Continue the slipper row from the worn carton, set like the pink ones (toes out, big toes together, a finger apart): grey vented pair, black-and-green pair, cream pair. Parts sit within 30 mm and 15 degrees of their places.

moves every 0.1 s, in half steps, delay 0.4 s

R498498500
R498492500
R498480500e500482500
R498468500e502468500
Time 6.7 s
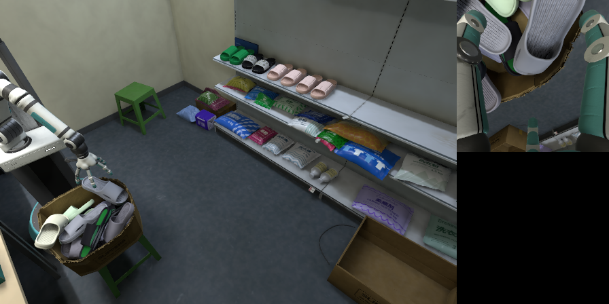C544 R298769497500600500579500561158t500410647i585472647m553573647r447573647l415472647e231632516

R498470500e504468499
R496484501e504484499
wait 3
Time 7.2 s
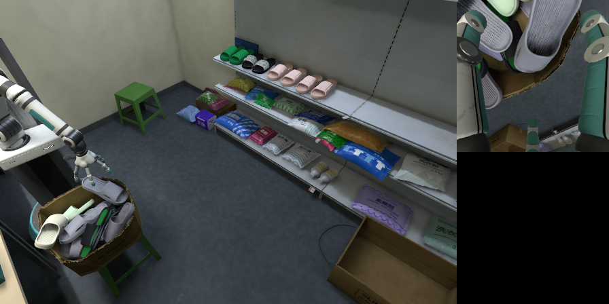C544 R298764497500600500579500561158t500410647i585472647m553573647r447573647l415472647e231627516

hold
R498466498
R497434496498496500500
R490424487496488503500
R480430477493478507500
R471442460488466512500
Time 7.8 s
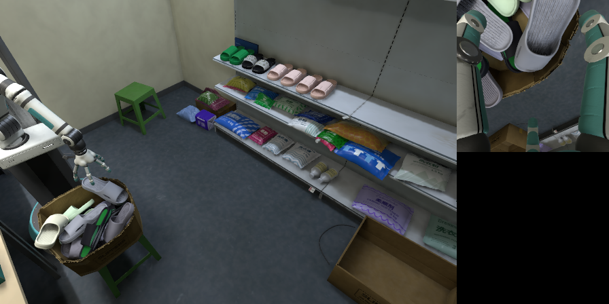C544 R298761496500600500579500561158t500410647i585472647m553573647r447573647l415472647e229626516

R463452447482454517500
R458454438481448521500
R455452434479446523500
R457452432480448525500
R459452436480454525500
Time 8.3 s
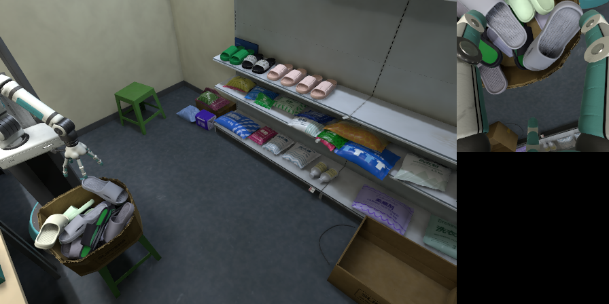C544 R292743488493599490560513579158t500410647i585472647m553573647r447573647l415472647e218621519

R465456443484462525500
R470462454487470522500
R482476475492482513500
hold
R498498500498500500500
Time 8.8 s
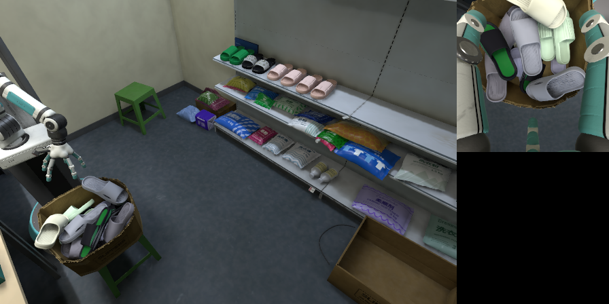C544 R281730469481592467514536592158t500410647i586472647m553573647r447573647l415472647e212619520

hold
R498504498502502498500t500502500i498501500m499499500r501499500l502501500
R499528484509512494500t500505500i495502500m497496500r503496500l505502500
R501556469517526489500t500508500i492502500m495493500r505493500l508503500
R501576455522536484500t500510500i491503500m494492500r506492500l509503500
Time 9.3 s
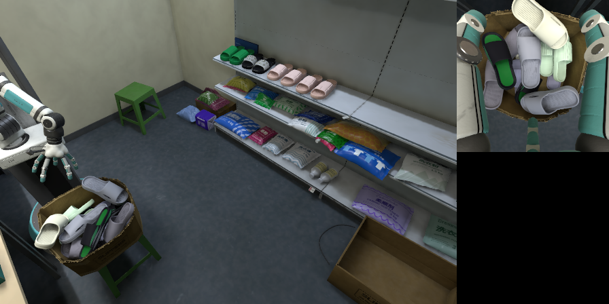C544 R279727466478590462505540592158t500410647i586472647m553573647r447573647l415472647e211618520

R500582447524540482500t500510500i491503500m494492500r506492500l509503500
R497586440523544480500t500507500i490503500m494492500r506492500l509503500
R496588436521546478500t500505500i491503500m494492500r506492500l509503500
R492588438517542479500t500505500i496501500m498497500r502497500l504501500
R489586445511536482500t500506500i497501500m498497500r502497500l504501500
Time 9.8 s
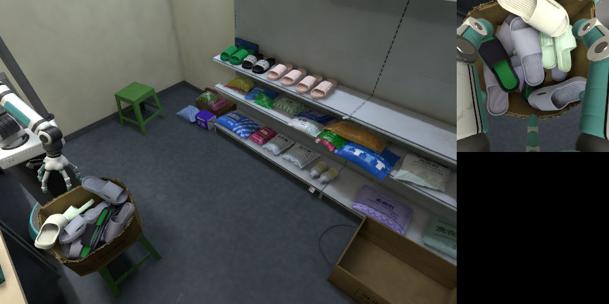C544 R280744457481596482532523592139t500423647i574476647m546563647r454563647l426476647e221623510

R489582457506530485500t500503500i489504500m493490500r507490500l511503500
R491578469504522489500t500497500i500500499m500500499r500500499l500500499
R492568485501512494500t500499500i501500500m501501500r499501500l499500500
R493556497500504498500t500503500i498501500m499499500r501499500l502501500
R494530503t500503500i501500500m501501500r499501500l499500500
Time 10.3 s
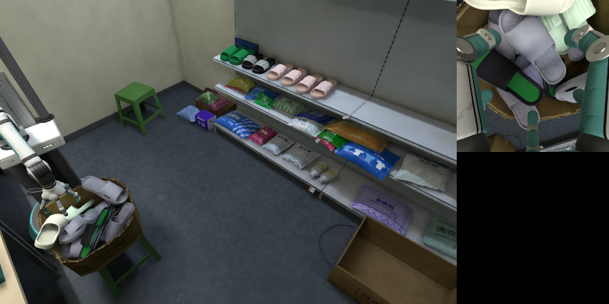C544 R279769442495600502566502575119t500431647i564479647m539554647r461554647l436479647e229634490

hold
R498496500
hold
hold
hold
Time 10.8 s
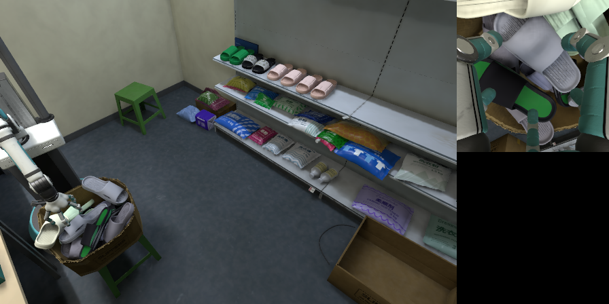C544 R278781440497600503570500571118t500432647i563480647m539554647r461554647l437480647e233640484

hold
R496496501
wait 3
R501526504496500503500t500498500i502499500m501502500r499502500l498499500
R505554507493502505500
R505570507493502505500i502499500
R501570506494500503500
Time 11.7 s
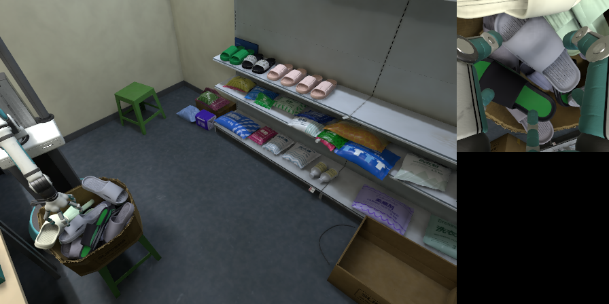C544 R278780440497600503570500571120t500432647i564479647m540555647r460555647l436479647e233640485

R495568505l499500500
R494564501
R494554499
R494546501
R494538501
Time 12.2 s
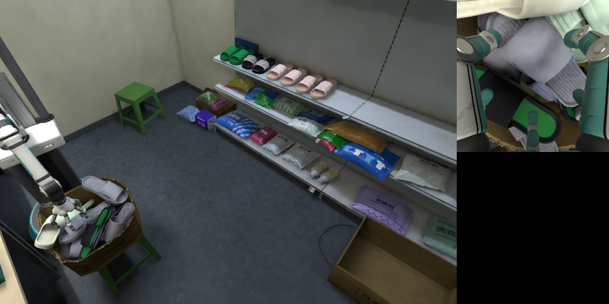C544 R279797442493600499570506571123t500430647i566478647m541556647r459556647l434479647e242651480

R496528501
R498514498
R498504500
hold
Rt500502500i499500500m499499500r501499500l501500500
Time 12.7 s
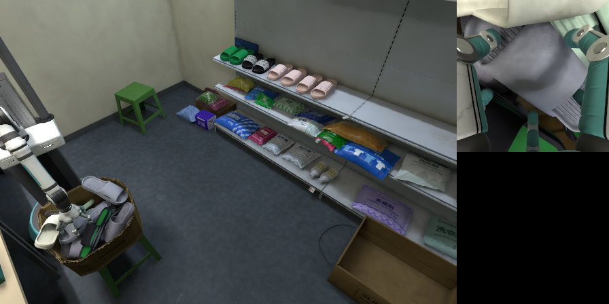C544 R278811442493600498570506571123t500430647i566478647m541556647r459556647l434479647e246659476

Rt500506500i495502500m497496500r503496500l505501500
Rt500509500i492503500m495493500r505493500l508502500
Rt500510500i490503500m494491500r506492500l510503500
Rt500507500i501500500m494491500r506491500l510504500
Rt500493500i502499500m494491500r506491500l511504500
Rm493491500r499501500l511504500
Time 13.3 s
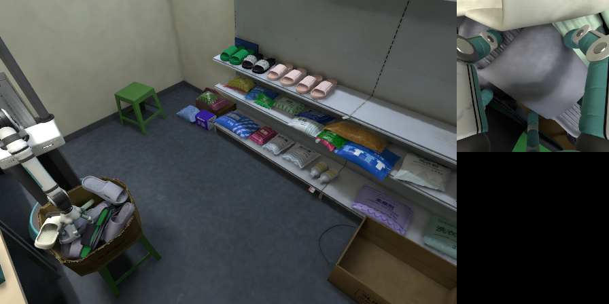C544 R278812442494600498570506571117t500434647i564479647m539554647r461554647l436479647e246660476

Rm493491500l511504500
Rm493490500l511504500
Rm493490500l500499500
Rm493490500
Rm493491500
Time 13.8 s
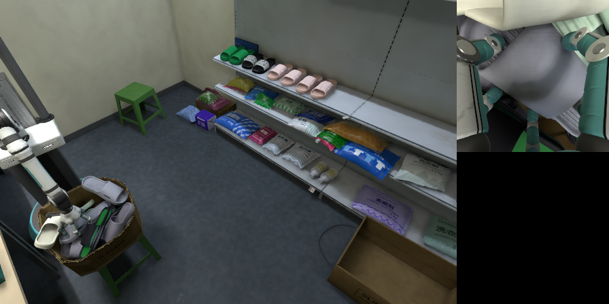C544 R278812442494600498570506571102t500433647i563479647m530541647r465548647l452484647e246660476

Rt500503500m497496500l502500500
Rt500508500i494502501m498497498r504495500l507502499
Rt500511499i489504500m496493496r507491499l512504497
hold
Ri490503500
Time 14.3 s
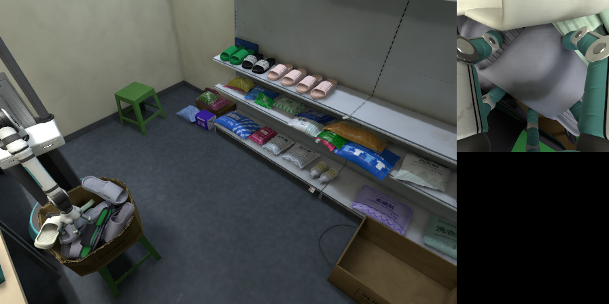C544 R278812442494600498570506571094t500432647i564479647m520529647r464550647l452484647e246660476

Rt500504500m497495498r503496500l511502498
hold
hold
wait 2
R512482498500496498500
R524466496500490498500
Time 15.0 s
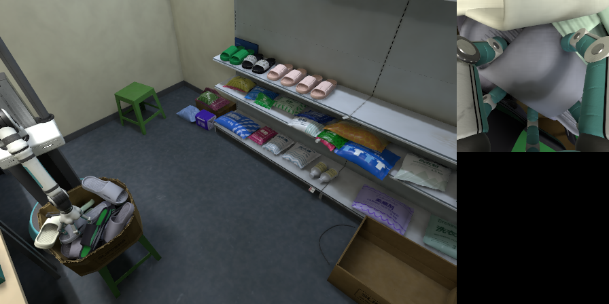C544 R278812442493600498570506571083t500439647i561480647m519527645r468544646l455486647e246660476

R524456498500488498500
R516448501500490498500
R511436502500492498500i491502500m499496500r502499500l510501498
R505428503500494498500
R500418502
R498410500
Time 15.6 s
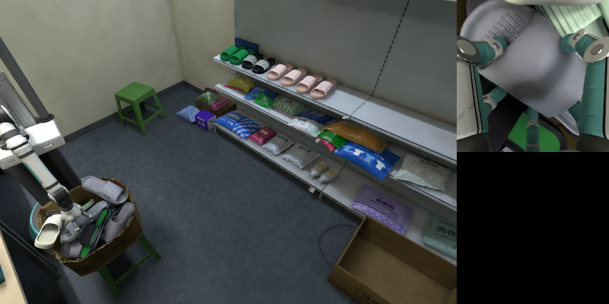C544 R283803441495600497565506576082t500439647i561480647m519527645r468543647l455486647e245655479

R500406500m497495498l510500498
R501406504502502500500
R508410513504510499500
R518416525506518499500
R533424543508530499500t500504500m499496499
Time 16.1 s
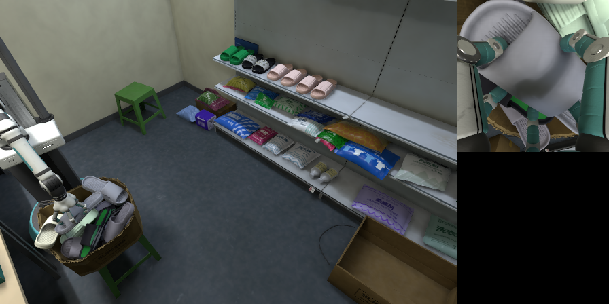C544 R284781442496600496563506578082t500439647i560480647m519527646r469543647l456486647e236640487

R544430562510542498500
R548434575514548500500
R550436585516552501500
R551436589519552503500m499497499r501497499l509500498
R547436592519550503500
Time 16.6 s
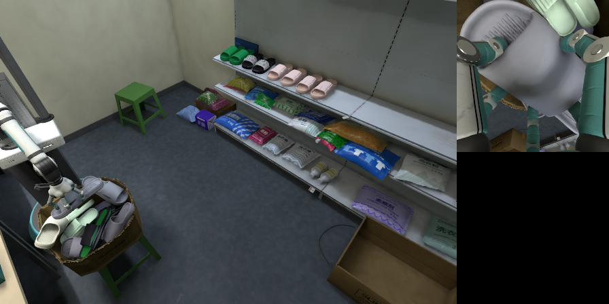C544 R291759451497600503579501561082t500439647i560480647m519526645r469543647l456486647e230631497

R541436593519546505500r501499500
R535436596519544507500
R530438590520540509500
R526440585518536509500
R518448574516530510500
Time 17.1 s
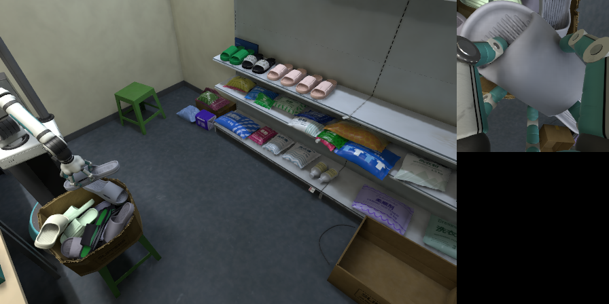C544 R305741477498598519598498518081t500439647i560481647m519526645r469542646l456486646e228627506

R512456561513522508500
R505474534509512505500
R500492510
hold
R498498498502500498500i492501499m498498500r501501500
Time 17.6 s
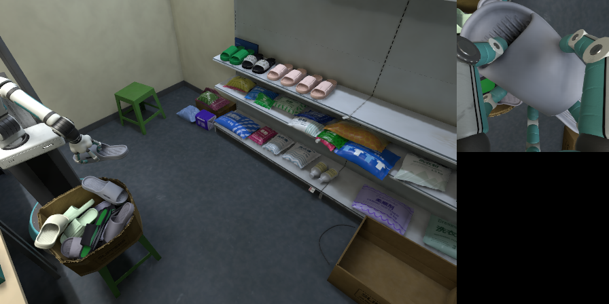C544 R311726499498594534599507486080t500439647i560481647m519526645r470542646l456486646e226625513

Rt500504500r501499500
Rr500499500
R496498501m499496499
B499503500
Rr501500500 B498507500
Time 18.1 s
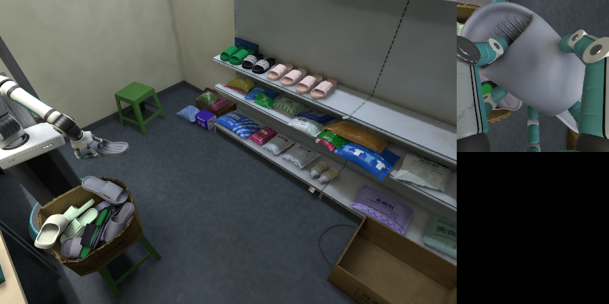C544 R312726500498593536599508485081t500440647i559481647m518527646r470542646l456486646e226625513

Rr501499500l508501498 B497513500
B495518500
B493523500
B492528500
B491533500
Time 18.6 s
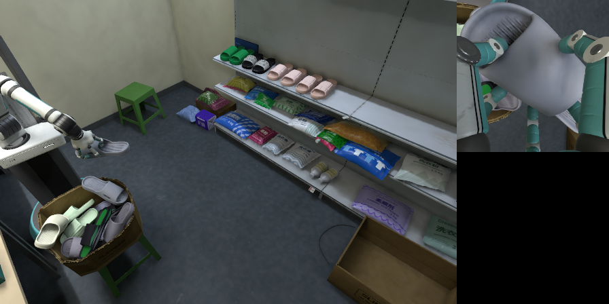C544 R313726503498593536599508485080t500440647i558481647m518527645r470542646l456486646e228625515

B490537500
Ri494501500 B489540500
B488544500
B487547500
B487550499
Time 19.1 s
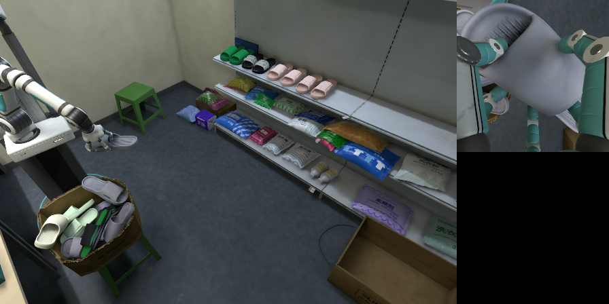C544 R324726516498593536599508485080t500440647i558481647m519527645r470541646l457486646e238625529

B486552499
B485554500
B484556500
Ri494502500 B484557500
B485557500
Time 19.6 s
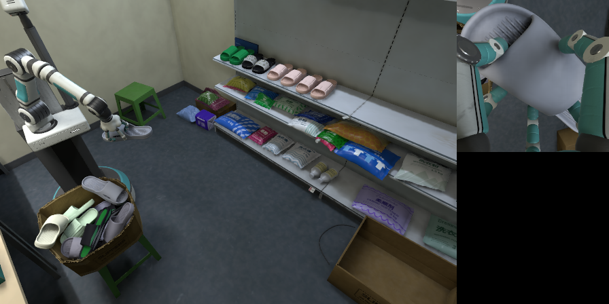C544 R340726538498593536599508485080t500440647i558481647m519527645r470541646l457486646e255625551

B485557500
B484557500
Rl508502498 B484556500
B485554500
B486552500
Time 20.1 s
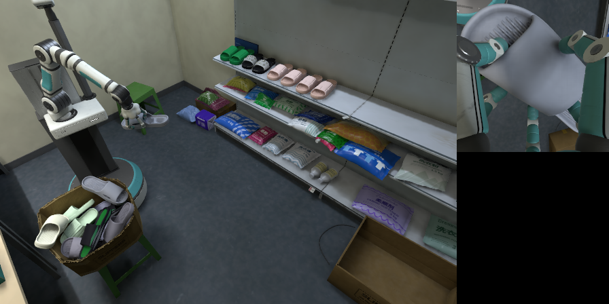C544 R360726564498593536599508485079t500440647i558481647m519527645r470541646l457486646e275625577

B487550500
B487547499
Rm498497499 B488543499
B489540500
B490536500
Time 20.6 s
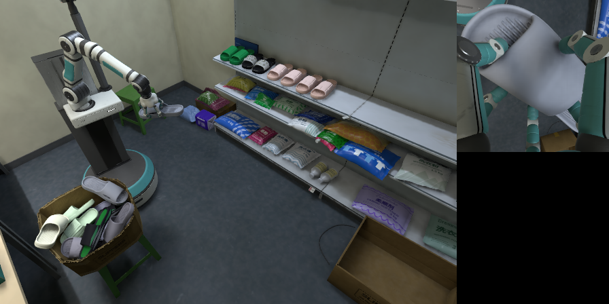C544 R379726589498593536599508485079t500440647i558481647m519527645r470541646l457486646e294625601

B491532500
Rm499496499 B492527500
Ri495501500 B494523500
B495518500
Rt500502500 B497512500
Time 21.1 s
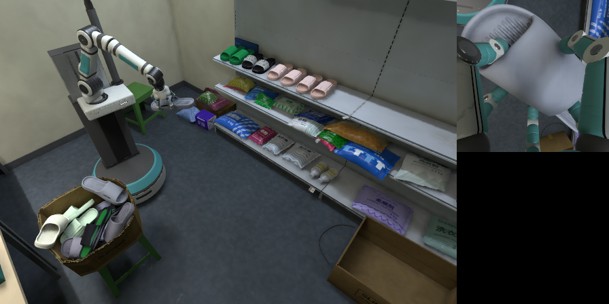C544 R392726606498593536598508484079t500440647i558481647m518527645r470541646l457486646e307625619

B498507500
hold
B502501501
B505501501
B507501502
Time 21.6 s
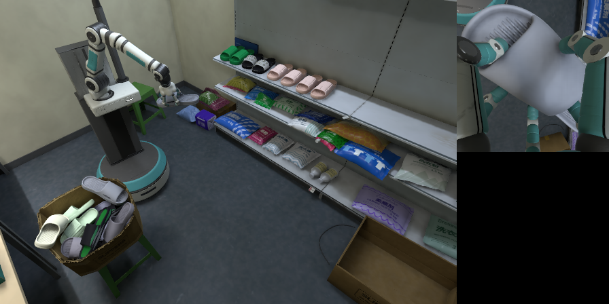C544 R398726614498593536598508485079t500440647i558481647m519526645r470541646l457486646e312625626

Rm498497499 B510502503
Ri495502500 B513503504
B515504505
B518504506
B521505507
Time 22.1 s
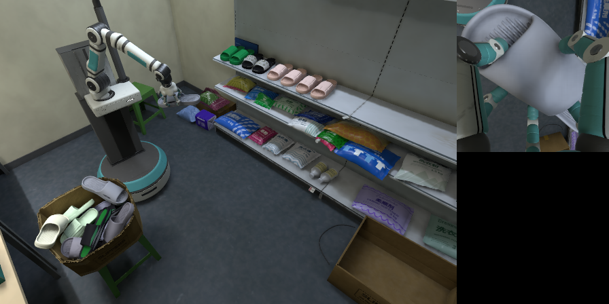C544 R400726613498593536599508485079t500440647i558481647m519527645r470541646l457486646e315625625

B523505507
B525506508
B528507509
B530507510
Rm499496499 B532507511
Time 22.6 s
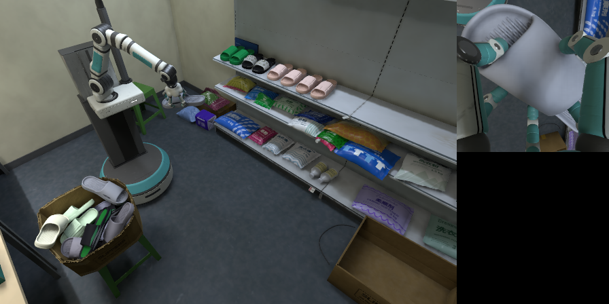C544 R410726609497593536599508487079t500440647i558482647m518527645r470541646l457486646e324625619

Rl507502499 B535508511
Ri495501500 B537509512
B539509513
B541510513
B543510514
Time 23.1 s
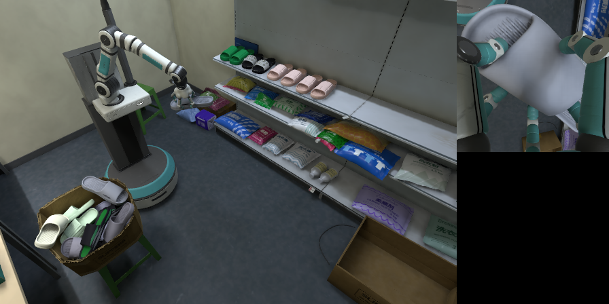C544 R425726604496593535599508491079t500440647i558482647m518527645r470541646l457486646e339625610

B545511515
B547511515
B549512515
B550512516
B551512517
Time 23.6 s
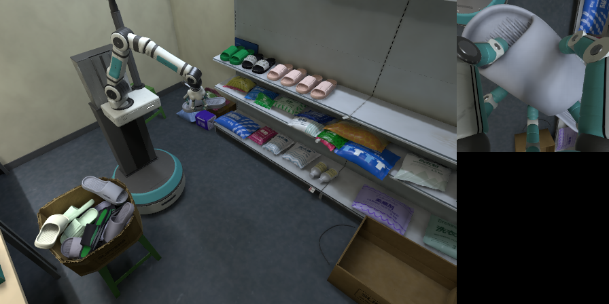C544 R446726597494593535600508497079t500440647i558481647m518527645r470541646l457487646e360625599

B553513517
Ri495502500 B554513517
B555513518
B556514519
Rl507501499 B557514519
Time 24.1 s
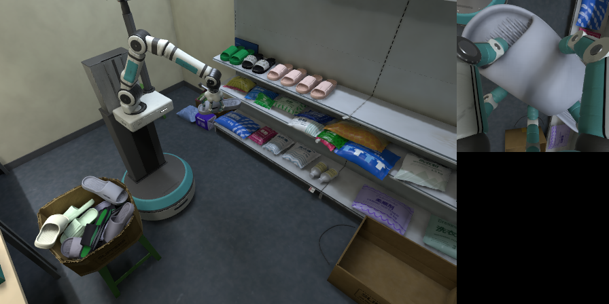C544 R472726591492593535600508503079t500440647i558481647m518527645r470541646l457487646e386625587

B558514518
B559514519
Rm498497499l507501498 B560514519
B560514519
B560515519
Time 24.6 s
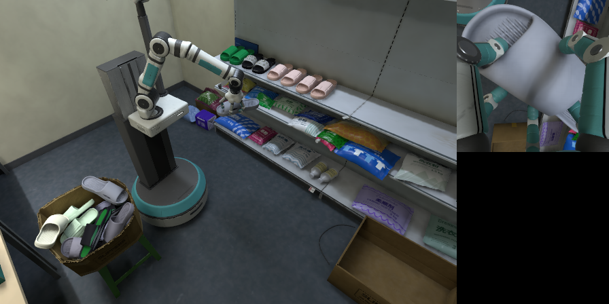C544 R502726586489593534599508510079t500440647i558481647m518527645r470541646l457487647e416625576

B560515520
B560515520
B560515520
B560515519
B560514519
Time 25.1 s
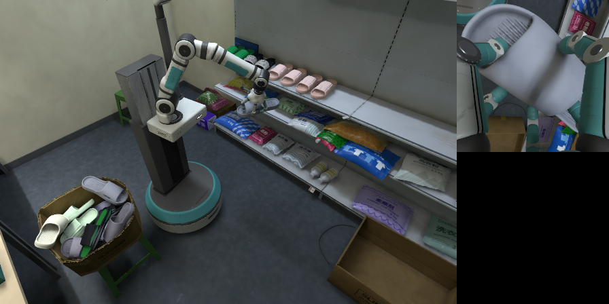C544 R533726582487593533598508517079t500440647i558482647m518527645r470541646l457487646e449625567

B560514519
B559514519
B558514519
B558514519
B557514519
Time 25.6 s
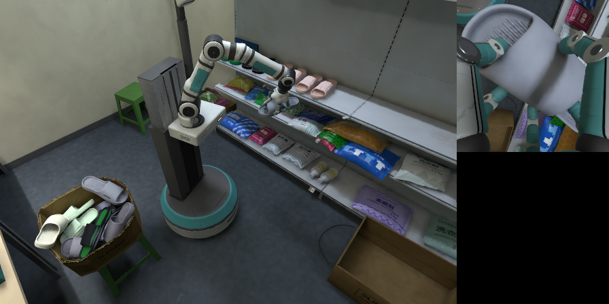C544 R565726582484593532597508525079t500440647i558482647m518527645r470541646l457487646e482625559

B556514518
B555513517
B553513517
B552513517
B551512517
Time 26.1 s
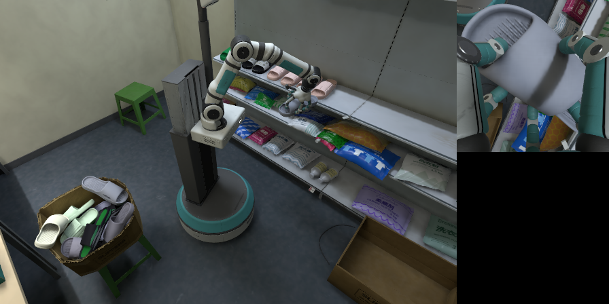C544 R595726583482593531595508532079t500440647i558482647m518527645r470541646l457487646e514625555

Rm499496500 B549512516
B547511515
Rm499496499 B546511515
B545510515
B542510514
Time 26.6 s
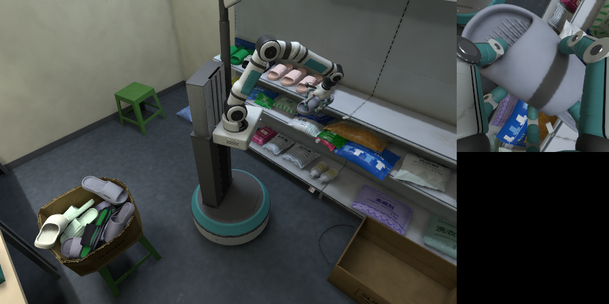C544 R623726587480593530592508538079t500440647i558482647m518527645r470541646l457487646e543625553

B540510513
B538509512
B536508511
B534508511
B532508510
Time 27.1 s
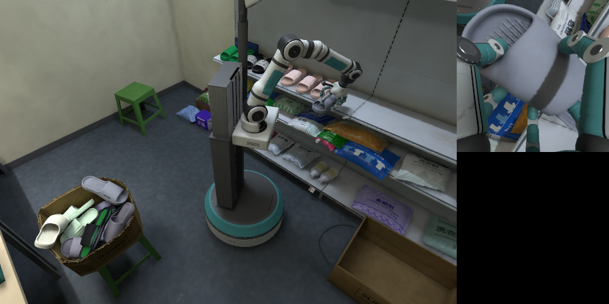C544 R645726591478593528590508543079t500440647i558482647m518526645r470541646l457487646e568625553

B529507509
B526506509
B524505508
B522505507
B520505506
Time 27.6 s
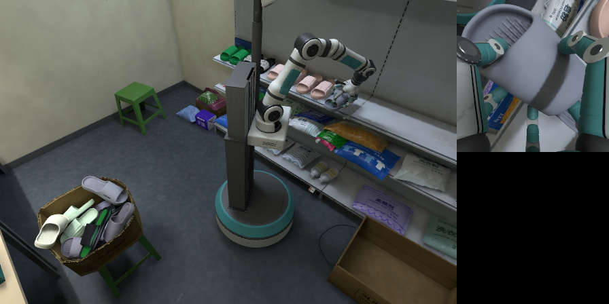C544 R663726595477593528588508546079t500440647i558482647m518526645r470541646l457487646e586625554

B517504506
B514503505
B511502504
B508502502
B506502502
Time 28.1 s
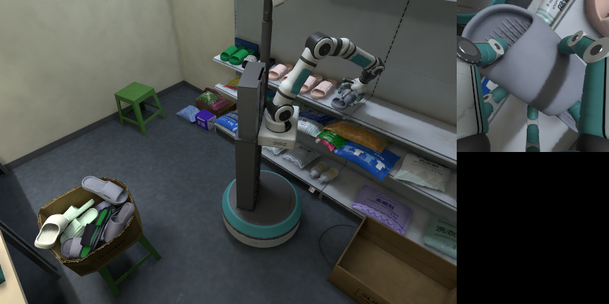C544 R673726598477593527587508549079t500440647i558482647m518526645r470541646l457487646e598625555

hold
hold
hold
hold
hold
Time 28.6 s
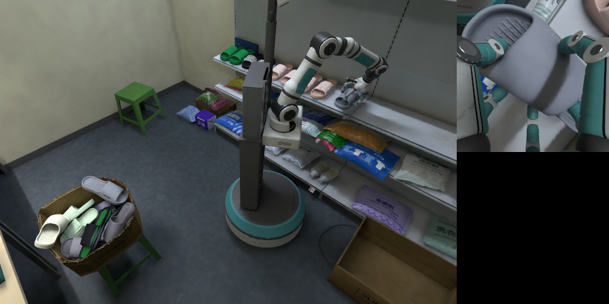C544 R677726599476593527586508550079t500440647i558482647m518526645r470541646l457487646e602625555

R501500534500496500500
R503504572500490498500
R501508597500488498500
R498510604500488498500
R498518591502488498500
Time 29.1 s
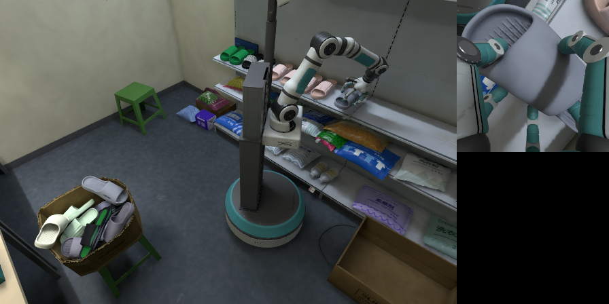C544 R677726602476593526586508551079t500440647i558482647m518526645r470541646l457487646e603625556

R499528573502492498500
R504538550
R505544534
R505540519
R502532512
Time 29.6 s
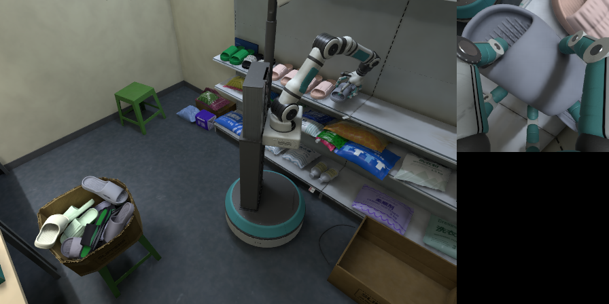C544 R677731627475594523580507560079t500440647i558482647m518526645r470541646l457487646e610632568

R499526506i495501500
R499522504i496501500m499497499l505501499
R498514500t500501500i499500500m500499500l502500500
Rt500499500i501500500m500501500l499500500
Rm501500500r499501500
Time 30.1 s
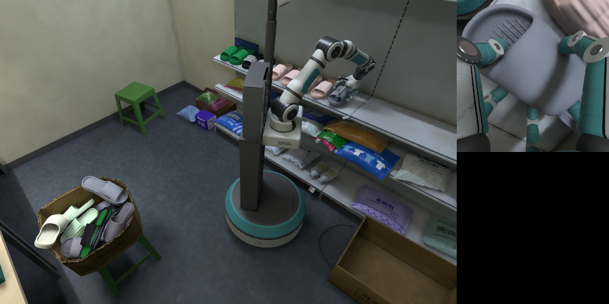C544 R679742633475594523580507560079t500440647i558481647m518526645r470541646l457487646e615638573

Rt500499500i501500500m501500500l499500500
Rt500498500m501500500r499502500l499499500
Rt500496500i503499500m502502500r498503500l497499500
Rt500493500i507498500m506508500r495508500l491497500
Rt500491500i510496500m512515500r493510500l486495500
Rt500490500i510496500m514517500r492511500l482494500
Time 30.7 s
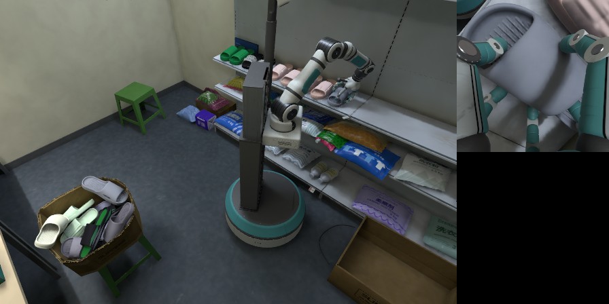C544 R679744633475594523580507560082t500439647i560481647m519528646r469542646l455486646e616638573

Rm512516500r494508500l486495500
Ri502499500m510513500
R498498498500498500500t500500499m508511500
R498496498t500502500i498501500r499501500
R503476493t500503500
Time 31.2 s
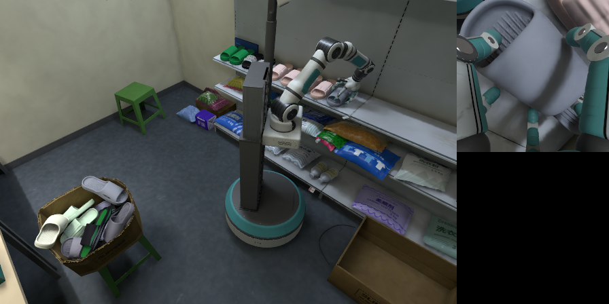C544 R679744633475594523580507560112t500427647i571477647m531544646r461553647l439481647e616638573

R512448488i497501500m501501500
R518424483t500502500i497501500
R520412483500500498500t500499500i499500500m501502500r499502500l498499500
R515410492499494494500t500496500i503499500m503504500r497505500l495498500
R506418501499486492500t500492500i507498500m505507500r495507500l492497500
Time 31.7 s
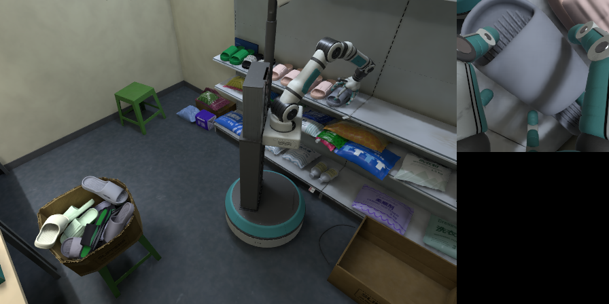C544 R680741633474594523579507560125t500428647i571477647m541557646r459556647l434479647e615637572

R493442517496472488500t500490500i510497500m506508500r494509500l490497500
R477470532494458487500t500490500i510497500m507509500r493509500l489496500
R466492544492448485500t500491500i510497500m507509500r493509500l489496500
R461504547491440483500t500494500
R457506547491436483500t500496500i503499500m502503500r498503500
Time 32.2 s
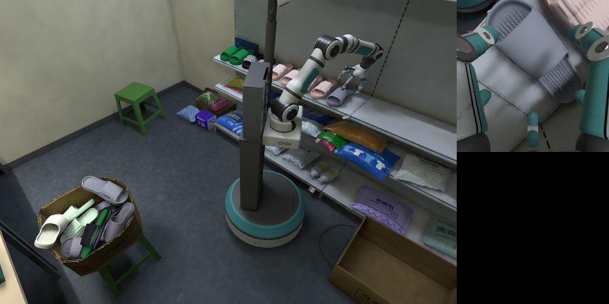C544 R684719631478595521575503566137t500423647i574476647m545562647r455562647l428477647e611634570

R457504547489436483500m501501500l499500500
R457504547488436486500t500499500
R457502547488436488500
R457500545488436488500
R457498545488436486500
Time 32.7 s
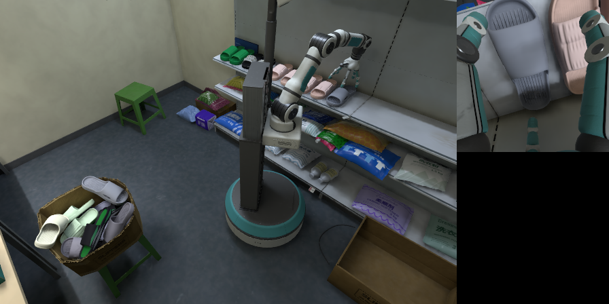C544 R675718643486599502530502596158t500411647i586472647m553573646r447573647l415472647e605634579

R457496547486436486500
R455494550486436488500
R453492550484436488500
R453490548484438488500
R451488550484438488500
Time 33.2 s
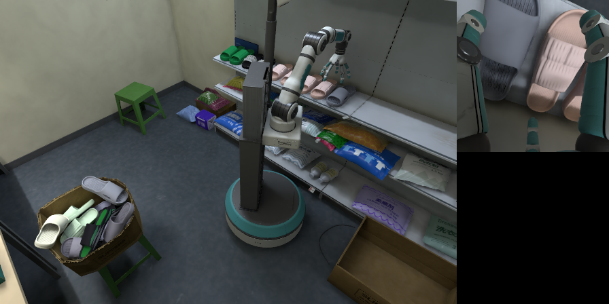C544 R664719656504599486469514594158t500410647i586472647m553573646r447573647l414472647e598635588

R451486550482438489500
R447484551480438489500
R445484551480438487500
R447482549482442487500
R448482545482446489500
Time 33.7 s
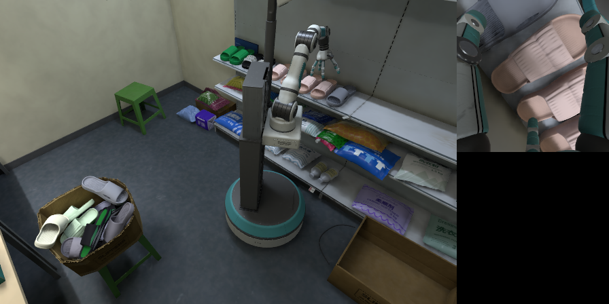C544 R652716670526594479424533556158t500410647i586472647m553573646r447573647l414472647e589636594

R454484540484454490500
R461486533486462490500
R475490518491478493500
R491494506498492498500
hold
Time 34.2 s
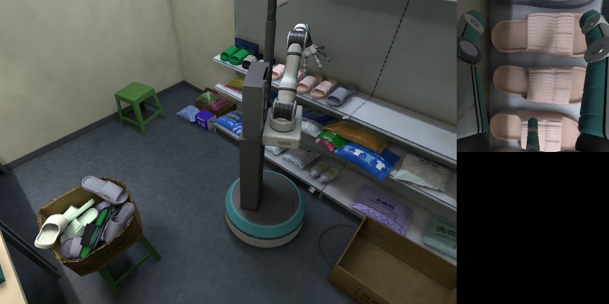C544 R638712684547586483412548500158t500410647i586472647m553573646r447573647l414472647e579636599

hold
hold
hold
R501500496
hold
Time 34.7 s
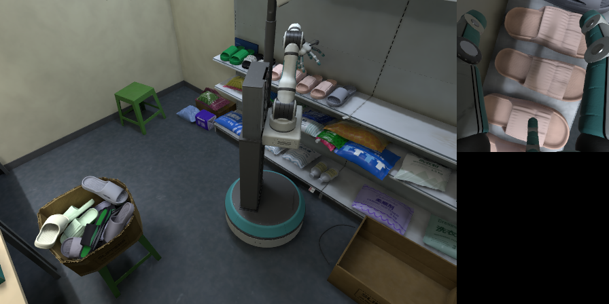C544 R634710688553584485415551485158t500410647i586472647m553573646r447573647l414472647e577636600

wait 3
B497498503
B492496508
B487493513
B483491517
B480488521
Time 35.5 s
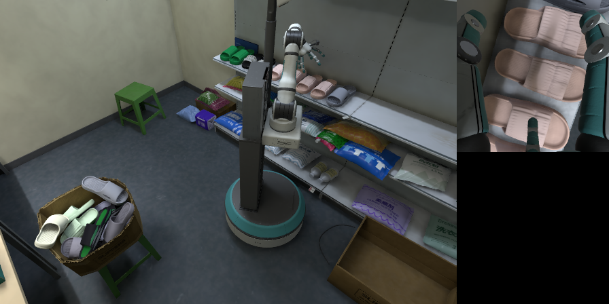C544 R634710688553584485415551485158t500410647i586472647m553573646r447573647l414472647e577636599

B476486526
B471484530
B467482534
B464479538
B461477542
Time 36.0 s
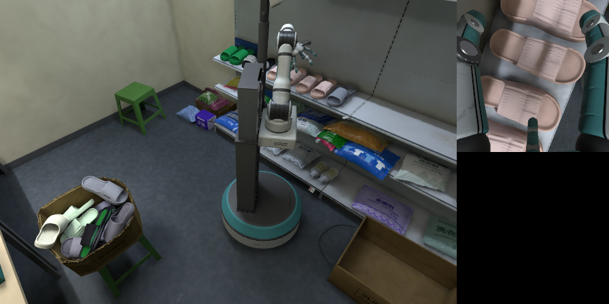C544 R615710690553584489416551480158t500410647i586472647m553573646r447573647l414472647e562636598

B458475546
B455473549
B452471551
B449469554
B446468557
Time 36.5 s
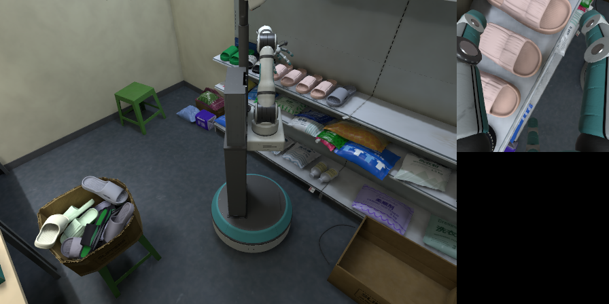C544 R572710691554584496420551468158t500410647i586472647m553573646r447573647l414472647e532636592

B444467560
B443465562
B442464563
B440463564
B439463566
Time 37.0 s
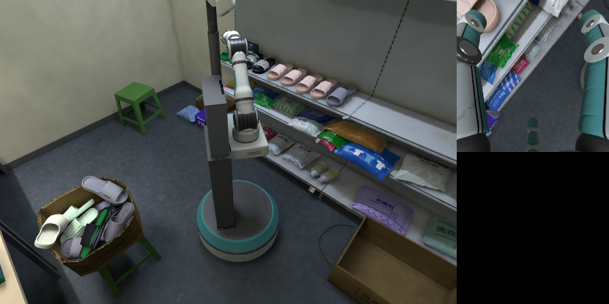C544 R511710681554584508428551452158t500410647i586472647m553573646r447573647l414472647e491636575

B439462567
B438462567
R504498497 B438462567
B438462567
B438462566
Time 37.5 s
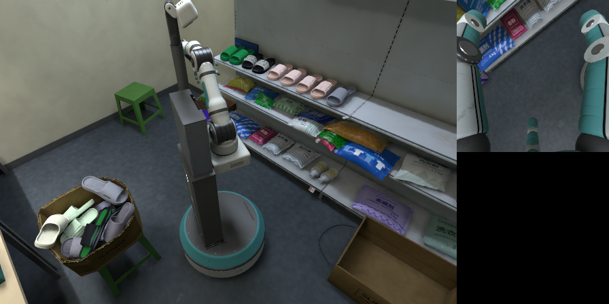C544 R443710653550584521443551436158t500410647i586472647m553573646r447573647l414472647e449636545

B439462565
B440463565
B441464564
B443465561
B445467559
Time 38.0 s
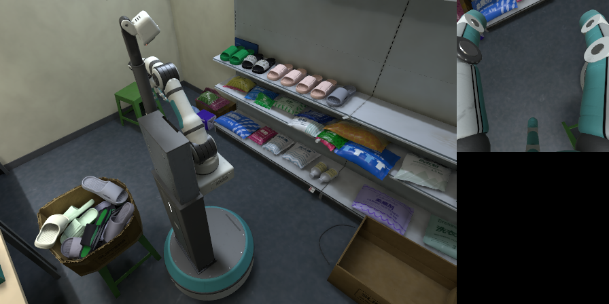C544 R381710607543584533461551423158t500410647i586472647m553573646r447573647l414472647e416636505

B447468557
B449469555
B452471552
B454473549
B457475545
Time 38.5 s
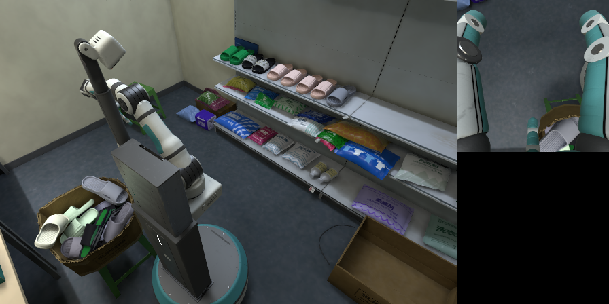C544 R337710552534584543480551416158t500410647i586472647m553573646r447573647l414472647e395636461

B461477542
B464479538
B468481534
B472484530
B475486527
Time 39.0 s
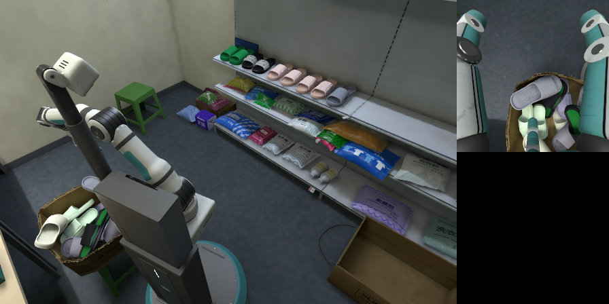C544 R312710501526584548497551414158t500410647i586472647m553573646r447573647l414472647e386636425

B479489522
B484491517
B488493513
B492496508
B496498503
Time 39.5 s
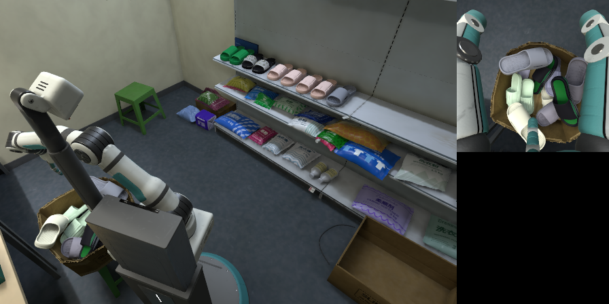C544 R302710467519584551507551414158t500410647i586472647m553573646r447573647l414472647e384636402

hold
hold
hold
hold
hold
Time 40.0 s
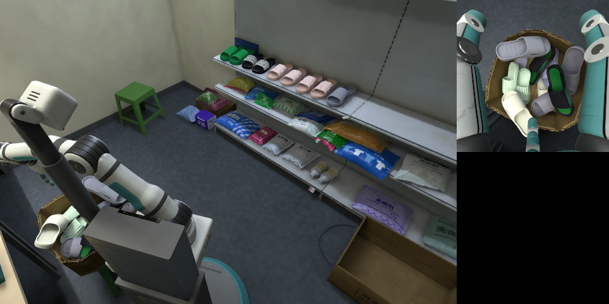C544 R299710457518584552510551414158t500410647i586472647m553573646r447573647l414472647e384636396

Ri503499499l497499499
Ri512496494l488496494
Ri513495493l487496493
Ri521493486l480493487
Ri517494487l482494487
Ri512496490l488496491
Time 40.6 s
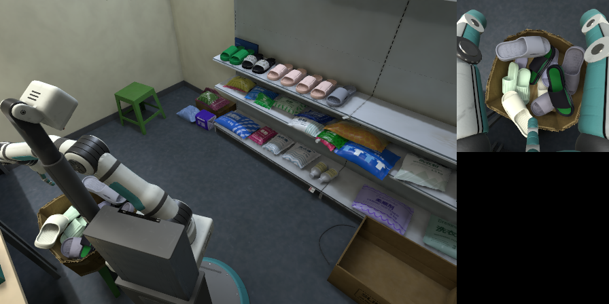C544 R300710458518584552510551414158t500410647i590471645m553573646r447573647l410471645e385636396

Ri506498495l494498495
hold
R502500502t500501500m499499500r501499500
R509524509491510506500t500502501m498498501r501498501
R519556517478524514500t500506502i497501503m496495502r503496502l501501501
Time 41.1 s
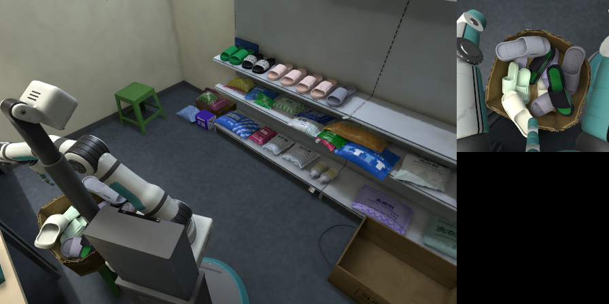C544 R300710458518584552510551414158t500410647i612463630m553573646r447573647l388464630e385636396

R524574525471532521500t500500499i499500500m500499500r500501500l499500499
R524580527469538523500t500502501i499500500m499498501r501498501l499500499
R524578527468544525500t500497499i502500498m501502499r499501499l496499496
R522574527468548527500t500499499i502500498
R521568529470550527500
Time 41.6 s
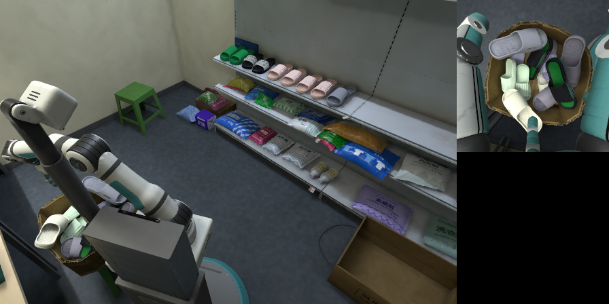C544 R302721461516591537492539408157t500414648i611464631m550570648r449570648l390464632e384638401

R517560532472550525500
R517552534473552524500i502499498
R516548536475554524500
R517540542477554524500
R517536546477554524500
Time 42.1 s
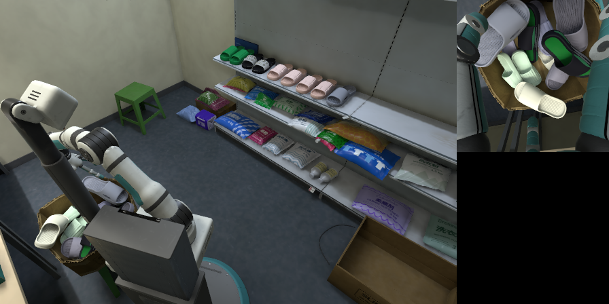C544 R307742468502600504445504417158t500412646i608465634m551571647r448571647l389464631e386642414

R520532549479556523500i504499497
R521530555479556522500
R523528559481556519500i504499496
R528526562483558519500i503499497
R528528560485554519500
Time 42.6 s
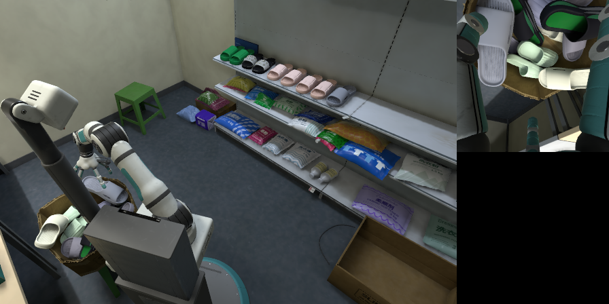C544 R311753480476596487413473458158t500412646i608465633m551571647r448571647l389464631e391645426

R525534557484548517500
R518544548488540512500
R508550535493530507500
R497554517497518505500
R488556504498508502500
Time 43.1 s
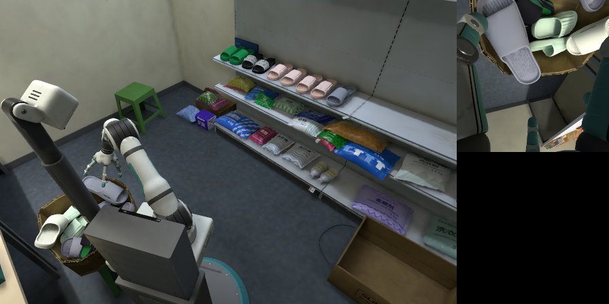C544 R317762497453588489412455512158t500412646i613464629m551571647r448571647l389464631e397650436

R489538498
hold
hold
hold
hold
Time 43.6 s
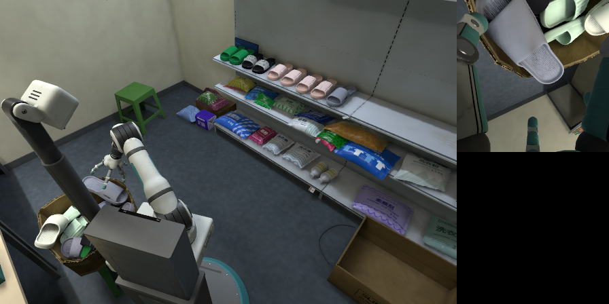C544 R315776502449586493417452528158t500412646i613464629m551571647r448571647l389464631e395659442

hold
R499498496
hold
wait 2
R493522497496500503500
R486548498494500503500
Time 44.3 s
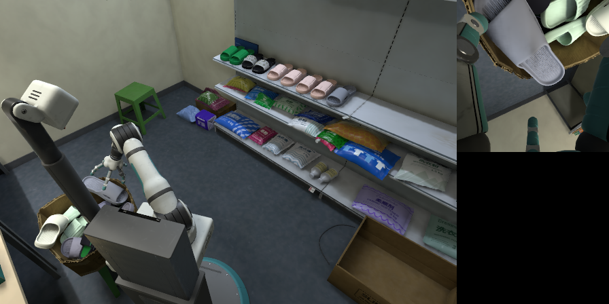C544 R315776502449586493417452528158t500412646i613464629m551571647r448571647l389464631e395659442

R480562499494500503500
R477564497496498503500
R479562493
R481554493500500500500
R483544495
R487538494
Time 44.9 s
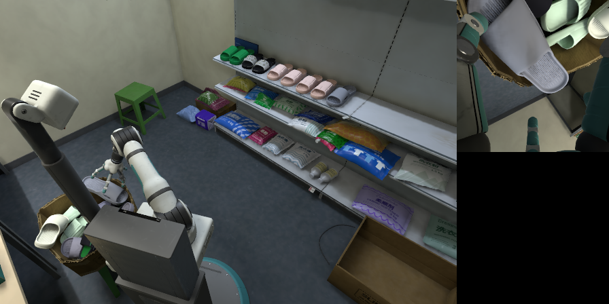C544 R312788502447584489417452529158t500412646i613464629m551571647r448571647l389464631e391670446

R489532494
R491526495
R495514497
hold
hold
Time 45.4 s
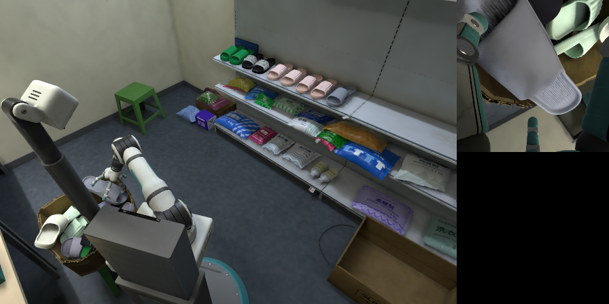C544 R307802501448584488417452529158t500412646i613464629m551571647r448571647l389464631e386682447

Rt500502500m499498500r501499500l498499498
Rt500506500m497496500r503497500
hold
Rt500504500m498496499r502497499
Rt500502500m498496499r502497499
Rt500502500m497496500r502497500
Rt500502500m496495500r503496500
Rt500498500m496495500r503496500
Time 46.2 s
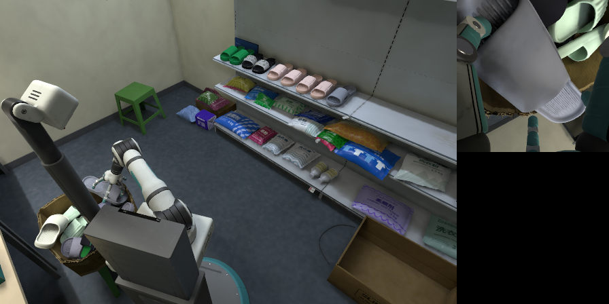C544 R305805500447584489417452529150t500418646i613464629m549567647r451568647l389464631e386683448

Rm497495500r503496500
Rm497495500r503496500
Rm496495500r503496500
Rm496495500r503496500
Rm496495500r503496500
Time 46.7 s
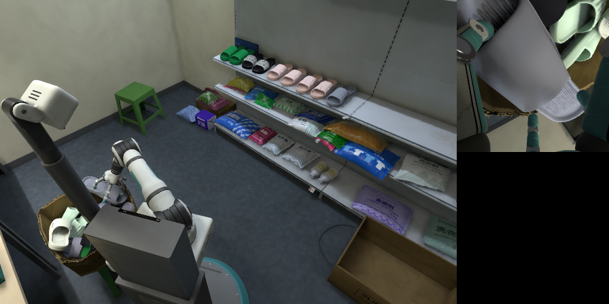C544 R305805500447584489417452529139t500418646i613464629m544560646r455562647l389464631e386683448

Rm496495500r503496500
Rm496495500r503496500
Rm497495500r503496500
Rm497495500r503496500
Rm497495500r503496500
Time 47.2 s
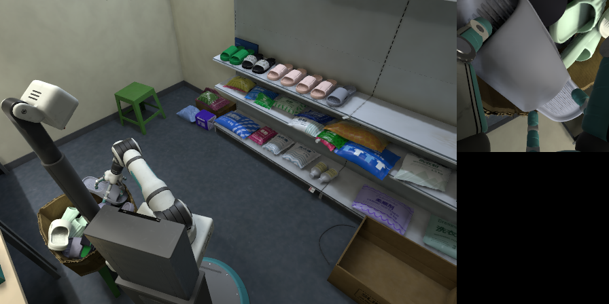C544 R305805500447584489417452529129t500417646i613464629m538553646r459557647l389464631e386683448

Rm497496500r503496500
Rm497496500r503496500
Rm497496500r503496500
Rm497496500r503496500
Rm497496500r503496500
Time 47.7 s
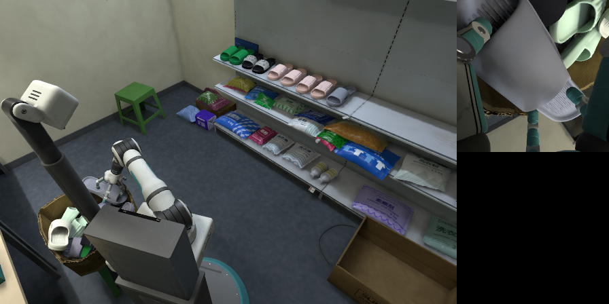C544 R305805500447584489417452529119t500417646i613464629m534546646r463551646l389464631e386683448

Rm497496500r503496500
Rm497496500r503496500
Rm497497500r503496500
Rm497497500r503496500
Rm497497500r503496500
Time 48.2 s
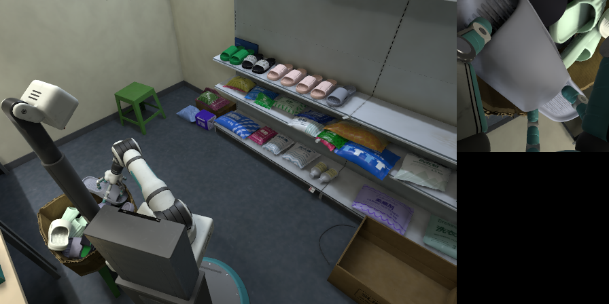C544 R305805500447584489417452529109t500417646i613464629m529540646r468545646l389464631e386683448

Rm498496500r503496500
Rm498496500r503496500
Rm498496500r503496500
Rm497497500r503496500
Rm497497500r503496500
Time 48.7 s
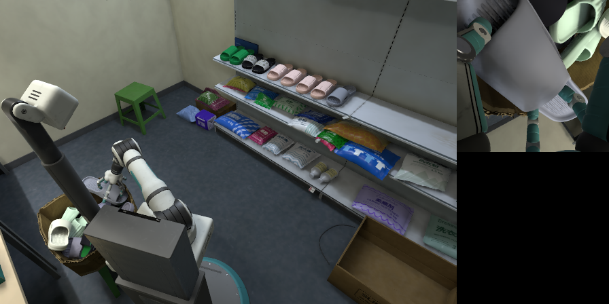C544 R305805500447584489417452529101t500417646i613464629m525535646r472539647l389464631e386683448

Rm497497500r503496500
Rm498497500r503496500
Rm498496500r503496500
Rm498496500r503496500
Rm498496500r503496500
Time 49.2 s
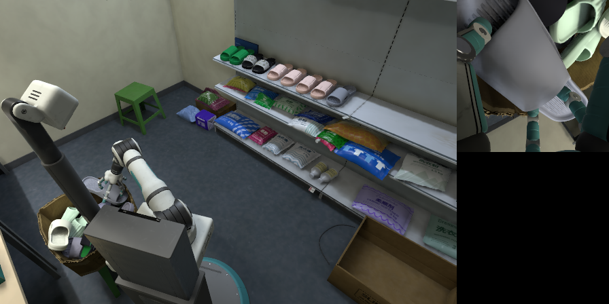C544 R305805500447584489417452529092t500417646i613464629m522530646r476533647l389464631e386683448

Rm497496500r503496500
Rm497496500r503496500
Rm497495500r503496500
Rm497495500r503495500
Rm497494499
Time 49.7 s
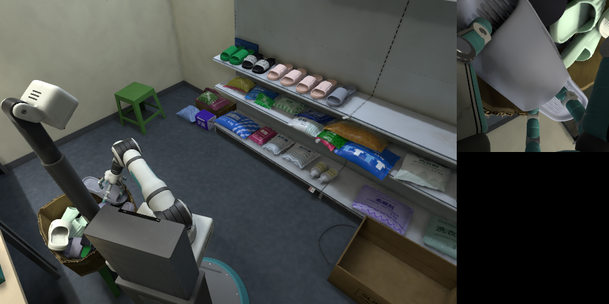C544 R305805500447584489417452529084t500417646i613464629m519527647r480528647l389464631e386683448

Rm497494499r503495499
Rm497494499r503494499
Rm497494499r503495499
Rm497494500r503495500
Rm497494500r503495500
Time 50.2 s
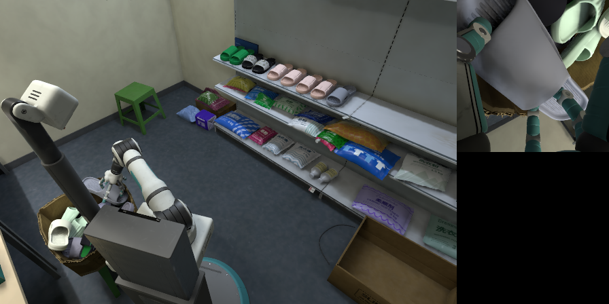C544 R305805500447584489417452529077t500417646i613464629m515522647r484524647l389464631e386683448

Rm496494499r503495500
Rm496493498r504494499
Rm496493499r504493499
Rm496493499
Rm499497499r504494499
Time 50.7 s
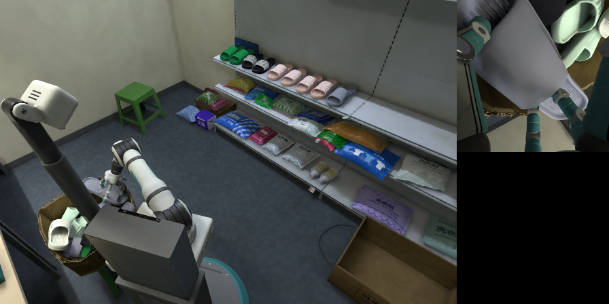C544 R305805500447584489417452529070t500416646i613464629m512518648r487519648l389464631e386683448

Rt500516501m498495497r501497498
Rt500521502i496501504m497493496r502495497l501500501
Rt500520501i494502505m496492495r503494496l505501504
Rt500516502i494502505m496489495r503491496l507502506
Ri494502505m497490496l507502505
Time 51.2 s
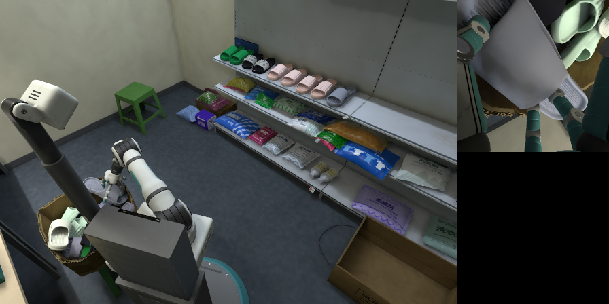C544 R305805500447584489417452529063t500415646i613464629m509514648r491514648l389464631e386683448

Ri494502505m498490496r503492496l506502505
R500494500i494502505l506502504
Ri494502504l506502504
hold
Ri497501502l504502503
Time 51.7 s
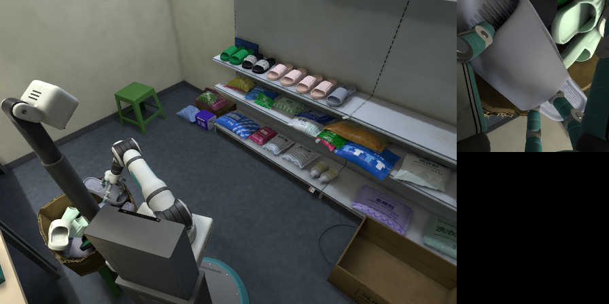C544 R305805500447584489417452529058t500421645i606466635m507514647r491514647l396466637e386683448

Ri496501503m497493496l504502502
hold
R502486498i499500501r502495498
R502464498t500512501i503499498m498494498l503501501
R500446498r503496498l504501502
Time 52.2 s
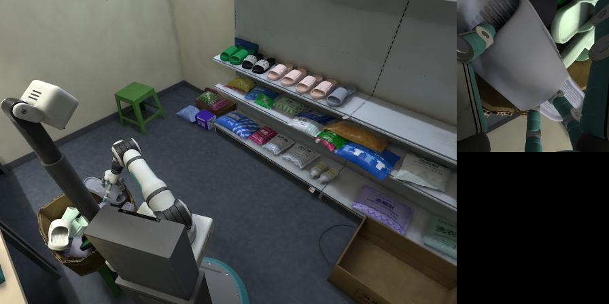C544 R305804500447584489417452529056t500422646i599468641m507513647r492513646l403469642e386683448

R500438498
R502432498
R502424500
R502416500
R502408498
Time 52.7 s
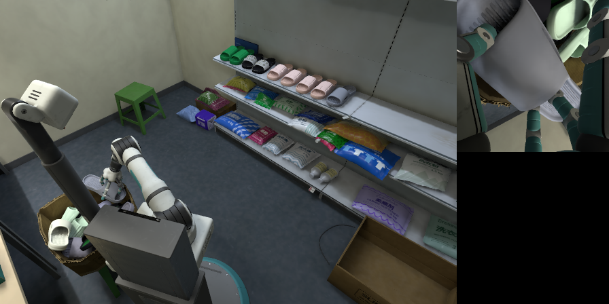C544 R305796500447584489417452529055t500424646i599468641m507513647r493513646l409471644e387676446

R501404496m497493496l501500500
R505402495498500500500
R515402490498502498500
R527402482497504496500t500509501m497495497r503497498
R542404471495506495500
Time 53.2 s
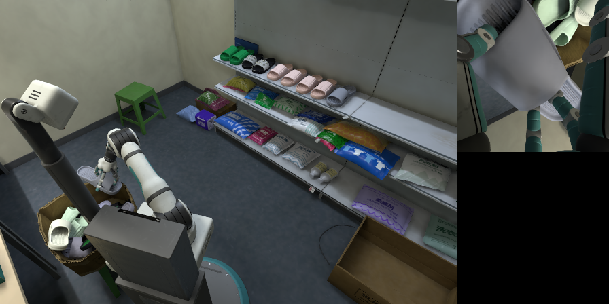C544 R305774501447584489417452529054t500425646i599468640m507513647r493513646l410471645e391661441

R555406463493508493500
R566410453493510491500
R572416446493510491500
R578422441493510491500m497496498r503498499
R579430437492512489500
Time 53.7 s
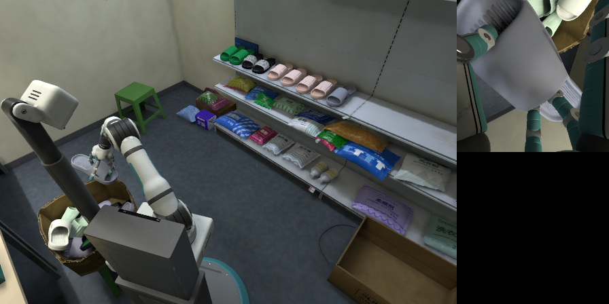C544 R313748496450586488417456534053t500425646i600468640m506512646r493512645l411471645e401642431

R579438435494512489500
R577446435494510491500m496495497
R569456438494510491500
R560466446494508491500r504497498
R542478461495506493500
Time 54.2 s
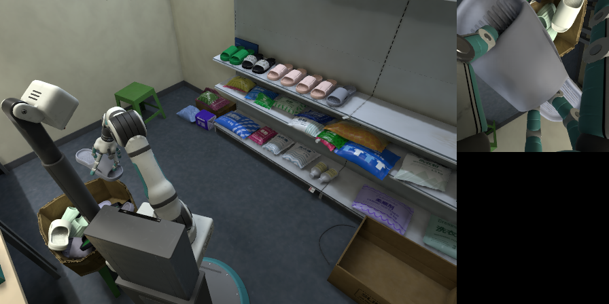C544 R333727480456589488418465546053t500426646i600468640m506513647r493513646l411471645e417624412

R520490483
Rm496495497
hold
hold
hold
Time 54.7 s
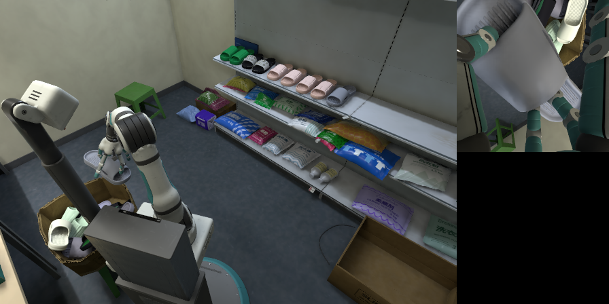C544 R349718467461591488420473554052t500426646i600468640m506513647r493513646l411471645e426618399

hold
hold
R504500499
hold
R502498498
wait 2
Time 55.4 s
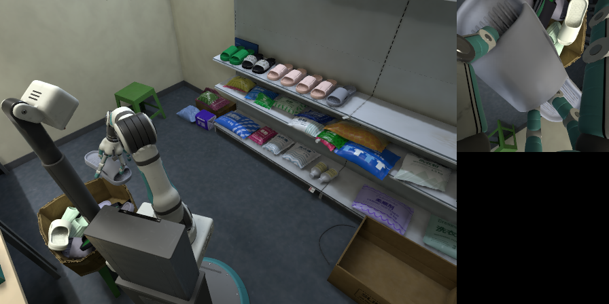C544 R349718467462591488420474554052t500427646i600468640m506513647r493513646l411471645e426618399

B502500498
B506501494
B511501490
B516501486
B521501481
B525501477
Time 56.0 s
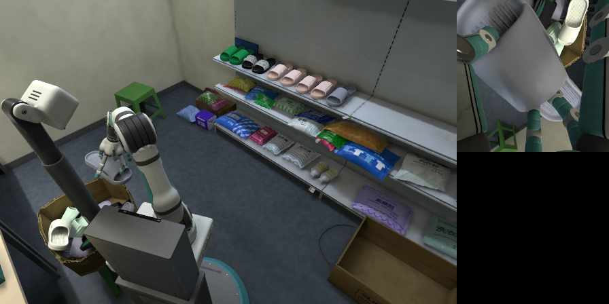C544 R349718468462591488420474554052t500427646i600468640m506513647r493513646l411471645e427618400

B528502474
B532502470
B536502466
B540502463
B543502460
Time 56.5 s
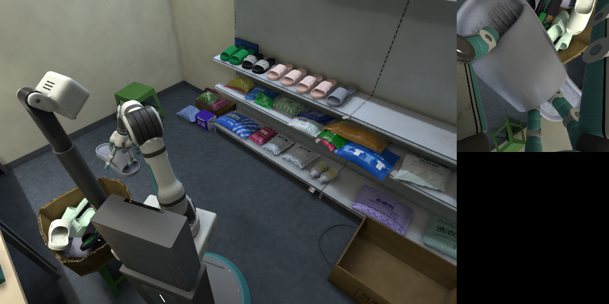C544 R359718484461591490424474560052t500427646i600468640m506513647r493513646l411471645e432618412

B546502457
B549502454
B552501451
B555501449
B556502448
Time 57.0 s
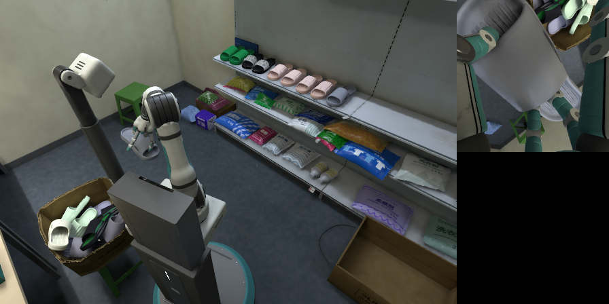C544 R383718515460591496433474570052t500427646i600468640m506513647r493513646l411471645e446618434

B558502446
B559502444
B561502443
B561502443
B562502443
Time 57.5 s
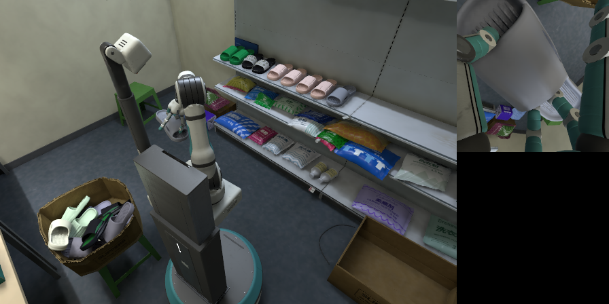C544 R422718550460591504448474581052t500427646i600468640m506513647r493513646l411471645e469618459

B562501442
B562501442
R502496498502500500500 B561502443
B560502444
B559502445
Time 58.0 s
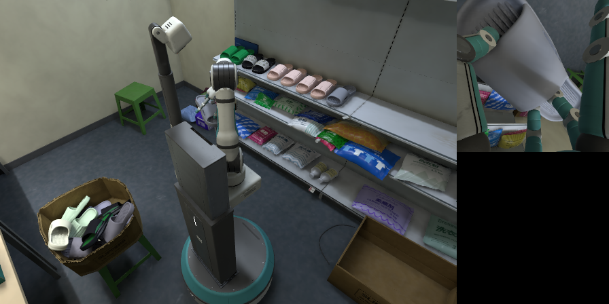C544 R474718581462591513467474591052t500427646i600468640m506513647r493513646l411471645e499618482

R499498496 B557502447
B555502448
B553502450
B551502452
B548502455
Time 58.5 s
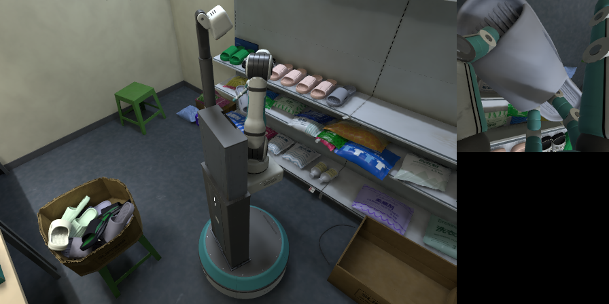C544 R531718599465591521488473596052t500427646i600468640m506513647r493513646l411471645e533618497

B545501458
B542501461
B539502464
B535502468
B530502471
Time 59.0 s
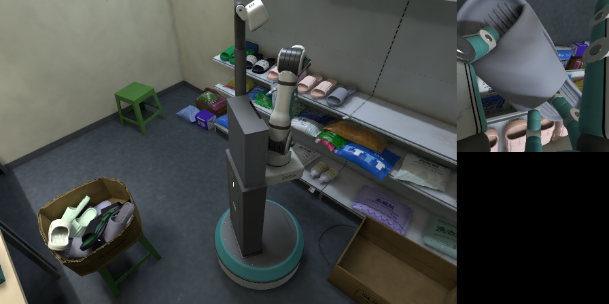C544 R581718605470591527505473596052t500427646i600468640m506513647r493513646l411471645e564618503

B526502475
B523502479
B519501483
B514501487
B509500491
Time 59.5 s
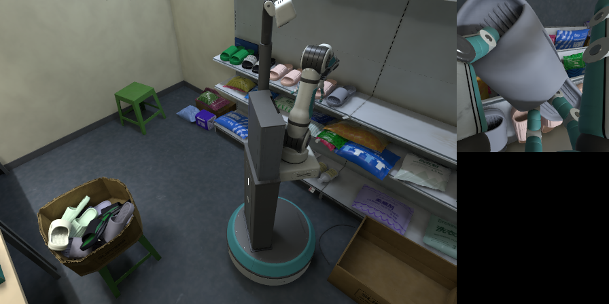C544 R616718603474591531518473595052t500427646i600468640m506513647r493513646l411471645e584618505

B505500495
hold
hold
hold
hold
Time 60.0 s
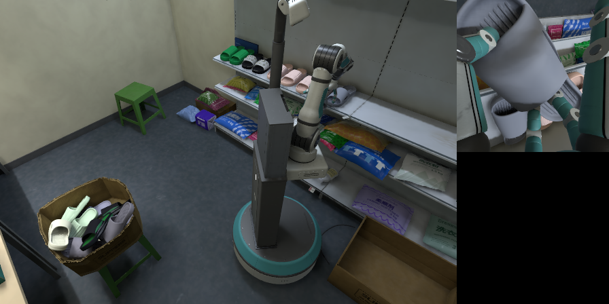C544 R630718601475591532523473594052t500427646i600468640m506513647r493513646l411471645e592618504

hold
R530492509498508500500
R564484520494516501500
R593482526492524499500
R607482524490528500500
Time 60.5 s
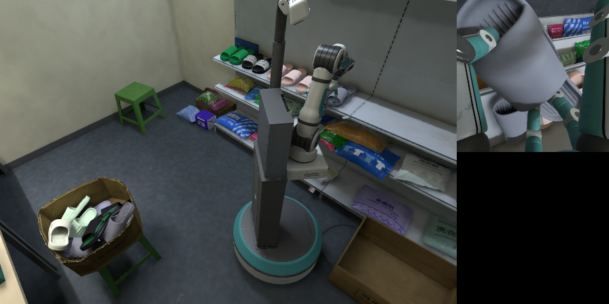C544 R630718601475591532523473594052t500427646i600468640m506513647r493513646l411471645e592618505

R617482520490530500500
R624484515489534498500
R626488504489536496500
R623490499489536496500
R617498496489534496500
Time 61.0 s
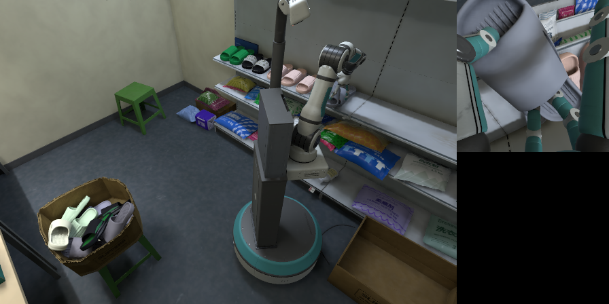C544 R656714607482594529543481588051t500427646i600468640m506513647r493513646l411471645e604624515

R607512495491530495500
R583532503493522497500
R561550515498512498500
R538562524500504498500
R522564527
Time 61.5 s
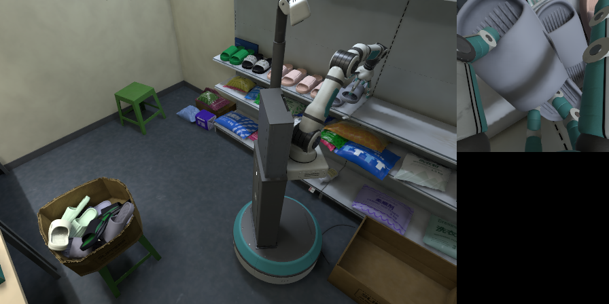C544 R690714608493597522569489571051t500427646i600468640m506513647r493513646l411471645e621636525

R512556526
R508546523
R504536515
R502530510
R499524504
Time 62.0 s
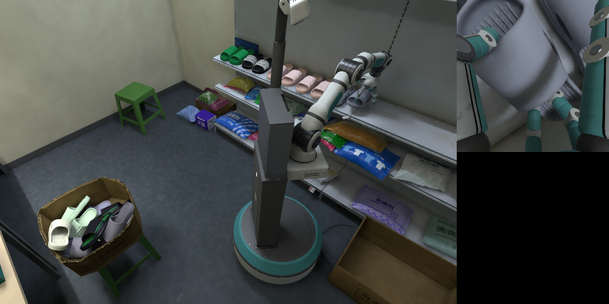C544 R701731614494598521573490568051t500427646i600468640m506513647r493513646l411471645e631649533

R498520502t500505501m497496498r503498499
R498510500t500502500m499499499r501499499
Rt500499500m500501500r500501500
Rr499501500
Rt500499500m500500499r499501500
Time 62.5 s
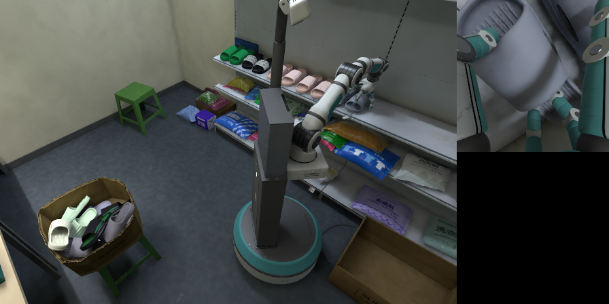C544 R702740618495598521573489568051t500427646i600468640m506513647r493513646l411471645e633654536

Rt500499500m501500500r499501500
Rt500497500m502502500r498503500
Rt500495500i504499497m506507500r494507500l492497496
Rt500495500i506498496m512513499r489513500l487496492
Rt500494500i510497491m517518497r486516500l487496492
Rt500494500i508497493m519521497r485519500l487496491
Rt500493500i508497493m514517500r486518500
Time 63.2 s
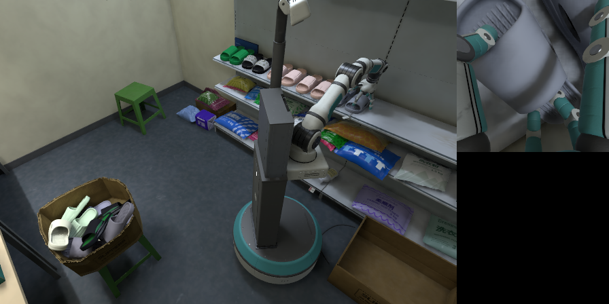C544 R702740618495598521573489568059t500424646i600468640m508516647r491515646l411471645e633654536

Rt500494501m511516502r486518501l493498495
Ri503499497m511515502r487518500l494498495
Rt500498500m512516501r488517500
Rm510514500r490514500
Rm509512500r491512500
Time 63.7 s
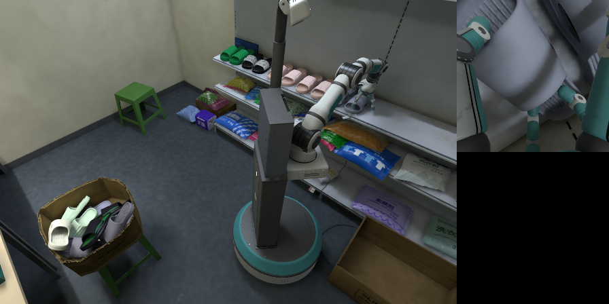C544 R702740618495598521573489568108t500413646i611464631m530541645r472539646l393465634e633654536

Rm507510500r492510500
Rm507510499r493509499
Rm505507499r495507499
hold
hold
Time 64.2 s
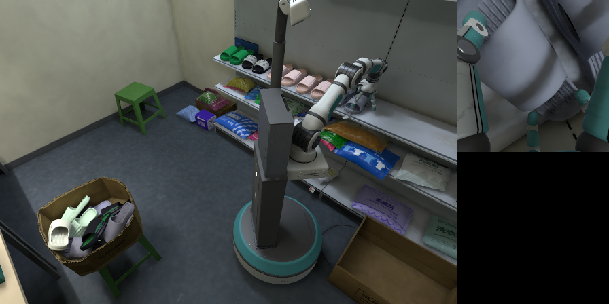C544 R702740618495598521573489568147t500410646i612463629m545562647r455563647l388464630e633654536

hold
hold
R501470492
R502442488
R498424484500502500500
R486424488500504502500m501502500r499502500
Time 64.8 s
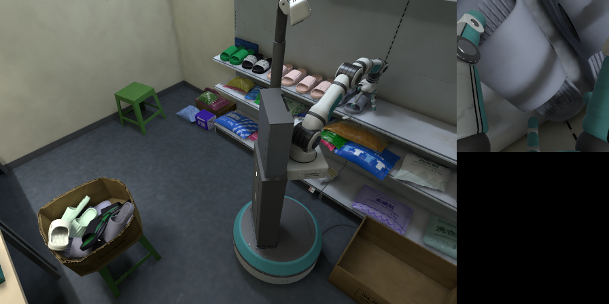C544 R702740618495598521573489568158t500410646i612463629m551571646r449571646l388464630e633654536

R465432497501506508500
R439444510502510512500
R412460522501514518500
R391474525499518522500
R380482525500520524500
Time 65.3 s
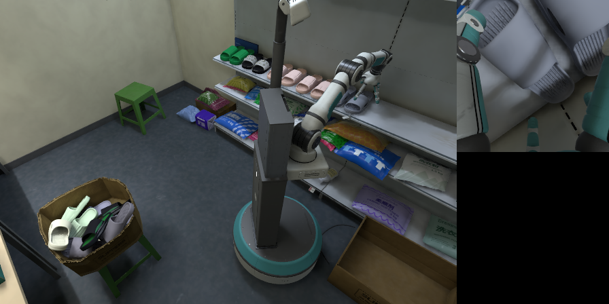C544 R699723615493597522575491566158t500410646i612463629m552572646r447573646l388464630e629647533

R376482522498520525500
R375482516496520525500
R374482512496520527500
R375482503494520527500
R376484499492520526500
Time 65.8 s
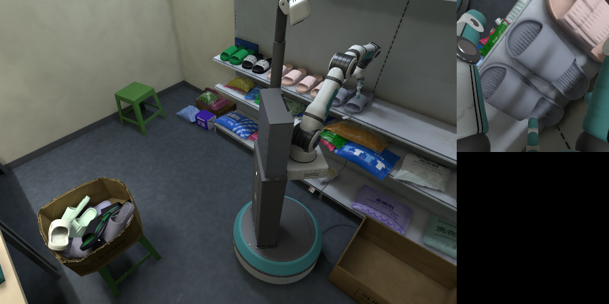C544 R669715622478594524585507552158t500410646i612463629m553573646r447573646l388464630e618638531

R382484494490520524500
R391486491490518524500
R409488488491514520500
R429490487492510515500
R460492490496506511500
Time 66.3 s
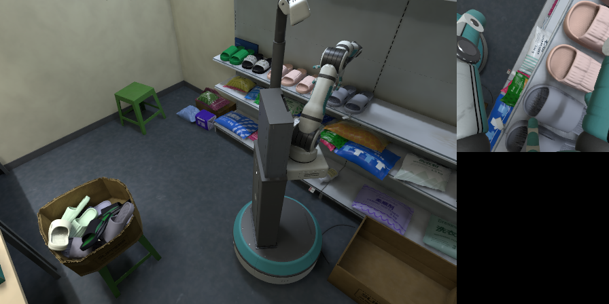C544 R635711624461589524589531532158t500410646i612463629m553573646r447573646l388464630e605629526

R487496496
hold
hold
hold
B497500503
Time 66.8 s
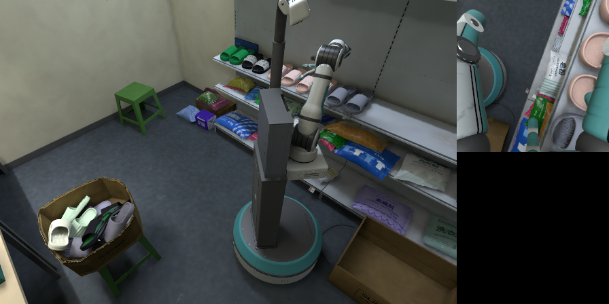C544 R619709622452585523587543522158t500410646i612463629m553573646r447573646l388464630e600626522

B492500508
B486501513
B480501518
B474501524
B469501529
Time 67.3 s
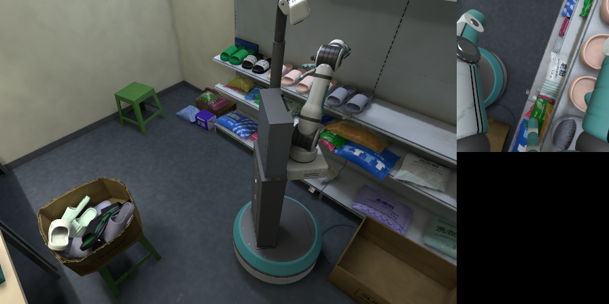C544 R616709622452585522587544524158t500410646i612463629m553573646r447573646l388464630e598626523

B464502534
B459502538
B454501543
B450500547
B446501551
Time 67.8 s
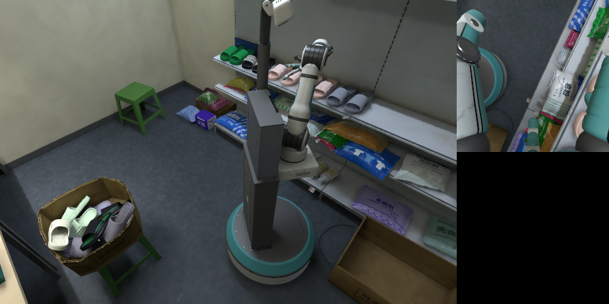C544 R587709626450585517584543532158t500410646i612463629m553573646r447573646l388464630e579626526

B442501555
B439501558
B436500560
B433500562
B431500565
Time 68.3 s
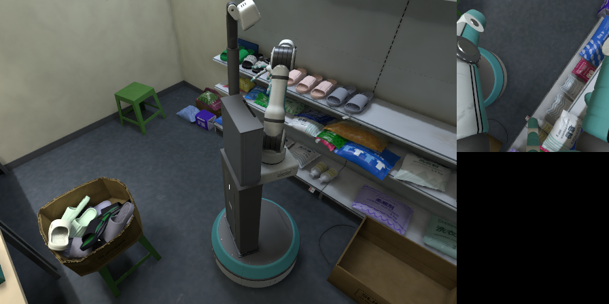C544 R532709626448585507577543547158t500410646i612463629m553573646r447573646l388464630e543626525

B430500567
B429500568
B428500568
B428500568
B428500568
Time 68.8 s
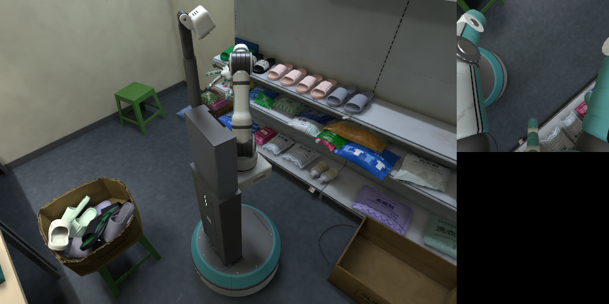C544 R461709609447585494563543565158t500410646i612463629m553573646r447573646l388464630e497626515

B429500567
B430500566
B431500565
B433501563
B436501561
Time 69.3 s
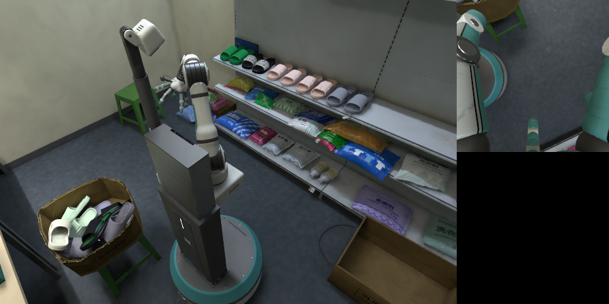C544 R393709573451585481544543579158t500410646i612463629m553573646r447573646l388464630e452626491

B439501558
B442500554
B446501551
B450501548
B455501543
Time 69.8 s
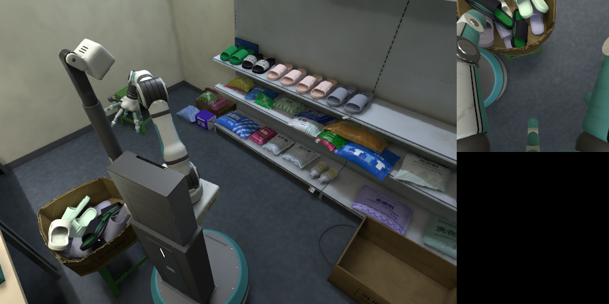C544 R340709525457585470524543587158t500410646i612463629m553573646r447573646l388464630e417626460

B459501538
B464501534
B469501530
B475501524
B480501519
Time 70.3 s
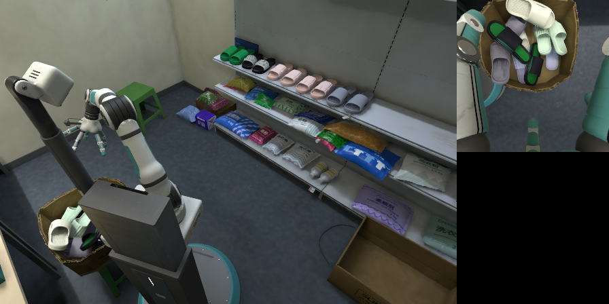C544 R310709483463585463508543590158t500410646i612463629m553573646r447573646l388464630e397626432

B486501514
B491501508
hold
hold
hold
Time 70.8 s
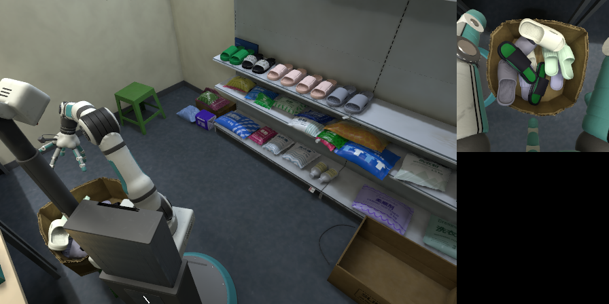C544 R298709460466585460500543590158t500410646i612463629m553573646r447573646l388464630e389626417

Ri499501501l501500501
Ri492503507l508503506
Ri482506513l517506513
Ri477507515l523507514
Ri481506511l519506511
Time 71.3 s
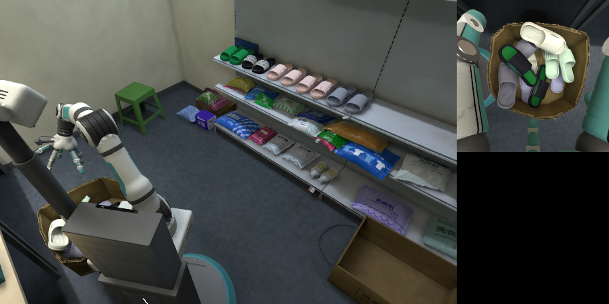C544 R298709459466585459500543590158t500410646i612463629m553573646r447573646l388463630e389626417

hold
hold
hold
R500504498502498500500t500501500m499499500r500499500
R493532495504484497500t500505500i496502500m497496500r503496500l504502500
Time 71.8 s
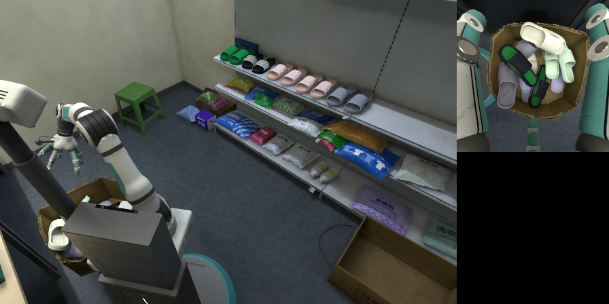C544 R297709459466585459500543590158t500410646i588471646m553573646r447573646l412471646e389626417

R485564492507470495500t500508500i492503500m495493500r505493500l508503500
R478586491509460493500t500510500i490503500m495492500r506492500l509503500
R480598489511454492500t500510500i490503500m494492500r506492500l510503500
R481608485511450492500t500508500i490503500m497496500r503496500l510503500
R485612480509448493500t500506500i496501500m497496500r503496500l504501500
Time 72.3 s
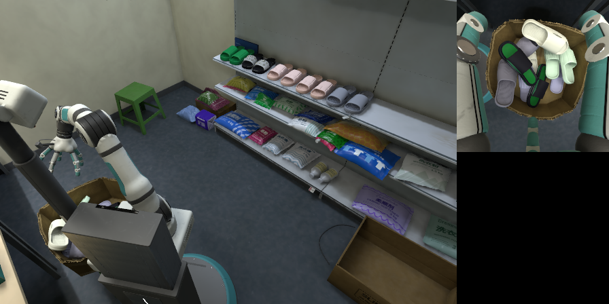C544 R296717458473587458490541591153t500415647i582474647m549568647r450568647l419474647e384629419

R488614478507448493500t500502500i499500500m499499500r500499500
R490614477505446491500t500498501i495502501m495494501r504494501l505502501
R494612475503446491500t500496500i499500500m499499500r501499500l501500500
R498610474503448491500t500501500i499501500m499499500r501499500l502500500
R504600473501452494500i498501500m499498500r501498500l502500500
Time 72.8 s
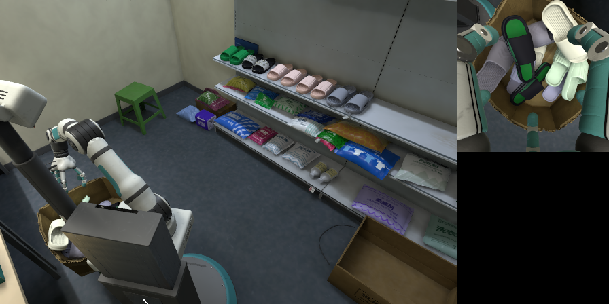C544 R291747454501591459451536579132t500427647i571477647m544560646r456560647l429477647e365645426

R506592475501456494500t500507501i492503501m495493501r505493501l508503501
R507576479501462494500t500502500i500500499m501500500r500500499l500500499
R507558483499470496500i502499499r499502499
R507530491500484498500l496499499
R504508497i502499500r499502500
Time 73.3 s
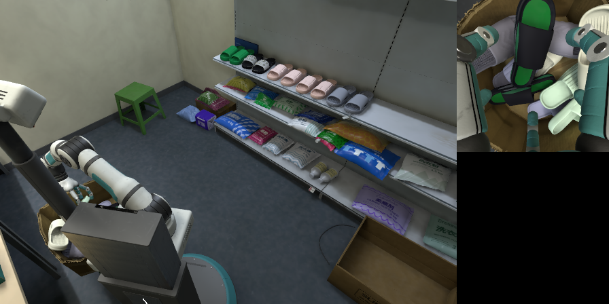C544 R292777448526591467422540548124t500428647i566479647m540556647r459556647l434478647e350665426

R500498500500500500500
Rm500501500
R502498498
R504502497
R509522491502502498500
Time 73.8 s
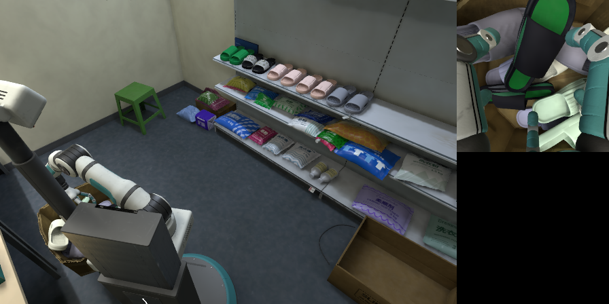C544 R293785446533590471417542536127t500428647i568478647m542557647r458558646l432478646e346671425

R516546483501502496500
R519560479501502496500
R521562478502502498500
R523560478
R523554480
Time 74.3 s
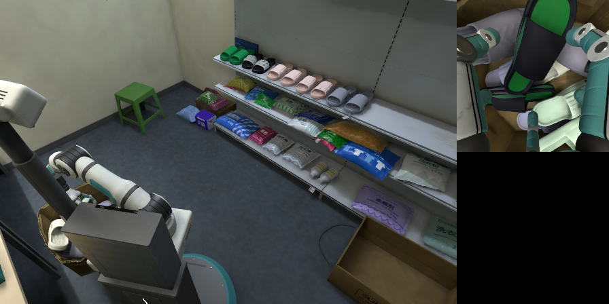C544 R294791444535589471418544537128t500428647i569478647m542558647r458558646l432478646e345673425

R522546484
R518536487
R516530487
R513526490
R507514495
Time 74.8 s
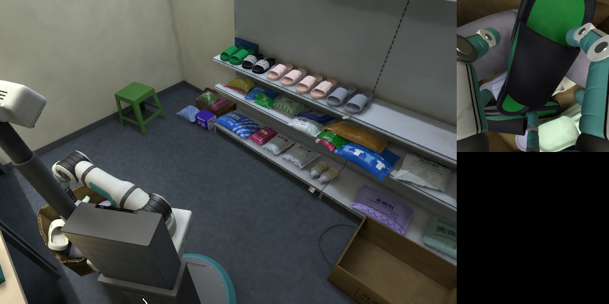C544 R300807439535589471419545538128t500428647i569478647m542558647r458558646l432478646e343679425

hold
hold
Rt500504500i497501500m498498500r502497500l504501500
Rt500507500i493502500m496495500r504494500l507502500
Rt500510500i491503500m495492500r506492500l510503500
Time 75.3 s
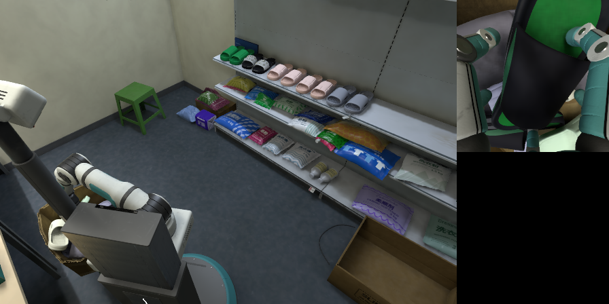C544 R302813437535589471419545538127t500429647i568478647m542558647r458558646l432478646e342681425

Rt500509500i490503500m494491500r506491500l511504500
Ri489503500m494491500r507491500l511504500
Rt500504500i489504500m500501500r507490500l511504500
Rt500505500i489504500r507490500l511503500
Rt500506500i501500500r507490500l499500500
Rt500499500r507491500
Rr507491500
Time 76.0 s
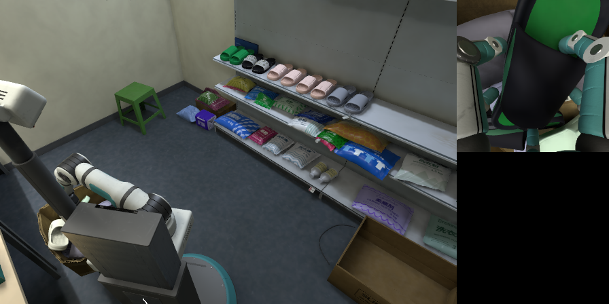C544 R302813437535589471419544538103t500440647i555482647m537550647r466547646l446483646e342681425

Rr507490500
R502498498t500503499i496501500m498497500r501499499l504501500
Rt500508499i490503499m495492500r503496498l509503499
Rt500509499i488504499m494491500r503496497l511503499
Ri491504499r504494498l509503499
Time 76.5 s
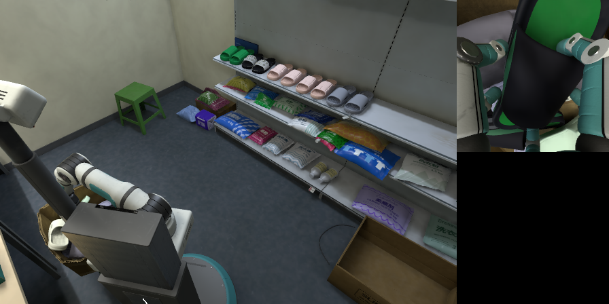C544 R302813437535589471419544538093t500441647i555482647m537553647r476533647l446483647e342681425

Rt500506499
Rm494491499r504496499
Rl506503499
Rm495491500
hold
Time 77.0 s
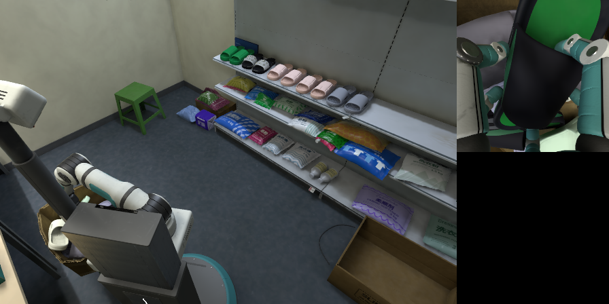C544 R302813437535589471419545538087t500446646i552483646m536551646r477531645l450484646e342681425

hold
hold
R500496498
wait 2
R502498500t500504500m495493500r505497499
R502494500i493504499
R502478500
R500458500r504496499
R500444500
R502438500
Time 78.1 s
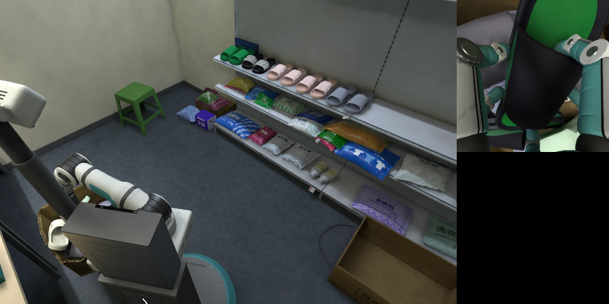C544 R302813437535589471419545538086t500446646i552483646m535550647r478531645l451485646e342681425

R500430500
R500424500m495494499r503497499
R502416500
R502410498l503502499
R502406500
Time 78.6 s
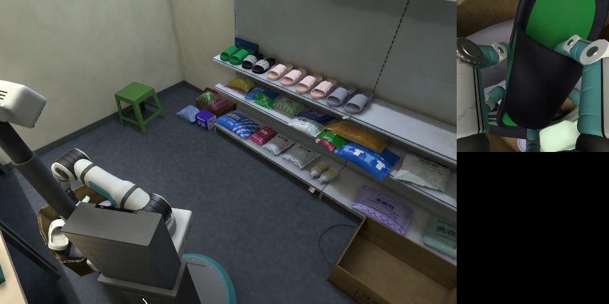C544 R302800437535589471419544538086t500446646i551484646m535550647r478531645l452485646e345670423

R502408502
R505408507499496506500
R509410517496490513500
R517410528494482523500
R524414539495474531500
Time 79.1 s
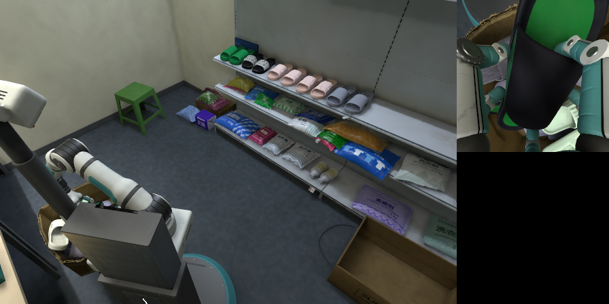C544 R302776437535589471419544538086t500446646i551484646m535550646r478531645l452486646e353655419

R533414545498468539500
R542416548501464542500i495504500
R548418547507462541500
R554422544512462541500i495503500
R557426540518460540500
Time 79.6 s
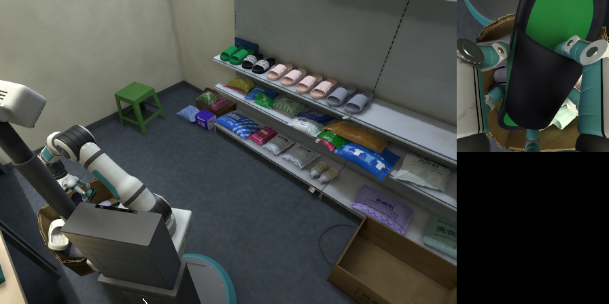C544 R306752444520594473406527522085t500446646i551484646m534550646r478531645l453486646e370636417

R560430535522460535500r504497500
R562436531525464530500
R561442525526466526500
R556452520525470520500r504497499
R545464513523476515500
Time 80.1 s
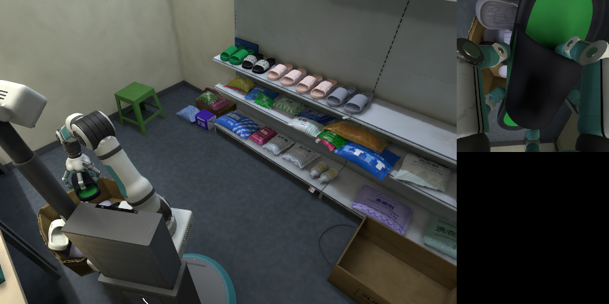C544 R319731457489598485402487486085t500446646i551485646m534550646r478531645l453486646e397620407

R525480506513486508500l502502500
R508492501m496494500
hold
hold
hold
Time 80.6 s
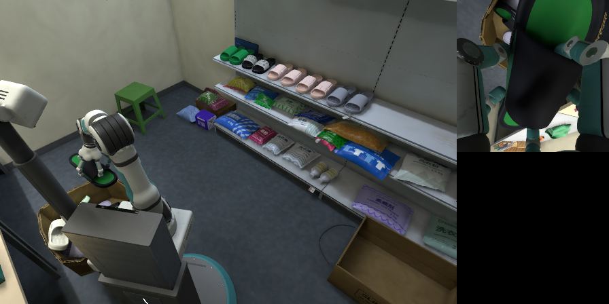C544 R333718464471596501414475455085t500446646i551485646m534550646r478531645l453486646e413616394

B501500498
B505500495
Ri494502499 B510500491
B515500487
B518500483
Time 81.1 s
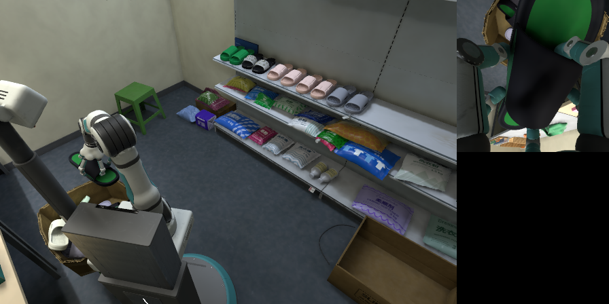C544 R333718464471596501414475455085t500446646i551485646m534549647r478531645l453486646e413616394

B522500479
Ri495502500 B526500475
B529499472
B532499469
B536499465
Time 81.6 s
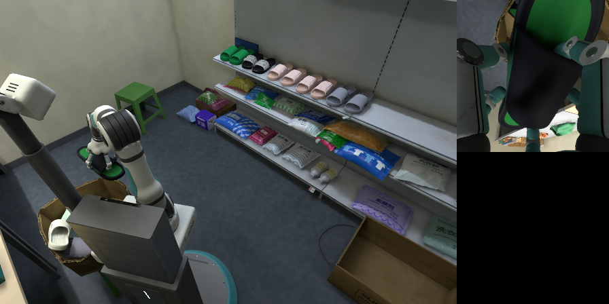C544 R340718477471596503412475460085t500446646i550484646m534549647r478531645l453486646e416616403

Rr503497499 B540499462
B543499459
B545498457
B548498454
B551498451
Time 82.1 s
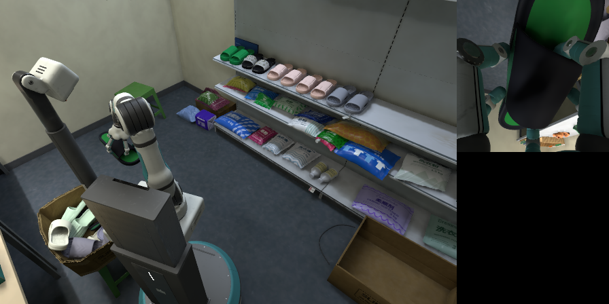C544 R358718504472596507408475471085t500446646i550484646m534549647r478531645l453486646e424616421

B553498449
B555497447
Ri495503499 B557497445
B559497443
Rt500504499 B560497442
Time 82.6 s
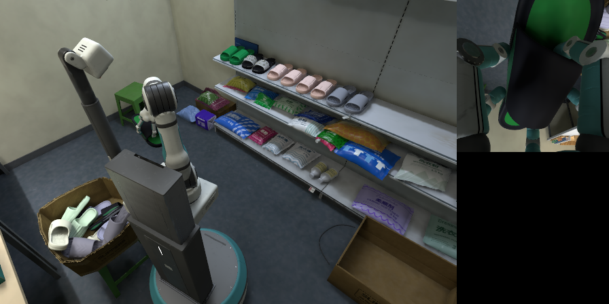C544 R391718538473596512404475489084t500446646i550484646m534549647r478530645l453486646e441616444

Ri496503500l502501500 B561497442
B562497441
B562497440
Ri495502500 B563497439
B563497439
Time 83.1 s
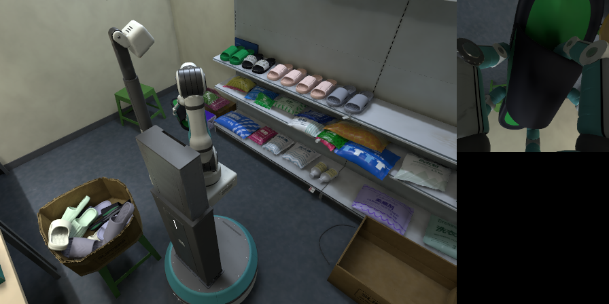C544 R438718571477596517404475510084t500447646i550485646m534549647r478530645l453486646e466616469

B563497439
B562497440
B562497441
B561497442
B560497442
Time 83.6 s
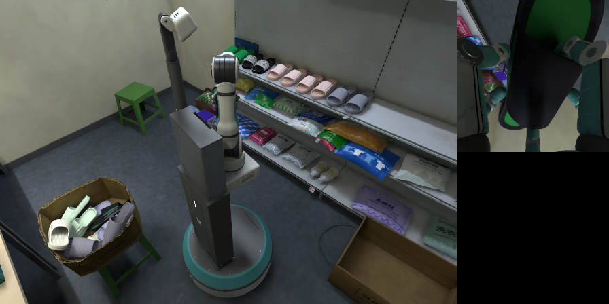C544 R494718594481596522409475532084t500447646i551484646m534549647r478530645l453486646e497616488

B558497444
B556497446
B554498448
B552498449
B550498452
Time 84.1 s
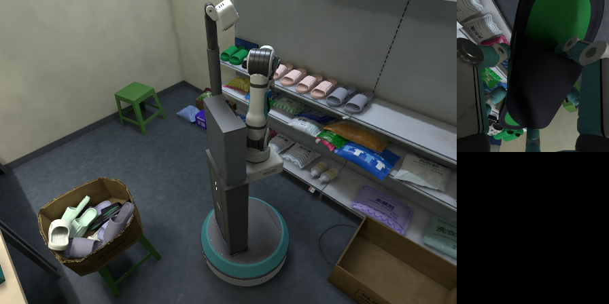C544 R552718603487596526418475552084t500447646i550484646m534549647r478530645l453486646e531616499

B548498454
B545499457
B542499460
B538499463
B535499466
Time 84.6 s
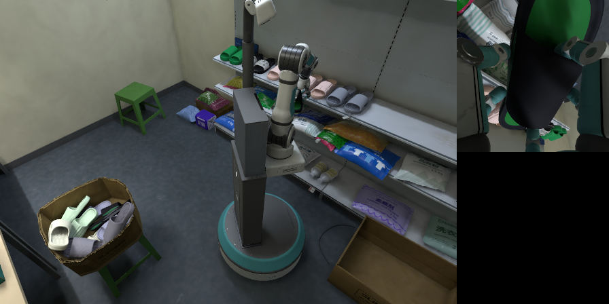C544 R602718600492596528430475566084t500447646i550484646m534549647r478530645l453486646e562616502

B532499469
B528499473
B524500477
B521500480
B517500484
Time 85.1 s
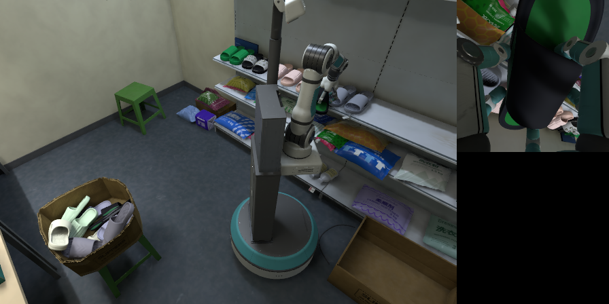C544 R638718592496596529440475576084t500447646i550484646m534549647r478530645l453486646e584616500

B513500488
B509500491
B505500495
hold
hold
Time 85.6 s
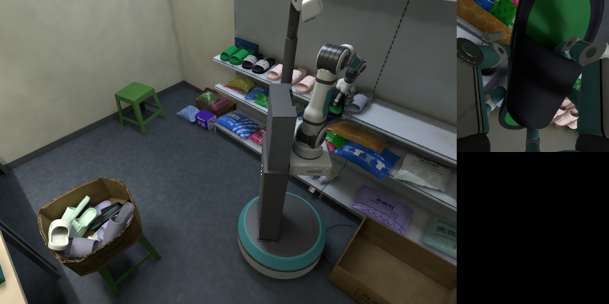C544 R655718586498596529445475580084t500447646i550484646m534549647r478530645l453486646e595616498

R529490506498504502500
R565484512496510503500
R591486514493514505500
R607486511491516506500
R616488504491518506500
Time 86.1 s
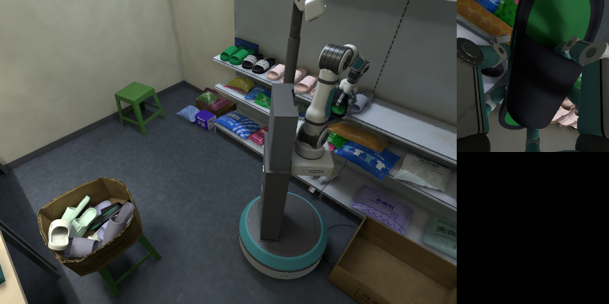C544 R660717586498596529447475581084t500447646i550484646m534549647r478530645l454486646e598616500

R621490497493520505500
R622496489493520505500
R619502481491520506500
R608514479490518504500
R593526485492516501500
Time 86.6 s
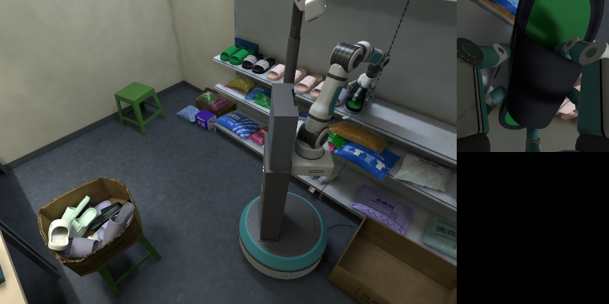C544 R690715588496598521462479590084t500447646i550484646m534549647r478530645l454486646e617622513

R571544499496510501500t500503500
R551558512498506500500
R532562523
R520558527
R512552526
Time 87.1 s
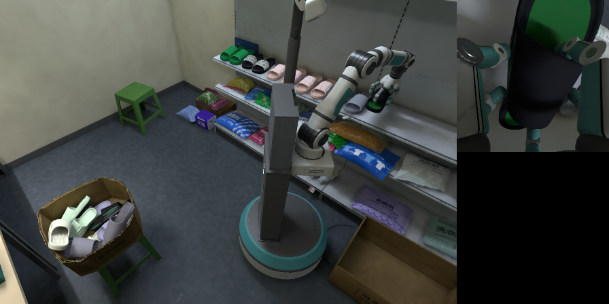C544 R718721585494599514477485596084t500447646i550484646m534549647r478530645l454486646e638636522

R507544521
R502534516
R500528510
R499522504
R498518502t500502500i496502500m497496500r502498500
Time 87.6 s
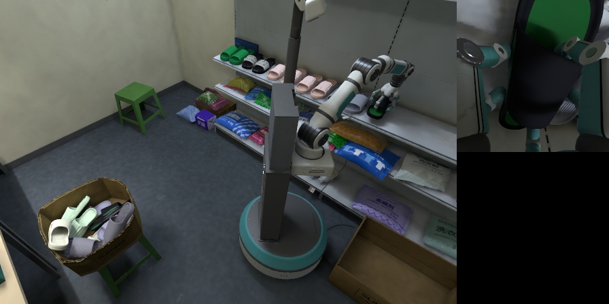C544 R724738592494599513478486597084t500447646i550484646m534549647r478530645l454486646e646647529

R498512502t500501500i499501500m499499500r501499500l501500500
R498506500t500499500i501500500m500501500r500501500l499500500
Rm500501500r500501500l499500500
Rt500499500i501500500m501501500r500501500l498500500
Rt500499500i501500500r500501500
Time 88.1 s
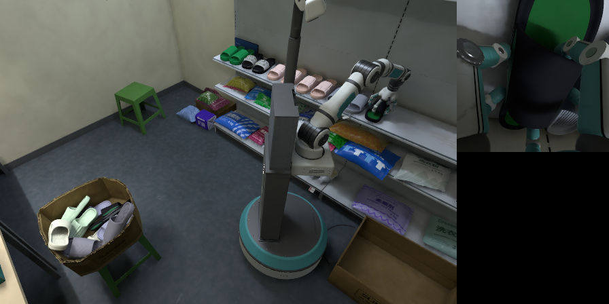C544 R725744594495599514478485597084t500447646i550484646m534549647r478530645l454486646e648650531

Rt500497500i503499500m502502500r499503500l497499500
Rt500493500i506498500m504505500r494509500l492497500
R498498498t500491500i510496500m506507500r489516500l488495500
Rt500489500i513495500m507508500r487518501l487494500
Rt500489500i516494499m507508500r487518501l488495500
R497500496t500491500i516494499m506507500r491513500l490496500
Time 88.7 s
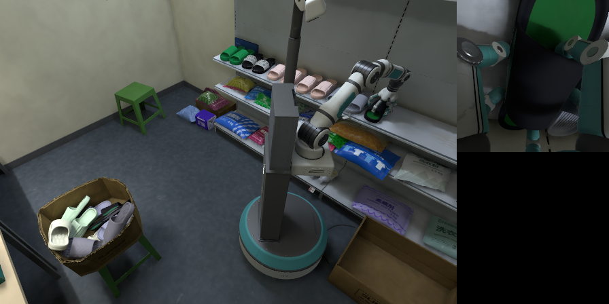C544 R725745594495599514478485597093t500443646i554483646m537552647r475534646l450485646e648650531

Rt500496500i513495499m503504500
hold
R498498498r499501500
Ri499500500m501501499
Ri496501500
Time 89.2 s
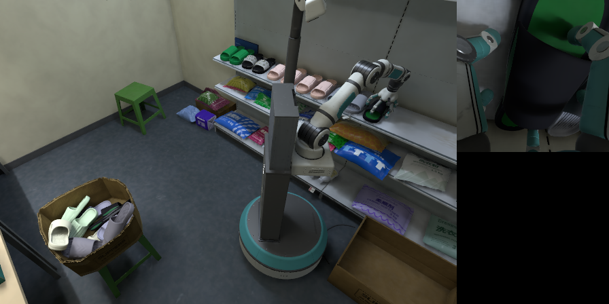C544 R725745594494599514478485597130t500428647i574476646m545563647r459557646l433478647e648650531

R499480496i494502501
R501452492i494502501m500499500
R504430485500502500500i495502501m499498500
R507420479500506502500m498498500
R512428462501516504500t500494500i503499500m502503500r496504500l495498500
R519444440501530508500t500491500i507498500m504506500r494507500l491497500
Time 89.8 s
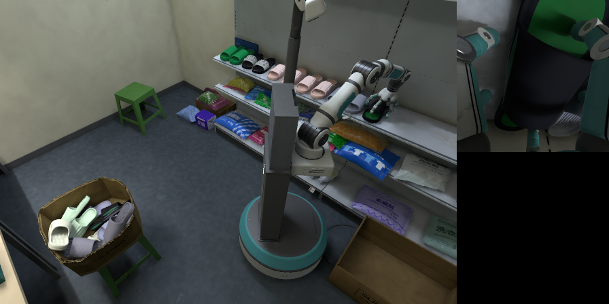C544 R725742593495599514478485597132t500428647i573476646m546564646r458558646l432478646e647648530

R524464419502544512500t500489500i510497500m506509500r493509500l489496500
R527482401502556514500t500491500i510497500m505507500r493509500l489497500
R523494391502562516500t500492500i509497500r495508500l491497500
R521496389503564518500t500494500r497505500
R517496390501564518500
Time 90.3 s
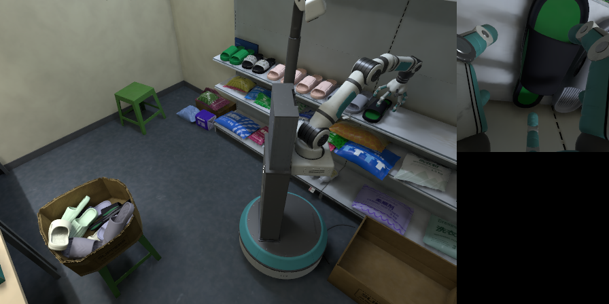C544 R729725583493599516496484599144t500421647i575476647m549567646r454563647l425476647e646643522

R511494391501564520500
R507494392503564520500
R503494392503564520500
R498494395501564520500
R494494396501562520500
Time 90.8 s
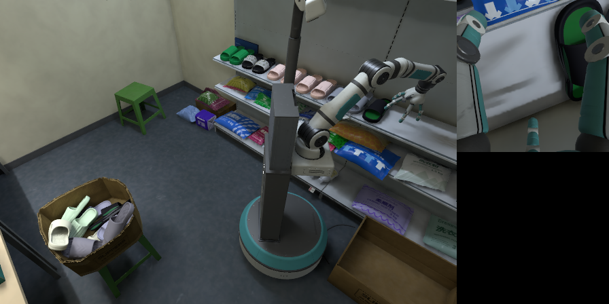C544 R735723553488597523555487582158t500410647i586472647m553573646r447573646l414472646e648639508

R492492398503562520500
R488492399503564522500
R482492402505562521500
R479494404505562521500
R477494408505560521500
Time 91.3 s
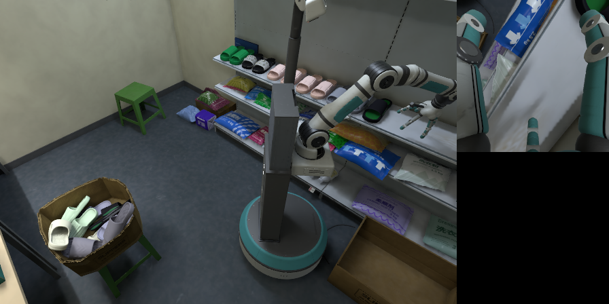C544 R736722525488593534594500534158t500410647i586472647m553573646r447573646l414472647e645635494

R476492415505556521500
R476492427505550519500
R480492440504542515500
R486496460504528512500
R493498481
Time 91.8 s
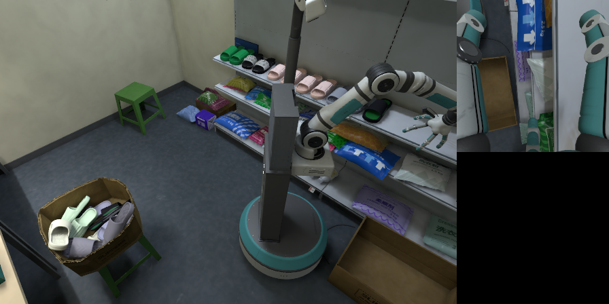C544 R731720499492589545595521475158t500410647i586472647m553573646r447573646l414472647e640631483

hold
hold
hold
hold
B500500499
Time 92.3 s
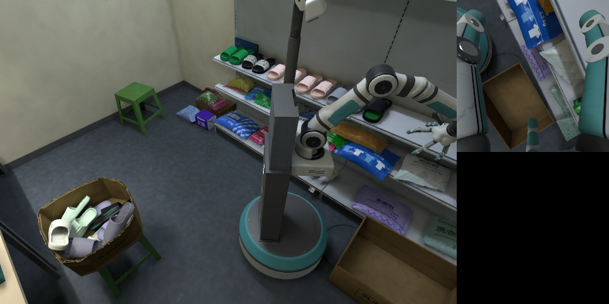C544 R728719487496587550582532452158t500410647i586472647m553573646r447573646l414472647e638630479

B494501493
B483503481
B471506468
B460509456
B451512447
B444514439
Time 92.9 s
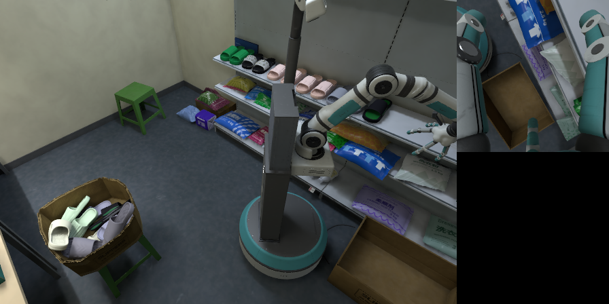C544 R727720485496587550581532451158t500410647i586472647m553573646r447573646l414472647e634630478

B441515434
B439515432
B440515433
B443514436
B449513442
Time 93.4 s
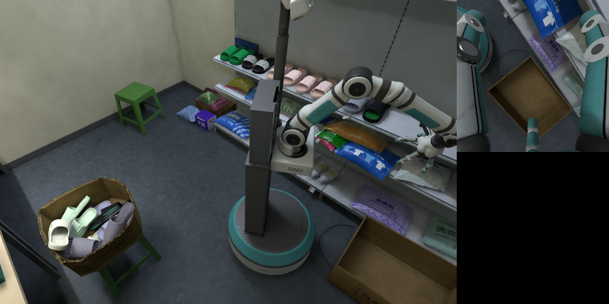C544 R697719466506587550570531436158t500410647i586472647m553573646r447573646l414472647e603630477

B456511450
B466508461
R500500500 B477505473
B488502487
B496499495
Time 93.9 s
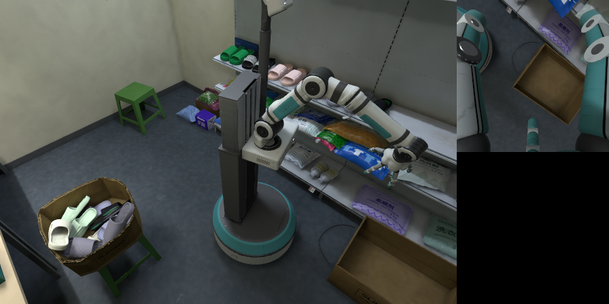C544 R657719449518587547553531421158t500410647i586472647m553573646r447573646l414472647e571630482

B497495495
B493491489
B488488482
B484484476
B480480470
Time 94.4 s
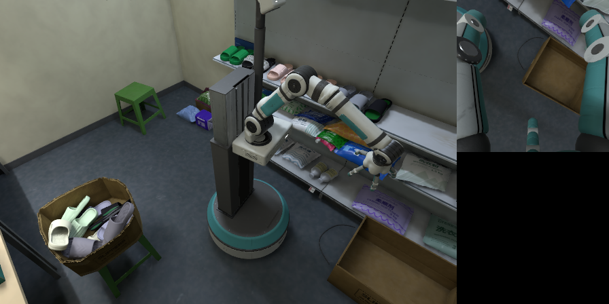C544 R645720446521587545547531417158t500410647i586472647m553573646r447573646l414472647e563630484

B477476465
B474473460
B471470455
B467467450
B464464445
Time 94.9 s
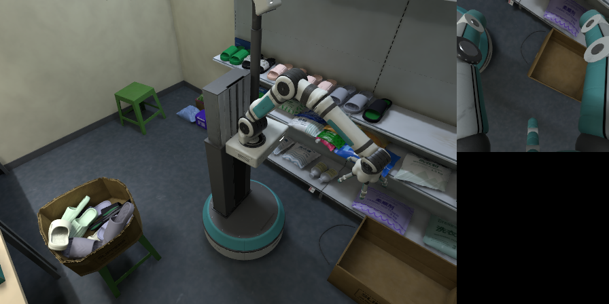C544 R626720433525587543539531414158t500410647i586472647m553573646r447573646l414472647e545630477

B461462441
B459459438
B457457435
B455456432
B453455429
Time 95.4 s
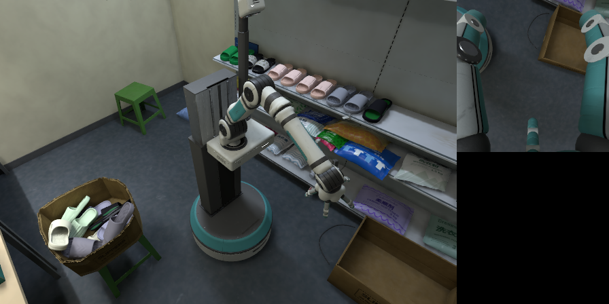C544 R581720410533587537522531408158t500410647i586472647m553573646r447573646l414472647e508630469

B451453427
B450452426
B450451425
B450451424
B449451424
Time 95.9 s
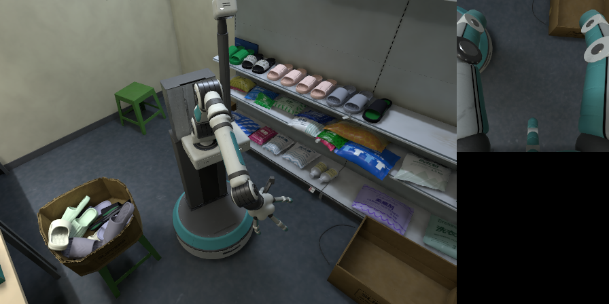C544 R513720394542587528498532405158t500410647i586472647m553573646r447573646l414472647e457630470

B449452425
B450452426
B452453427
B453454429
B454455431
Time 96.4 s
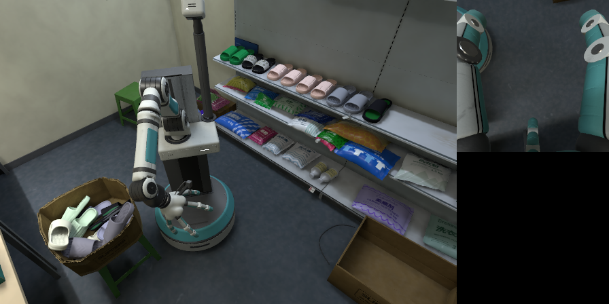C544 R436720398548587515470532410158t500410647i586472647m553573646r447573646l414472647e405630487

B456457434
B458459437
R502498502 B461461440
B464464444
B467467449
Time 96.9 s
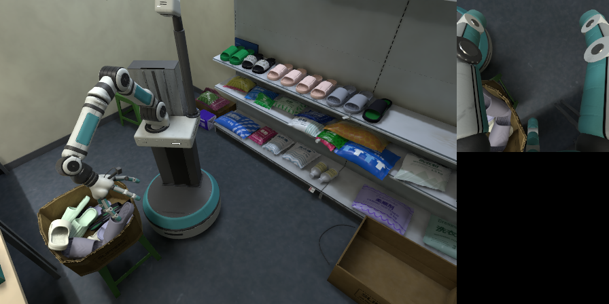C544 R367720421550587501447532421158t500410647i586472647m553573646r447573646l414472647e362630515

B470469454
B473472458
B476475463
B480479469
B484483475
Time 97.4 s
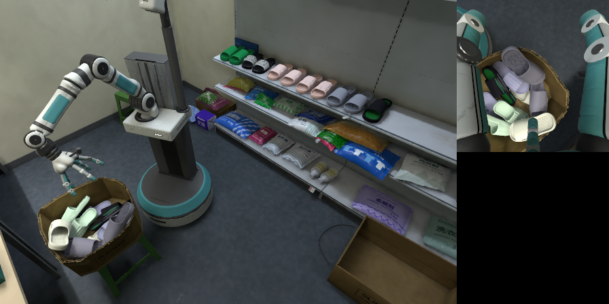C544 R319719453549587490431532435158t500410647i586472647m553573646r447573646l414472647e335630544

B488487481
B492491486
B495495492
hold
hold
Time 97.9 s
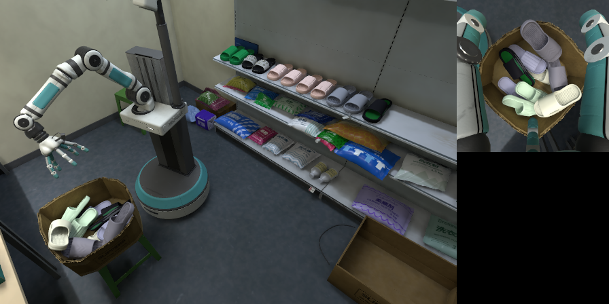C544 R295719475547587484424531444158t500410647i586472647m553573646r447573646l414472647e323630562

hold
hold
hold
R494530503496498499500t500503500i497501500m498497500r502497500l503501500
R486566502489494498500t500505500i495502500m497495500r503496500l505502500
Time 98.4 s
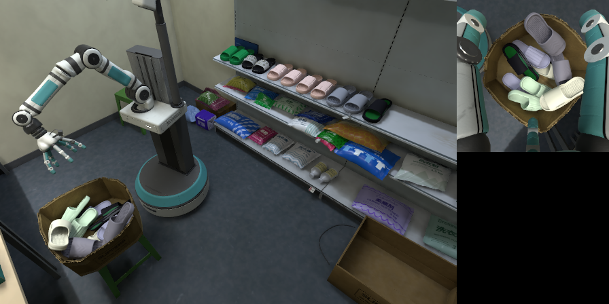C544 R292720479547587483422531445158t500410647i586472647m553573646r447573646l414472647e322630564

R480588503488492498500t500505500m497495500r503496500
R481594505486492498500t500504500i496501500m498497500r503496500l504501500
R482604513486494500500t500503500i497501500l503501500
R485608519486494502500t500501501i496501501m497496501r502497501l504501501
R485608523486494502500t500505501i491503502m493491502r505493502l509503502
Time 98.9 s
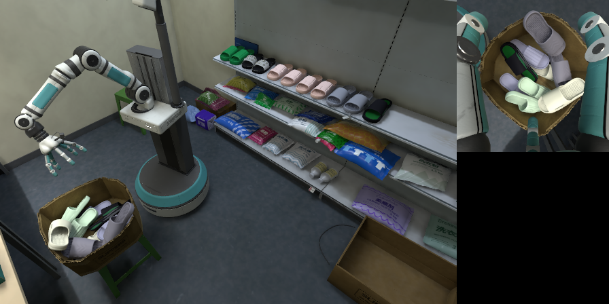C544 R290729479549585480424530442155t500414647i581474647m550569646r450569647l418474647e318634561

R486608527486496502500t500501500i500500499m500501500r500500499l500500499
R491608532488496504500t500501500i498500500m499499500r501498500l502501500
R494604537491496506500t500498499i504498499m503504499r497504499l496499499
R496602541493496507500i503499499
R501602544493496507500
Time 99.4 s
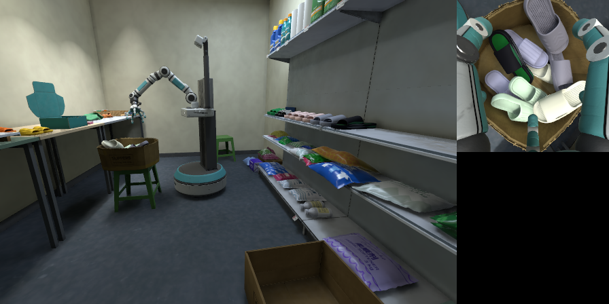C515 R275549730524582448403522490140t500420648i574476648m545562648r454563648l426476648e337433776

R530598526500496508500
R529594516502496507500
R527584504m501501500
R525576494501498504500
R520562483
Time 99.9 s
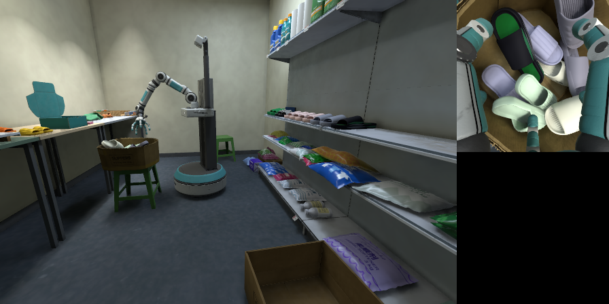C515 R280578739519582446402513485147t500418647i578475647m547565647r452566647l423475647e327445779

R515546479
R508524486
R503506494
hold
R501498501
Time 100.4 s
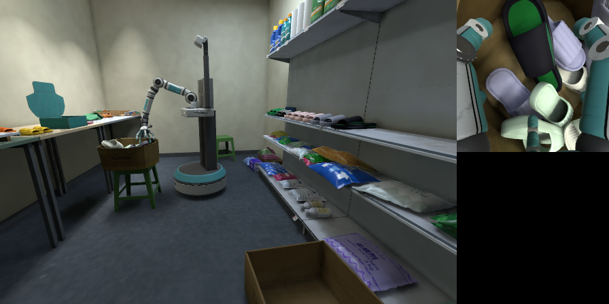C515 R286600738517583447402509483148t500418647i578475646m548567647r452566647l423475647e321457776

hold
hold
R503498500
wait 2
R500498500
hold
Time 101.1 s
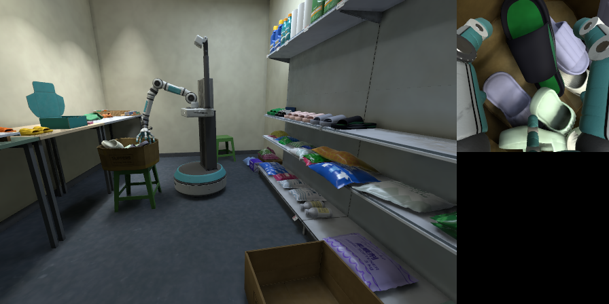C515 R287602737517583447402509483148t500418647i578475646m548567647r452566647l423475647e321458775

hold
R507524490497504500500t500502500i498501500m499498500r501498500l501500500
R510550479496506499500t500504501i494502501m497496501r503496501l504501501
R512560470496506499500t500501500i499500500m500499500r500500499l500500499
R511558466496504501500t500501500i498501500m499499500r501499500l501500500
R512556464t500504500i493502501m496495501r504495501l506502501
R511552466t500499500i501500500m500500499r500501500l499500500
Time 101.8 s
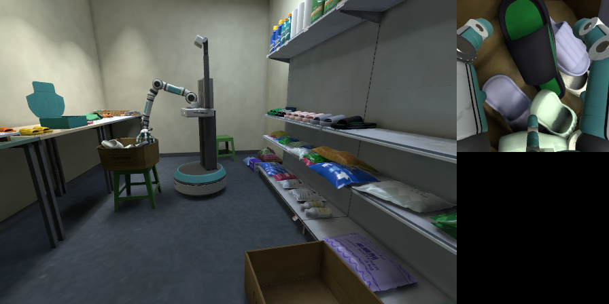C515 R288607734516582446402510485144t500420647i576475647m547565647r453565647l424475647e319463774

R509542470r499502499l498499499
R508534474t500498500m502503499r498503499l497499499
R507530479
R507524484
R504512493
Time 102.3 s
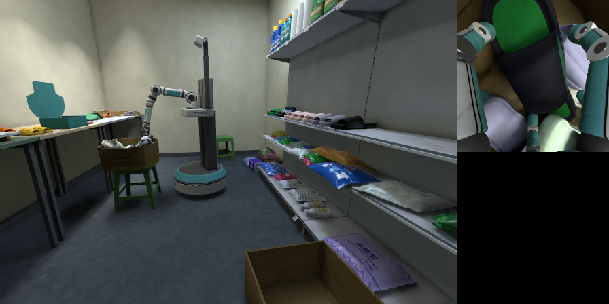C515 R291622724515581444401509486141t500420647i574476647m546563647r454564647l425476647e316476767

R501502499
hold
Rt500502500i499500500m499498500r501499500l501500500
Rt500506500i496501500m497495500r503496500l505501500
Rt500509500i492502500m495493500r505493500l508503500
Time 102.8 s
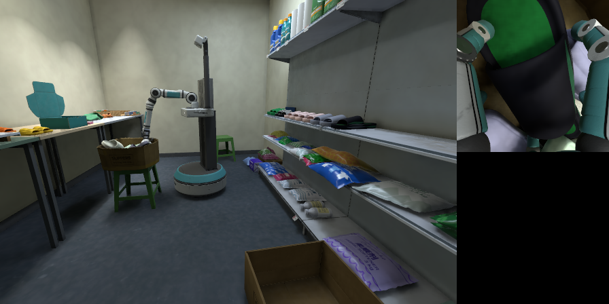C515 R292628721515581444401509487144t500420647i575476647m547565646r453565647l424475647e316481764

Rt500510500i490503500m494492500r506491500l510503500
Rt500508500i490503500m493491500r506491500l510504500
Rt500506500i501500500m493491500r506491500l511503500
Rt500505500m500500501r506491500l511503500
Rt500506500m501501500r507491500l511503500
Rt500507500r500501500l511504500
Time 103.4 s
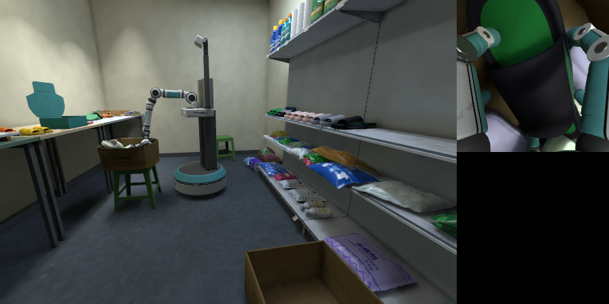C515 R292628721515581444401509486121t500431647i567478647m541556646r460555647l435479647e316481764

Rt500507500m500501500l511504500
Rt500507500l499500500
Rt500506500
Rt500507500
Rt500508500
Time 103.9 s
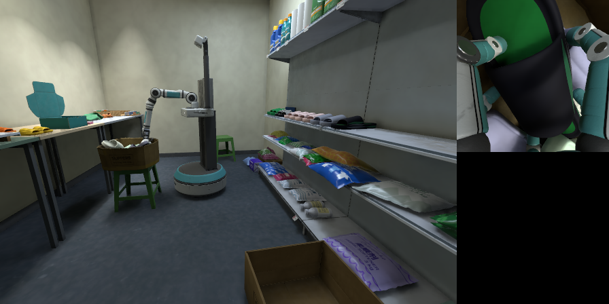C515 R292628721515581444401509486111t500441647i569478647m541556646r464551647l448483647e316481764

Rt500510500
Rt500511500
Rt500511500
Rt500502499i497501500m498497500r502496500l503501499
Rt500504498i492503501m494492501r506490500l508503499
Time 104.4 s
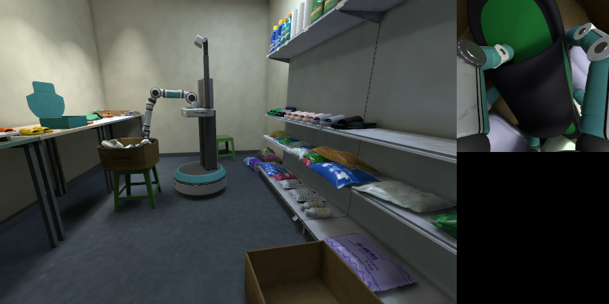C515 R292628721515581444401509486105t500452647i569478647m541556647r463552646l446482647e316481764

Rt500505498i490503501m492490501r507488500l510503499
Rt500506498r505491500
Rm493493500r504493500l509504499
Rt500506498l508504499
hold
hold
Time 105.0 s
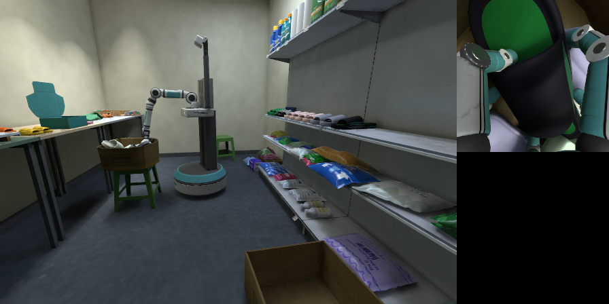C515 R292628721515581444401509486097t500457646i566478647m540554647r466549646l449483646e316481764

R497484494496500493500
R491470489491496486500
R489458492490494487500
R490450493490494493500
R491438492491492497500
R496430493494494500500m496494500l506505499
R496420496497496500500
R499412499
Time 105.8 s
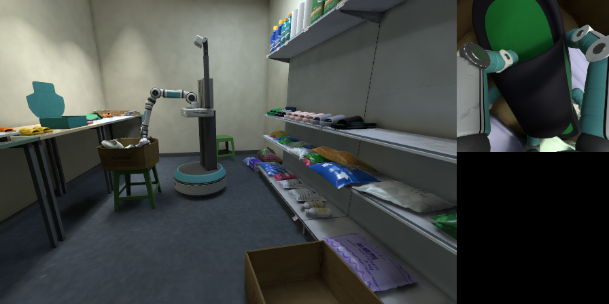C515 R290621719523576440403516483096t500457646i566479647m538553647r465549646l450482646e316479766

R500406500499498501500i491501500l505506499
R500402500
R500400500
R501402501
R501402501
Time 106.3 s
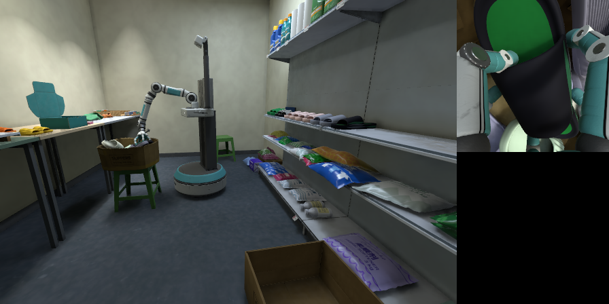C515 R289600717526574438404515478095t500458646i566479647m538553647r465549646l450482646e321461767

R501402501
R506404494500494500500
R512408484500488503500
R526416467502476507500
R539422451504466513500
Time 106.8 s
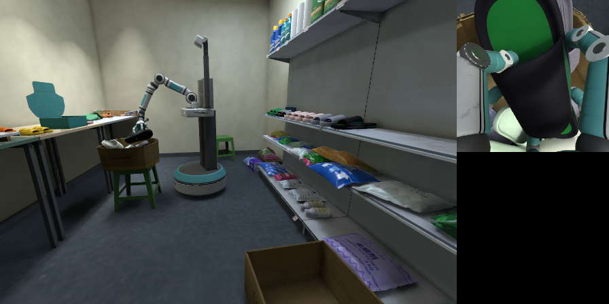C515 R289573717525574438404515478095t500458646i566478647m538552647r465549646l450484646e331441770

R551428438507454515500t500503500m498496500r505493500l505504500
R561432431507446518500
R567434431507444521500
R571432435506444523500
R574430441507442524500
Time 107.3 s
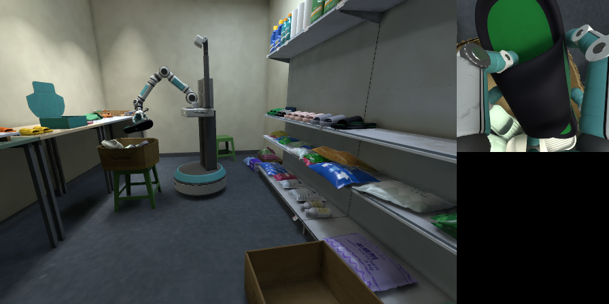C515 R296550708532578447410509458094t500458646i566478647m538552647r465549646l450484646e345428765

R573430445507442524500
R573428451507444524500
R571426455506446525500
R570426459505450527500
R564430465505454524500
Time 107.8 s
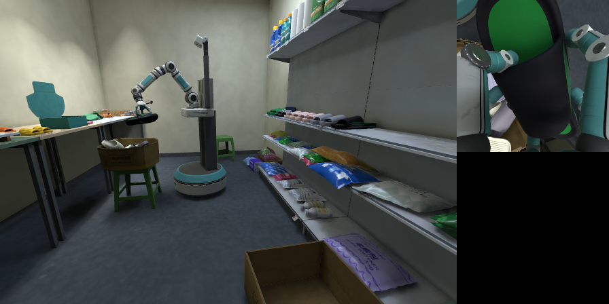C515 R315532691536589473444498417094t500458646i566478647m538551647r466548646l451484646e363419757

R558436472505460521500
R548446479503468520500
R527468490500480511500i492502500r503494500l504502499
hold
hold
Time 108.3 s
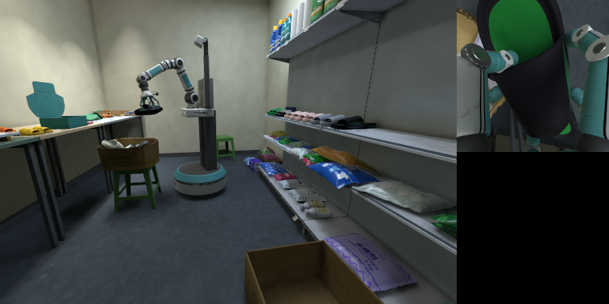C515 R334513679521598494491495401094t500458646i566478647m538551647r466548646l451484646e380412758

hold
hold
B501501501
B503504504
B506508509
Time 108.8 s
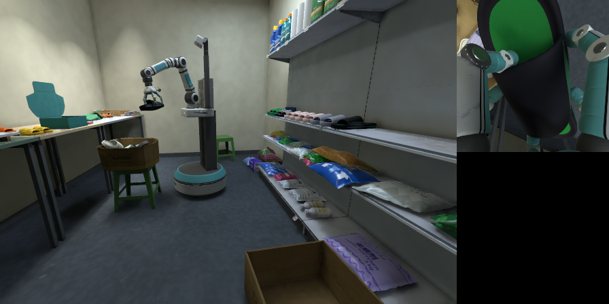C515 R338508677514599497504496400093t500458646i566478647m538551647r466548646l451484646e383411759

B508513515
B511517520
B514521524
Rl504502500 B517525528
B520529533
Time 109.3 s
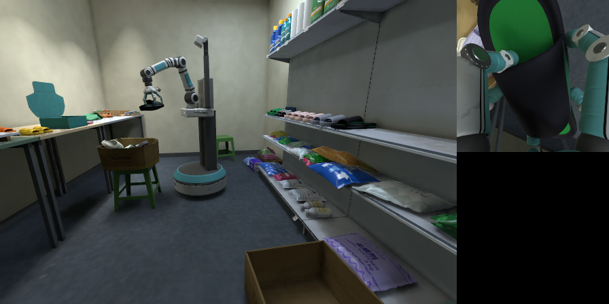C515 R340508673515599497505496400093t500458646i566478647m538550647r466547646l451484646e383411754

B522532538
B524536542
B525539545
R501496501 B527543549
B530546553
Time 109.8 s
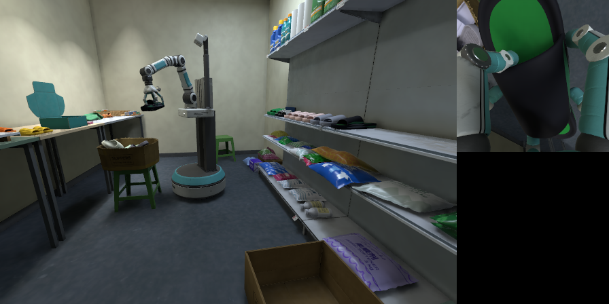C515 R351508649515599498516496401093t500458646i566478647m537550647r466547646l451483646e385411733

B532549556
B533551558
B534554561
B535556564
B536558566
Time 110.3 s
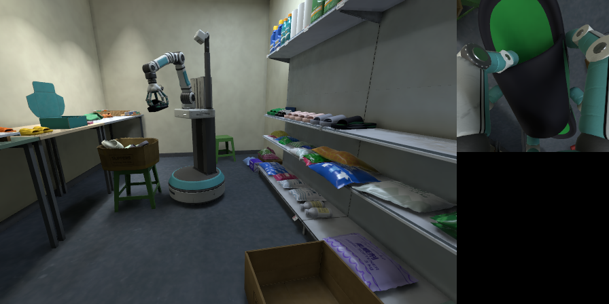C515 R375508612515599501534496406092t500458646i566478647m537550647r466547646l451483646e393411700

Ri492501500 B537559567
B537560568
B538561569
B538562570
B538562571
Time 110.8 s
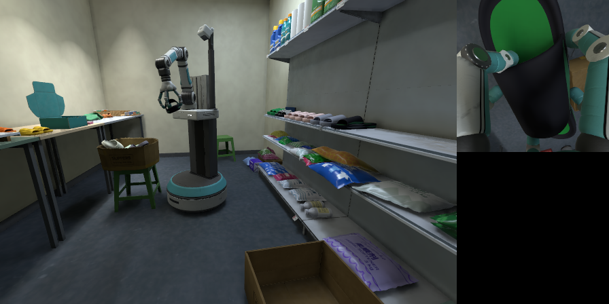C515 R417508571514599505556496417092t500458646i566478647m537550647r466547646l451483646e413411660

Rm499498500 B538562571
Ri492501501 B539562570
B538561569
B537560567
B536558566
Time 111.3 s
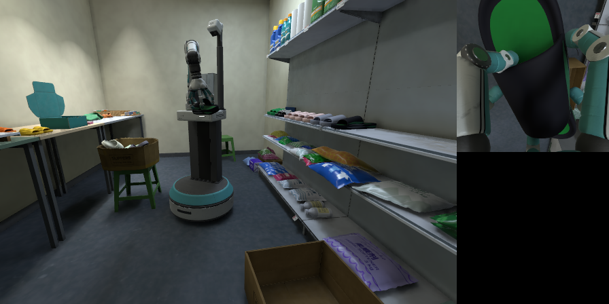C515 R473508540512599509576496435092t500458646i566478647m537550647r466547646l451483646e445411625

Rl504502499 B536556565
B535555563
B533553560
B532550557
B530547554
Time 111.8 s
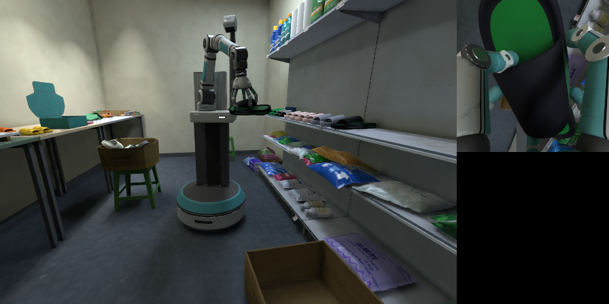C515 R533508525510599512590496458092t500458646i566478647m537550647r466547646l451483646e484411600

B528544550
B527541547
B525537544
B523534540
B520530535
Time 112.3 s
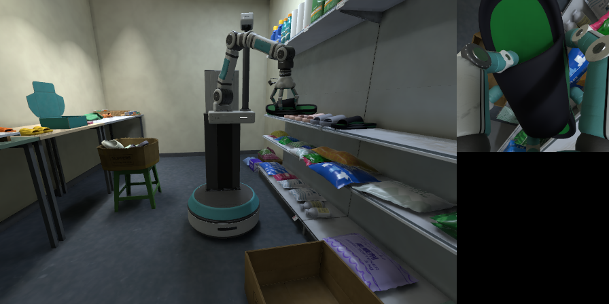C515 R586508524507599513598496479092t500458646i566478647m537550647r466547646l452483646e521411587

Rr502495501 B518526530
B515523526
B513519522
Rr503495500 B510514517
B507510511
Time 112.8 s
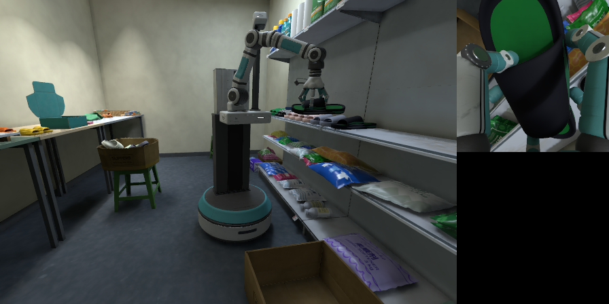C515 R622508531505599514600496494092t500458646i566478647m537550647r466547646l452483646e546411583

B504506506
hold
Ri491501500
hold
hold
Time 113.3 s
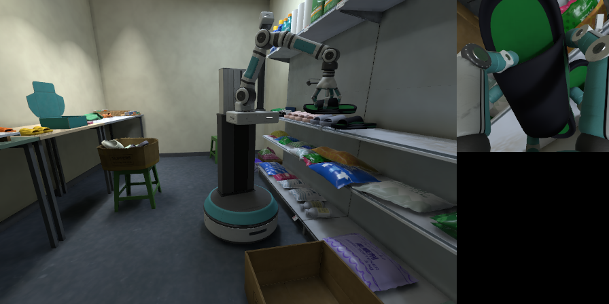C515 R637508536504599515600496501092t500458646i566478647m537549647r466547646l452483646e557411583

hold
R529500487496494499500
R563502472492486500500
R588508463487482502500
R604512461483478500500m498499500
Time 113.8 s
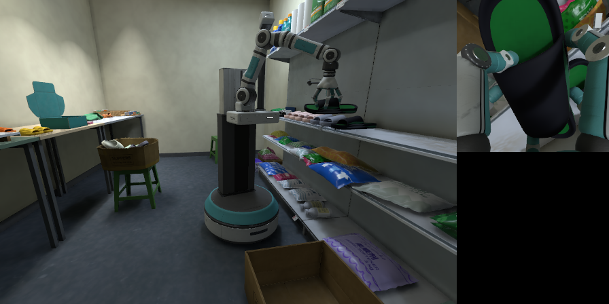C515 R638508536504599515600496501092t500458646i566478647m537549647r466547646l452483646e557411582

R613516464482476499500
R615522470482476499500
R611528477482478499500m499499500
R603532486483480497500
R582538496486484497500
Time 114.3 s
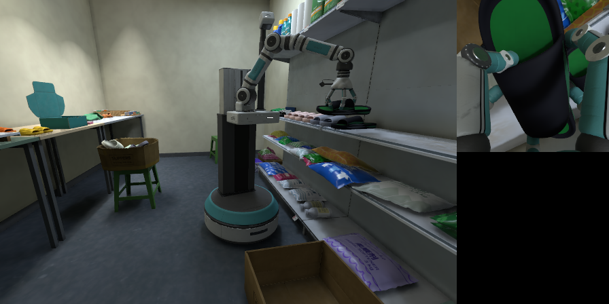C515 R660511527501600504599498517092t500458646i566478647m537549647r466547646l452483646e577423574

R561542506489490497500
R541544509494494497500
R527544512
R514538511
R509530511
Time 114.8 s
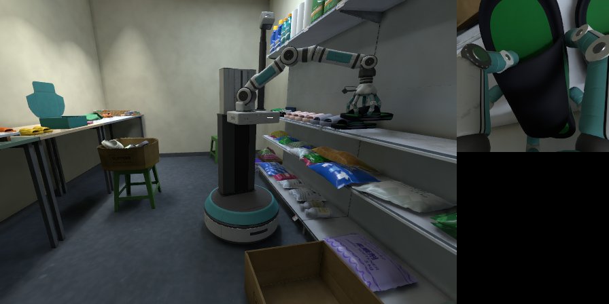C515 R687521522501600490594502535092t500458646i566478647m537549647r466547646l452483646e596442571

R503524508499500499500
R501520504i494501500r502496500l503502500
R500510503t500501500i498500500m499500500r501499500l501501500
Rt500499500i501500500m500501500r500501500l499500500
R496498501m501501500
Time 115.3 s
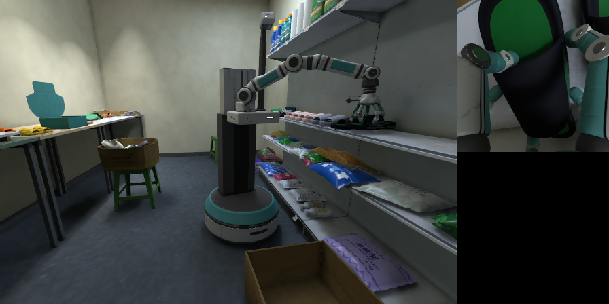C515 R694532525502599489593502536092t500458646i566478647m537549647r466547646l452483646e600448571

Rt500499500r499500500l499500500
Rt500498500i501499500m501501500r499500500l499500500
Rt500497500i503498500m502503500r497502500l497499500
Rt500491500i507497500m504506500r495505500l493498500
Rt500485500i509498500m505508500r493508500l490498500
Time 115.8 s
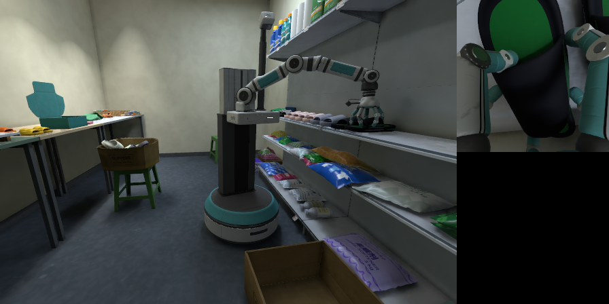C515 R694534525502599488593502536094t500457646i567478647m538550647r466549646l450482646e601448571

Rt500480500i511498499m506510499r494508500l489498500
Rt500482500i511497499m506510499r494508500l489498500
Rt500485500i509498500m507510500r494508500l489497500
Rt500488500i507498500m507509500r494509500l489497500
Rt500490500m506508500r494508500l490497500
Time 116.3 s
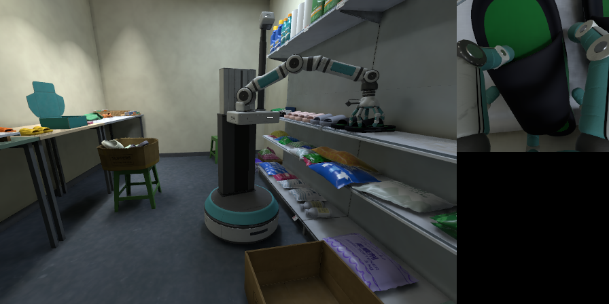C515 R694534525502599488593502536114t500444646i575475647m542557647r460555647l442480646e601448571

Ri503500499m503504500
Ri501500499m500501500r499501500
Ri499500500m499498500r501499500
Ri499500500m498498500r502498500
Rm498498500r502498500
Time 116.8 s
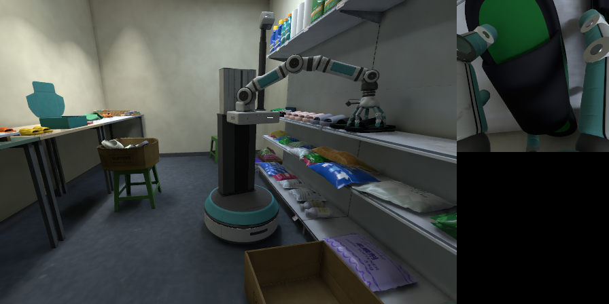C515 R694534525502599488593502536152t500422647i586472647m553572646r451568647l426476647e601448571

Rm498498500r502498500
Rm499498500r501498500
Rm499498500
Rm499498500
Rm499498500
R496496501m498498500
Rm498498500
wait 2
R496468504i499501500
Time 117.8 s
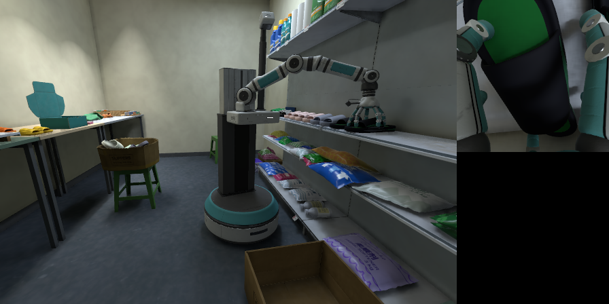C515 R694534525502599488593502536145t500420647i586472646m548566647r453565647l424476647e601448571

R497436509i498501500
R497418517501502499500i497501500
R498420528504508499500t500496500i501499500m503503500r498503500l496498500
R501430554508516494500t500492500i502499500m505506500r496506500l493497500
R503444581515526490500t500491500m506507500r495507500l491497500
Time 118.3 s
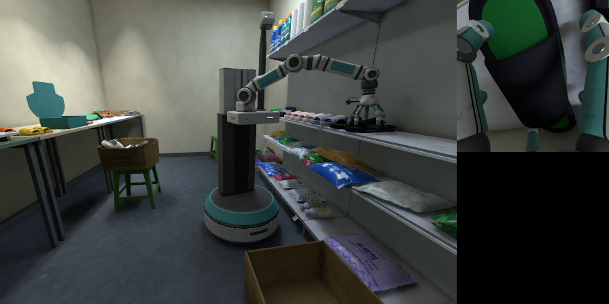C515 R694527526502599488593502536144t500420647i584473647m547565647r453565647l424476647e599446572

R502458607522536488500
R499470622527544490500m501502500
R494474630531550491500
R488474630534552494500
R481472629534552497500
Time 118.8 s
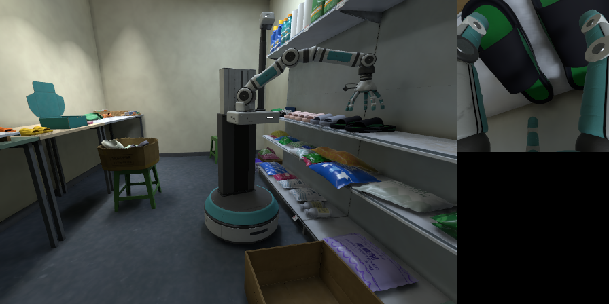C515 R695511544508600499598492516158t500411647i586472647m553572647r447572647l415472646e594436579

R475472629535554501500
R468472628537554505500
R464474624538554506500
R460474620538554509500
R455474613538554515500
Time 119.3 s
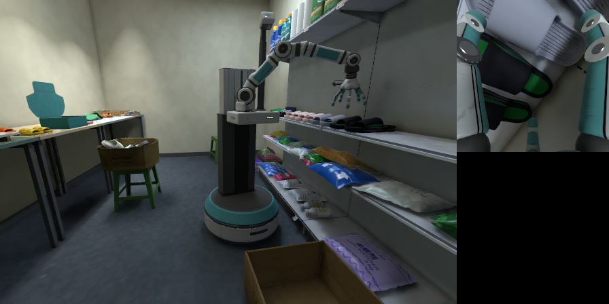C515 R692504581518596522593491464158t500410647i586472647m553573647r447573647l414472647e583423589

R452476601537550516500
R453478588534546516500
R459482571529538516500
R466488556523530514500
R479494530514516508500
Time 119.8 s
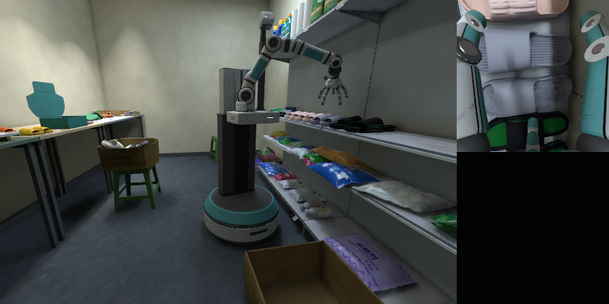C515 R681497613525587543562520425158t500410647i585472647m553573647r447573647l414472647e568413597

hold
hold
hold
R497498500
hold
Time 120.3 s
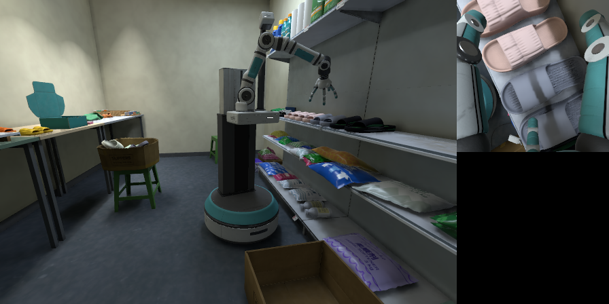C515 R674494626527581552541539418158t500410647i585472647m553573647r447573647l414472647e560410599

B499498503
B496492510
B492484521
B488475533
B484467544
B481460552
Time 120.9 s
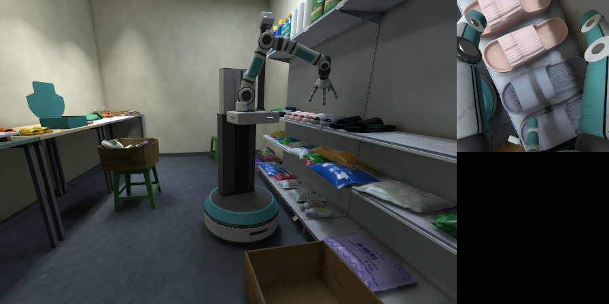C515 R673494627527581552542539418158t500410647i585472647m553573647r447573647l414472647e559410600

B479454560
B478449567
B476445572
B475443575
B475442576
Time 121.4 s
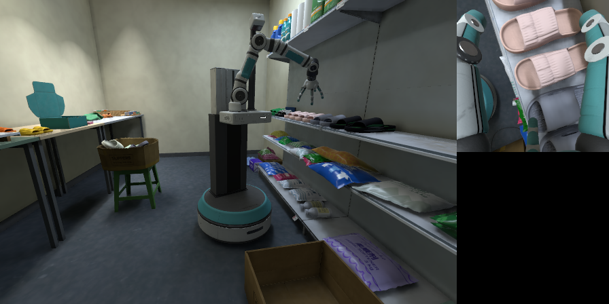C515 R650494650518581556554539426158t500410647i585472647m553573647r447573647l414472647e540410606

B475442576
B476443574
B477446570
B478451564
B480457558
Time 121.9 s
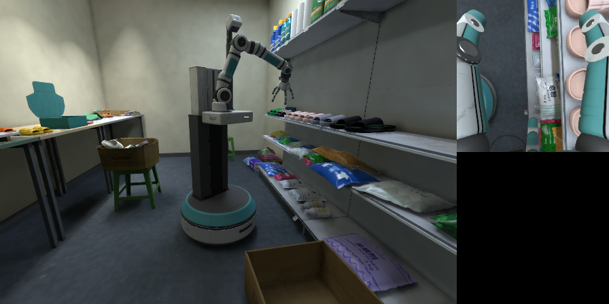C515 R601494683502581559573539444158t500410647i585472647m553573647r447573647l414472647e507410609

B483463550
B486470540
R503498497500500500500 B490478529
B494487518
B497495508
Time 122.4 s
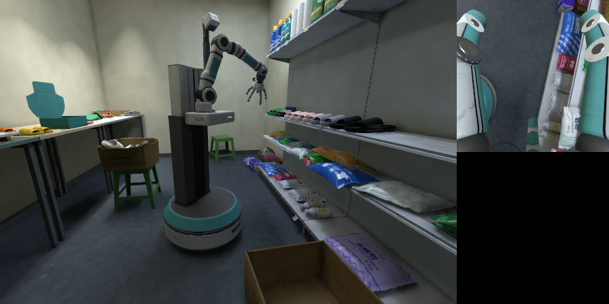C515 R552494699487581557585539464158t500410647i585472647m553573647r447573647l414472647e481410605

R501500499 B495499505
B489499510
B482497519
B474494528
B467492535
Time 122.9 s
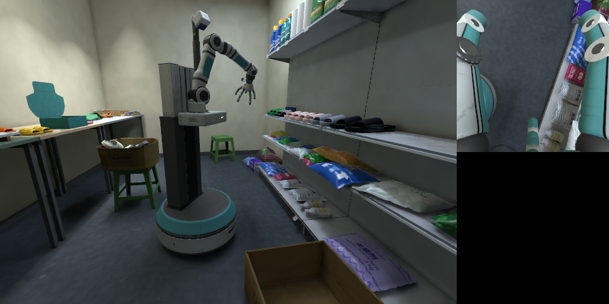C515 R536494702483581556587539471158t500410647i585472647m553573647r447573647l414472647e474410603

B460491542
B455490549
B450488555
B445486560
B440485564
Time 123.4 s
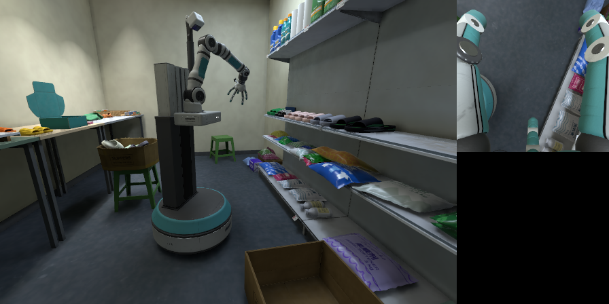C515 R511494713477581554590539480158t500410647i585472647m553573647r447573647l414472647e456410610

B437484568
B435484571
B434483573
B433482574
B432482575
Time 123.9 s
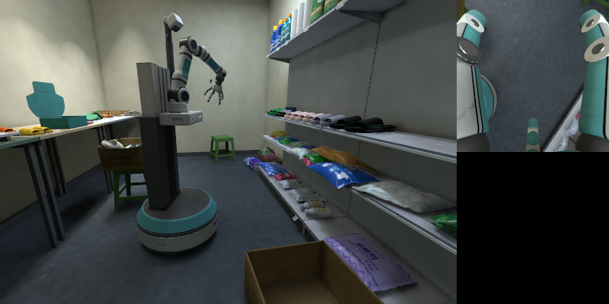C515 R450494730466581547592539500158t500410647i585472647m553573647r447573647l414472647e419410617

B433483574
B435484572
B437484569
B440485565
B444486561
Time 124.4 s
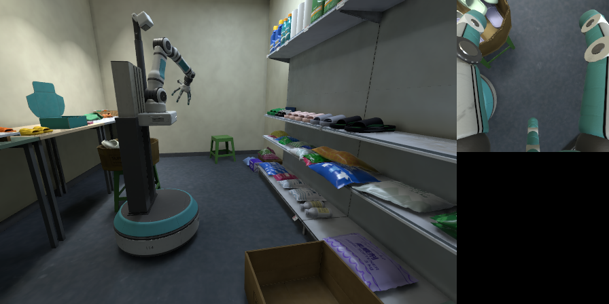C515 R372494731454581536588539526158t500410647i585472647m553573647r447573647l414472647e373410614

B449487556
B454489550
B460491544
B466493537
B473494530
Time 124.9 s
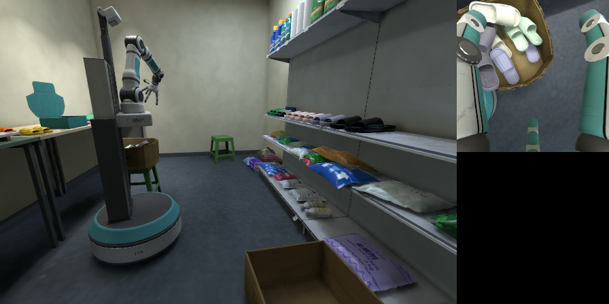C515 R304494713446581523579539548158t500410647i585472647m553573647r447573647l414472647e336410601

B480496522
B487497514
hold
hold
hold
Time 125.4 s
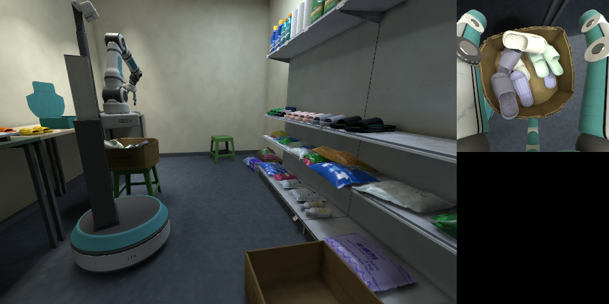C515 R267494695444581515571538559158t500410647i585472647m553573647r447573647l414472647e318410590

hold
hold
R496520521490506504500t500502500i499501500m499499500r501499500l502501500
R494544550480514506500t500505500i495502500m497496500r503496500l505502500
R491564567473518508500t500508500i492503500m495494500r504494500l508502500
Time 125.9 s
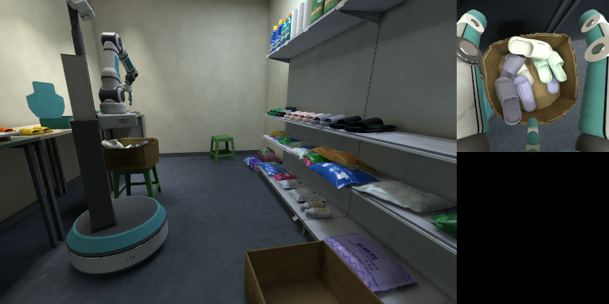C515 R264494693443581514570539560158t500410647i585472647m553573647r447573647l414472647e317410589

R493574568469520509500t500509500i491503500m494492500r505492500
R494586567466522509500t500503500i496501500m498497500r502497500l504501500
R495596562466522509500t500501500i497501500m498497500r502497500l504501500
R497604555468522508500t500501500l503501500
R498608548468522508500t500502500
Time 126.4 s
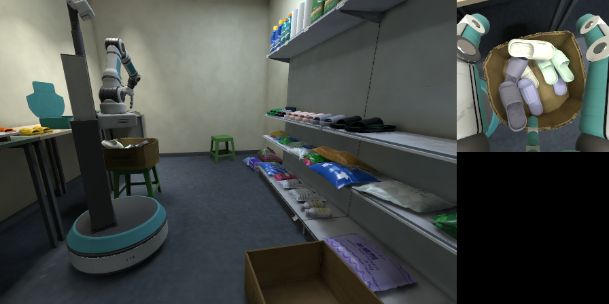C515 R262505704441580506573551545150t500417647i579475647m549567647r451567647l421474647e314420609

R501612540468522508500i496501500m498498500r502497500l504502500
R502616532468522508500t500505501i490503501m495493501r506492501l509503501
R503618523466522506500t500500499i499500500m501501500r500501500l500501500
R504618513468520505500t500500499i504499499m502502499r498503499l496499499
R499614501472518506500i506498499l495498499
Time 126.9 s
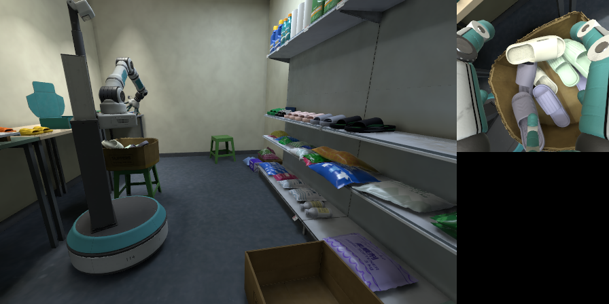C515 R261534720435575493575566509140t500421647i574476647m546563647r454563647l426476647e313446634

R489608495476516505500
R477596489480512503500
R470582485486508503500
R463564484493504502500
R460544484
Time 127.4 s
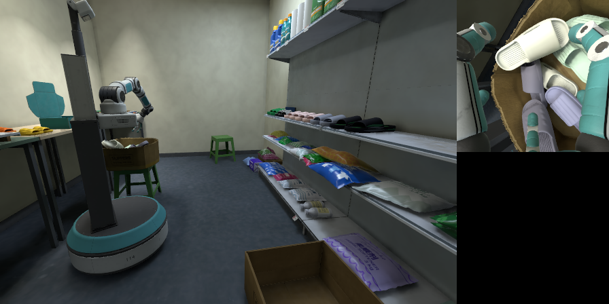C515 R261566724428568483570567475139t500423646i573476647m545562647r454563647l427476647e314477646

R474520489
R493504496
hold
hold
R500496497
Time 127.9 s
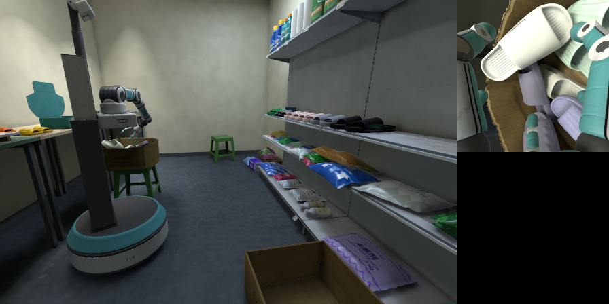C515 R252585721427565480567565465139t500423646i574476647m546563647r454563646l426476646e310490648

hold
R490508496
R470526493501500501500
R452540490
R446544487503500500500
R447544485
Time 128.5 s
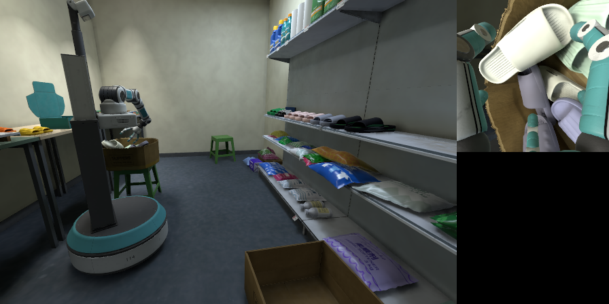C515 R251586721427565480567565465139t500423646i574476647m546563647r454563646l426476646e309491647

R450542485501500501500
R456536485
R462530488
R469524489
R476520491
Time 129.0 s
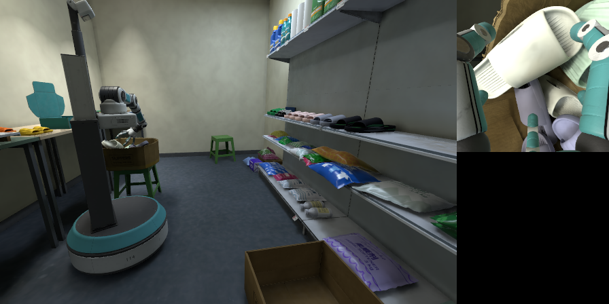C515 R238597718426565481567566466139t500423646i574476647m546563647r454563646l426476646e302503646

R484512493
R491504494
hold
hold
Rt500507500i496501500m498497500r502497500l504501500
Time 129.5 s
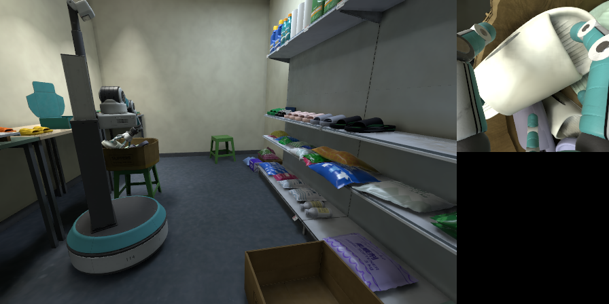C515 R229605716426565481567566466139t500423646i574476647m546563647r454563646l426476646e299513643

Rt500510500i493502500m496494500r504494500l507503500
Rt500512500i490503500m494492500r506492500l510503500
Ri490503500m493491500r507491500l510504500
Ri490504500m493491500r507491500l511504500
Rt500498500i489504500m493491500r507491500l511504500
Rt500491500i489504500m493491500r507491500l511503500
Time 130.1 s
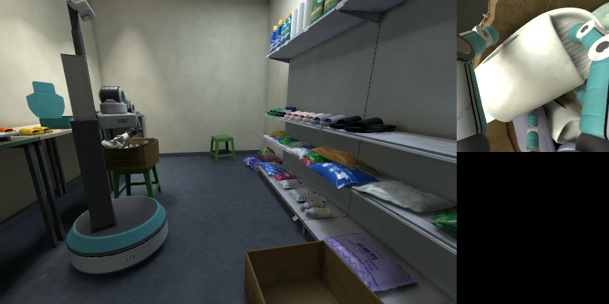C515 R228606716426565481567566466128t500430646i569477646m543559646r457559646l431478646e299513643

Ri500499500m493491500r507490500l511503500
Ri503499500m501501500r507490500l511503500
Rr507490500l511504500
Rr502497500l511504500
Rr498502500l511504500
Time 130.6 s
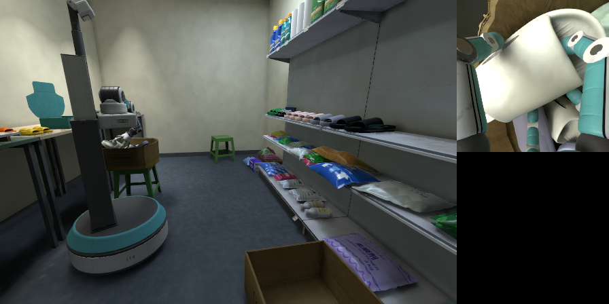C515 R228606716426565481567566466106t500429646i555482646m533546647r467546646l447483646e299513643

Rt500502500m500499500r500499500l505502500
Rt500511500i493502500m496495500r503494499l503501499
Rt500515500i488503499m493490499r507489497l506502497
hold
hold
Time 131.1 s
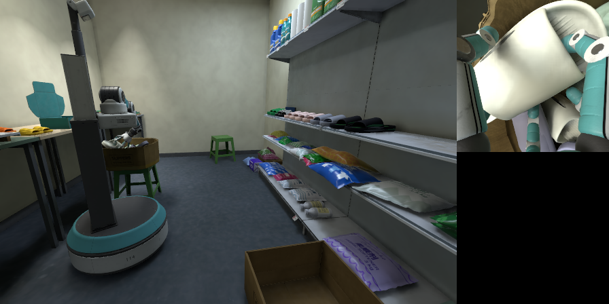C515 R228606716426565481567566466105t500426646i560481646m535548646r472540647l462488647e299513643

Ri489502500m498497500r506490498
Ri489501500l504500500
hold
hold
hold
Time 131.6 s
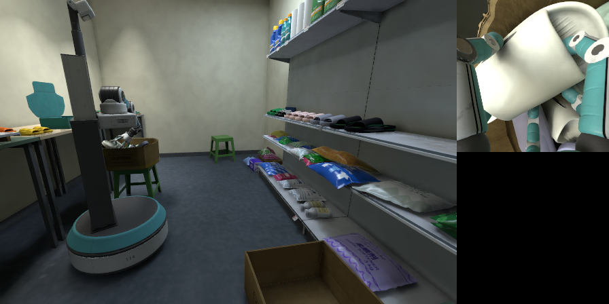C515 R228606716426565481567566466092t500434646i559483646m530541646r474537646l464489645e299513643

hold
hold
R503496497
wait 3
R501476499
R501454499
R500438500t500505500i488501500m498499499r506493498l504498499
R500434497
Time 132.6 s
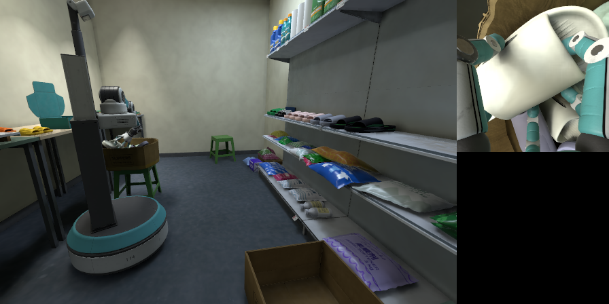C515 R228606716426565481567566466090t500436646i558483646m529540646r474536646l464490645e299513643

R500424497
R500418497
R500410497l502499500
R503404497
R507402498503498500500
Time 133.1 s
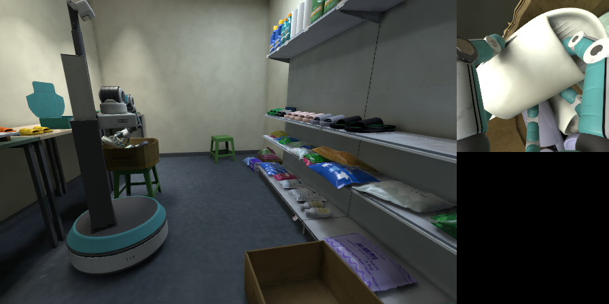C515 R228592716426565481567567466089t500436646i558483646m528540646r474536646l465489645e298494645

R514406500506496500500
R531412502514490500500i490500499m500498500r505494498l502500500
R551418505523484500500
R574424504532476498500
R592430503541470498500
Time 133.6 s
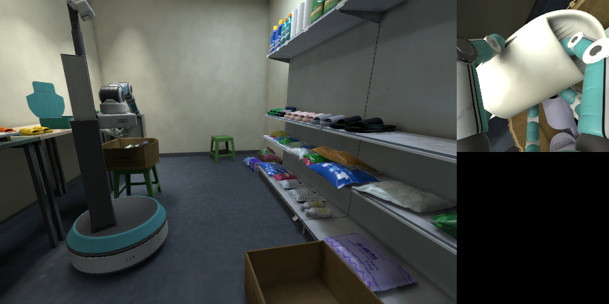C515 R229567716426565482567567468088t500436646i557483647m528540646r475535646l465489645e299472643

R602434498544466495500
R605436493545462494500
R604438484545460494500
R606440477544460492500
R606442468541458489500
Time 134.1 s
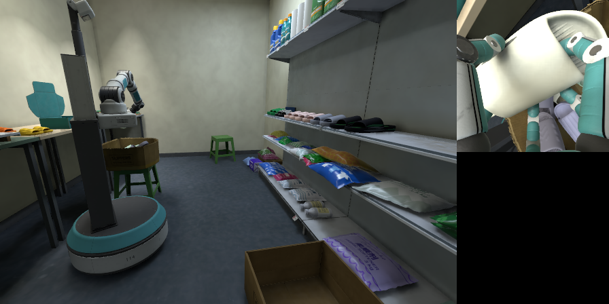C515 R248547718430571487571570503088t500436646i556483646m528540646r476535646l465489645e309451636

R605444463539458488500i492500500m501498500r503494499l503500499
R603446457539456488500
R601448450538454487500
R598450442535454487500
R595454436534452485500
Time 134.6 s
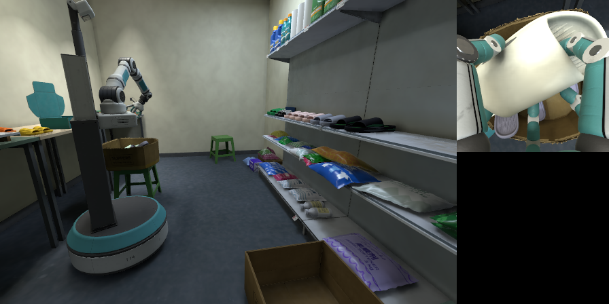C515 R278531713440580495564552556088t500436646i556483646m528540646r476535646l465489645e320432624

R594458429532450484500
R591460423531450483500
R585464418528450483500
R581468414527448481500
R578472408525446480500
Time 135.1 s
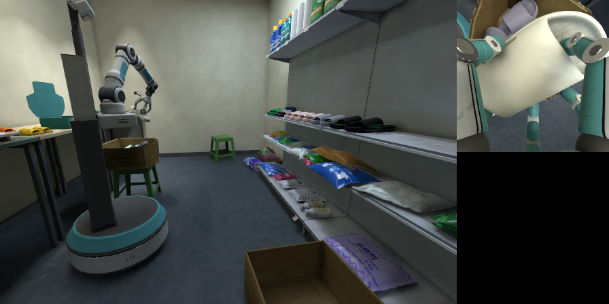C515 R306518698451587501534519592087t500436646i556482646m529539646r476534646l465489645e327417604

R572476403522444480500
R566480400519444480500
R561484400518444481500
R551490402514446483500
R544494406510450481500
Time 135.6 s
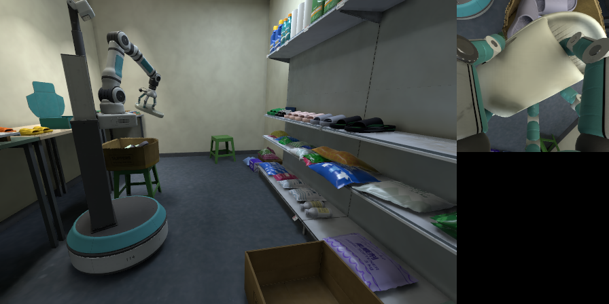C515 R329510675465594505486490599087t500436646i556482646m529539646r476534646l465489645e327407580

R535498417508456483500t500506500i492501500r502495499l503499500
R529500433507464487500
R515500462503478491500
R504498487
hold
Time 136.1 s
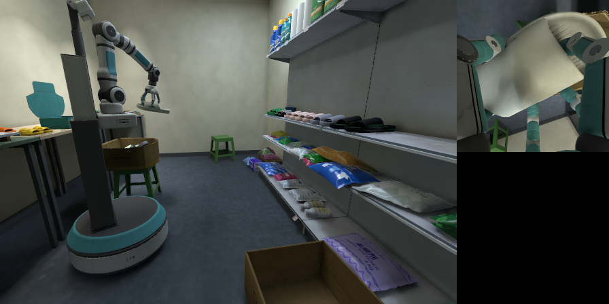C515 R344507648479598505439483577087t500436646i556482646m529539646r476534646l465489645e321405557

hold
hold
R501498499
R501500499
hold
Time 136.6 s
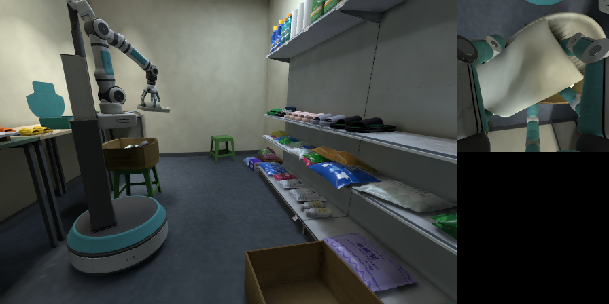C515 R347507642483598504428484568087t500436646i556483646m529539646r476534646l465489645e319405554

hold
R501498499
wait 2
B502500498
B506501495
B510502492
B513503489
B516503485
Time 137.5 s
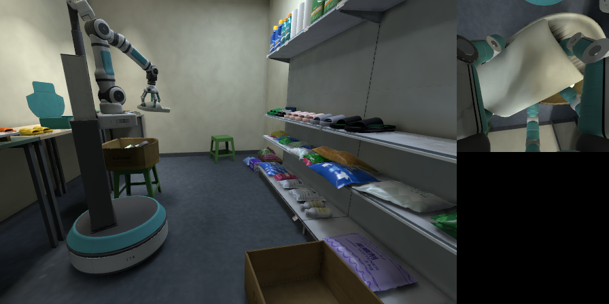C515 R347508642483598504428484568087t500436646i556483646m529539646r476534646l465489645e320405554

B520503482
B524504479
B528505476
B531506472
B534506469
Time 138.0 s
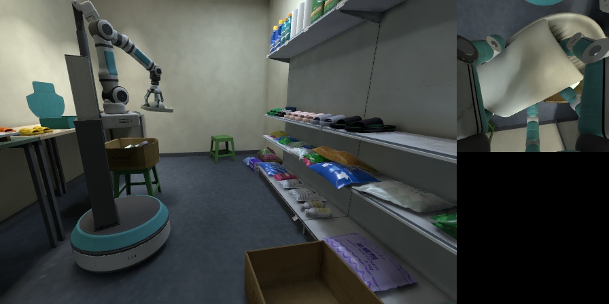C515 R356508645483598505431485571087t500436646i556483646m529539646r476534646l465489645e325405559

B537506467
B540506464
B543507461
B546507459
B548507457
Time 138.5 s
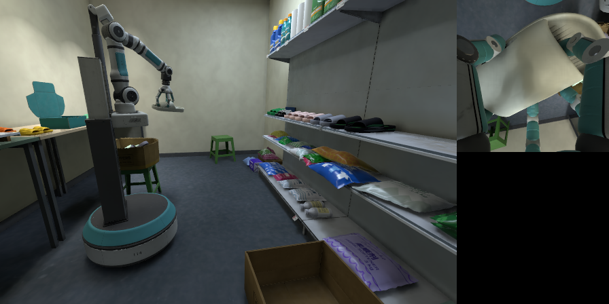C515 R377508652484598507439485578087t500436646i555483646m529539646r476533646l465489645e339405570

B550508455
B553508453
Ri492499499m500499500r503496498l503501499 B555508451
B557508449
B559509447
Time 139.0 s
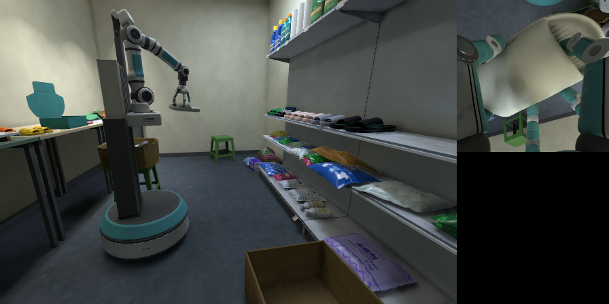C515 R411508657485598509452484586086t500436646i555483646m529539646r476533646l465489645e361405583

B560509446
B561509445
B562509445
B563509444
B564509443
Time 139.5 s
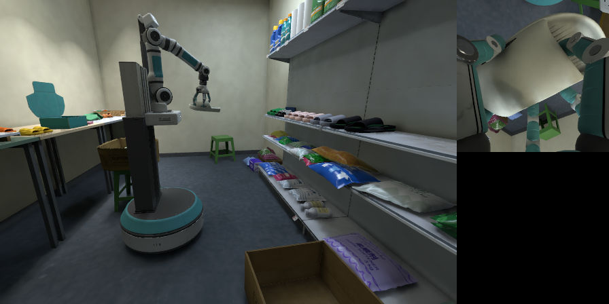C515 R454508656487598512470484594086t500436646i555482646m529539646r476534646l466489645e391405593

B564509442
B564509443
Ri493501500l502499500 B564509443
B564509443
B563509443
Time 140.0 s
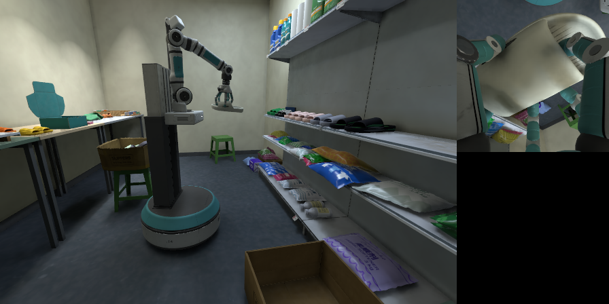C515 R500508645490598515491484598086t500436646i555482646m529539646r476534646l466489645e425405597

B562509444
B561509445
B560509446
B559508448
Rr501497499 B558508449
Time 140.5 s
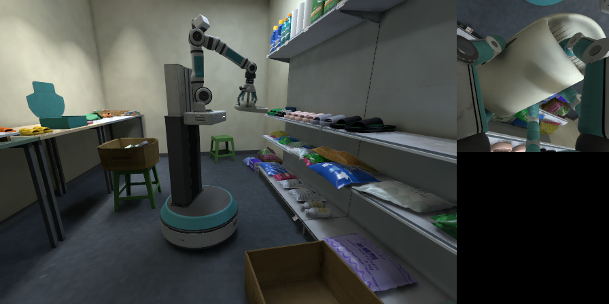C515 R544508624493598517513484598086t500436646i555483646m529539646r476533646l465489645e460405594

B556508451
B553508452
B551508454
B548508456
B546507459
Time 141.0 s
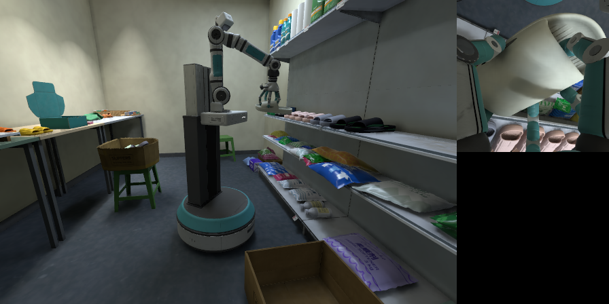C515 R579508596497598518533484593086t500436646i555483646m529539646r476534646l465489645e490405585

B543507461
B541507464
B538506467
B534506469
B531505472
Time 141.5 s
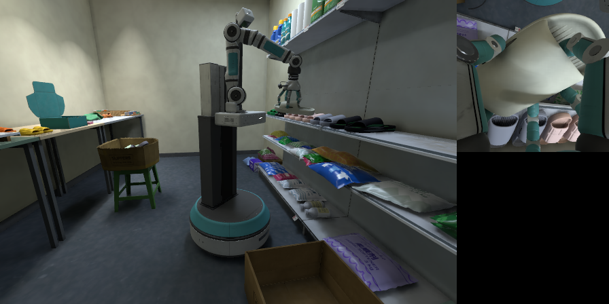C515 R603508569500598518548484586086t500436646i555483646m528539646r476534646l465489645e513405572

B527505475
B524504478
B521504481
B517503485
B513502488
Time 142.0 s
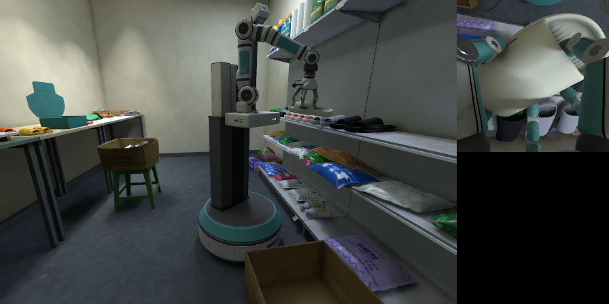C515 R617508546502598518558484580086t500436646i555483646m528539646r476534646l465489645e528405562

B510502491
B506501495
hold
hold
hold
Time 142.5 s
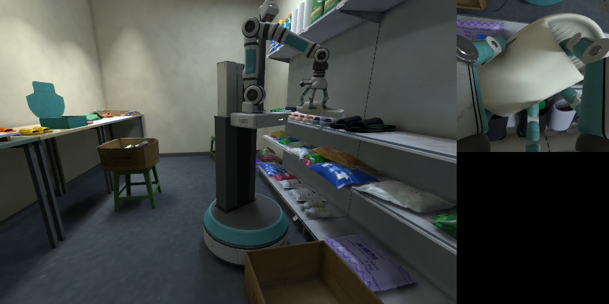C515 R623508534503598518563484576086t500436646i555483646m528539646r476534646l465489645e534405556

hold
hold
R528490480499492499500
R559480457494484497500
R584478439493480496500
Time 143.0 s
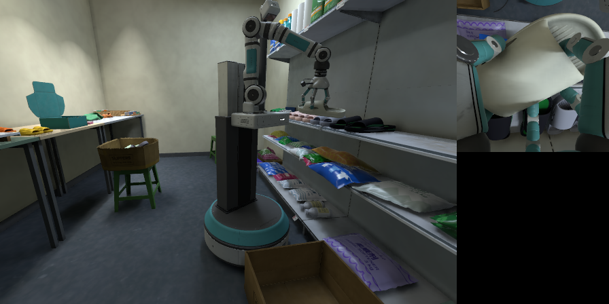C515 R624508533503598517563484576086t500436646i555483646m528539646r476534646l465489645e535405555

R594478429493476496500
R599482421490472496500
R603486416489472495500
R602494412490472496500
R599502409490470496500
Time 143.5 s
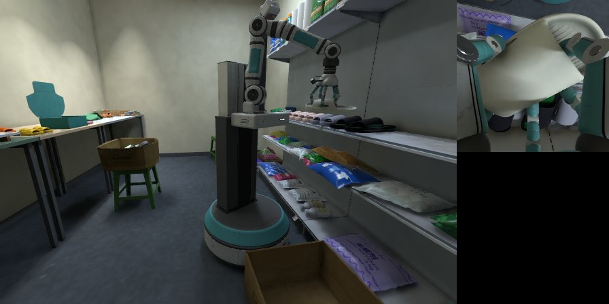C515 R638504523503599514553486584086t500436646i555483646m528539646r476534646l465489645e551406549

R595512408487470496500
R592518405487470496500
R586526402489470497500
R582534401487470499500
R572542405487470499500
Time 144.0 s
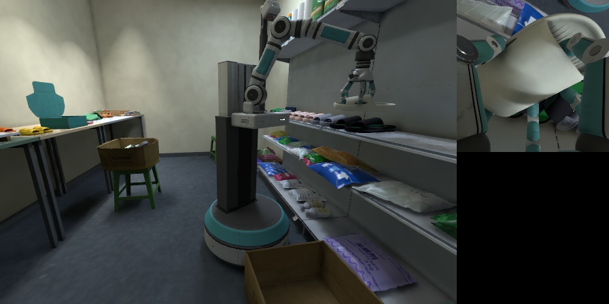C515 R667503499502600506527493596086t500436646i555483646m528539646r476534646l465489645e579415535

R561548411487470499500
R548550433489476500500
R539552457492484500500
R531552485i492499500r501497500l503500500
R524550504
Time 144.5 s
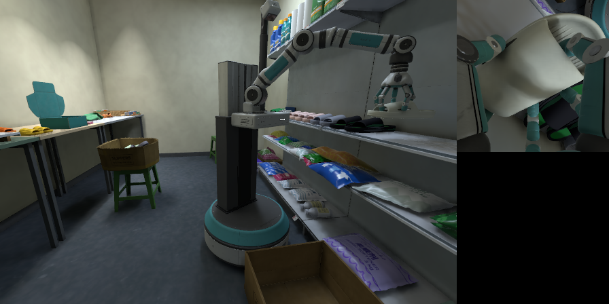C515 R690513472502600497498503600086t500436646i555483646m528539646r476534646l465489645e601437521

R516540510
R510532510499498499500
R503526508
R500522506t500504500i495500500l502500499
R500510503t500501500i498500500m500499500r500499500l501500500
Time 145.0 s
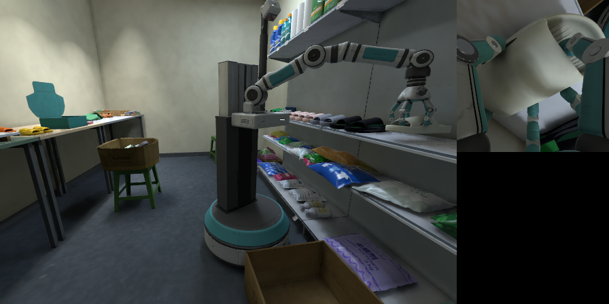C515 R700528465502600492488508599087t500436646i555483646m528540646r476534646l465489646e609451517

R499502501t500499500i501500500m500501500r500501500l499500500
Rr499501500
Rt500499500m501501500r499501500l499500500
Rt500499500i500499500m502501500r499501500l499500500
Rt500497500i502499500m503503500r498503500l497499500
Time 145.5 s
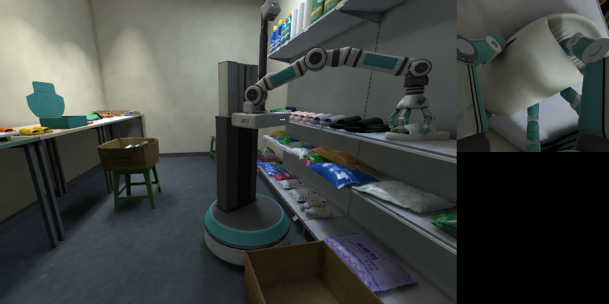C515 R701534466502600492487508599087t500436646i556482646m529539646r476534646l465489646e611452517

Rt500494500i506498500m506508500r494507500l491497500
Rt500492500i510497500m509512500r490512500l485495500
Rt500491500i510496500m510513501r488516501l480493501
Rt500491500i510496500m509512500r487518500l478492500
Rt500490500i510496500m507510500r489515500l478492500
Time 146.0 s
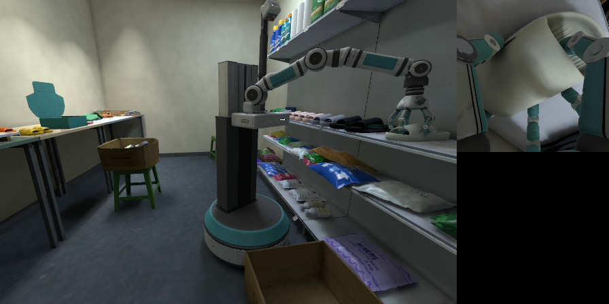C515 R701534467502600492487508599094t500433646i558482646m530542646r474537646l462488646e611452517

Rt500491500m505508500r492511500l483494500
Rt500496500r496506500l490497500
Ri501500500m502502500
Rt500503500i499501500
Rt500503500
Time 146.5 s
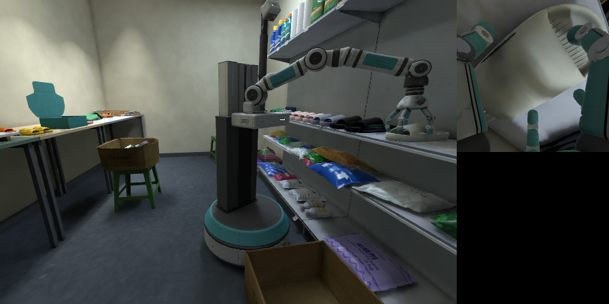C515 R701534467502600492487509599137t500417646i573476647m543560646r457559647l433478647e611452517

Rt500503500
Rt500503500
Rt500503500
Rt500503500
hold
hold
R496496501
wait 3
R496468504
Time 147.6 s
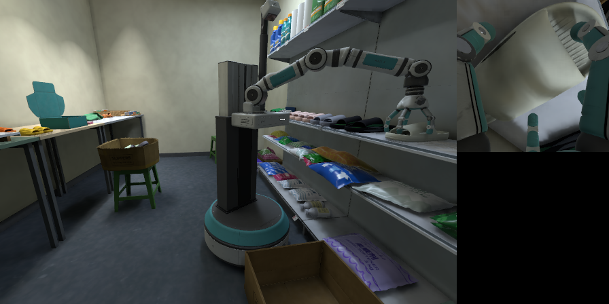C515 R701534467502600492487509599140t500422647i574476647m546563647r454563647l426476647e610452517

R494438506
R492422503500502500500
R484424493499504501500t500498500i502499500m501502500r499502500l498499500
R466434472496508501500t500494500i505498500m503505500r496505500l494498500
R447452451496512504500t500491500i508497500m505507500r495507500l491497500
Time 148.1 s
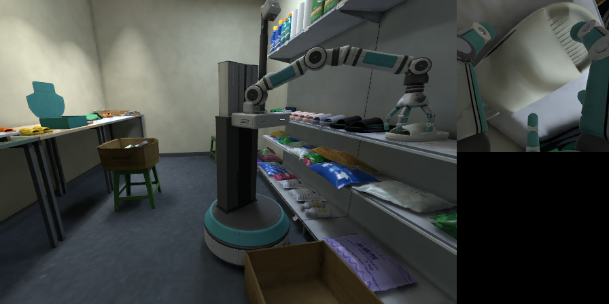C515 R701527467502600492487509599140t500422647i574476647m546563647r454563647l426476647e609450518

R427472432493516507500t500491500i509497500m506508500r494507500l491497500
R411488417490518510500t500494500l494498500
R401492415492520511500r498502500
R395494418492520511500
R393494424490520513500
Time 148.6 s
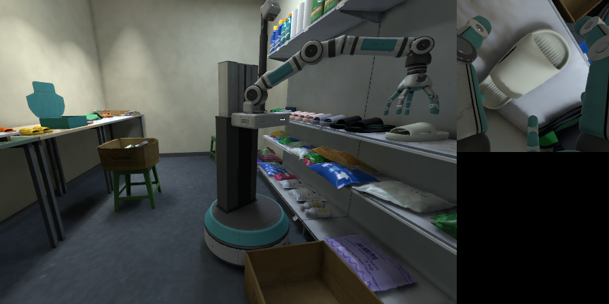C515 R690513457498599488496512599158t500413647i583473647m551571646r449571647l417473647e603443516

R388494428490520513500
R386492434492520511500
R383492440492520511500
R379492444490520513500
R377492448490520513500
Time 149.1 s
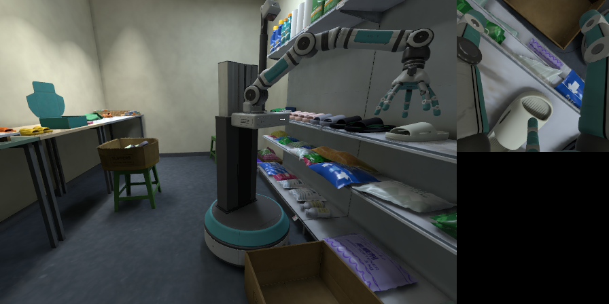C515 R661511434484597481513521597158t500410647i586472647m553573647r447573647l414472647e593436510

R376492455493520513500
R373492461493520513500
R372490465493518513500
R374490472493518513500
R379492481493516513500
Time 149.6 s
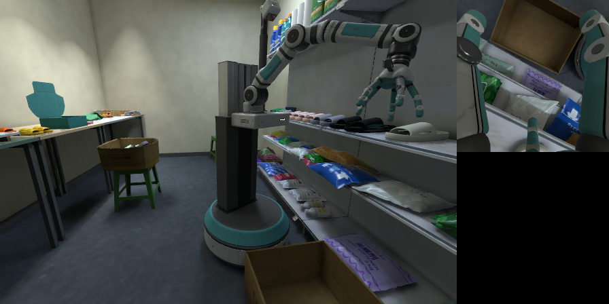C515 R628510419470593478529530591158t500410647i586472647m553573647r447573647l414472647e581429507

R388492486493516513500
R404492490495514511500
R424494496497510509500
R456494499500506506500
R486498500500502503500
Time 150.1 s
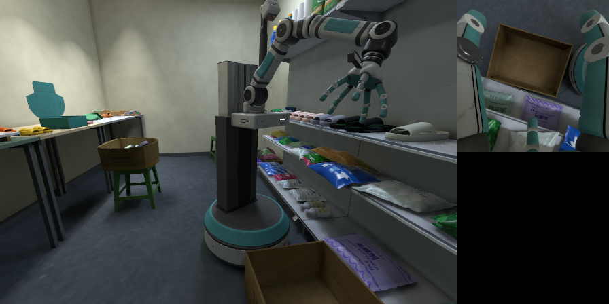C515 R594508412456587479539540583158t500410647i586472647m553573647r447573647l414472647e569423508

hold
R500498503
hold
R499498501 B498498498
B494496494
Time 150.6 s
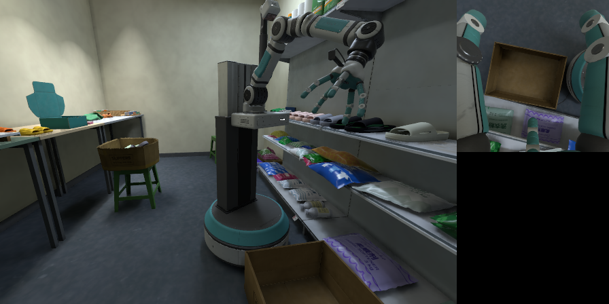C515 R583507411451585480542543580158t500410647i586472647m553573647r447573647l414472647e566422508

B490493489
B486490485
B483487481
B479484476
B475482472
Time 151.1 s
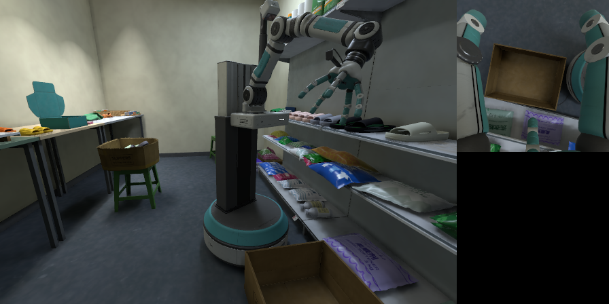C515 R578507411450585481543543580158t500410647i586472647m553573647r447573647l414472647e562422508

B471479468
B468477465
B464475461
B461473457
B458470454
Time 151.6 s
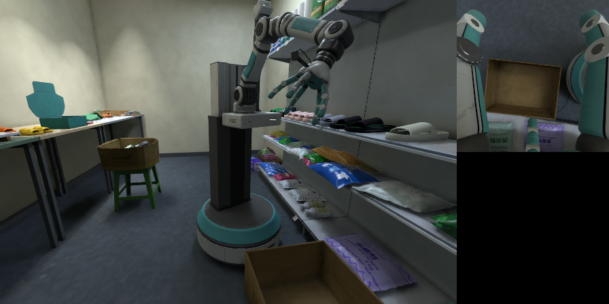C515 R548507411449585486550543575158t500410647i586472647m553573647r447573647l414472647e542422510

B456468451
B453467448
B450466445
B447464443
B446463441
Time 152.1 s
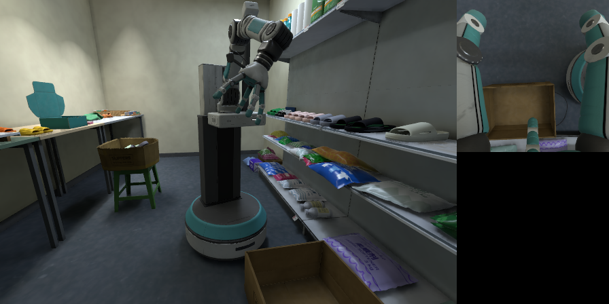C515 R496507419447585495562543565158t500410647i586472647m553573647r447573647l414472647e506422517

B444462439
B443461438
B441460437
B440460435
B440460434
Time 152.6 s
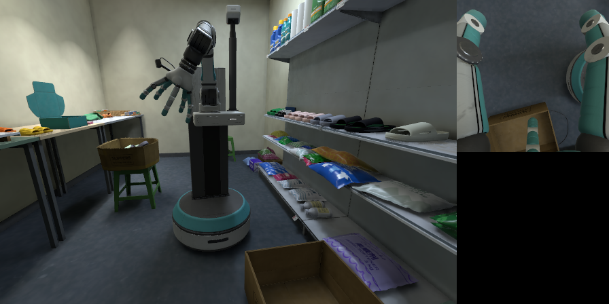C515 R430507442448585507575543550158t500410647i586472647m553573647r447573647l414472647e463422536

B440459434
B439459434
B439459435
B440459435
B441460435
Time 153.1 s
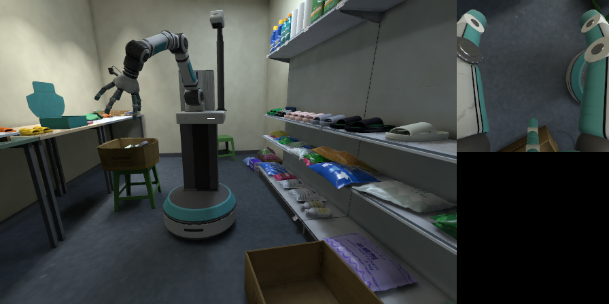C515 R366507485451585520585543529158t500410647i586472647m553573647r447573647l414472647e420422567

B442461436
B443461438
B445462440
B446464442
B448465444
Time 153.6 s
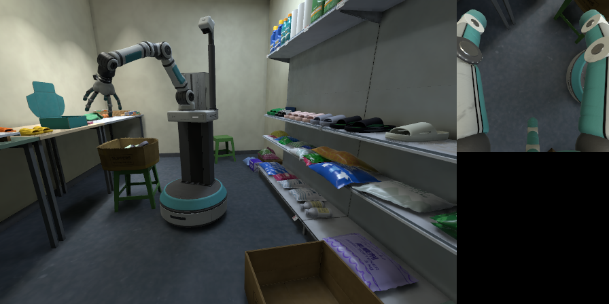C515 R313507543457585531590543507158t500410647i586472647m553573647r447573647l414472647e387422609

B451466446
B454467449
B457469452
B459472456
B462474459
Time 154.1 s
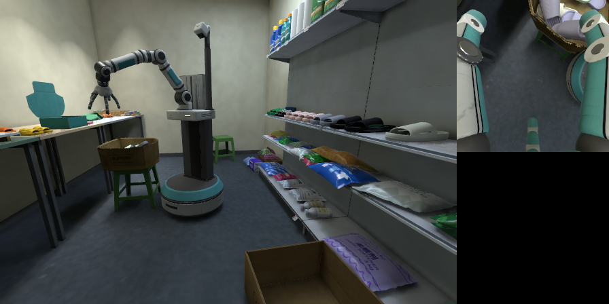C515 R281507604465585540589543487158t500410647i586472647m553573647r447573647l414472647e367422652

B466475462
B470478465
B473480470
B476483474
B480485478
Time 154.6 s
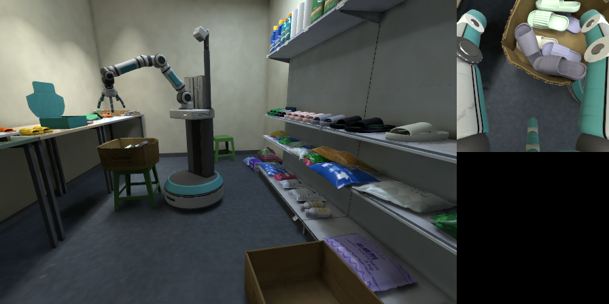C515 R265507654472585545586543472158t500410647i586472647m553573647r447573647l414472647e358422687

B484488482
B488491486
B492494491
B496497495
hold
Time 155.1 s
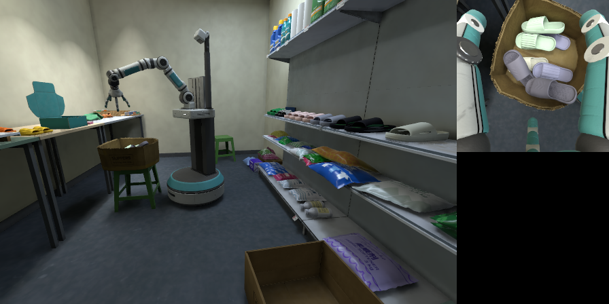C515 R260507684477585547583543464158t500410647i586472647m553573647r447573647l414472647e356422707

hold
hold
hold
hold
R491530489499496499500t500504500i497501500m498497500r502497500l504501500
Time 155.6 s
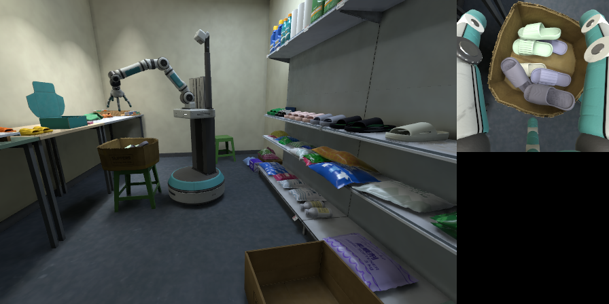C515 R260507689478585548582543462158t500410647i586472647m553573647r447573647l414472647e355422711

R480564475499494499500t500505500i493502500m496494500r504494500l507502500
R474586466499492499500t500505500i496501500m497496500r504495500l504501500
R477594464496490499500t500503500i496501500m497497500l504501500
R480600461494488497500t500503500i496501500m498497500r502497500l504501500
R482606464494488497500t500503500m498497500
R487612465496490499500t500503500
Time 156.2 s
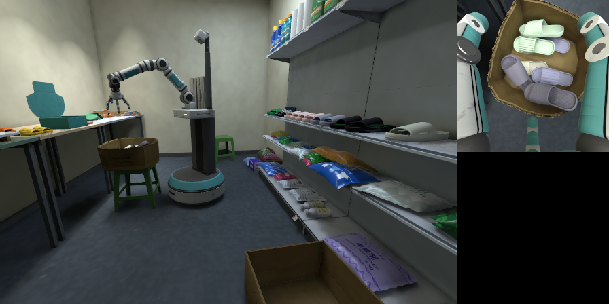C515 R257516685477585547584542465154t500414647i581474647m550568647r450568647l420474647e350428706

R491614466494490497500t500502501i496501501m498497501r502497501l503501501
R495614468494490497500t500499500i500500499m500500499r500501500l500500499
R498612473494490497500t500499500i499500500m499499500r501500500l500501500
R498612479494490497500t500504501i494502501m496495501r504495501l506502501
R498608487493492499500t500501500i500501500m500499500r500501500l501500500
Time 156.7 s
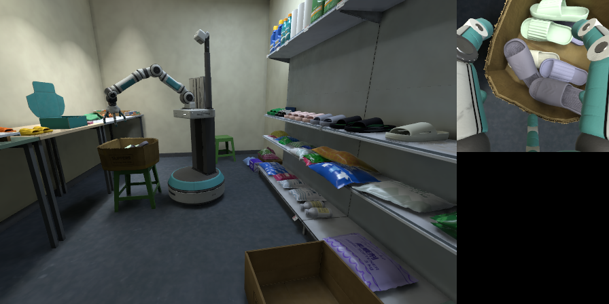C515 R252546674475588542588538472144t500419647i576475647m547565647r453564647l424475647e339443698

R497602497496494499500t500500499i502500499m502502499r499502499l498499499
R494590506497496500500t500499499i504499499l496499499
R492576514497496500500
R490556519
R493530513
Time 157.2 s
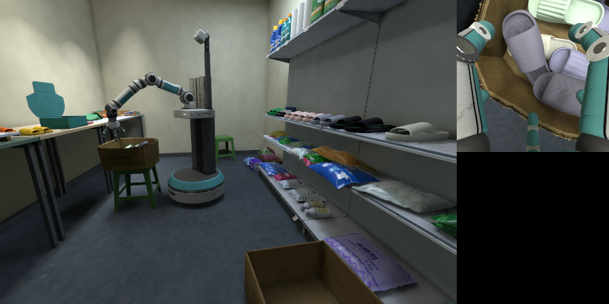C515 R250578668475590535591534477139t500421648i573477647m545562647r455563648l427476648e332461692

R497508506
hold
hold
hold
hold
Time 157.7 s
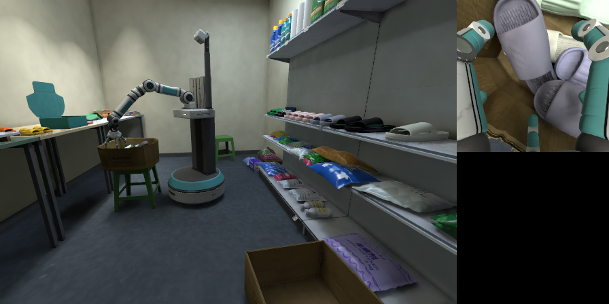C515 R248594671475591534592534479144t500420647i576476647m547564646r453565647l424475647e328470692

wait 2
R501498499
hold
R501498501
hold
R496510507t500502500i498500500m498498501r500499500l501500500
R488532516501498501500t500506500i493502501m495493501r504494501l507502501
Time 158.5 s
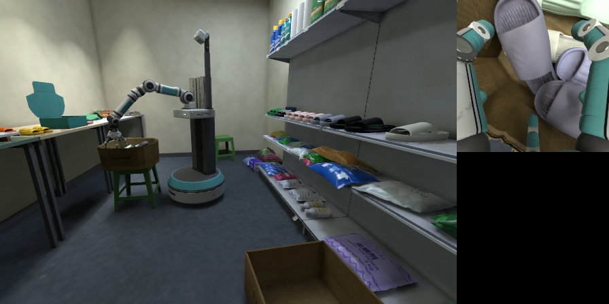C515 R248594670474591534592534479144t500420647i576476647m547564646r453565647l424475647e328470692

R482550524501496501500t500501500i499500500m499499500r500499500l501500500
R482558527500496503500
R483558526
R483556523
R485550519
R489542517
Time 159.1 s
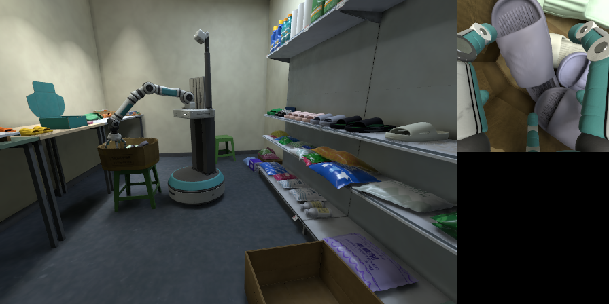C515 R245602674473590534592534481137t500423647i572476647m544561647r455562647l427476647e325478693

R490532516
R490526513
R494518509
R499508504
hold
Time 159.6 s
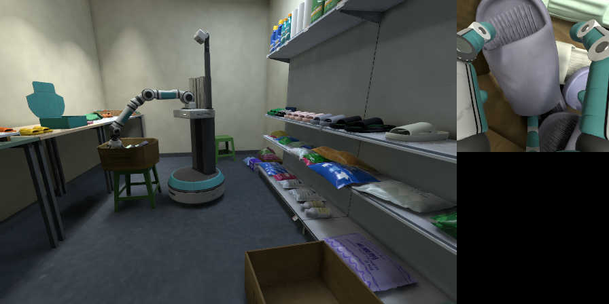C515 R241616680472590534592535482140t500422647i574476647m546563646r454563647l426476647e322490695

hold
Rt500502500i497501500m498497500r502498500l503501500
Rt500506500i494502500m496494500r504495500l506502500
Rt500509500i491503500m494492500r506493500l509503500
Rt500510500i490503500m493491500r506491500l510503500
Rt500507500i489504500m493491500r506491500l510504500
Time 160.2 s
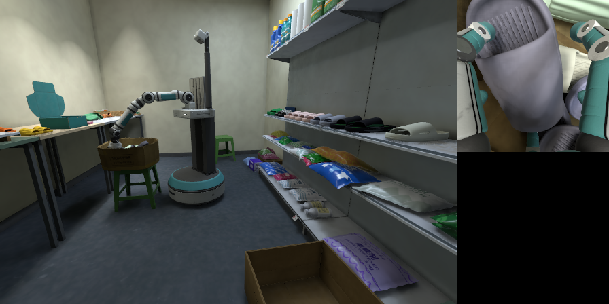C515 R240620681472590534592535482139t500422647i573476647m545562646r454563647l426476647e322493696

Rt500505500i489504500m493491500r506491500l511504500
Rt500505500i489504500m493491500r507491500l499500500
Rt500506500i489503500m493490500r507491500
Rt500508500i501499500m493490500r507491500
Rt500498500m501500500r507490500
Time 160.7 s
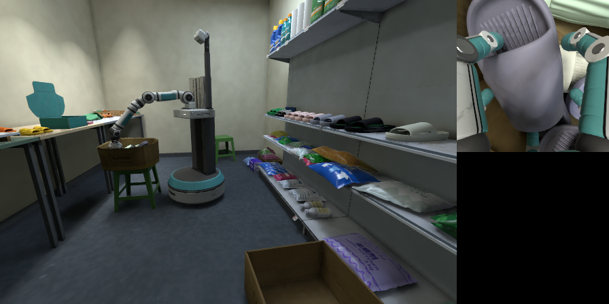C515 R240620681472590534592535482110t500435647i559481647m536549646r463551647l438480647e322493696

Rt500498500i498501500m499499500r500499500l502500500
Rt500503500i491503499m496495499r502498499l507502500
Rt500508499i487504498m492491498r503496498l511504500
Ri490503499m493492499r504494499
Rl510502500
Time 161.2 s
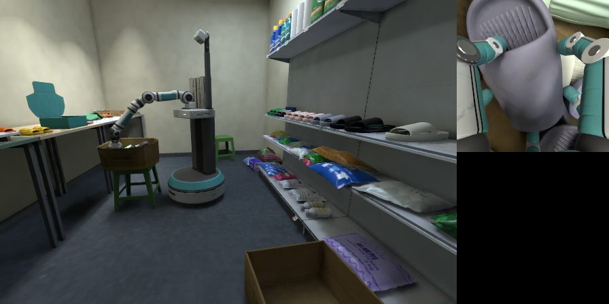C515 R240620681472590534592535482095t500437647i556482647m532543647r471541647l435479647e322493696

Rt500505500
Ri492502499
Ri492501499
hold
R500494500499504504500
R499488501499512510500
R499484501500518514500
R500482500499520516500i492502499m494494498r501495499l508501500
R499482499497520517500
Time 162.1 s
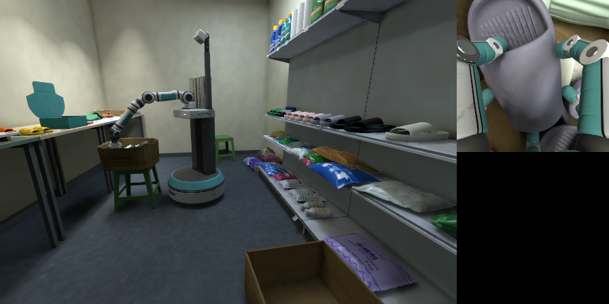C515 R240620681472590534592536481091t500439646i552483646m530541647r471540646l438479646e322493695

R497480500497522517500t500506500m493496498r499495500l507499500
R500482500496522516500
R499482499496522516500
R499480499497522517500
R497478497497520517500i495502500m492497499r498495500l509500501
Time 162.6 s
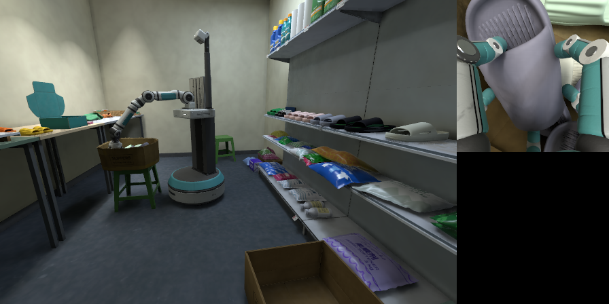C515 R239616682466585539582548468090t500439647i550483646m531539646r473540646l438480646e323491694

R496470499497518514500
R497458500495516511500
R499442499494510509500
R499426499
R500414500i496499500r502496499l510501500
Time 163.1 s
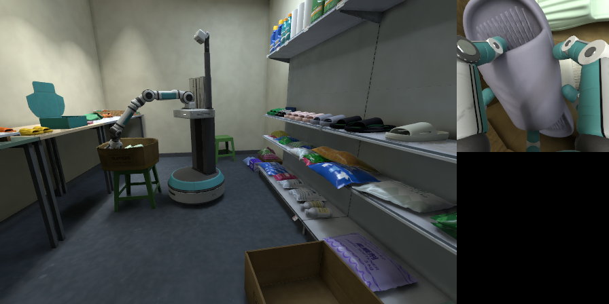C515 R239612682461581545567558454090t500439647i549483646m530539646r471539646l437479647e324488692

R500408500497502500500
R501406501
R500408503
R500410503
R501412504i494497499r503497500l509503500
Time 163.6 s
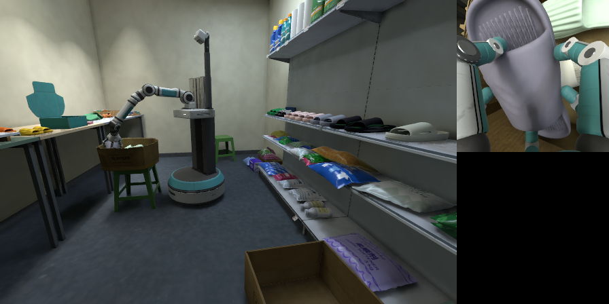C515 R238593681460580545561560449090t500439647i549484647m529540646r469538646l437478647e327471693

R502422518500498500500
R505438541503494500500
R512458568503488497500
R523480589501482496500m496497499r503497500
R533492601503480494500
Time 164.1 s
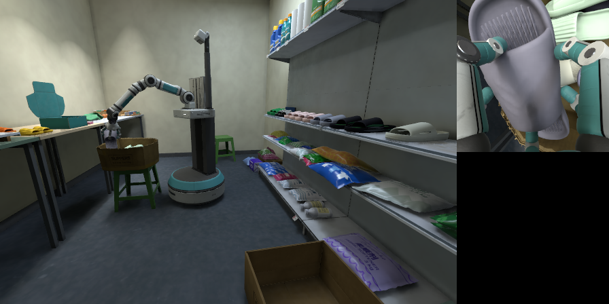C515 R238569682460580545561560448090t500439647i550484647m529540646r470539646l438478647e332454697

R543498603501480493500
R543498603501478493500
R539498604501478493500
R537498605501480493500
R540498605501480493500i493497499l506502500
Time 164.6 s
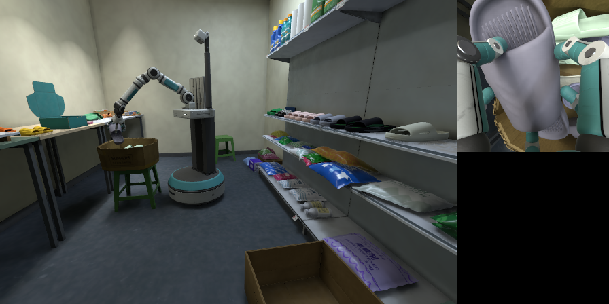C515 R244562704456580540570558459090t500439647i550484647m529540646r470539646l439479647e337437711

R540504594501482493500
R541516576501484493500
R533536552500488494500
R520556528500494497500
R510572510
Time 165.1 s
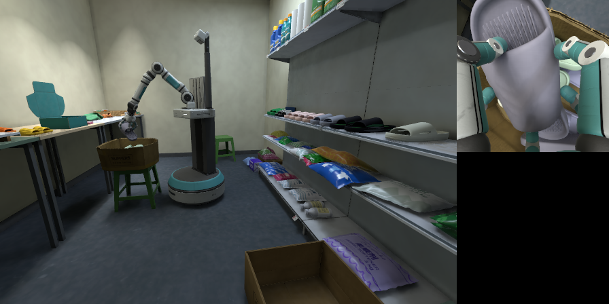C515 R254562732454583531581554476090t500439647i550483647m528539646r470539646l440479647e342427727

R504580501
R503580500
R501572499
R501560499i493498499m497497500r503497500l505502500
R501546501
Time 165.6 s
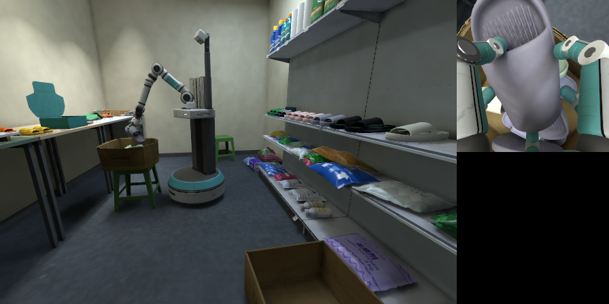C515 R260577742455585528584551482089t500439647i550483647m528539646r470539646l440479647e334435730

R501534501
R503528500
R503520500499498501500t500502500i497499500m499499500r502498500l503501500
Rt500499500i500501500m500501500r500499500l500499500
Ri501500500m500501500r499500500l499500500
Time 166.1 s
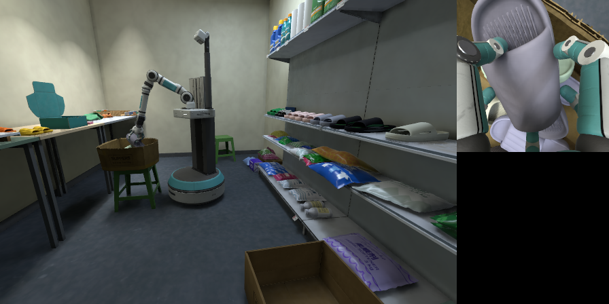C515 R260595742455585529584551482089t500440647i549483647m528538646r470540646l440479647e325447729

Rt500499500m500501500r499501500l499500500
R500498500t500499500i501499500m500501500l499500500
Rt500498500m501502500r499502500l498499500
Rt500495500i506498500m504505500r496505500l495499500
Rt500492500i512496500m508511500r492512500l492498500
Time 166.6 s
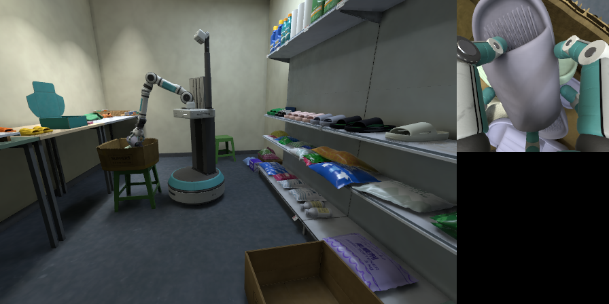C515 R260598742454585528584551482091t500439647i551483647m529539646r470540647l439479647e323449729

Rt500490500i514496500m511515500r487519499l490498500
Rt500490500i514496500m511515500r486521498l489497500
Rt500489500i512497500m509513500r486519497l489497500
Rt500492500i509498500m506509500r490514497
Rt500497500
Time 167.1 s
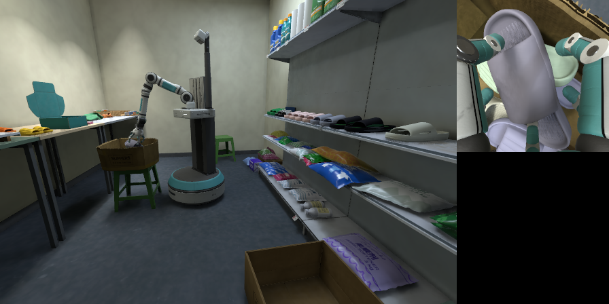C515 R260598742454585528584551482109t500432647i559480647m534547647r464549647l433477647e323450729

Rt500501499i502499499r498502499l500500499
Rt500502500r503496502l502501500
Rr505493503l502501500
Rr506492503l502501500
Rr506491502l503501500
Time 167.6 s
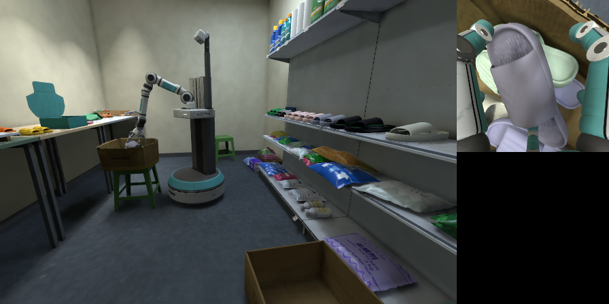C515 R260598742454585528584551482149t500420647i574476647m546563647r447573644l420474647e323450729

Rr505492502l503501500
Rr504492502l502501500
R501498501
R504490499r503494501
R515468493
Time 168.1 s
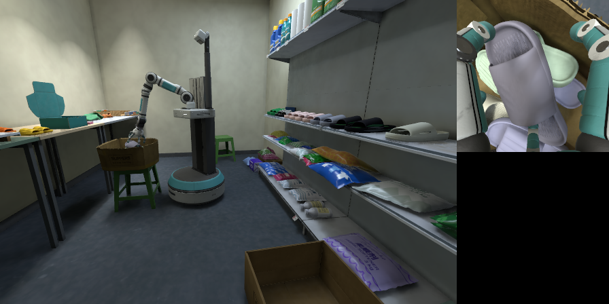C515 R260598742454585528584551482143t500422647i574476646m546563647r452567646l424475647e323449729

R525446485
R534432480
R538428478500502500500r500501500
R532430478499508501500r498503500
R520438483496516504500t500502500i497501501m499499500r501499500l502500500
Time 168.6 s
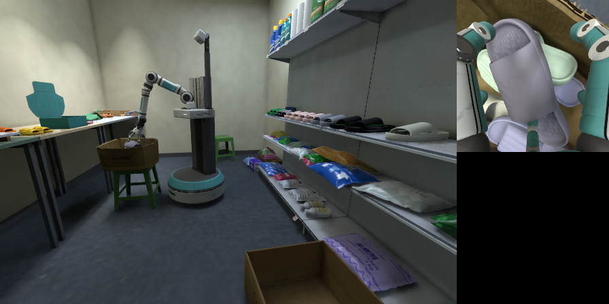C515 R262594741454585528584551482138t500422647i574476646m546563647r456560647l425476647e327444728

R500454489492526509500t500505500i495502501m498497500l504501500
R481470493487538513500i495502500l504501500
R467484496483548517500t500504500m498497500r502497500l504501500
R462492496482552519500i497501500m498497500l504501500
R462494496481554520500t500502500i498501500m498497500l504501500
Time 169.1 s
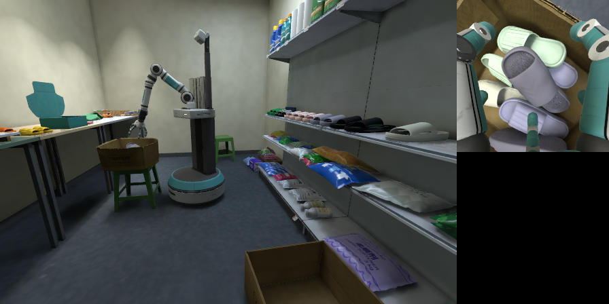C515 R269576735454584530581553474136t500423647i573476647m545562647r456560647l426476647e339430725

R465494496481554520500t500502500m498497500l503501500
R467496496479552519500t500501500i496501500m498497500r502497500l504501500
R470498493479552519500t500498500i500500499m500501500r500501500l500501500
R472498489479554519500t500499500i500500499m500500499r500501500l500501500
R476500485480552517500t500501500i502499500m500501500l499500500
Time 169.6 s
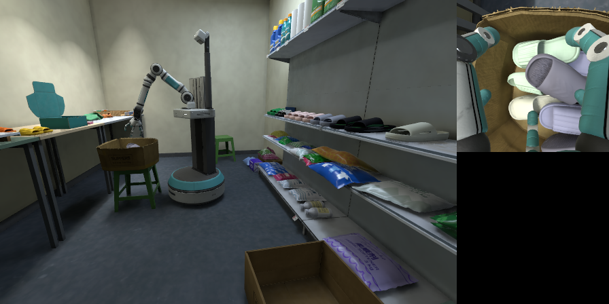C515 R260572734456582537548556433127t500428647i567478647m542558647r458557647l432478647e337433723

R477500483479552516500i500500501m500499500r500500499
R480502483479554516500t500502500
R481502479478554517500
R483504475478552515500
R483508472478552515500
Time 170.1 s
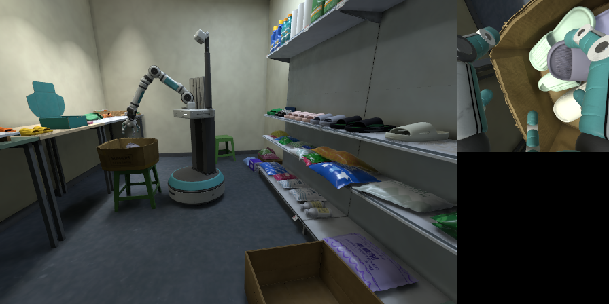C515 R252572731463583542498544410126t500429647i567478646m541557646r459557647l434479647e333438720

R485512469478554515500
R488514466476554513500
R488516463478552512500
R488518461478552509500
R491520458478554509500
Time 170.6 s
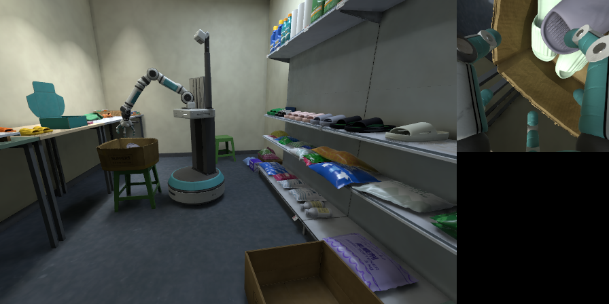C515 R247575724472587541446521418124t500430647i566478647m542557647r459557646l434479647e329444717

R492520453478554509500
R493518449476554507500
R493518446475554506500
R493518444476554505500
R493516441477554503500
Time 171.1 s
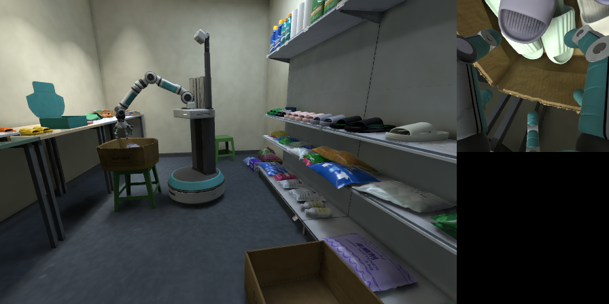C515 R244580712483593533411500455124t500430647i566478647m542557647r459557646l434479647e325453714

R495514439476554502500
R495512442477550500500
R496510446480544498500
R498506453483536497500
R498504465486526497500
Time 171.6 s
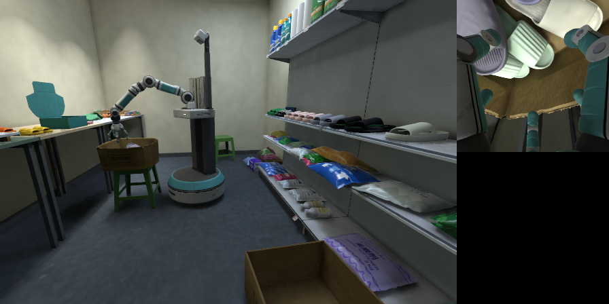C515 R242586696493598519401491508124t500430647i566478647m542557647r459557646l434479647e322461711

R498500482492512500500
hold
R501496501500500500500
hold
hold
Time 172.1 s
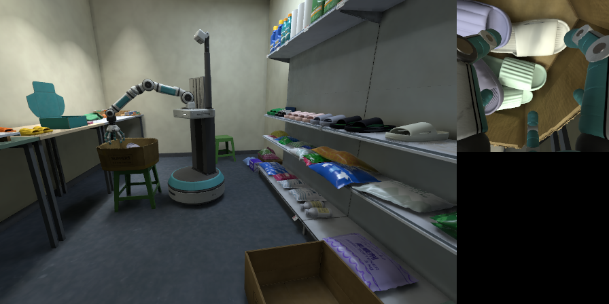C515 R241588683499600505410497542124t500430647i566478647m542557647r459557646l434479647e320467709

R503532500501496501500t500498500i502499500m501502500r499501501l498499500
R503568500500494503500
R503588500500492503500
R504590501500492503500
R504592501501492501500
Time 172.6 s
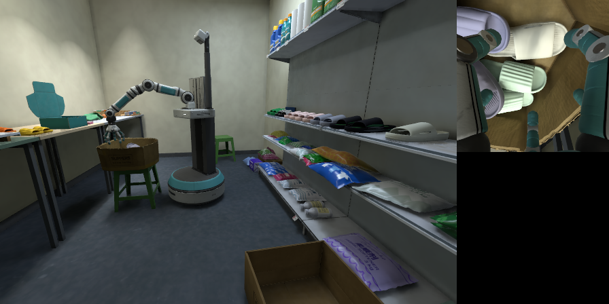C515 R241589683498600504410497542124t500430647i566478647m542557647r459557646l433479647e320469709

R503588503500494503500
R501584504500496503500
R499576504
R499566504
R500554506
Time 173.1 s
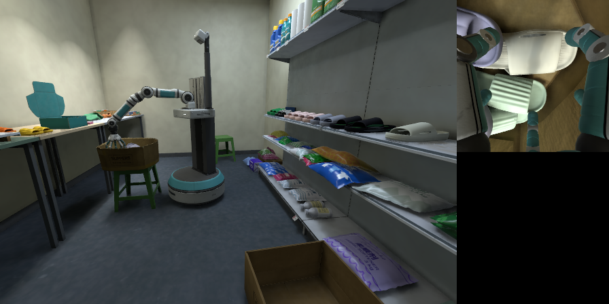C515 R242614683497600505407495536128t500428647i568478647m542558647r458558647l432478647e317488707

R500542503
R501534501
R501518501
hold
hold
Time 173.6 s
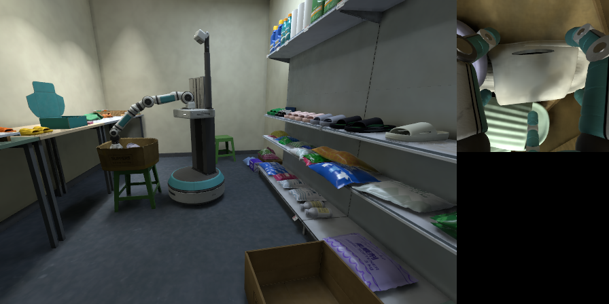C515 R241633684496600505406495535128t500428647i568478647m542558647r458558647l432478647e317506708

Rt500503500m499499500l501500500
Rt500506500i497501500m497496500r502497500l505501500
Rt500509500i493502500m495493500r504494500l508503500
Rt500510500i490503500m494492500r506492500l510503500
Ri490504500m493491500r506491500l510504500
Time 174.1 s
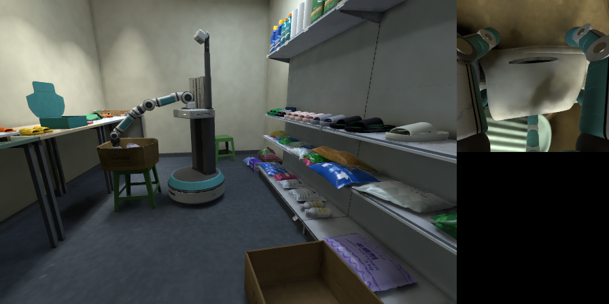C515 R241637684496600505406494535127t500429647i568478647m542558647r458558647l432478647e318509708

Rt500505500i490504500m500501500r499501500l511504500
Rt500504500i490504500m501502500l511504500
Rt500505500i489503500l511503500
Rt500506500i500500499m500501500l511503500
Rt500508500l511504500
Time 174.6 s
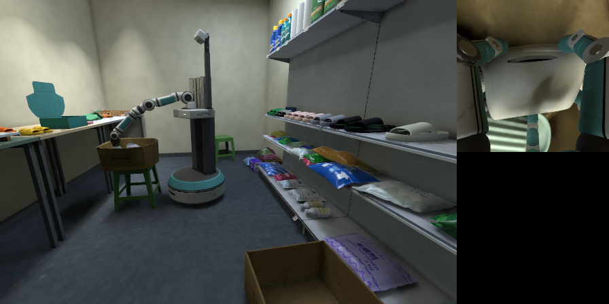C515 R241637684496600505406494535108t500441647i556482647m538550647r462551647l445482647e318509708

Rt500510500r500501500l511504500
Rt500500499l511504500
R500498500t500502499i496501500m497497500r503496500l502500499
Rt500505499i490503500m494491500r506491500l504501498
Rt500508499i489504499m493490500r506491500l506502497
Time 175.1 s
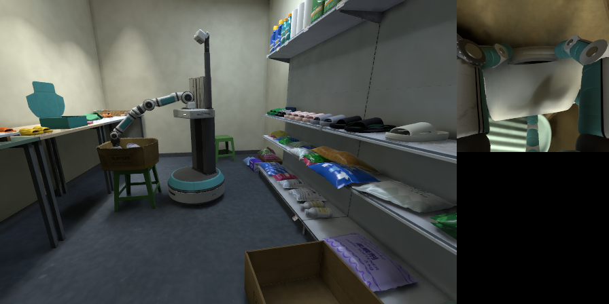C515 R241637684496600505406494535106t500450647i553483646m538553647r460555647l461488647e318509708

Ri492503499r506493500
hold
Ri494502499r506493500l504502499
hold
R501494501
R503476497501502496500
R501458493504502493500
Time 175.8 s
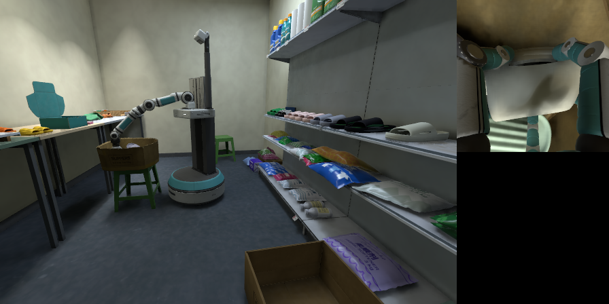C515 R241637684496600505406494535102t500451647i548484646m537550647r462553647l464488645e318509708

R503448491506502491500t500504499i495504499m493494500
R506444491505504489500r504492500l505501499
R506444491505506489500
R506448491505504489500i496504499m492494499
R504448490504506490500i496504499l504502499
R504450493504508493500r505493500
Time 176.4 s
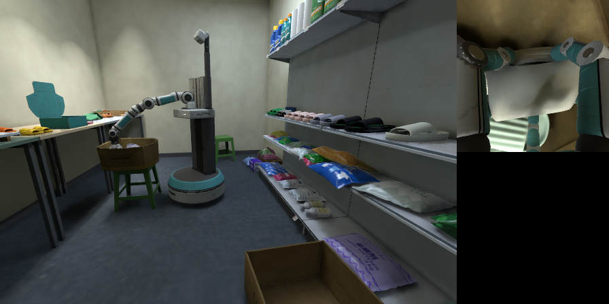C515 R241628682500600508407498536100t500453646i547484646m537549647r463554647l464489645e317504707

R504452493503512497500m494495500
R504454496501516501500
R504458499500522506500r505492500
R504458499499528507500t500501500i496505499m493495500
R504456499499528507500
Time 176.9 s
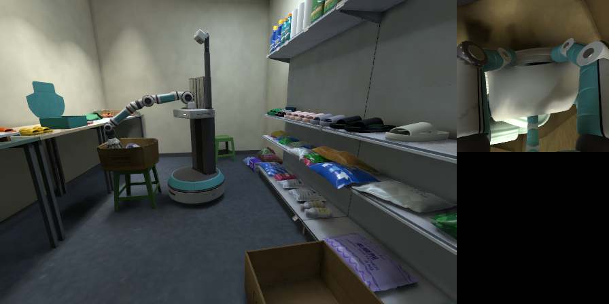C515 R242615680508599511409503541098t500454646i546484646m536549646r462553647l464488645e317497705

R504452499499526510500
R503442500499522507500r506493500
R503430500499516504500
R501420501l504503499
R501412501r507493500
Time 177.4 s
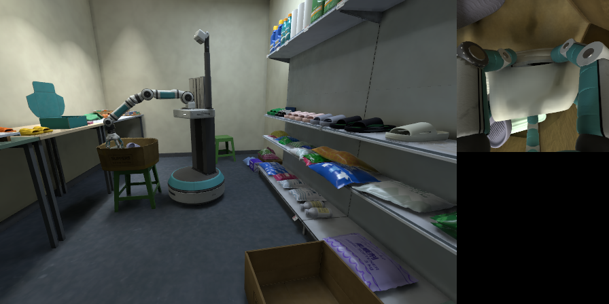C515 R243603679504600509420498560097t500455646i546485646m535549646r461552647l465488645e318481705

R501414501l503503500
R503426503
R501456501
R501484501i496503499l503503499
hold
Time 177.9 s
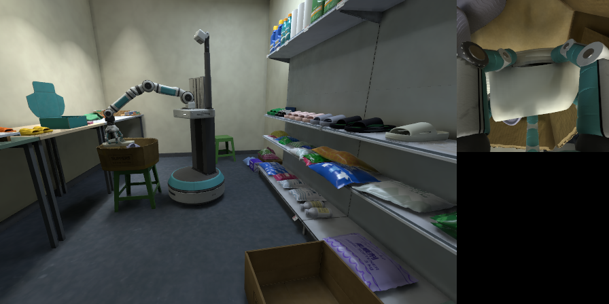C515 R243583679501600508426496567097t500455646i546485646m535548646r462552647l465488645e322464707

hold
Rr507494500
R501476501
R501440501
R503410500
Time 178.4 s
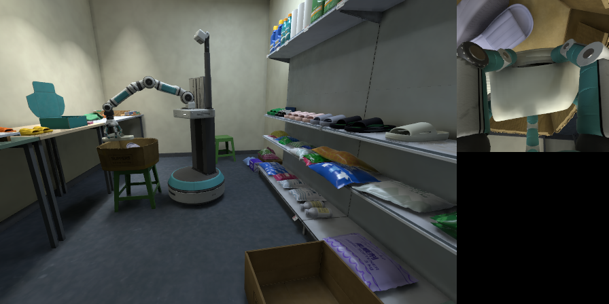C515 R243575679502600508426496567096t500455646i546485646m535548646r462552647l465488646e323461708

R507400501r507494500
R509402503t500501499i496501499m497495500r505494500l504502498
R510410504
R510434504l504501499
R506468503t500501500i496503499m495496500l502501500
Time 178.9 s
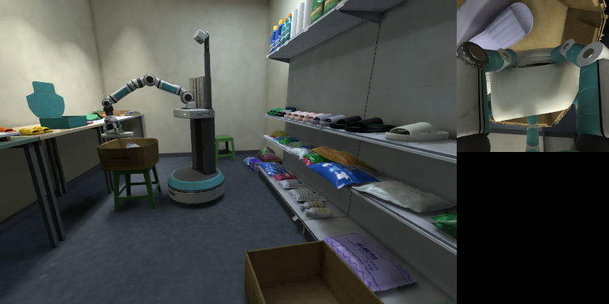C515 R243562679501600508426496567096t500455646i546485646m535548646r462551647l465489645e328451709

hold
Rr504495500
hold
Rl503502499 B501501501
B503503503
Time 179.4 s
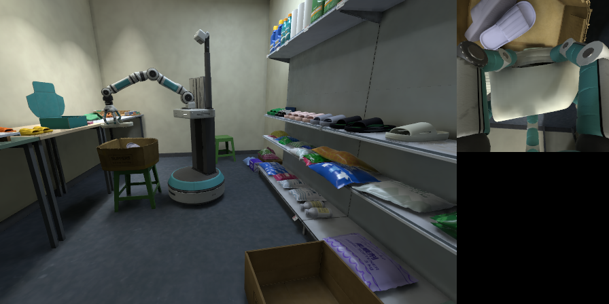C515 R245545680501600508426496567095t500455645i546484646m535547647r462551647l466488645e332444711

Rr505496500 B507507507
B510511511
Ri496503500 B513515515
Rl502502500 B517518519
Ri496504499 B520522523
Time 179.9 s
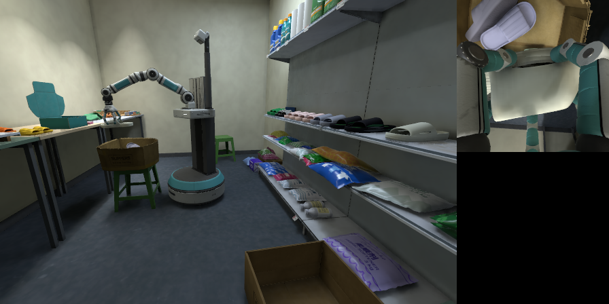C515 R246545678502600508426496567095t500455645i546484646m535547647r462551647l467488645e332444708

B523525526
Ri496502499m496496500r504495500l503502499 B526528529
B528531533
B530535536
B533538539
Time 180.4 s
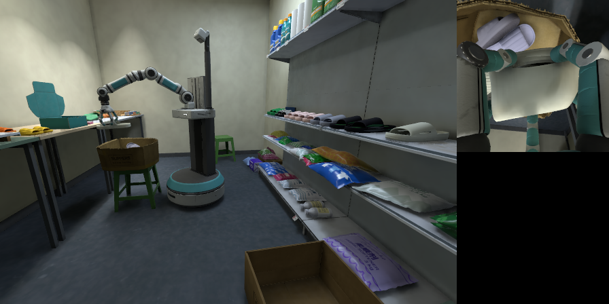C515 R251545652501600508421496561095t500456645i546485646m535547647r462551647l466488645e335444687

Rr505495500 B536540541
B538543544
B540545546
B541547549
B542549551
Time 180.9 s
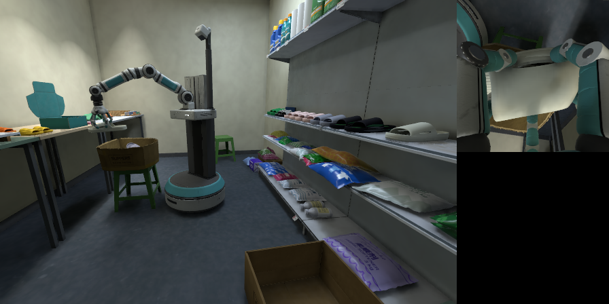C515 R267545606500600508414496550095t500456645i545484646m535547647r462551647l467488645e346444651

B544551552
B545553553
B546554554
B547555555
B548555556
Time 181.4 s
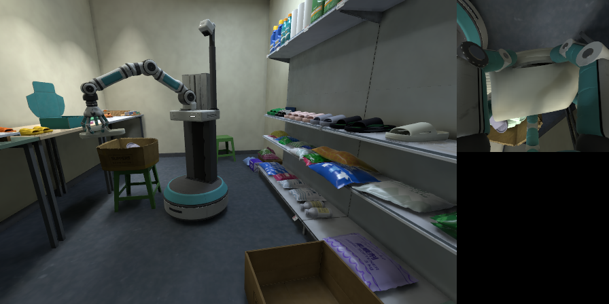C515 R298545547499600508406496533095t500456645i545484646m535547647r462551647l467488645e368444605

B548555557
B547555557
B547555556
B547555556
B547555555
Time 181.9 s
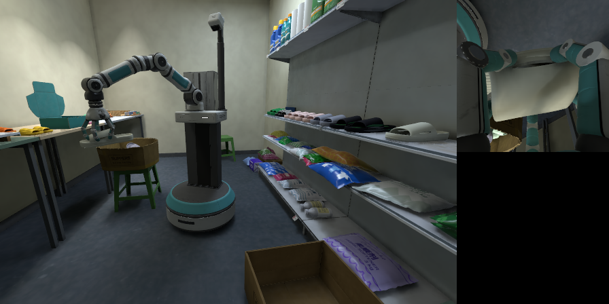C515 R347545488497600507401496512095t500456645i545484646m535547647r462551647l467488645e403444559

B546553554
B545552553
B543550552
B542549550
B541547547
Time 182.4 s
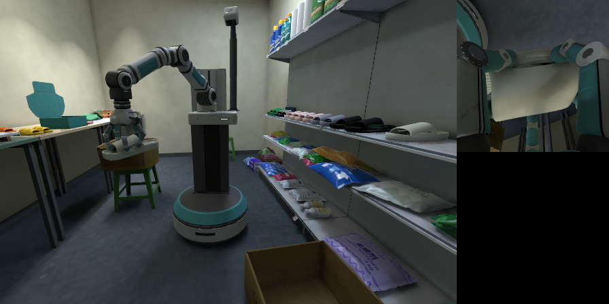C515 R408545440495600507401496491095t500456645i545484646m535547647r462551647l467488645e447444522

B539544545
B537542543
B534539541
B532536538
B530533535
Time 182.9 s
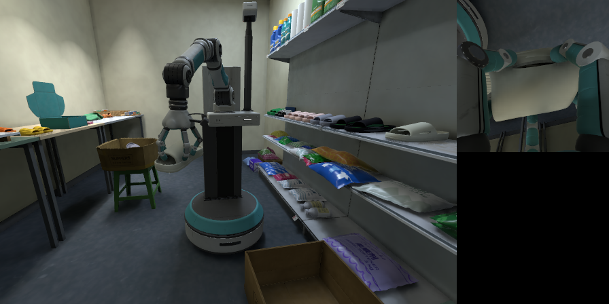C515 R470545410494600505404496472095t500456645i545484646m535547647r462551647l467488645e492444498

B528531531
B525527528
B521524525
B518520521
B515517517
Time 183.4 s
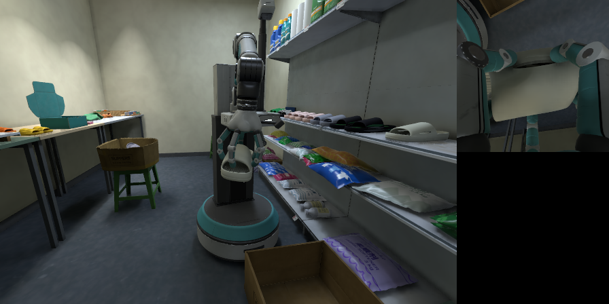C515 R521545395493600504409496458095t500456645i545484646m535547647r462550647l467488645e528444486

B512513514
B509509510
B506505506
hold
hold
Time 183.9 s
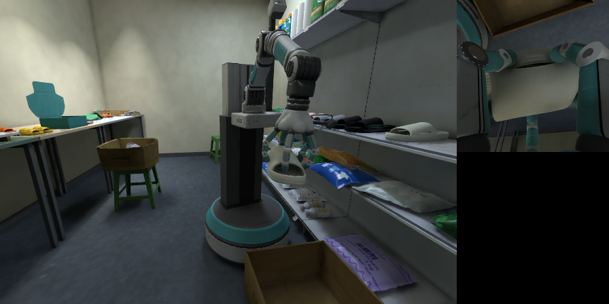C515 R550545390493600504413496450095t500456645i545484646m535547647r462550647l467488645e548444481

hold
hold
hold
R524490504501480499500
R550482506501458499500
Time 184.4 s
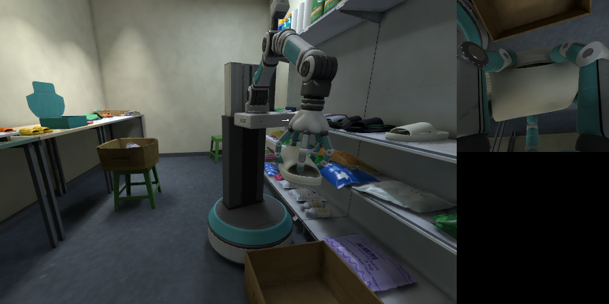C515 R555545389493600504414496449095t500456645i545484646m535547647r462550647l467488645e551444481

R569478509501444499500
R579476513503436497500
R584474514503430497500
R585472516503428497500
R585472521503428497500
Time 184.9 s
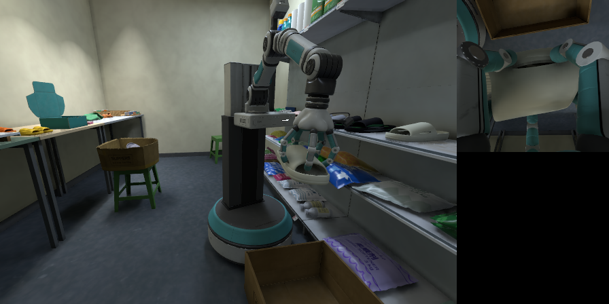C515 R563543390493600503427497432095t500456645i545484646m535547647r462550647l467488645e555443482

R585474524503428497500
R584474525503428497500
R584474528504428499500
R581472531504428499500
R580472535503428497500
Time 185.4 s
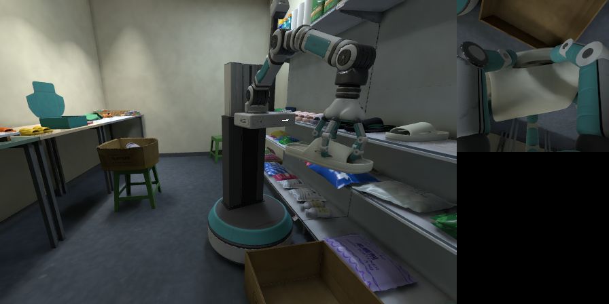C515 R586537394494600501486500401095t500456645i545484646m535547647r462550647l467488645e564440486

R578472537503428497500
R577474538503428497500
R577474541503428497500
R574474544501428499500
R573474545501428499500
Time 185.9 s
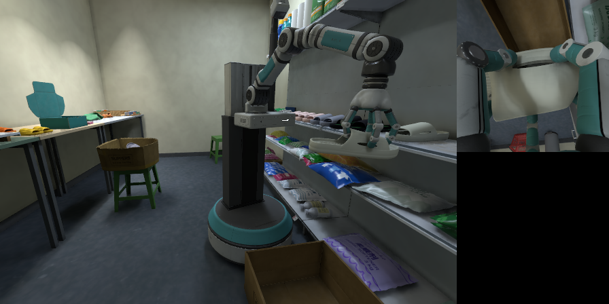C515 R610530402495600500553503415095t500456645i545484646m535547647r462550647l467488645e573437492

R572474547501426499500
R570472551501426499500
R567472554503428497500
R566474555503428497500
R565474557501428499500
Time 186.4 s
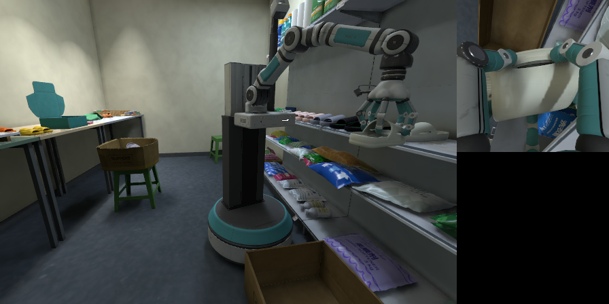C515 R631523414496600499595503470095t500456645i545484646m535547647r462550647l467488645e581435499

R563474558500428500500
R560472561501428499500
R558472564501428499500
R555474564501428499500
R555474567501428499500
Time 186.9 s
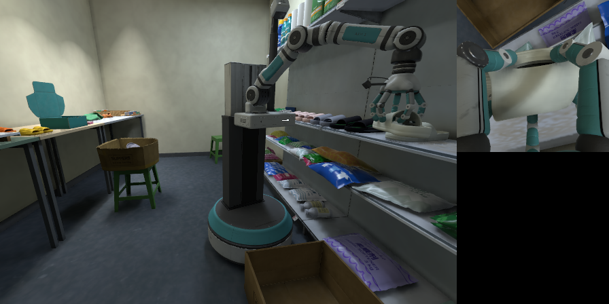C515 R651516429498600499592502539095t500456645i545484646m535547647r462550647l467488645e587432506

R554474568500428497500
R549474570500428497500
R545472571501428499500
R544472573500428500500
R542474574499428499500
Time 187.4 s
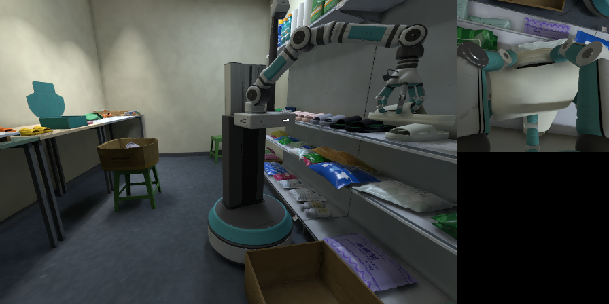C515 R668510447500600499545501589095t500456645i545484646m535547647r462550647l467488645e591430514

R541474576500428497500
R538476576501428499500
R534486572501434499500
R531502566501442499500
R528530552503458503500
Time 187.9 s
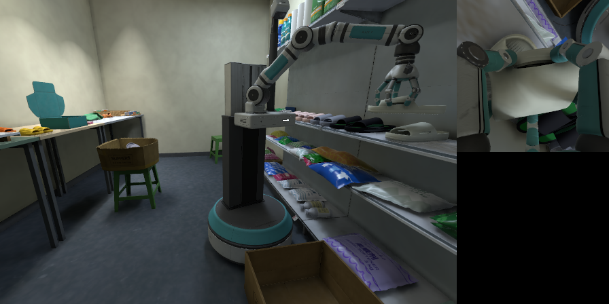C515 R681503467501600499477501597095t500456645i545484646m535547647r462550647l467488645e594428523

R525558538503474506500
R523576525504486504500
R522578521503494503500
R522572518501500501500
R520562517501502501500
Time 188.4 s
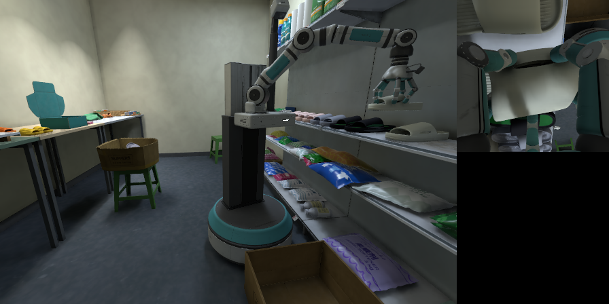C515 R690506485500600501431499572095t500456645i545484646m535547647r462550647l467488645e600430527

R516550515
R512538511
R506528506
R501524504
R499512504t500494501i503500500m499500500r502498500l494499501
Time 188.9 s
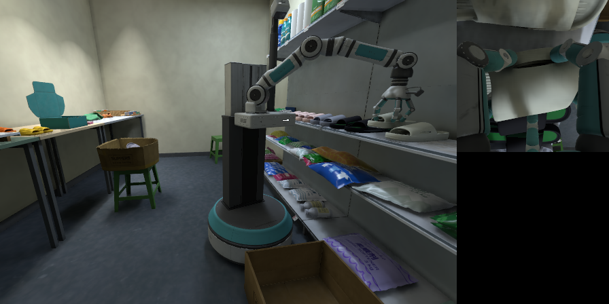C515 R697527490496600503428495570095t500456645i545484646m535547647r462550647l467488645e608439527

R497502503500498500500t500482502i514496501m504506500r498504500l477493503
Rt500475501i522494501m507510500r496508500l467490502
Rt500480500i519495500m507511500l472491500
Rm504507500
Rl493498499
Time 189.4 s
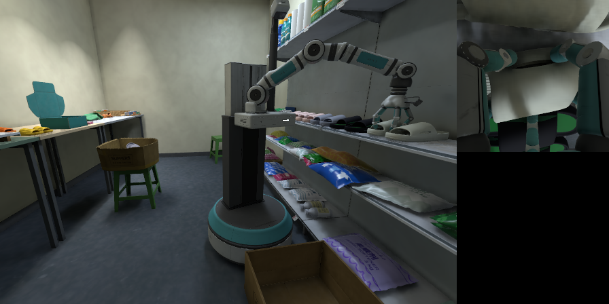C515 R699533491497600503428495570097t500452646i547484646m536548647r462550647l464488645e610441527

Ri502499500m500500499r499501500
Rt500499500
hold
hold
hold
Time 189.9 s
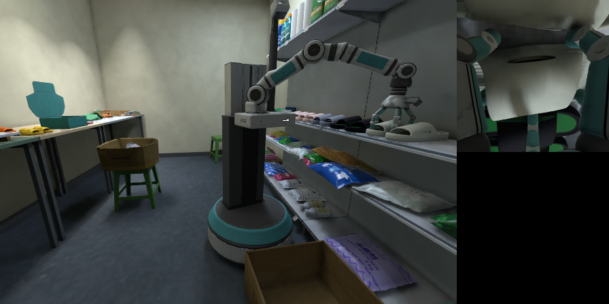C515 R699533491496600503428495569127t500429647i567478646m542559647r458558647l432478647e610441527

hold
Rm500500501
hold
R496496501
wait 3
R499468499
R499438499
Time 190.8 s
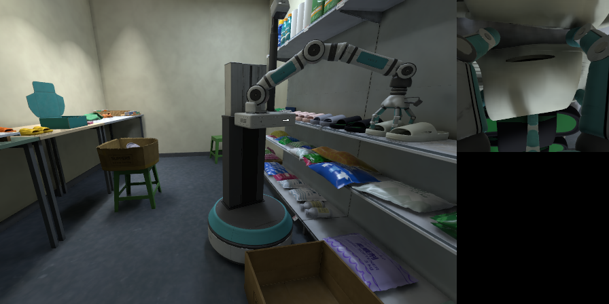C515 R698533491496600503428495569128t500428647i568478647m542558647r458558647l432478647e610441527

R494420497499500499500
R487418496t500498500i502499500m501502500r499501500l498499500
R466424492t500495500i505498500m503504500r497504500l495498500
R440436490t500492500i508497500m505507500r495507500l492497500
R414452492t500490500i510497500m506508500r494509500l490497500
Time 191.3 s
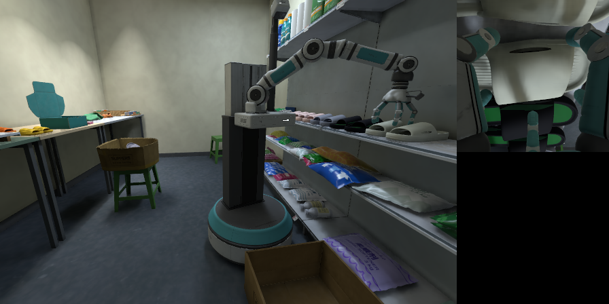C515 R698522491497600503428496569128t500428647i568478647m542558647r458558647l432478647e608438527

R395468496500500500500t500491500i511497500m507509500r493509500l489497500
R384480499t500493501i509497500m506508500r494508500l491497500
R383488506500500500500t500494500
R390494510m501502500l498499500
R401498513
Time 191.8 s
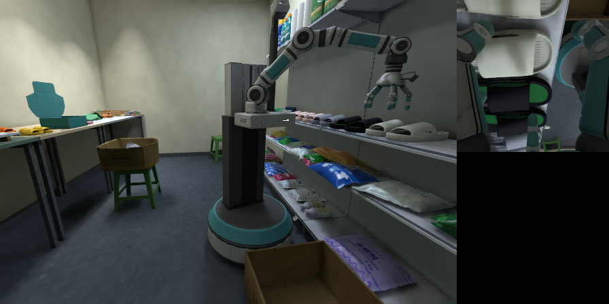C515 R680507489497600502428496569152t500416647i580474647m549568647r450568647l420474647e592423531

R420502514
R441502512
R469502506
hold
R499498501
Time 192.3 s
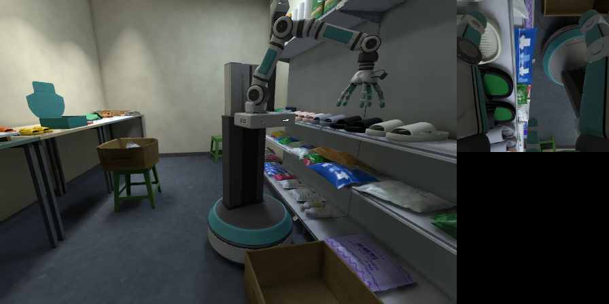C515 R652507491498600502428497569158t500410647i585472647m553573647r447573647l414472647e571410538

hold
hold
hold
hold
hold
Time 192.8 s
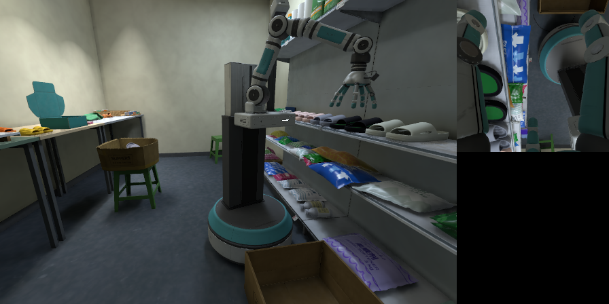C515 R649507492497600502428496569158t500410647i585472647m553573647r447573647l414472647e568409539

hold
hold
hold
hold
hold
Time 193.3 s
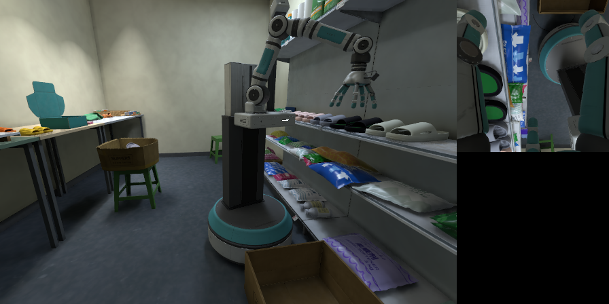C515 R649507492497600502428496569158t500410647i585472647m553573647r447573647l414472647e568409539

hold
hold
hold
hold
hold
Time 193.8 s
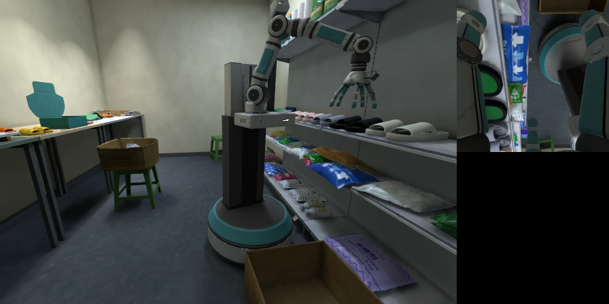C515 R649507492497600502428496569158t500410647i585472647m553573647r447573647l414472647e568409539

done
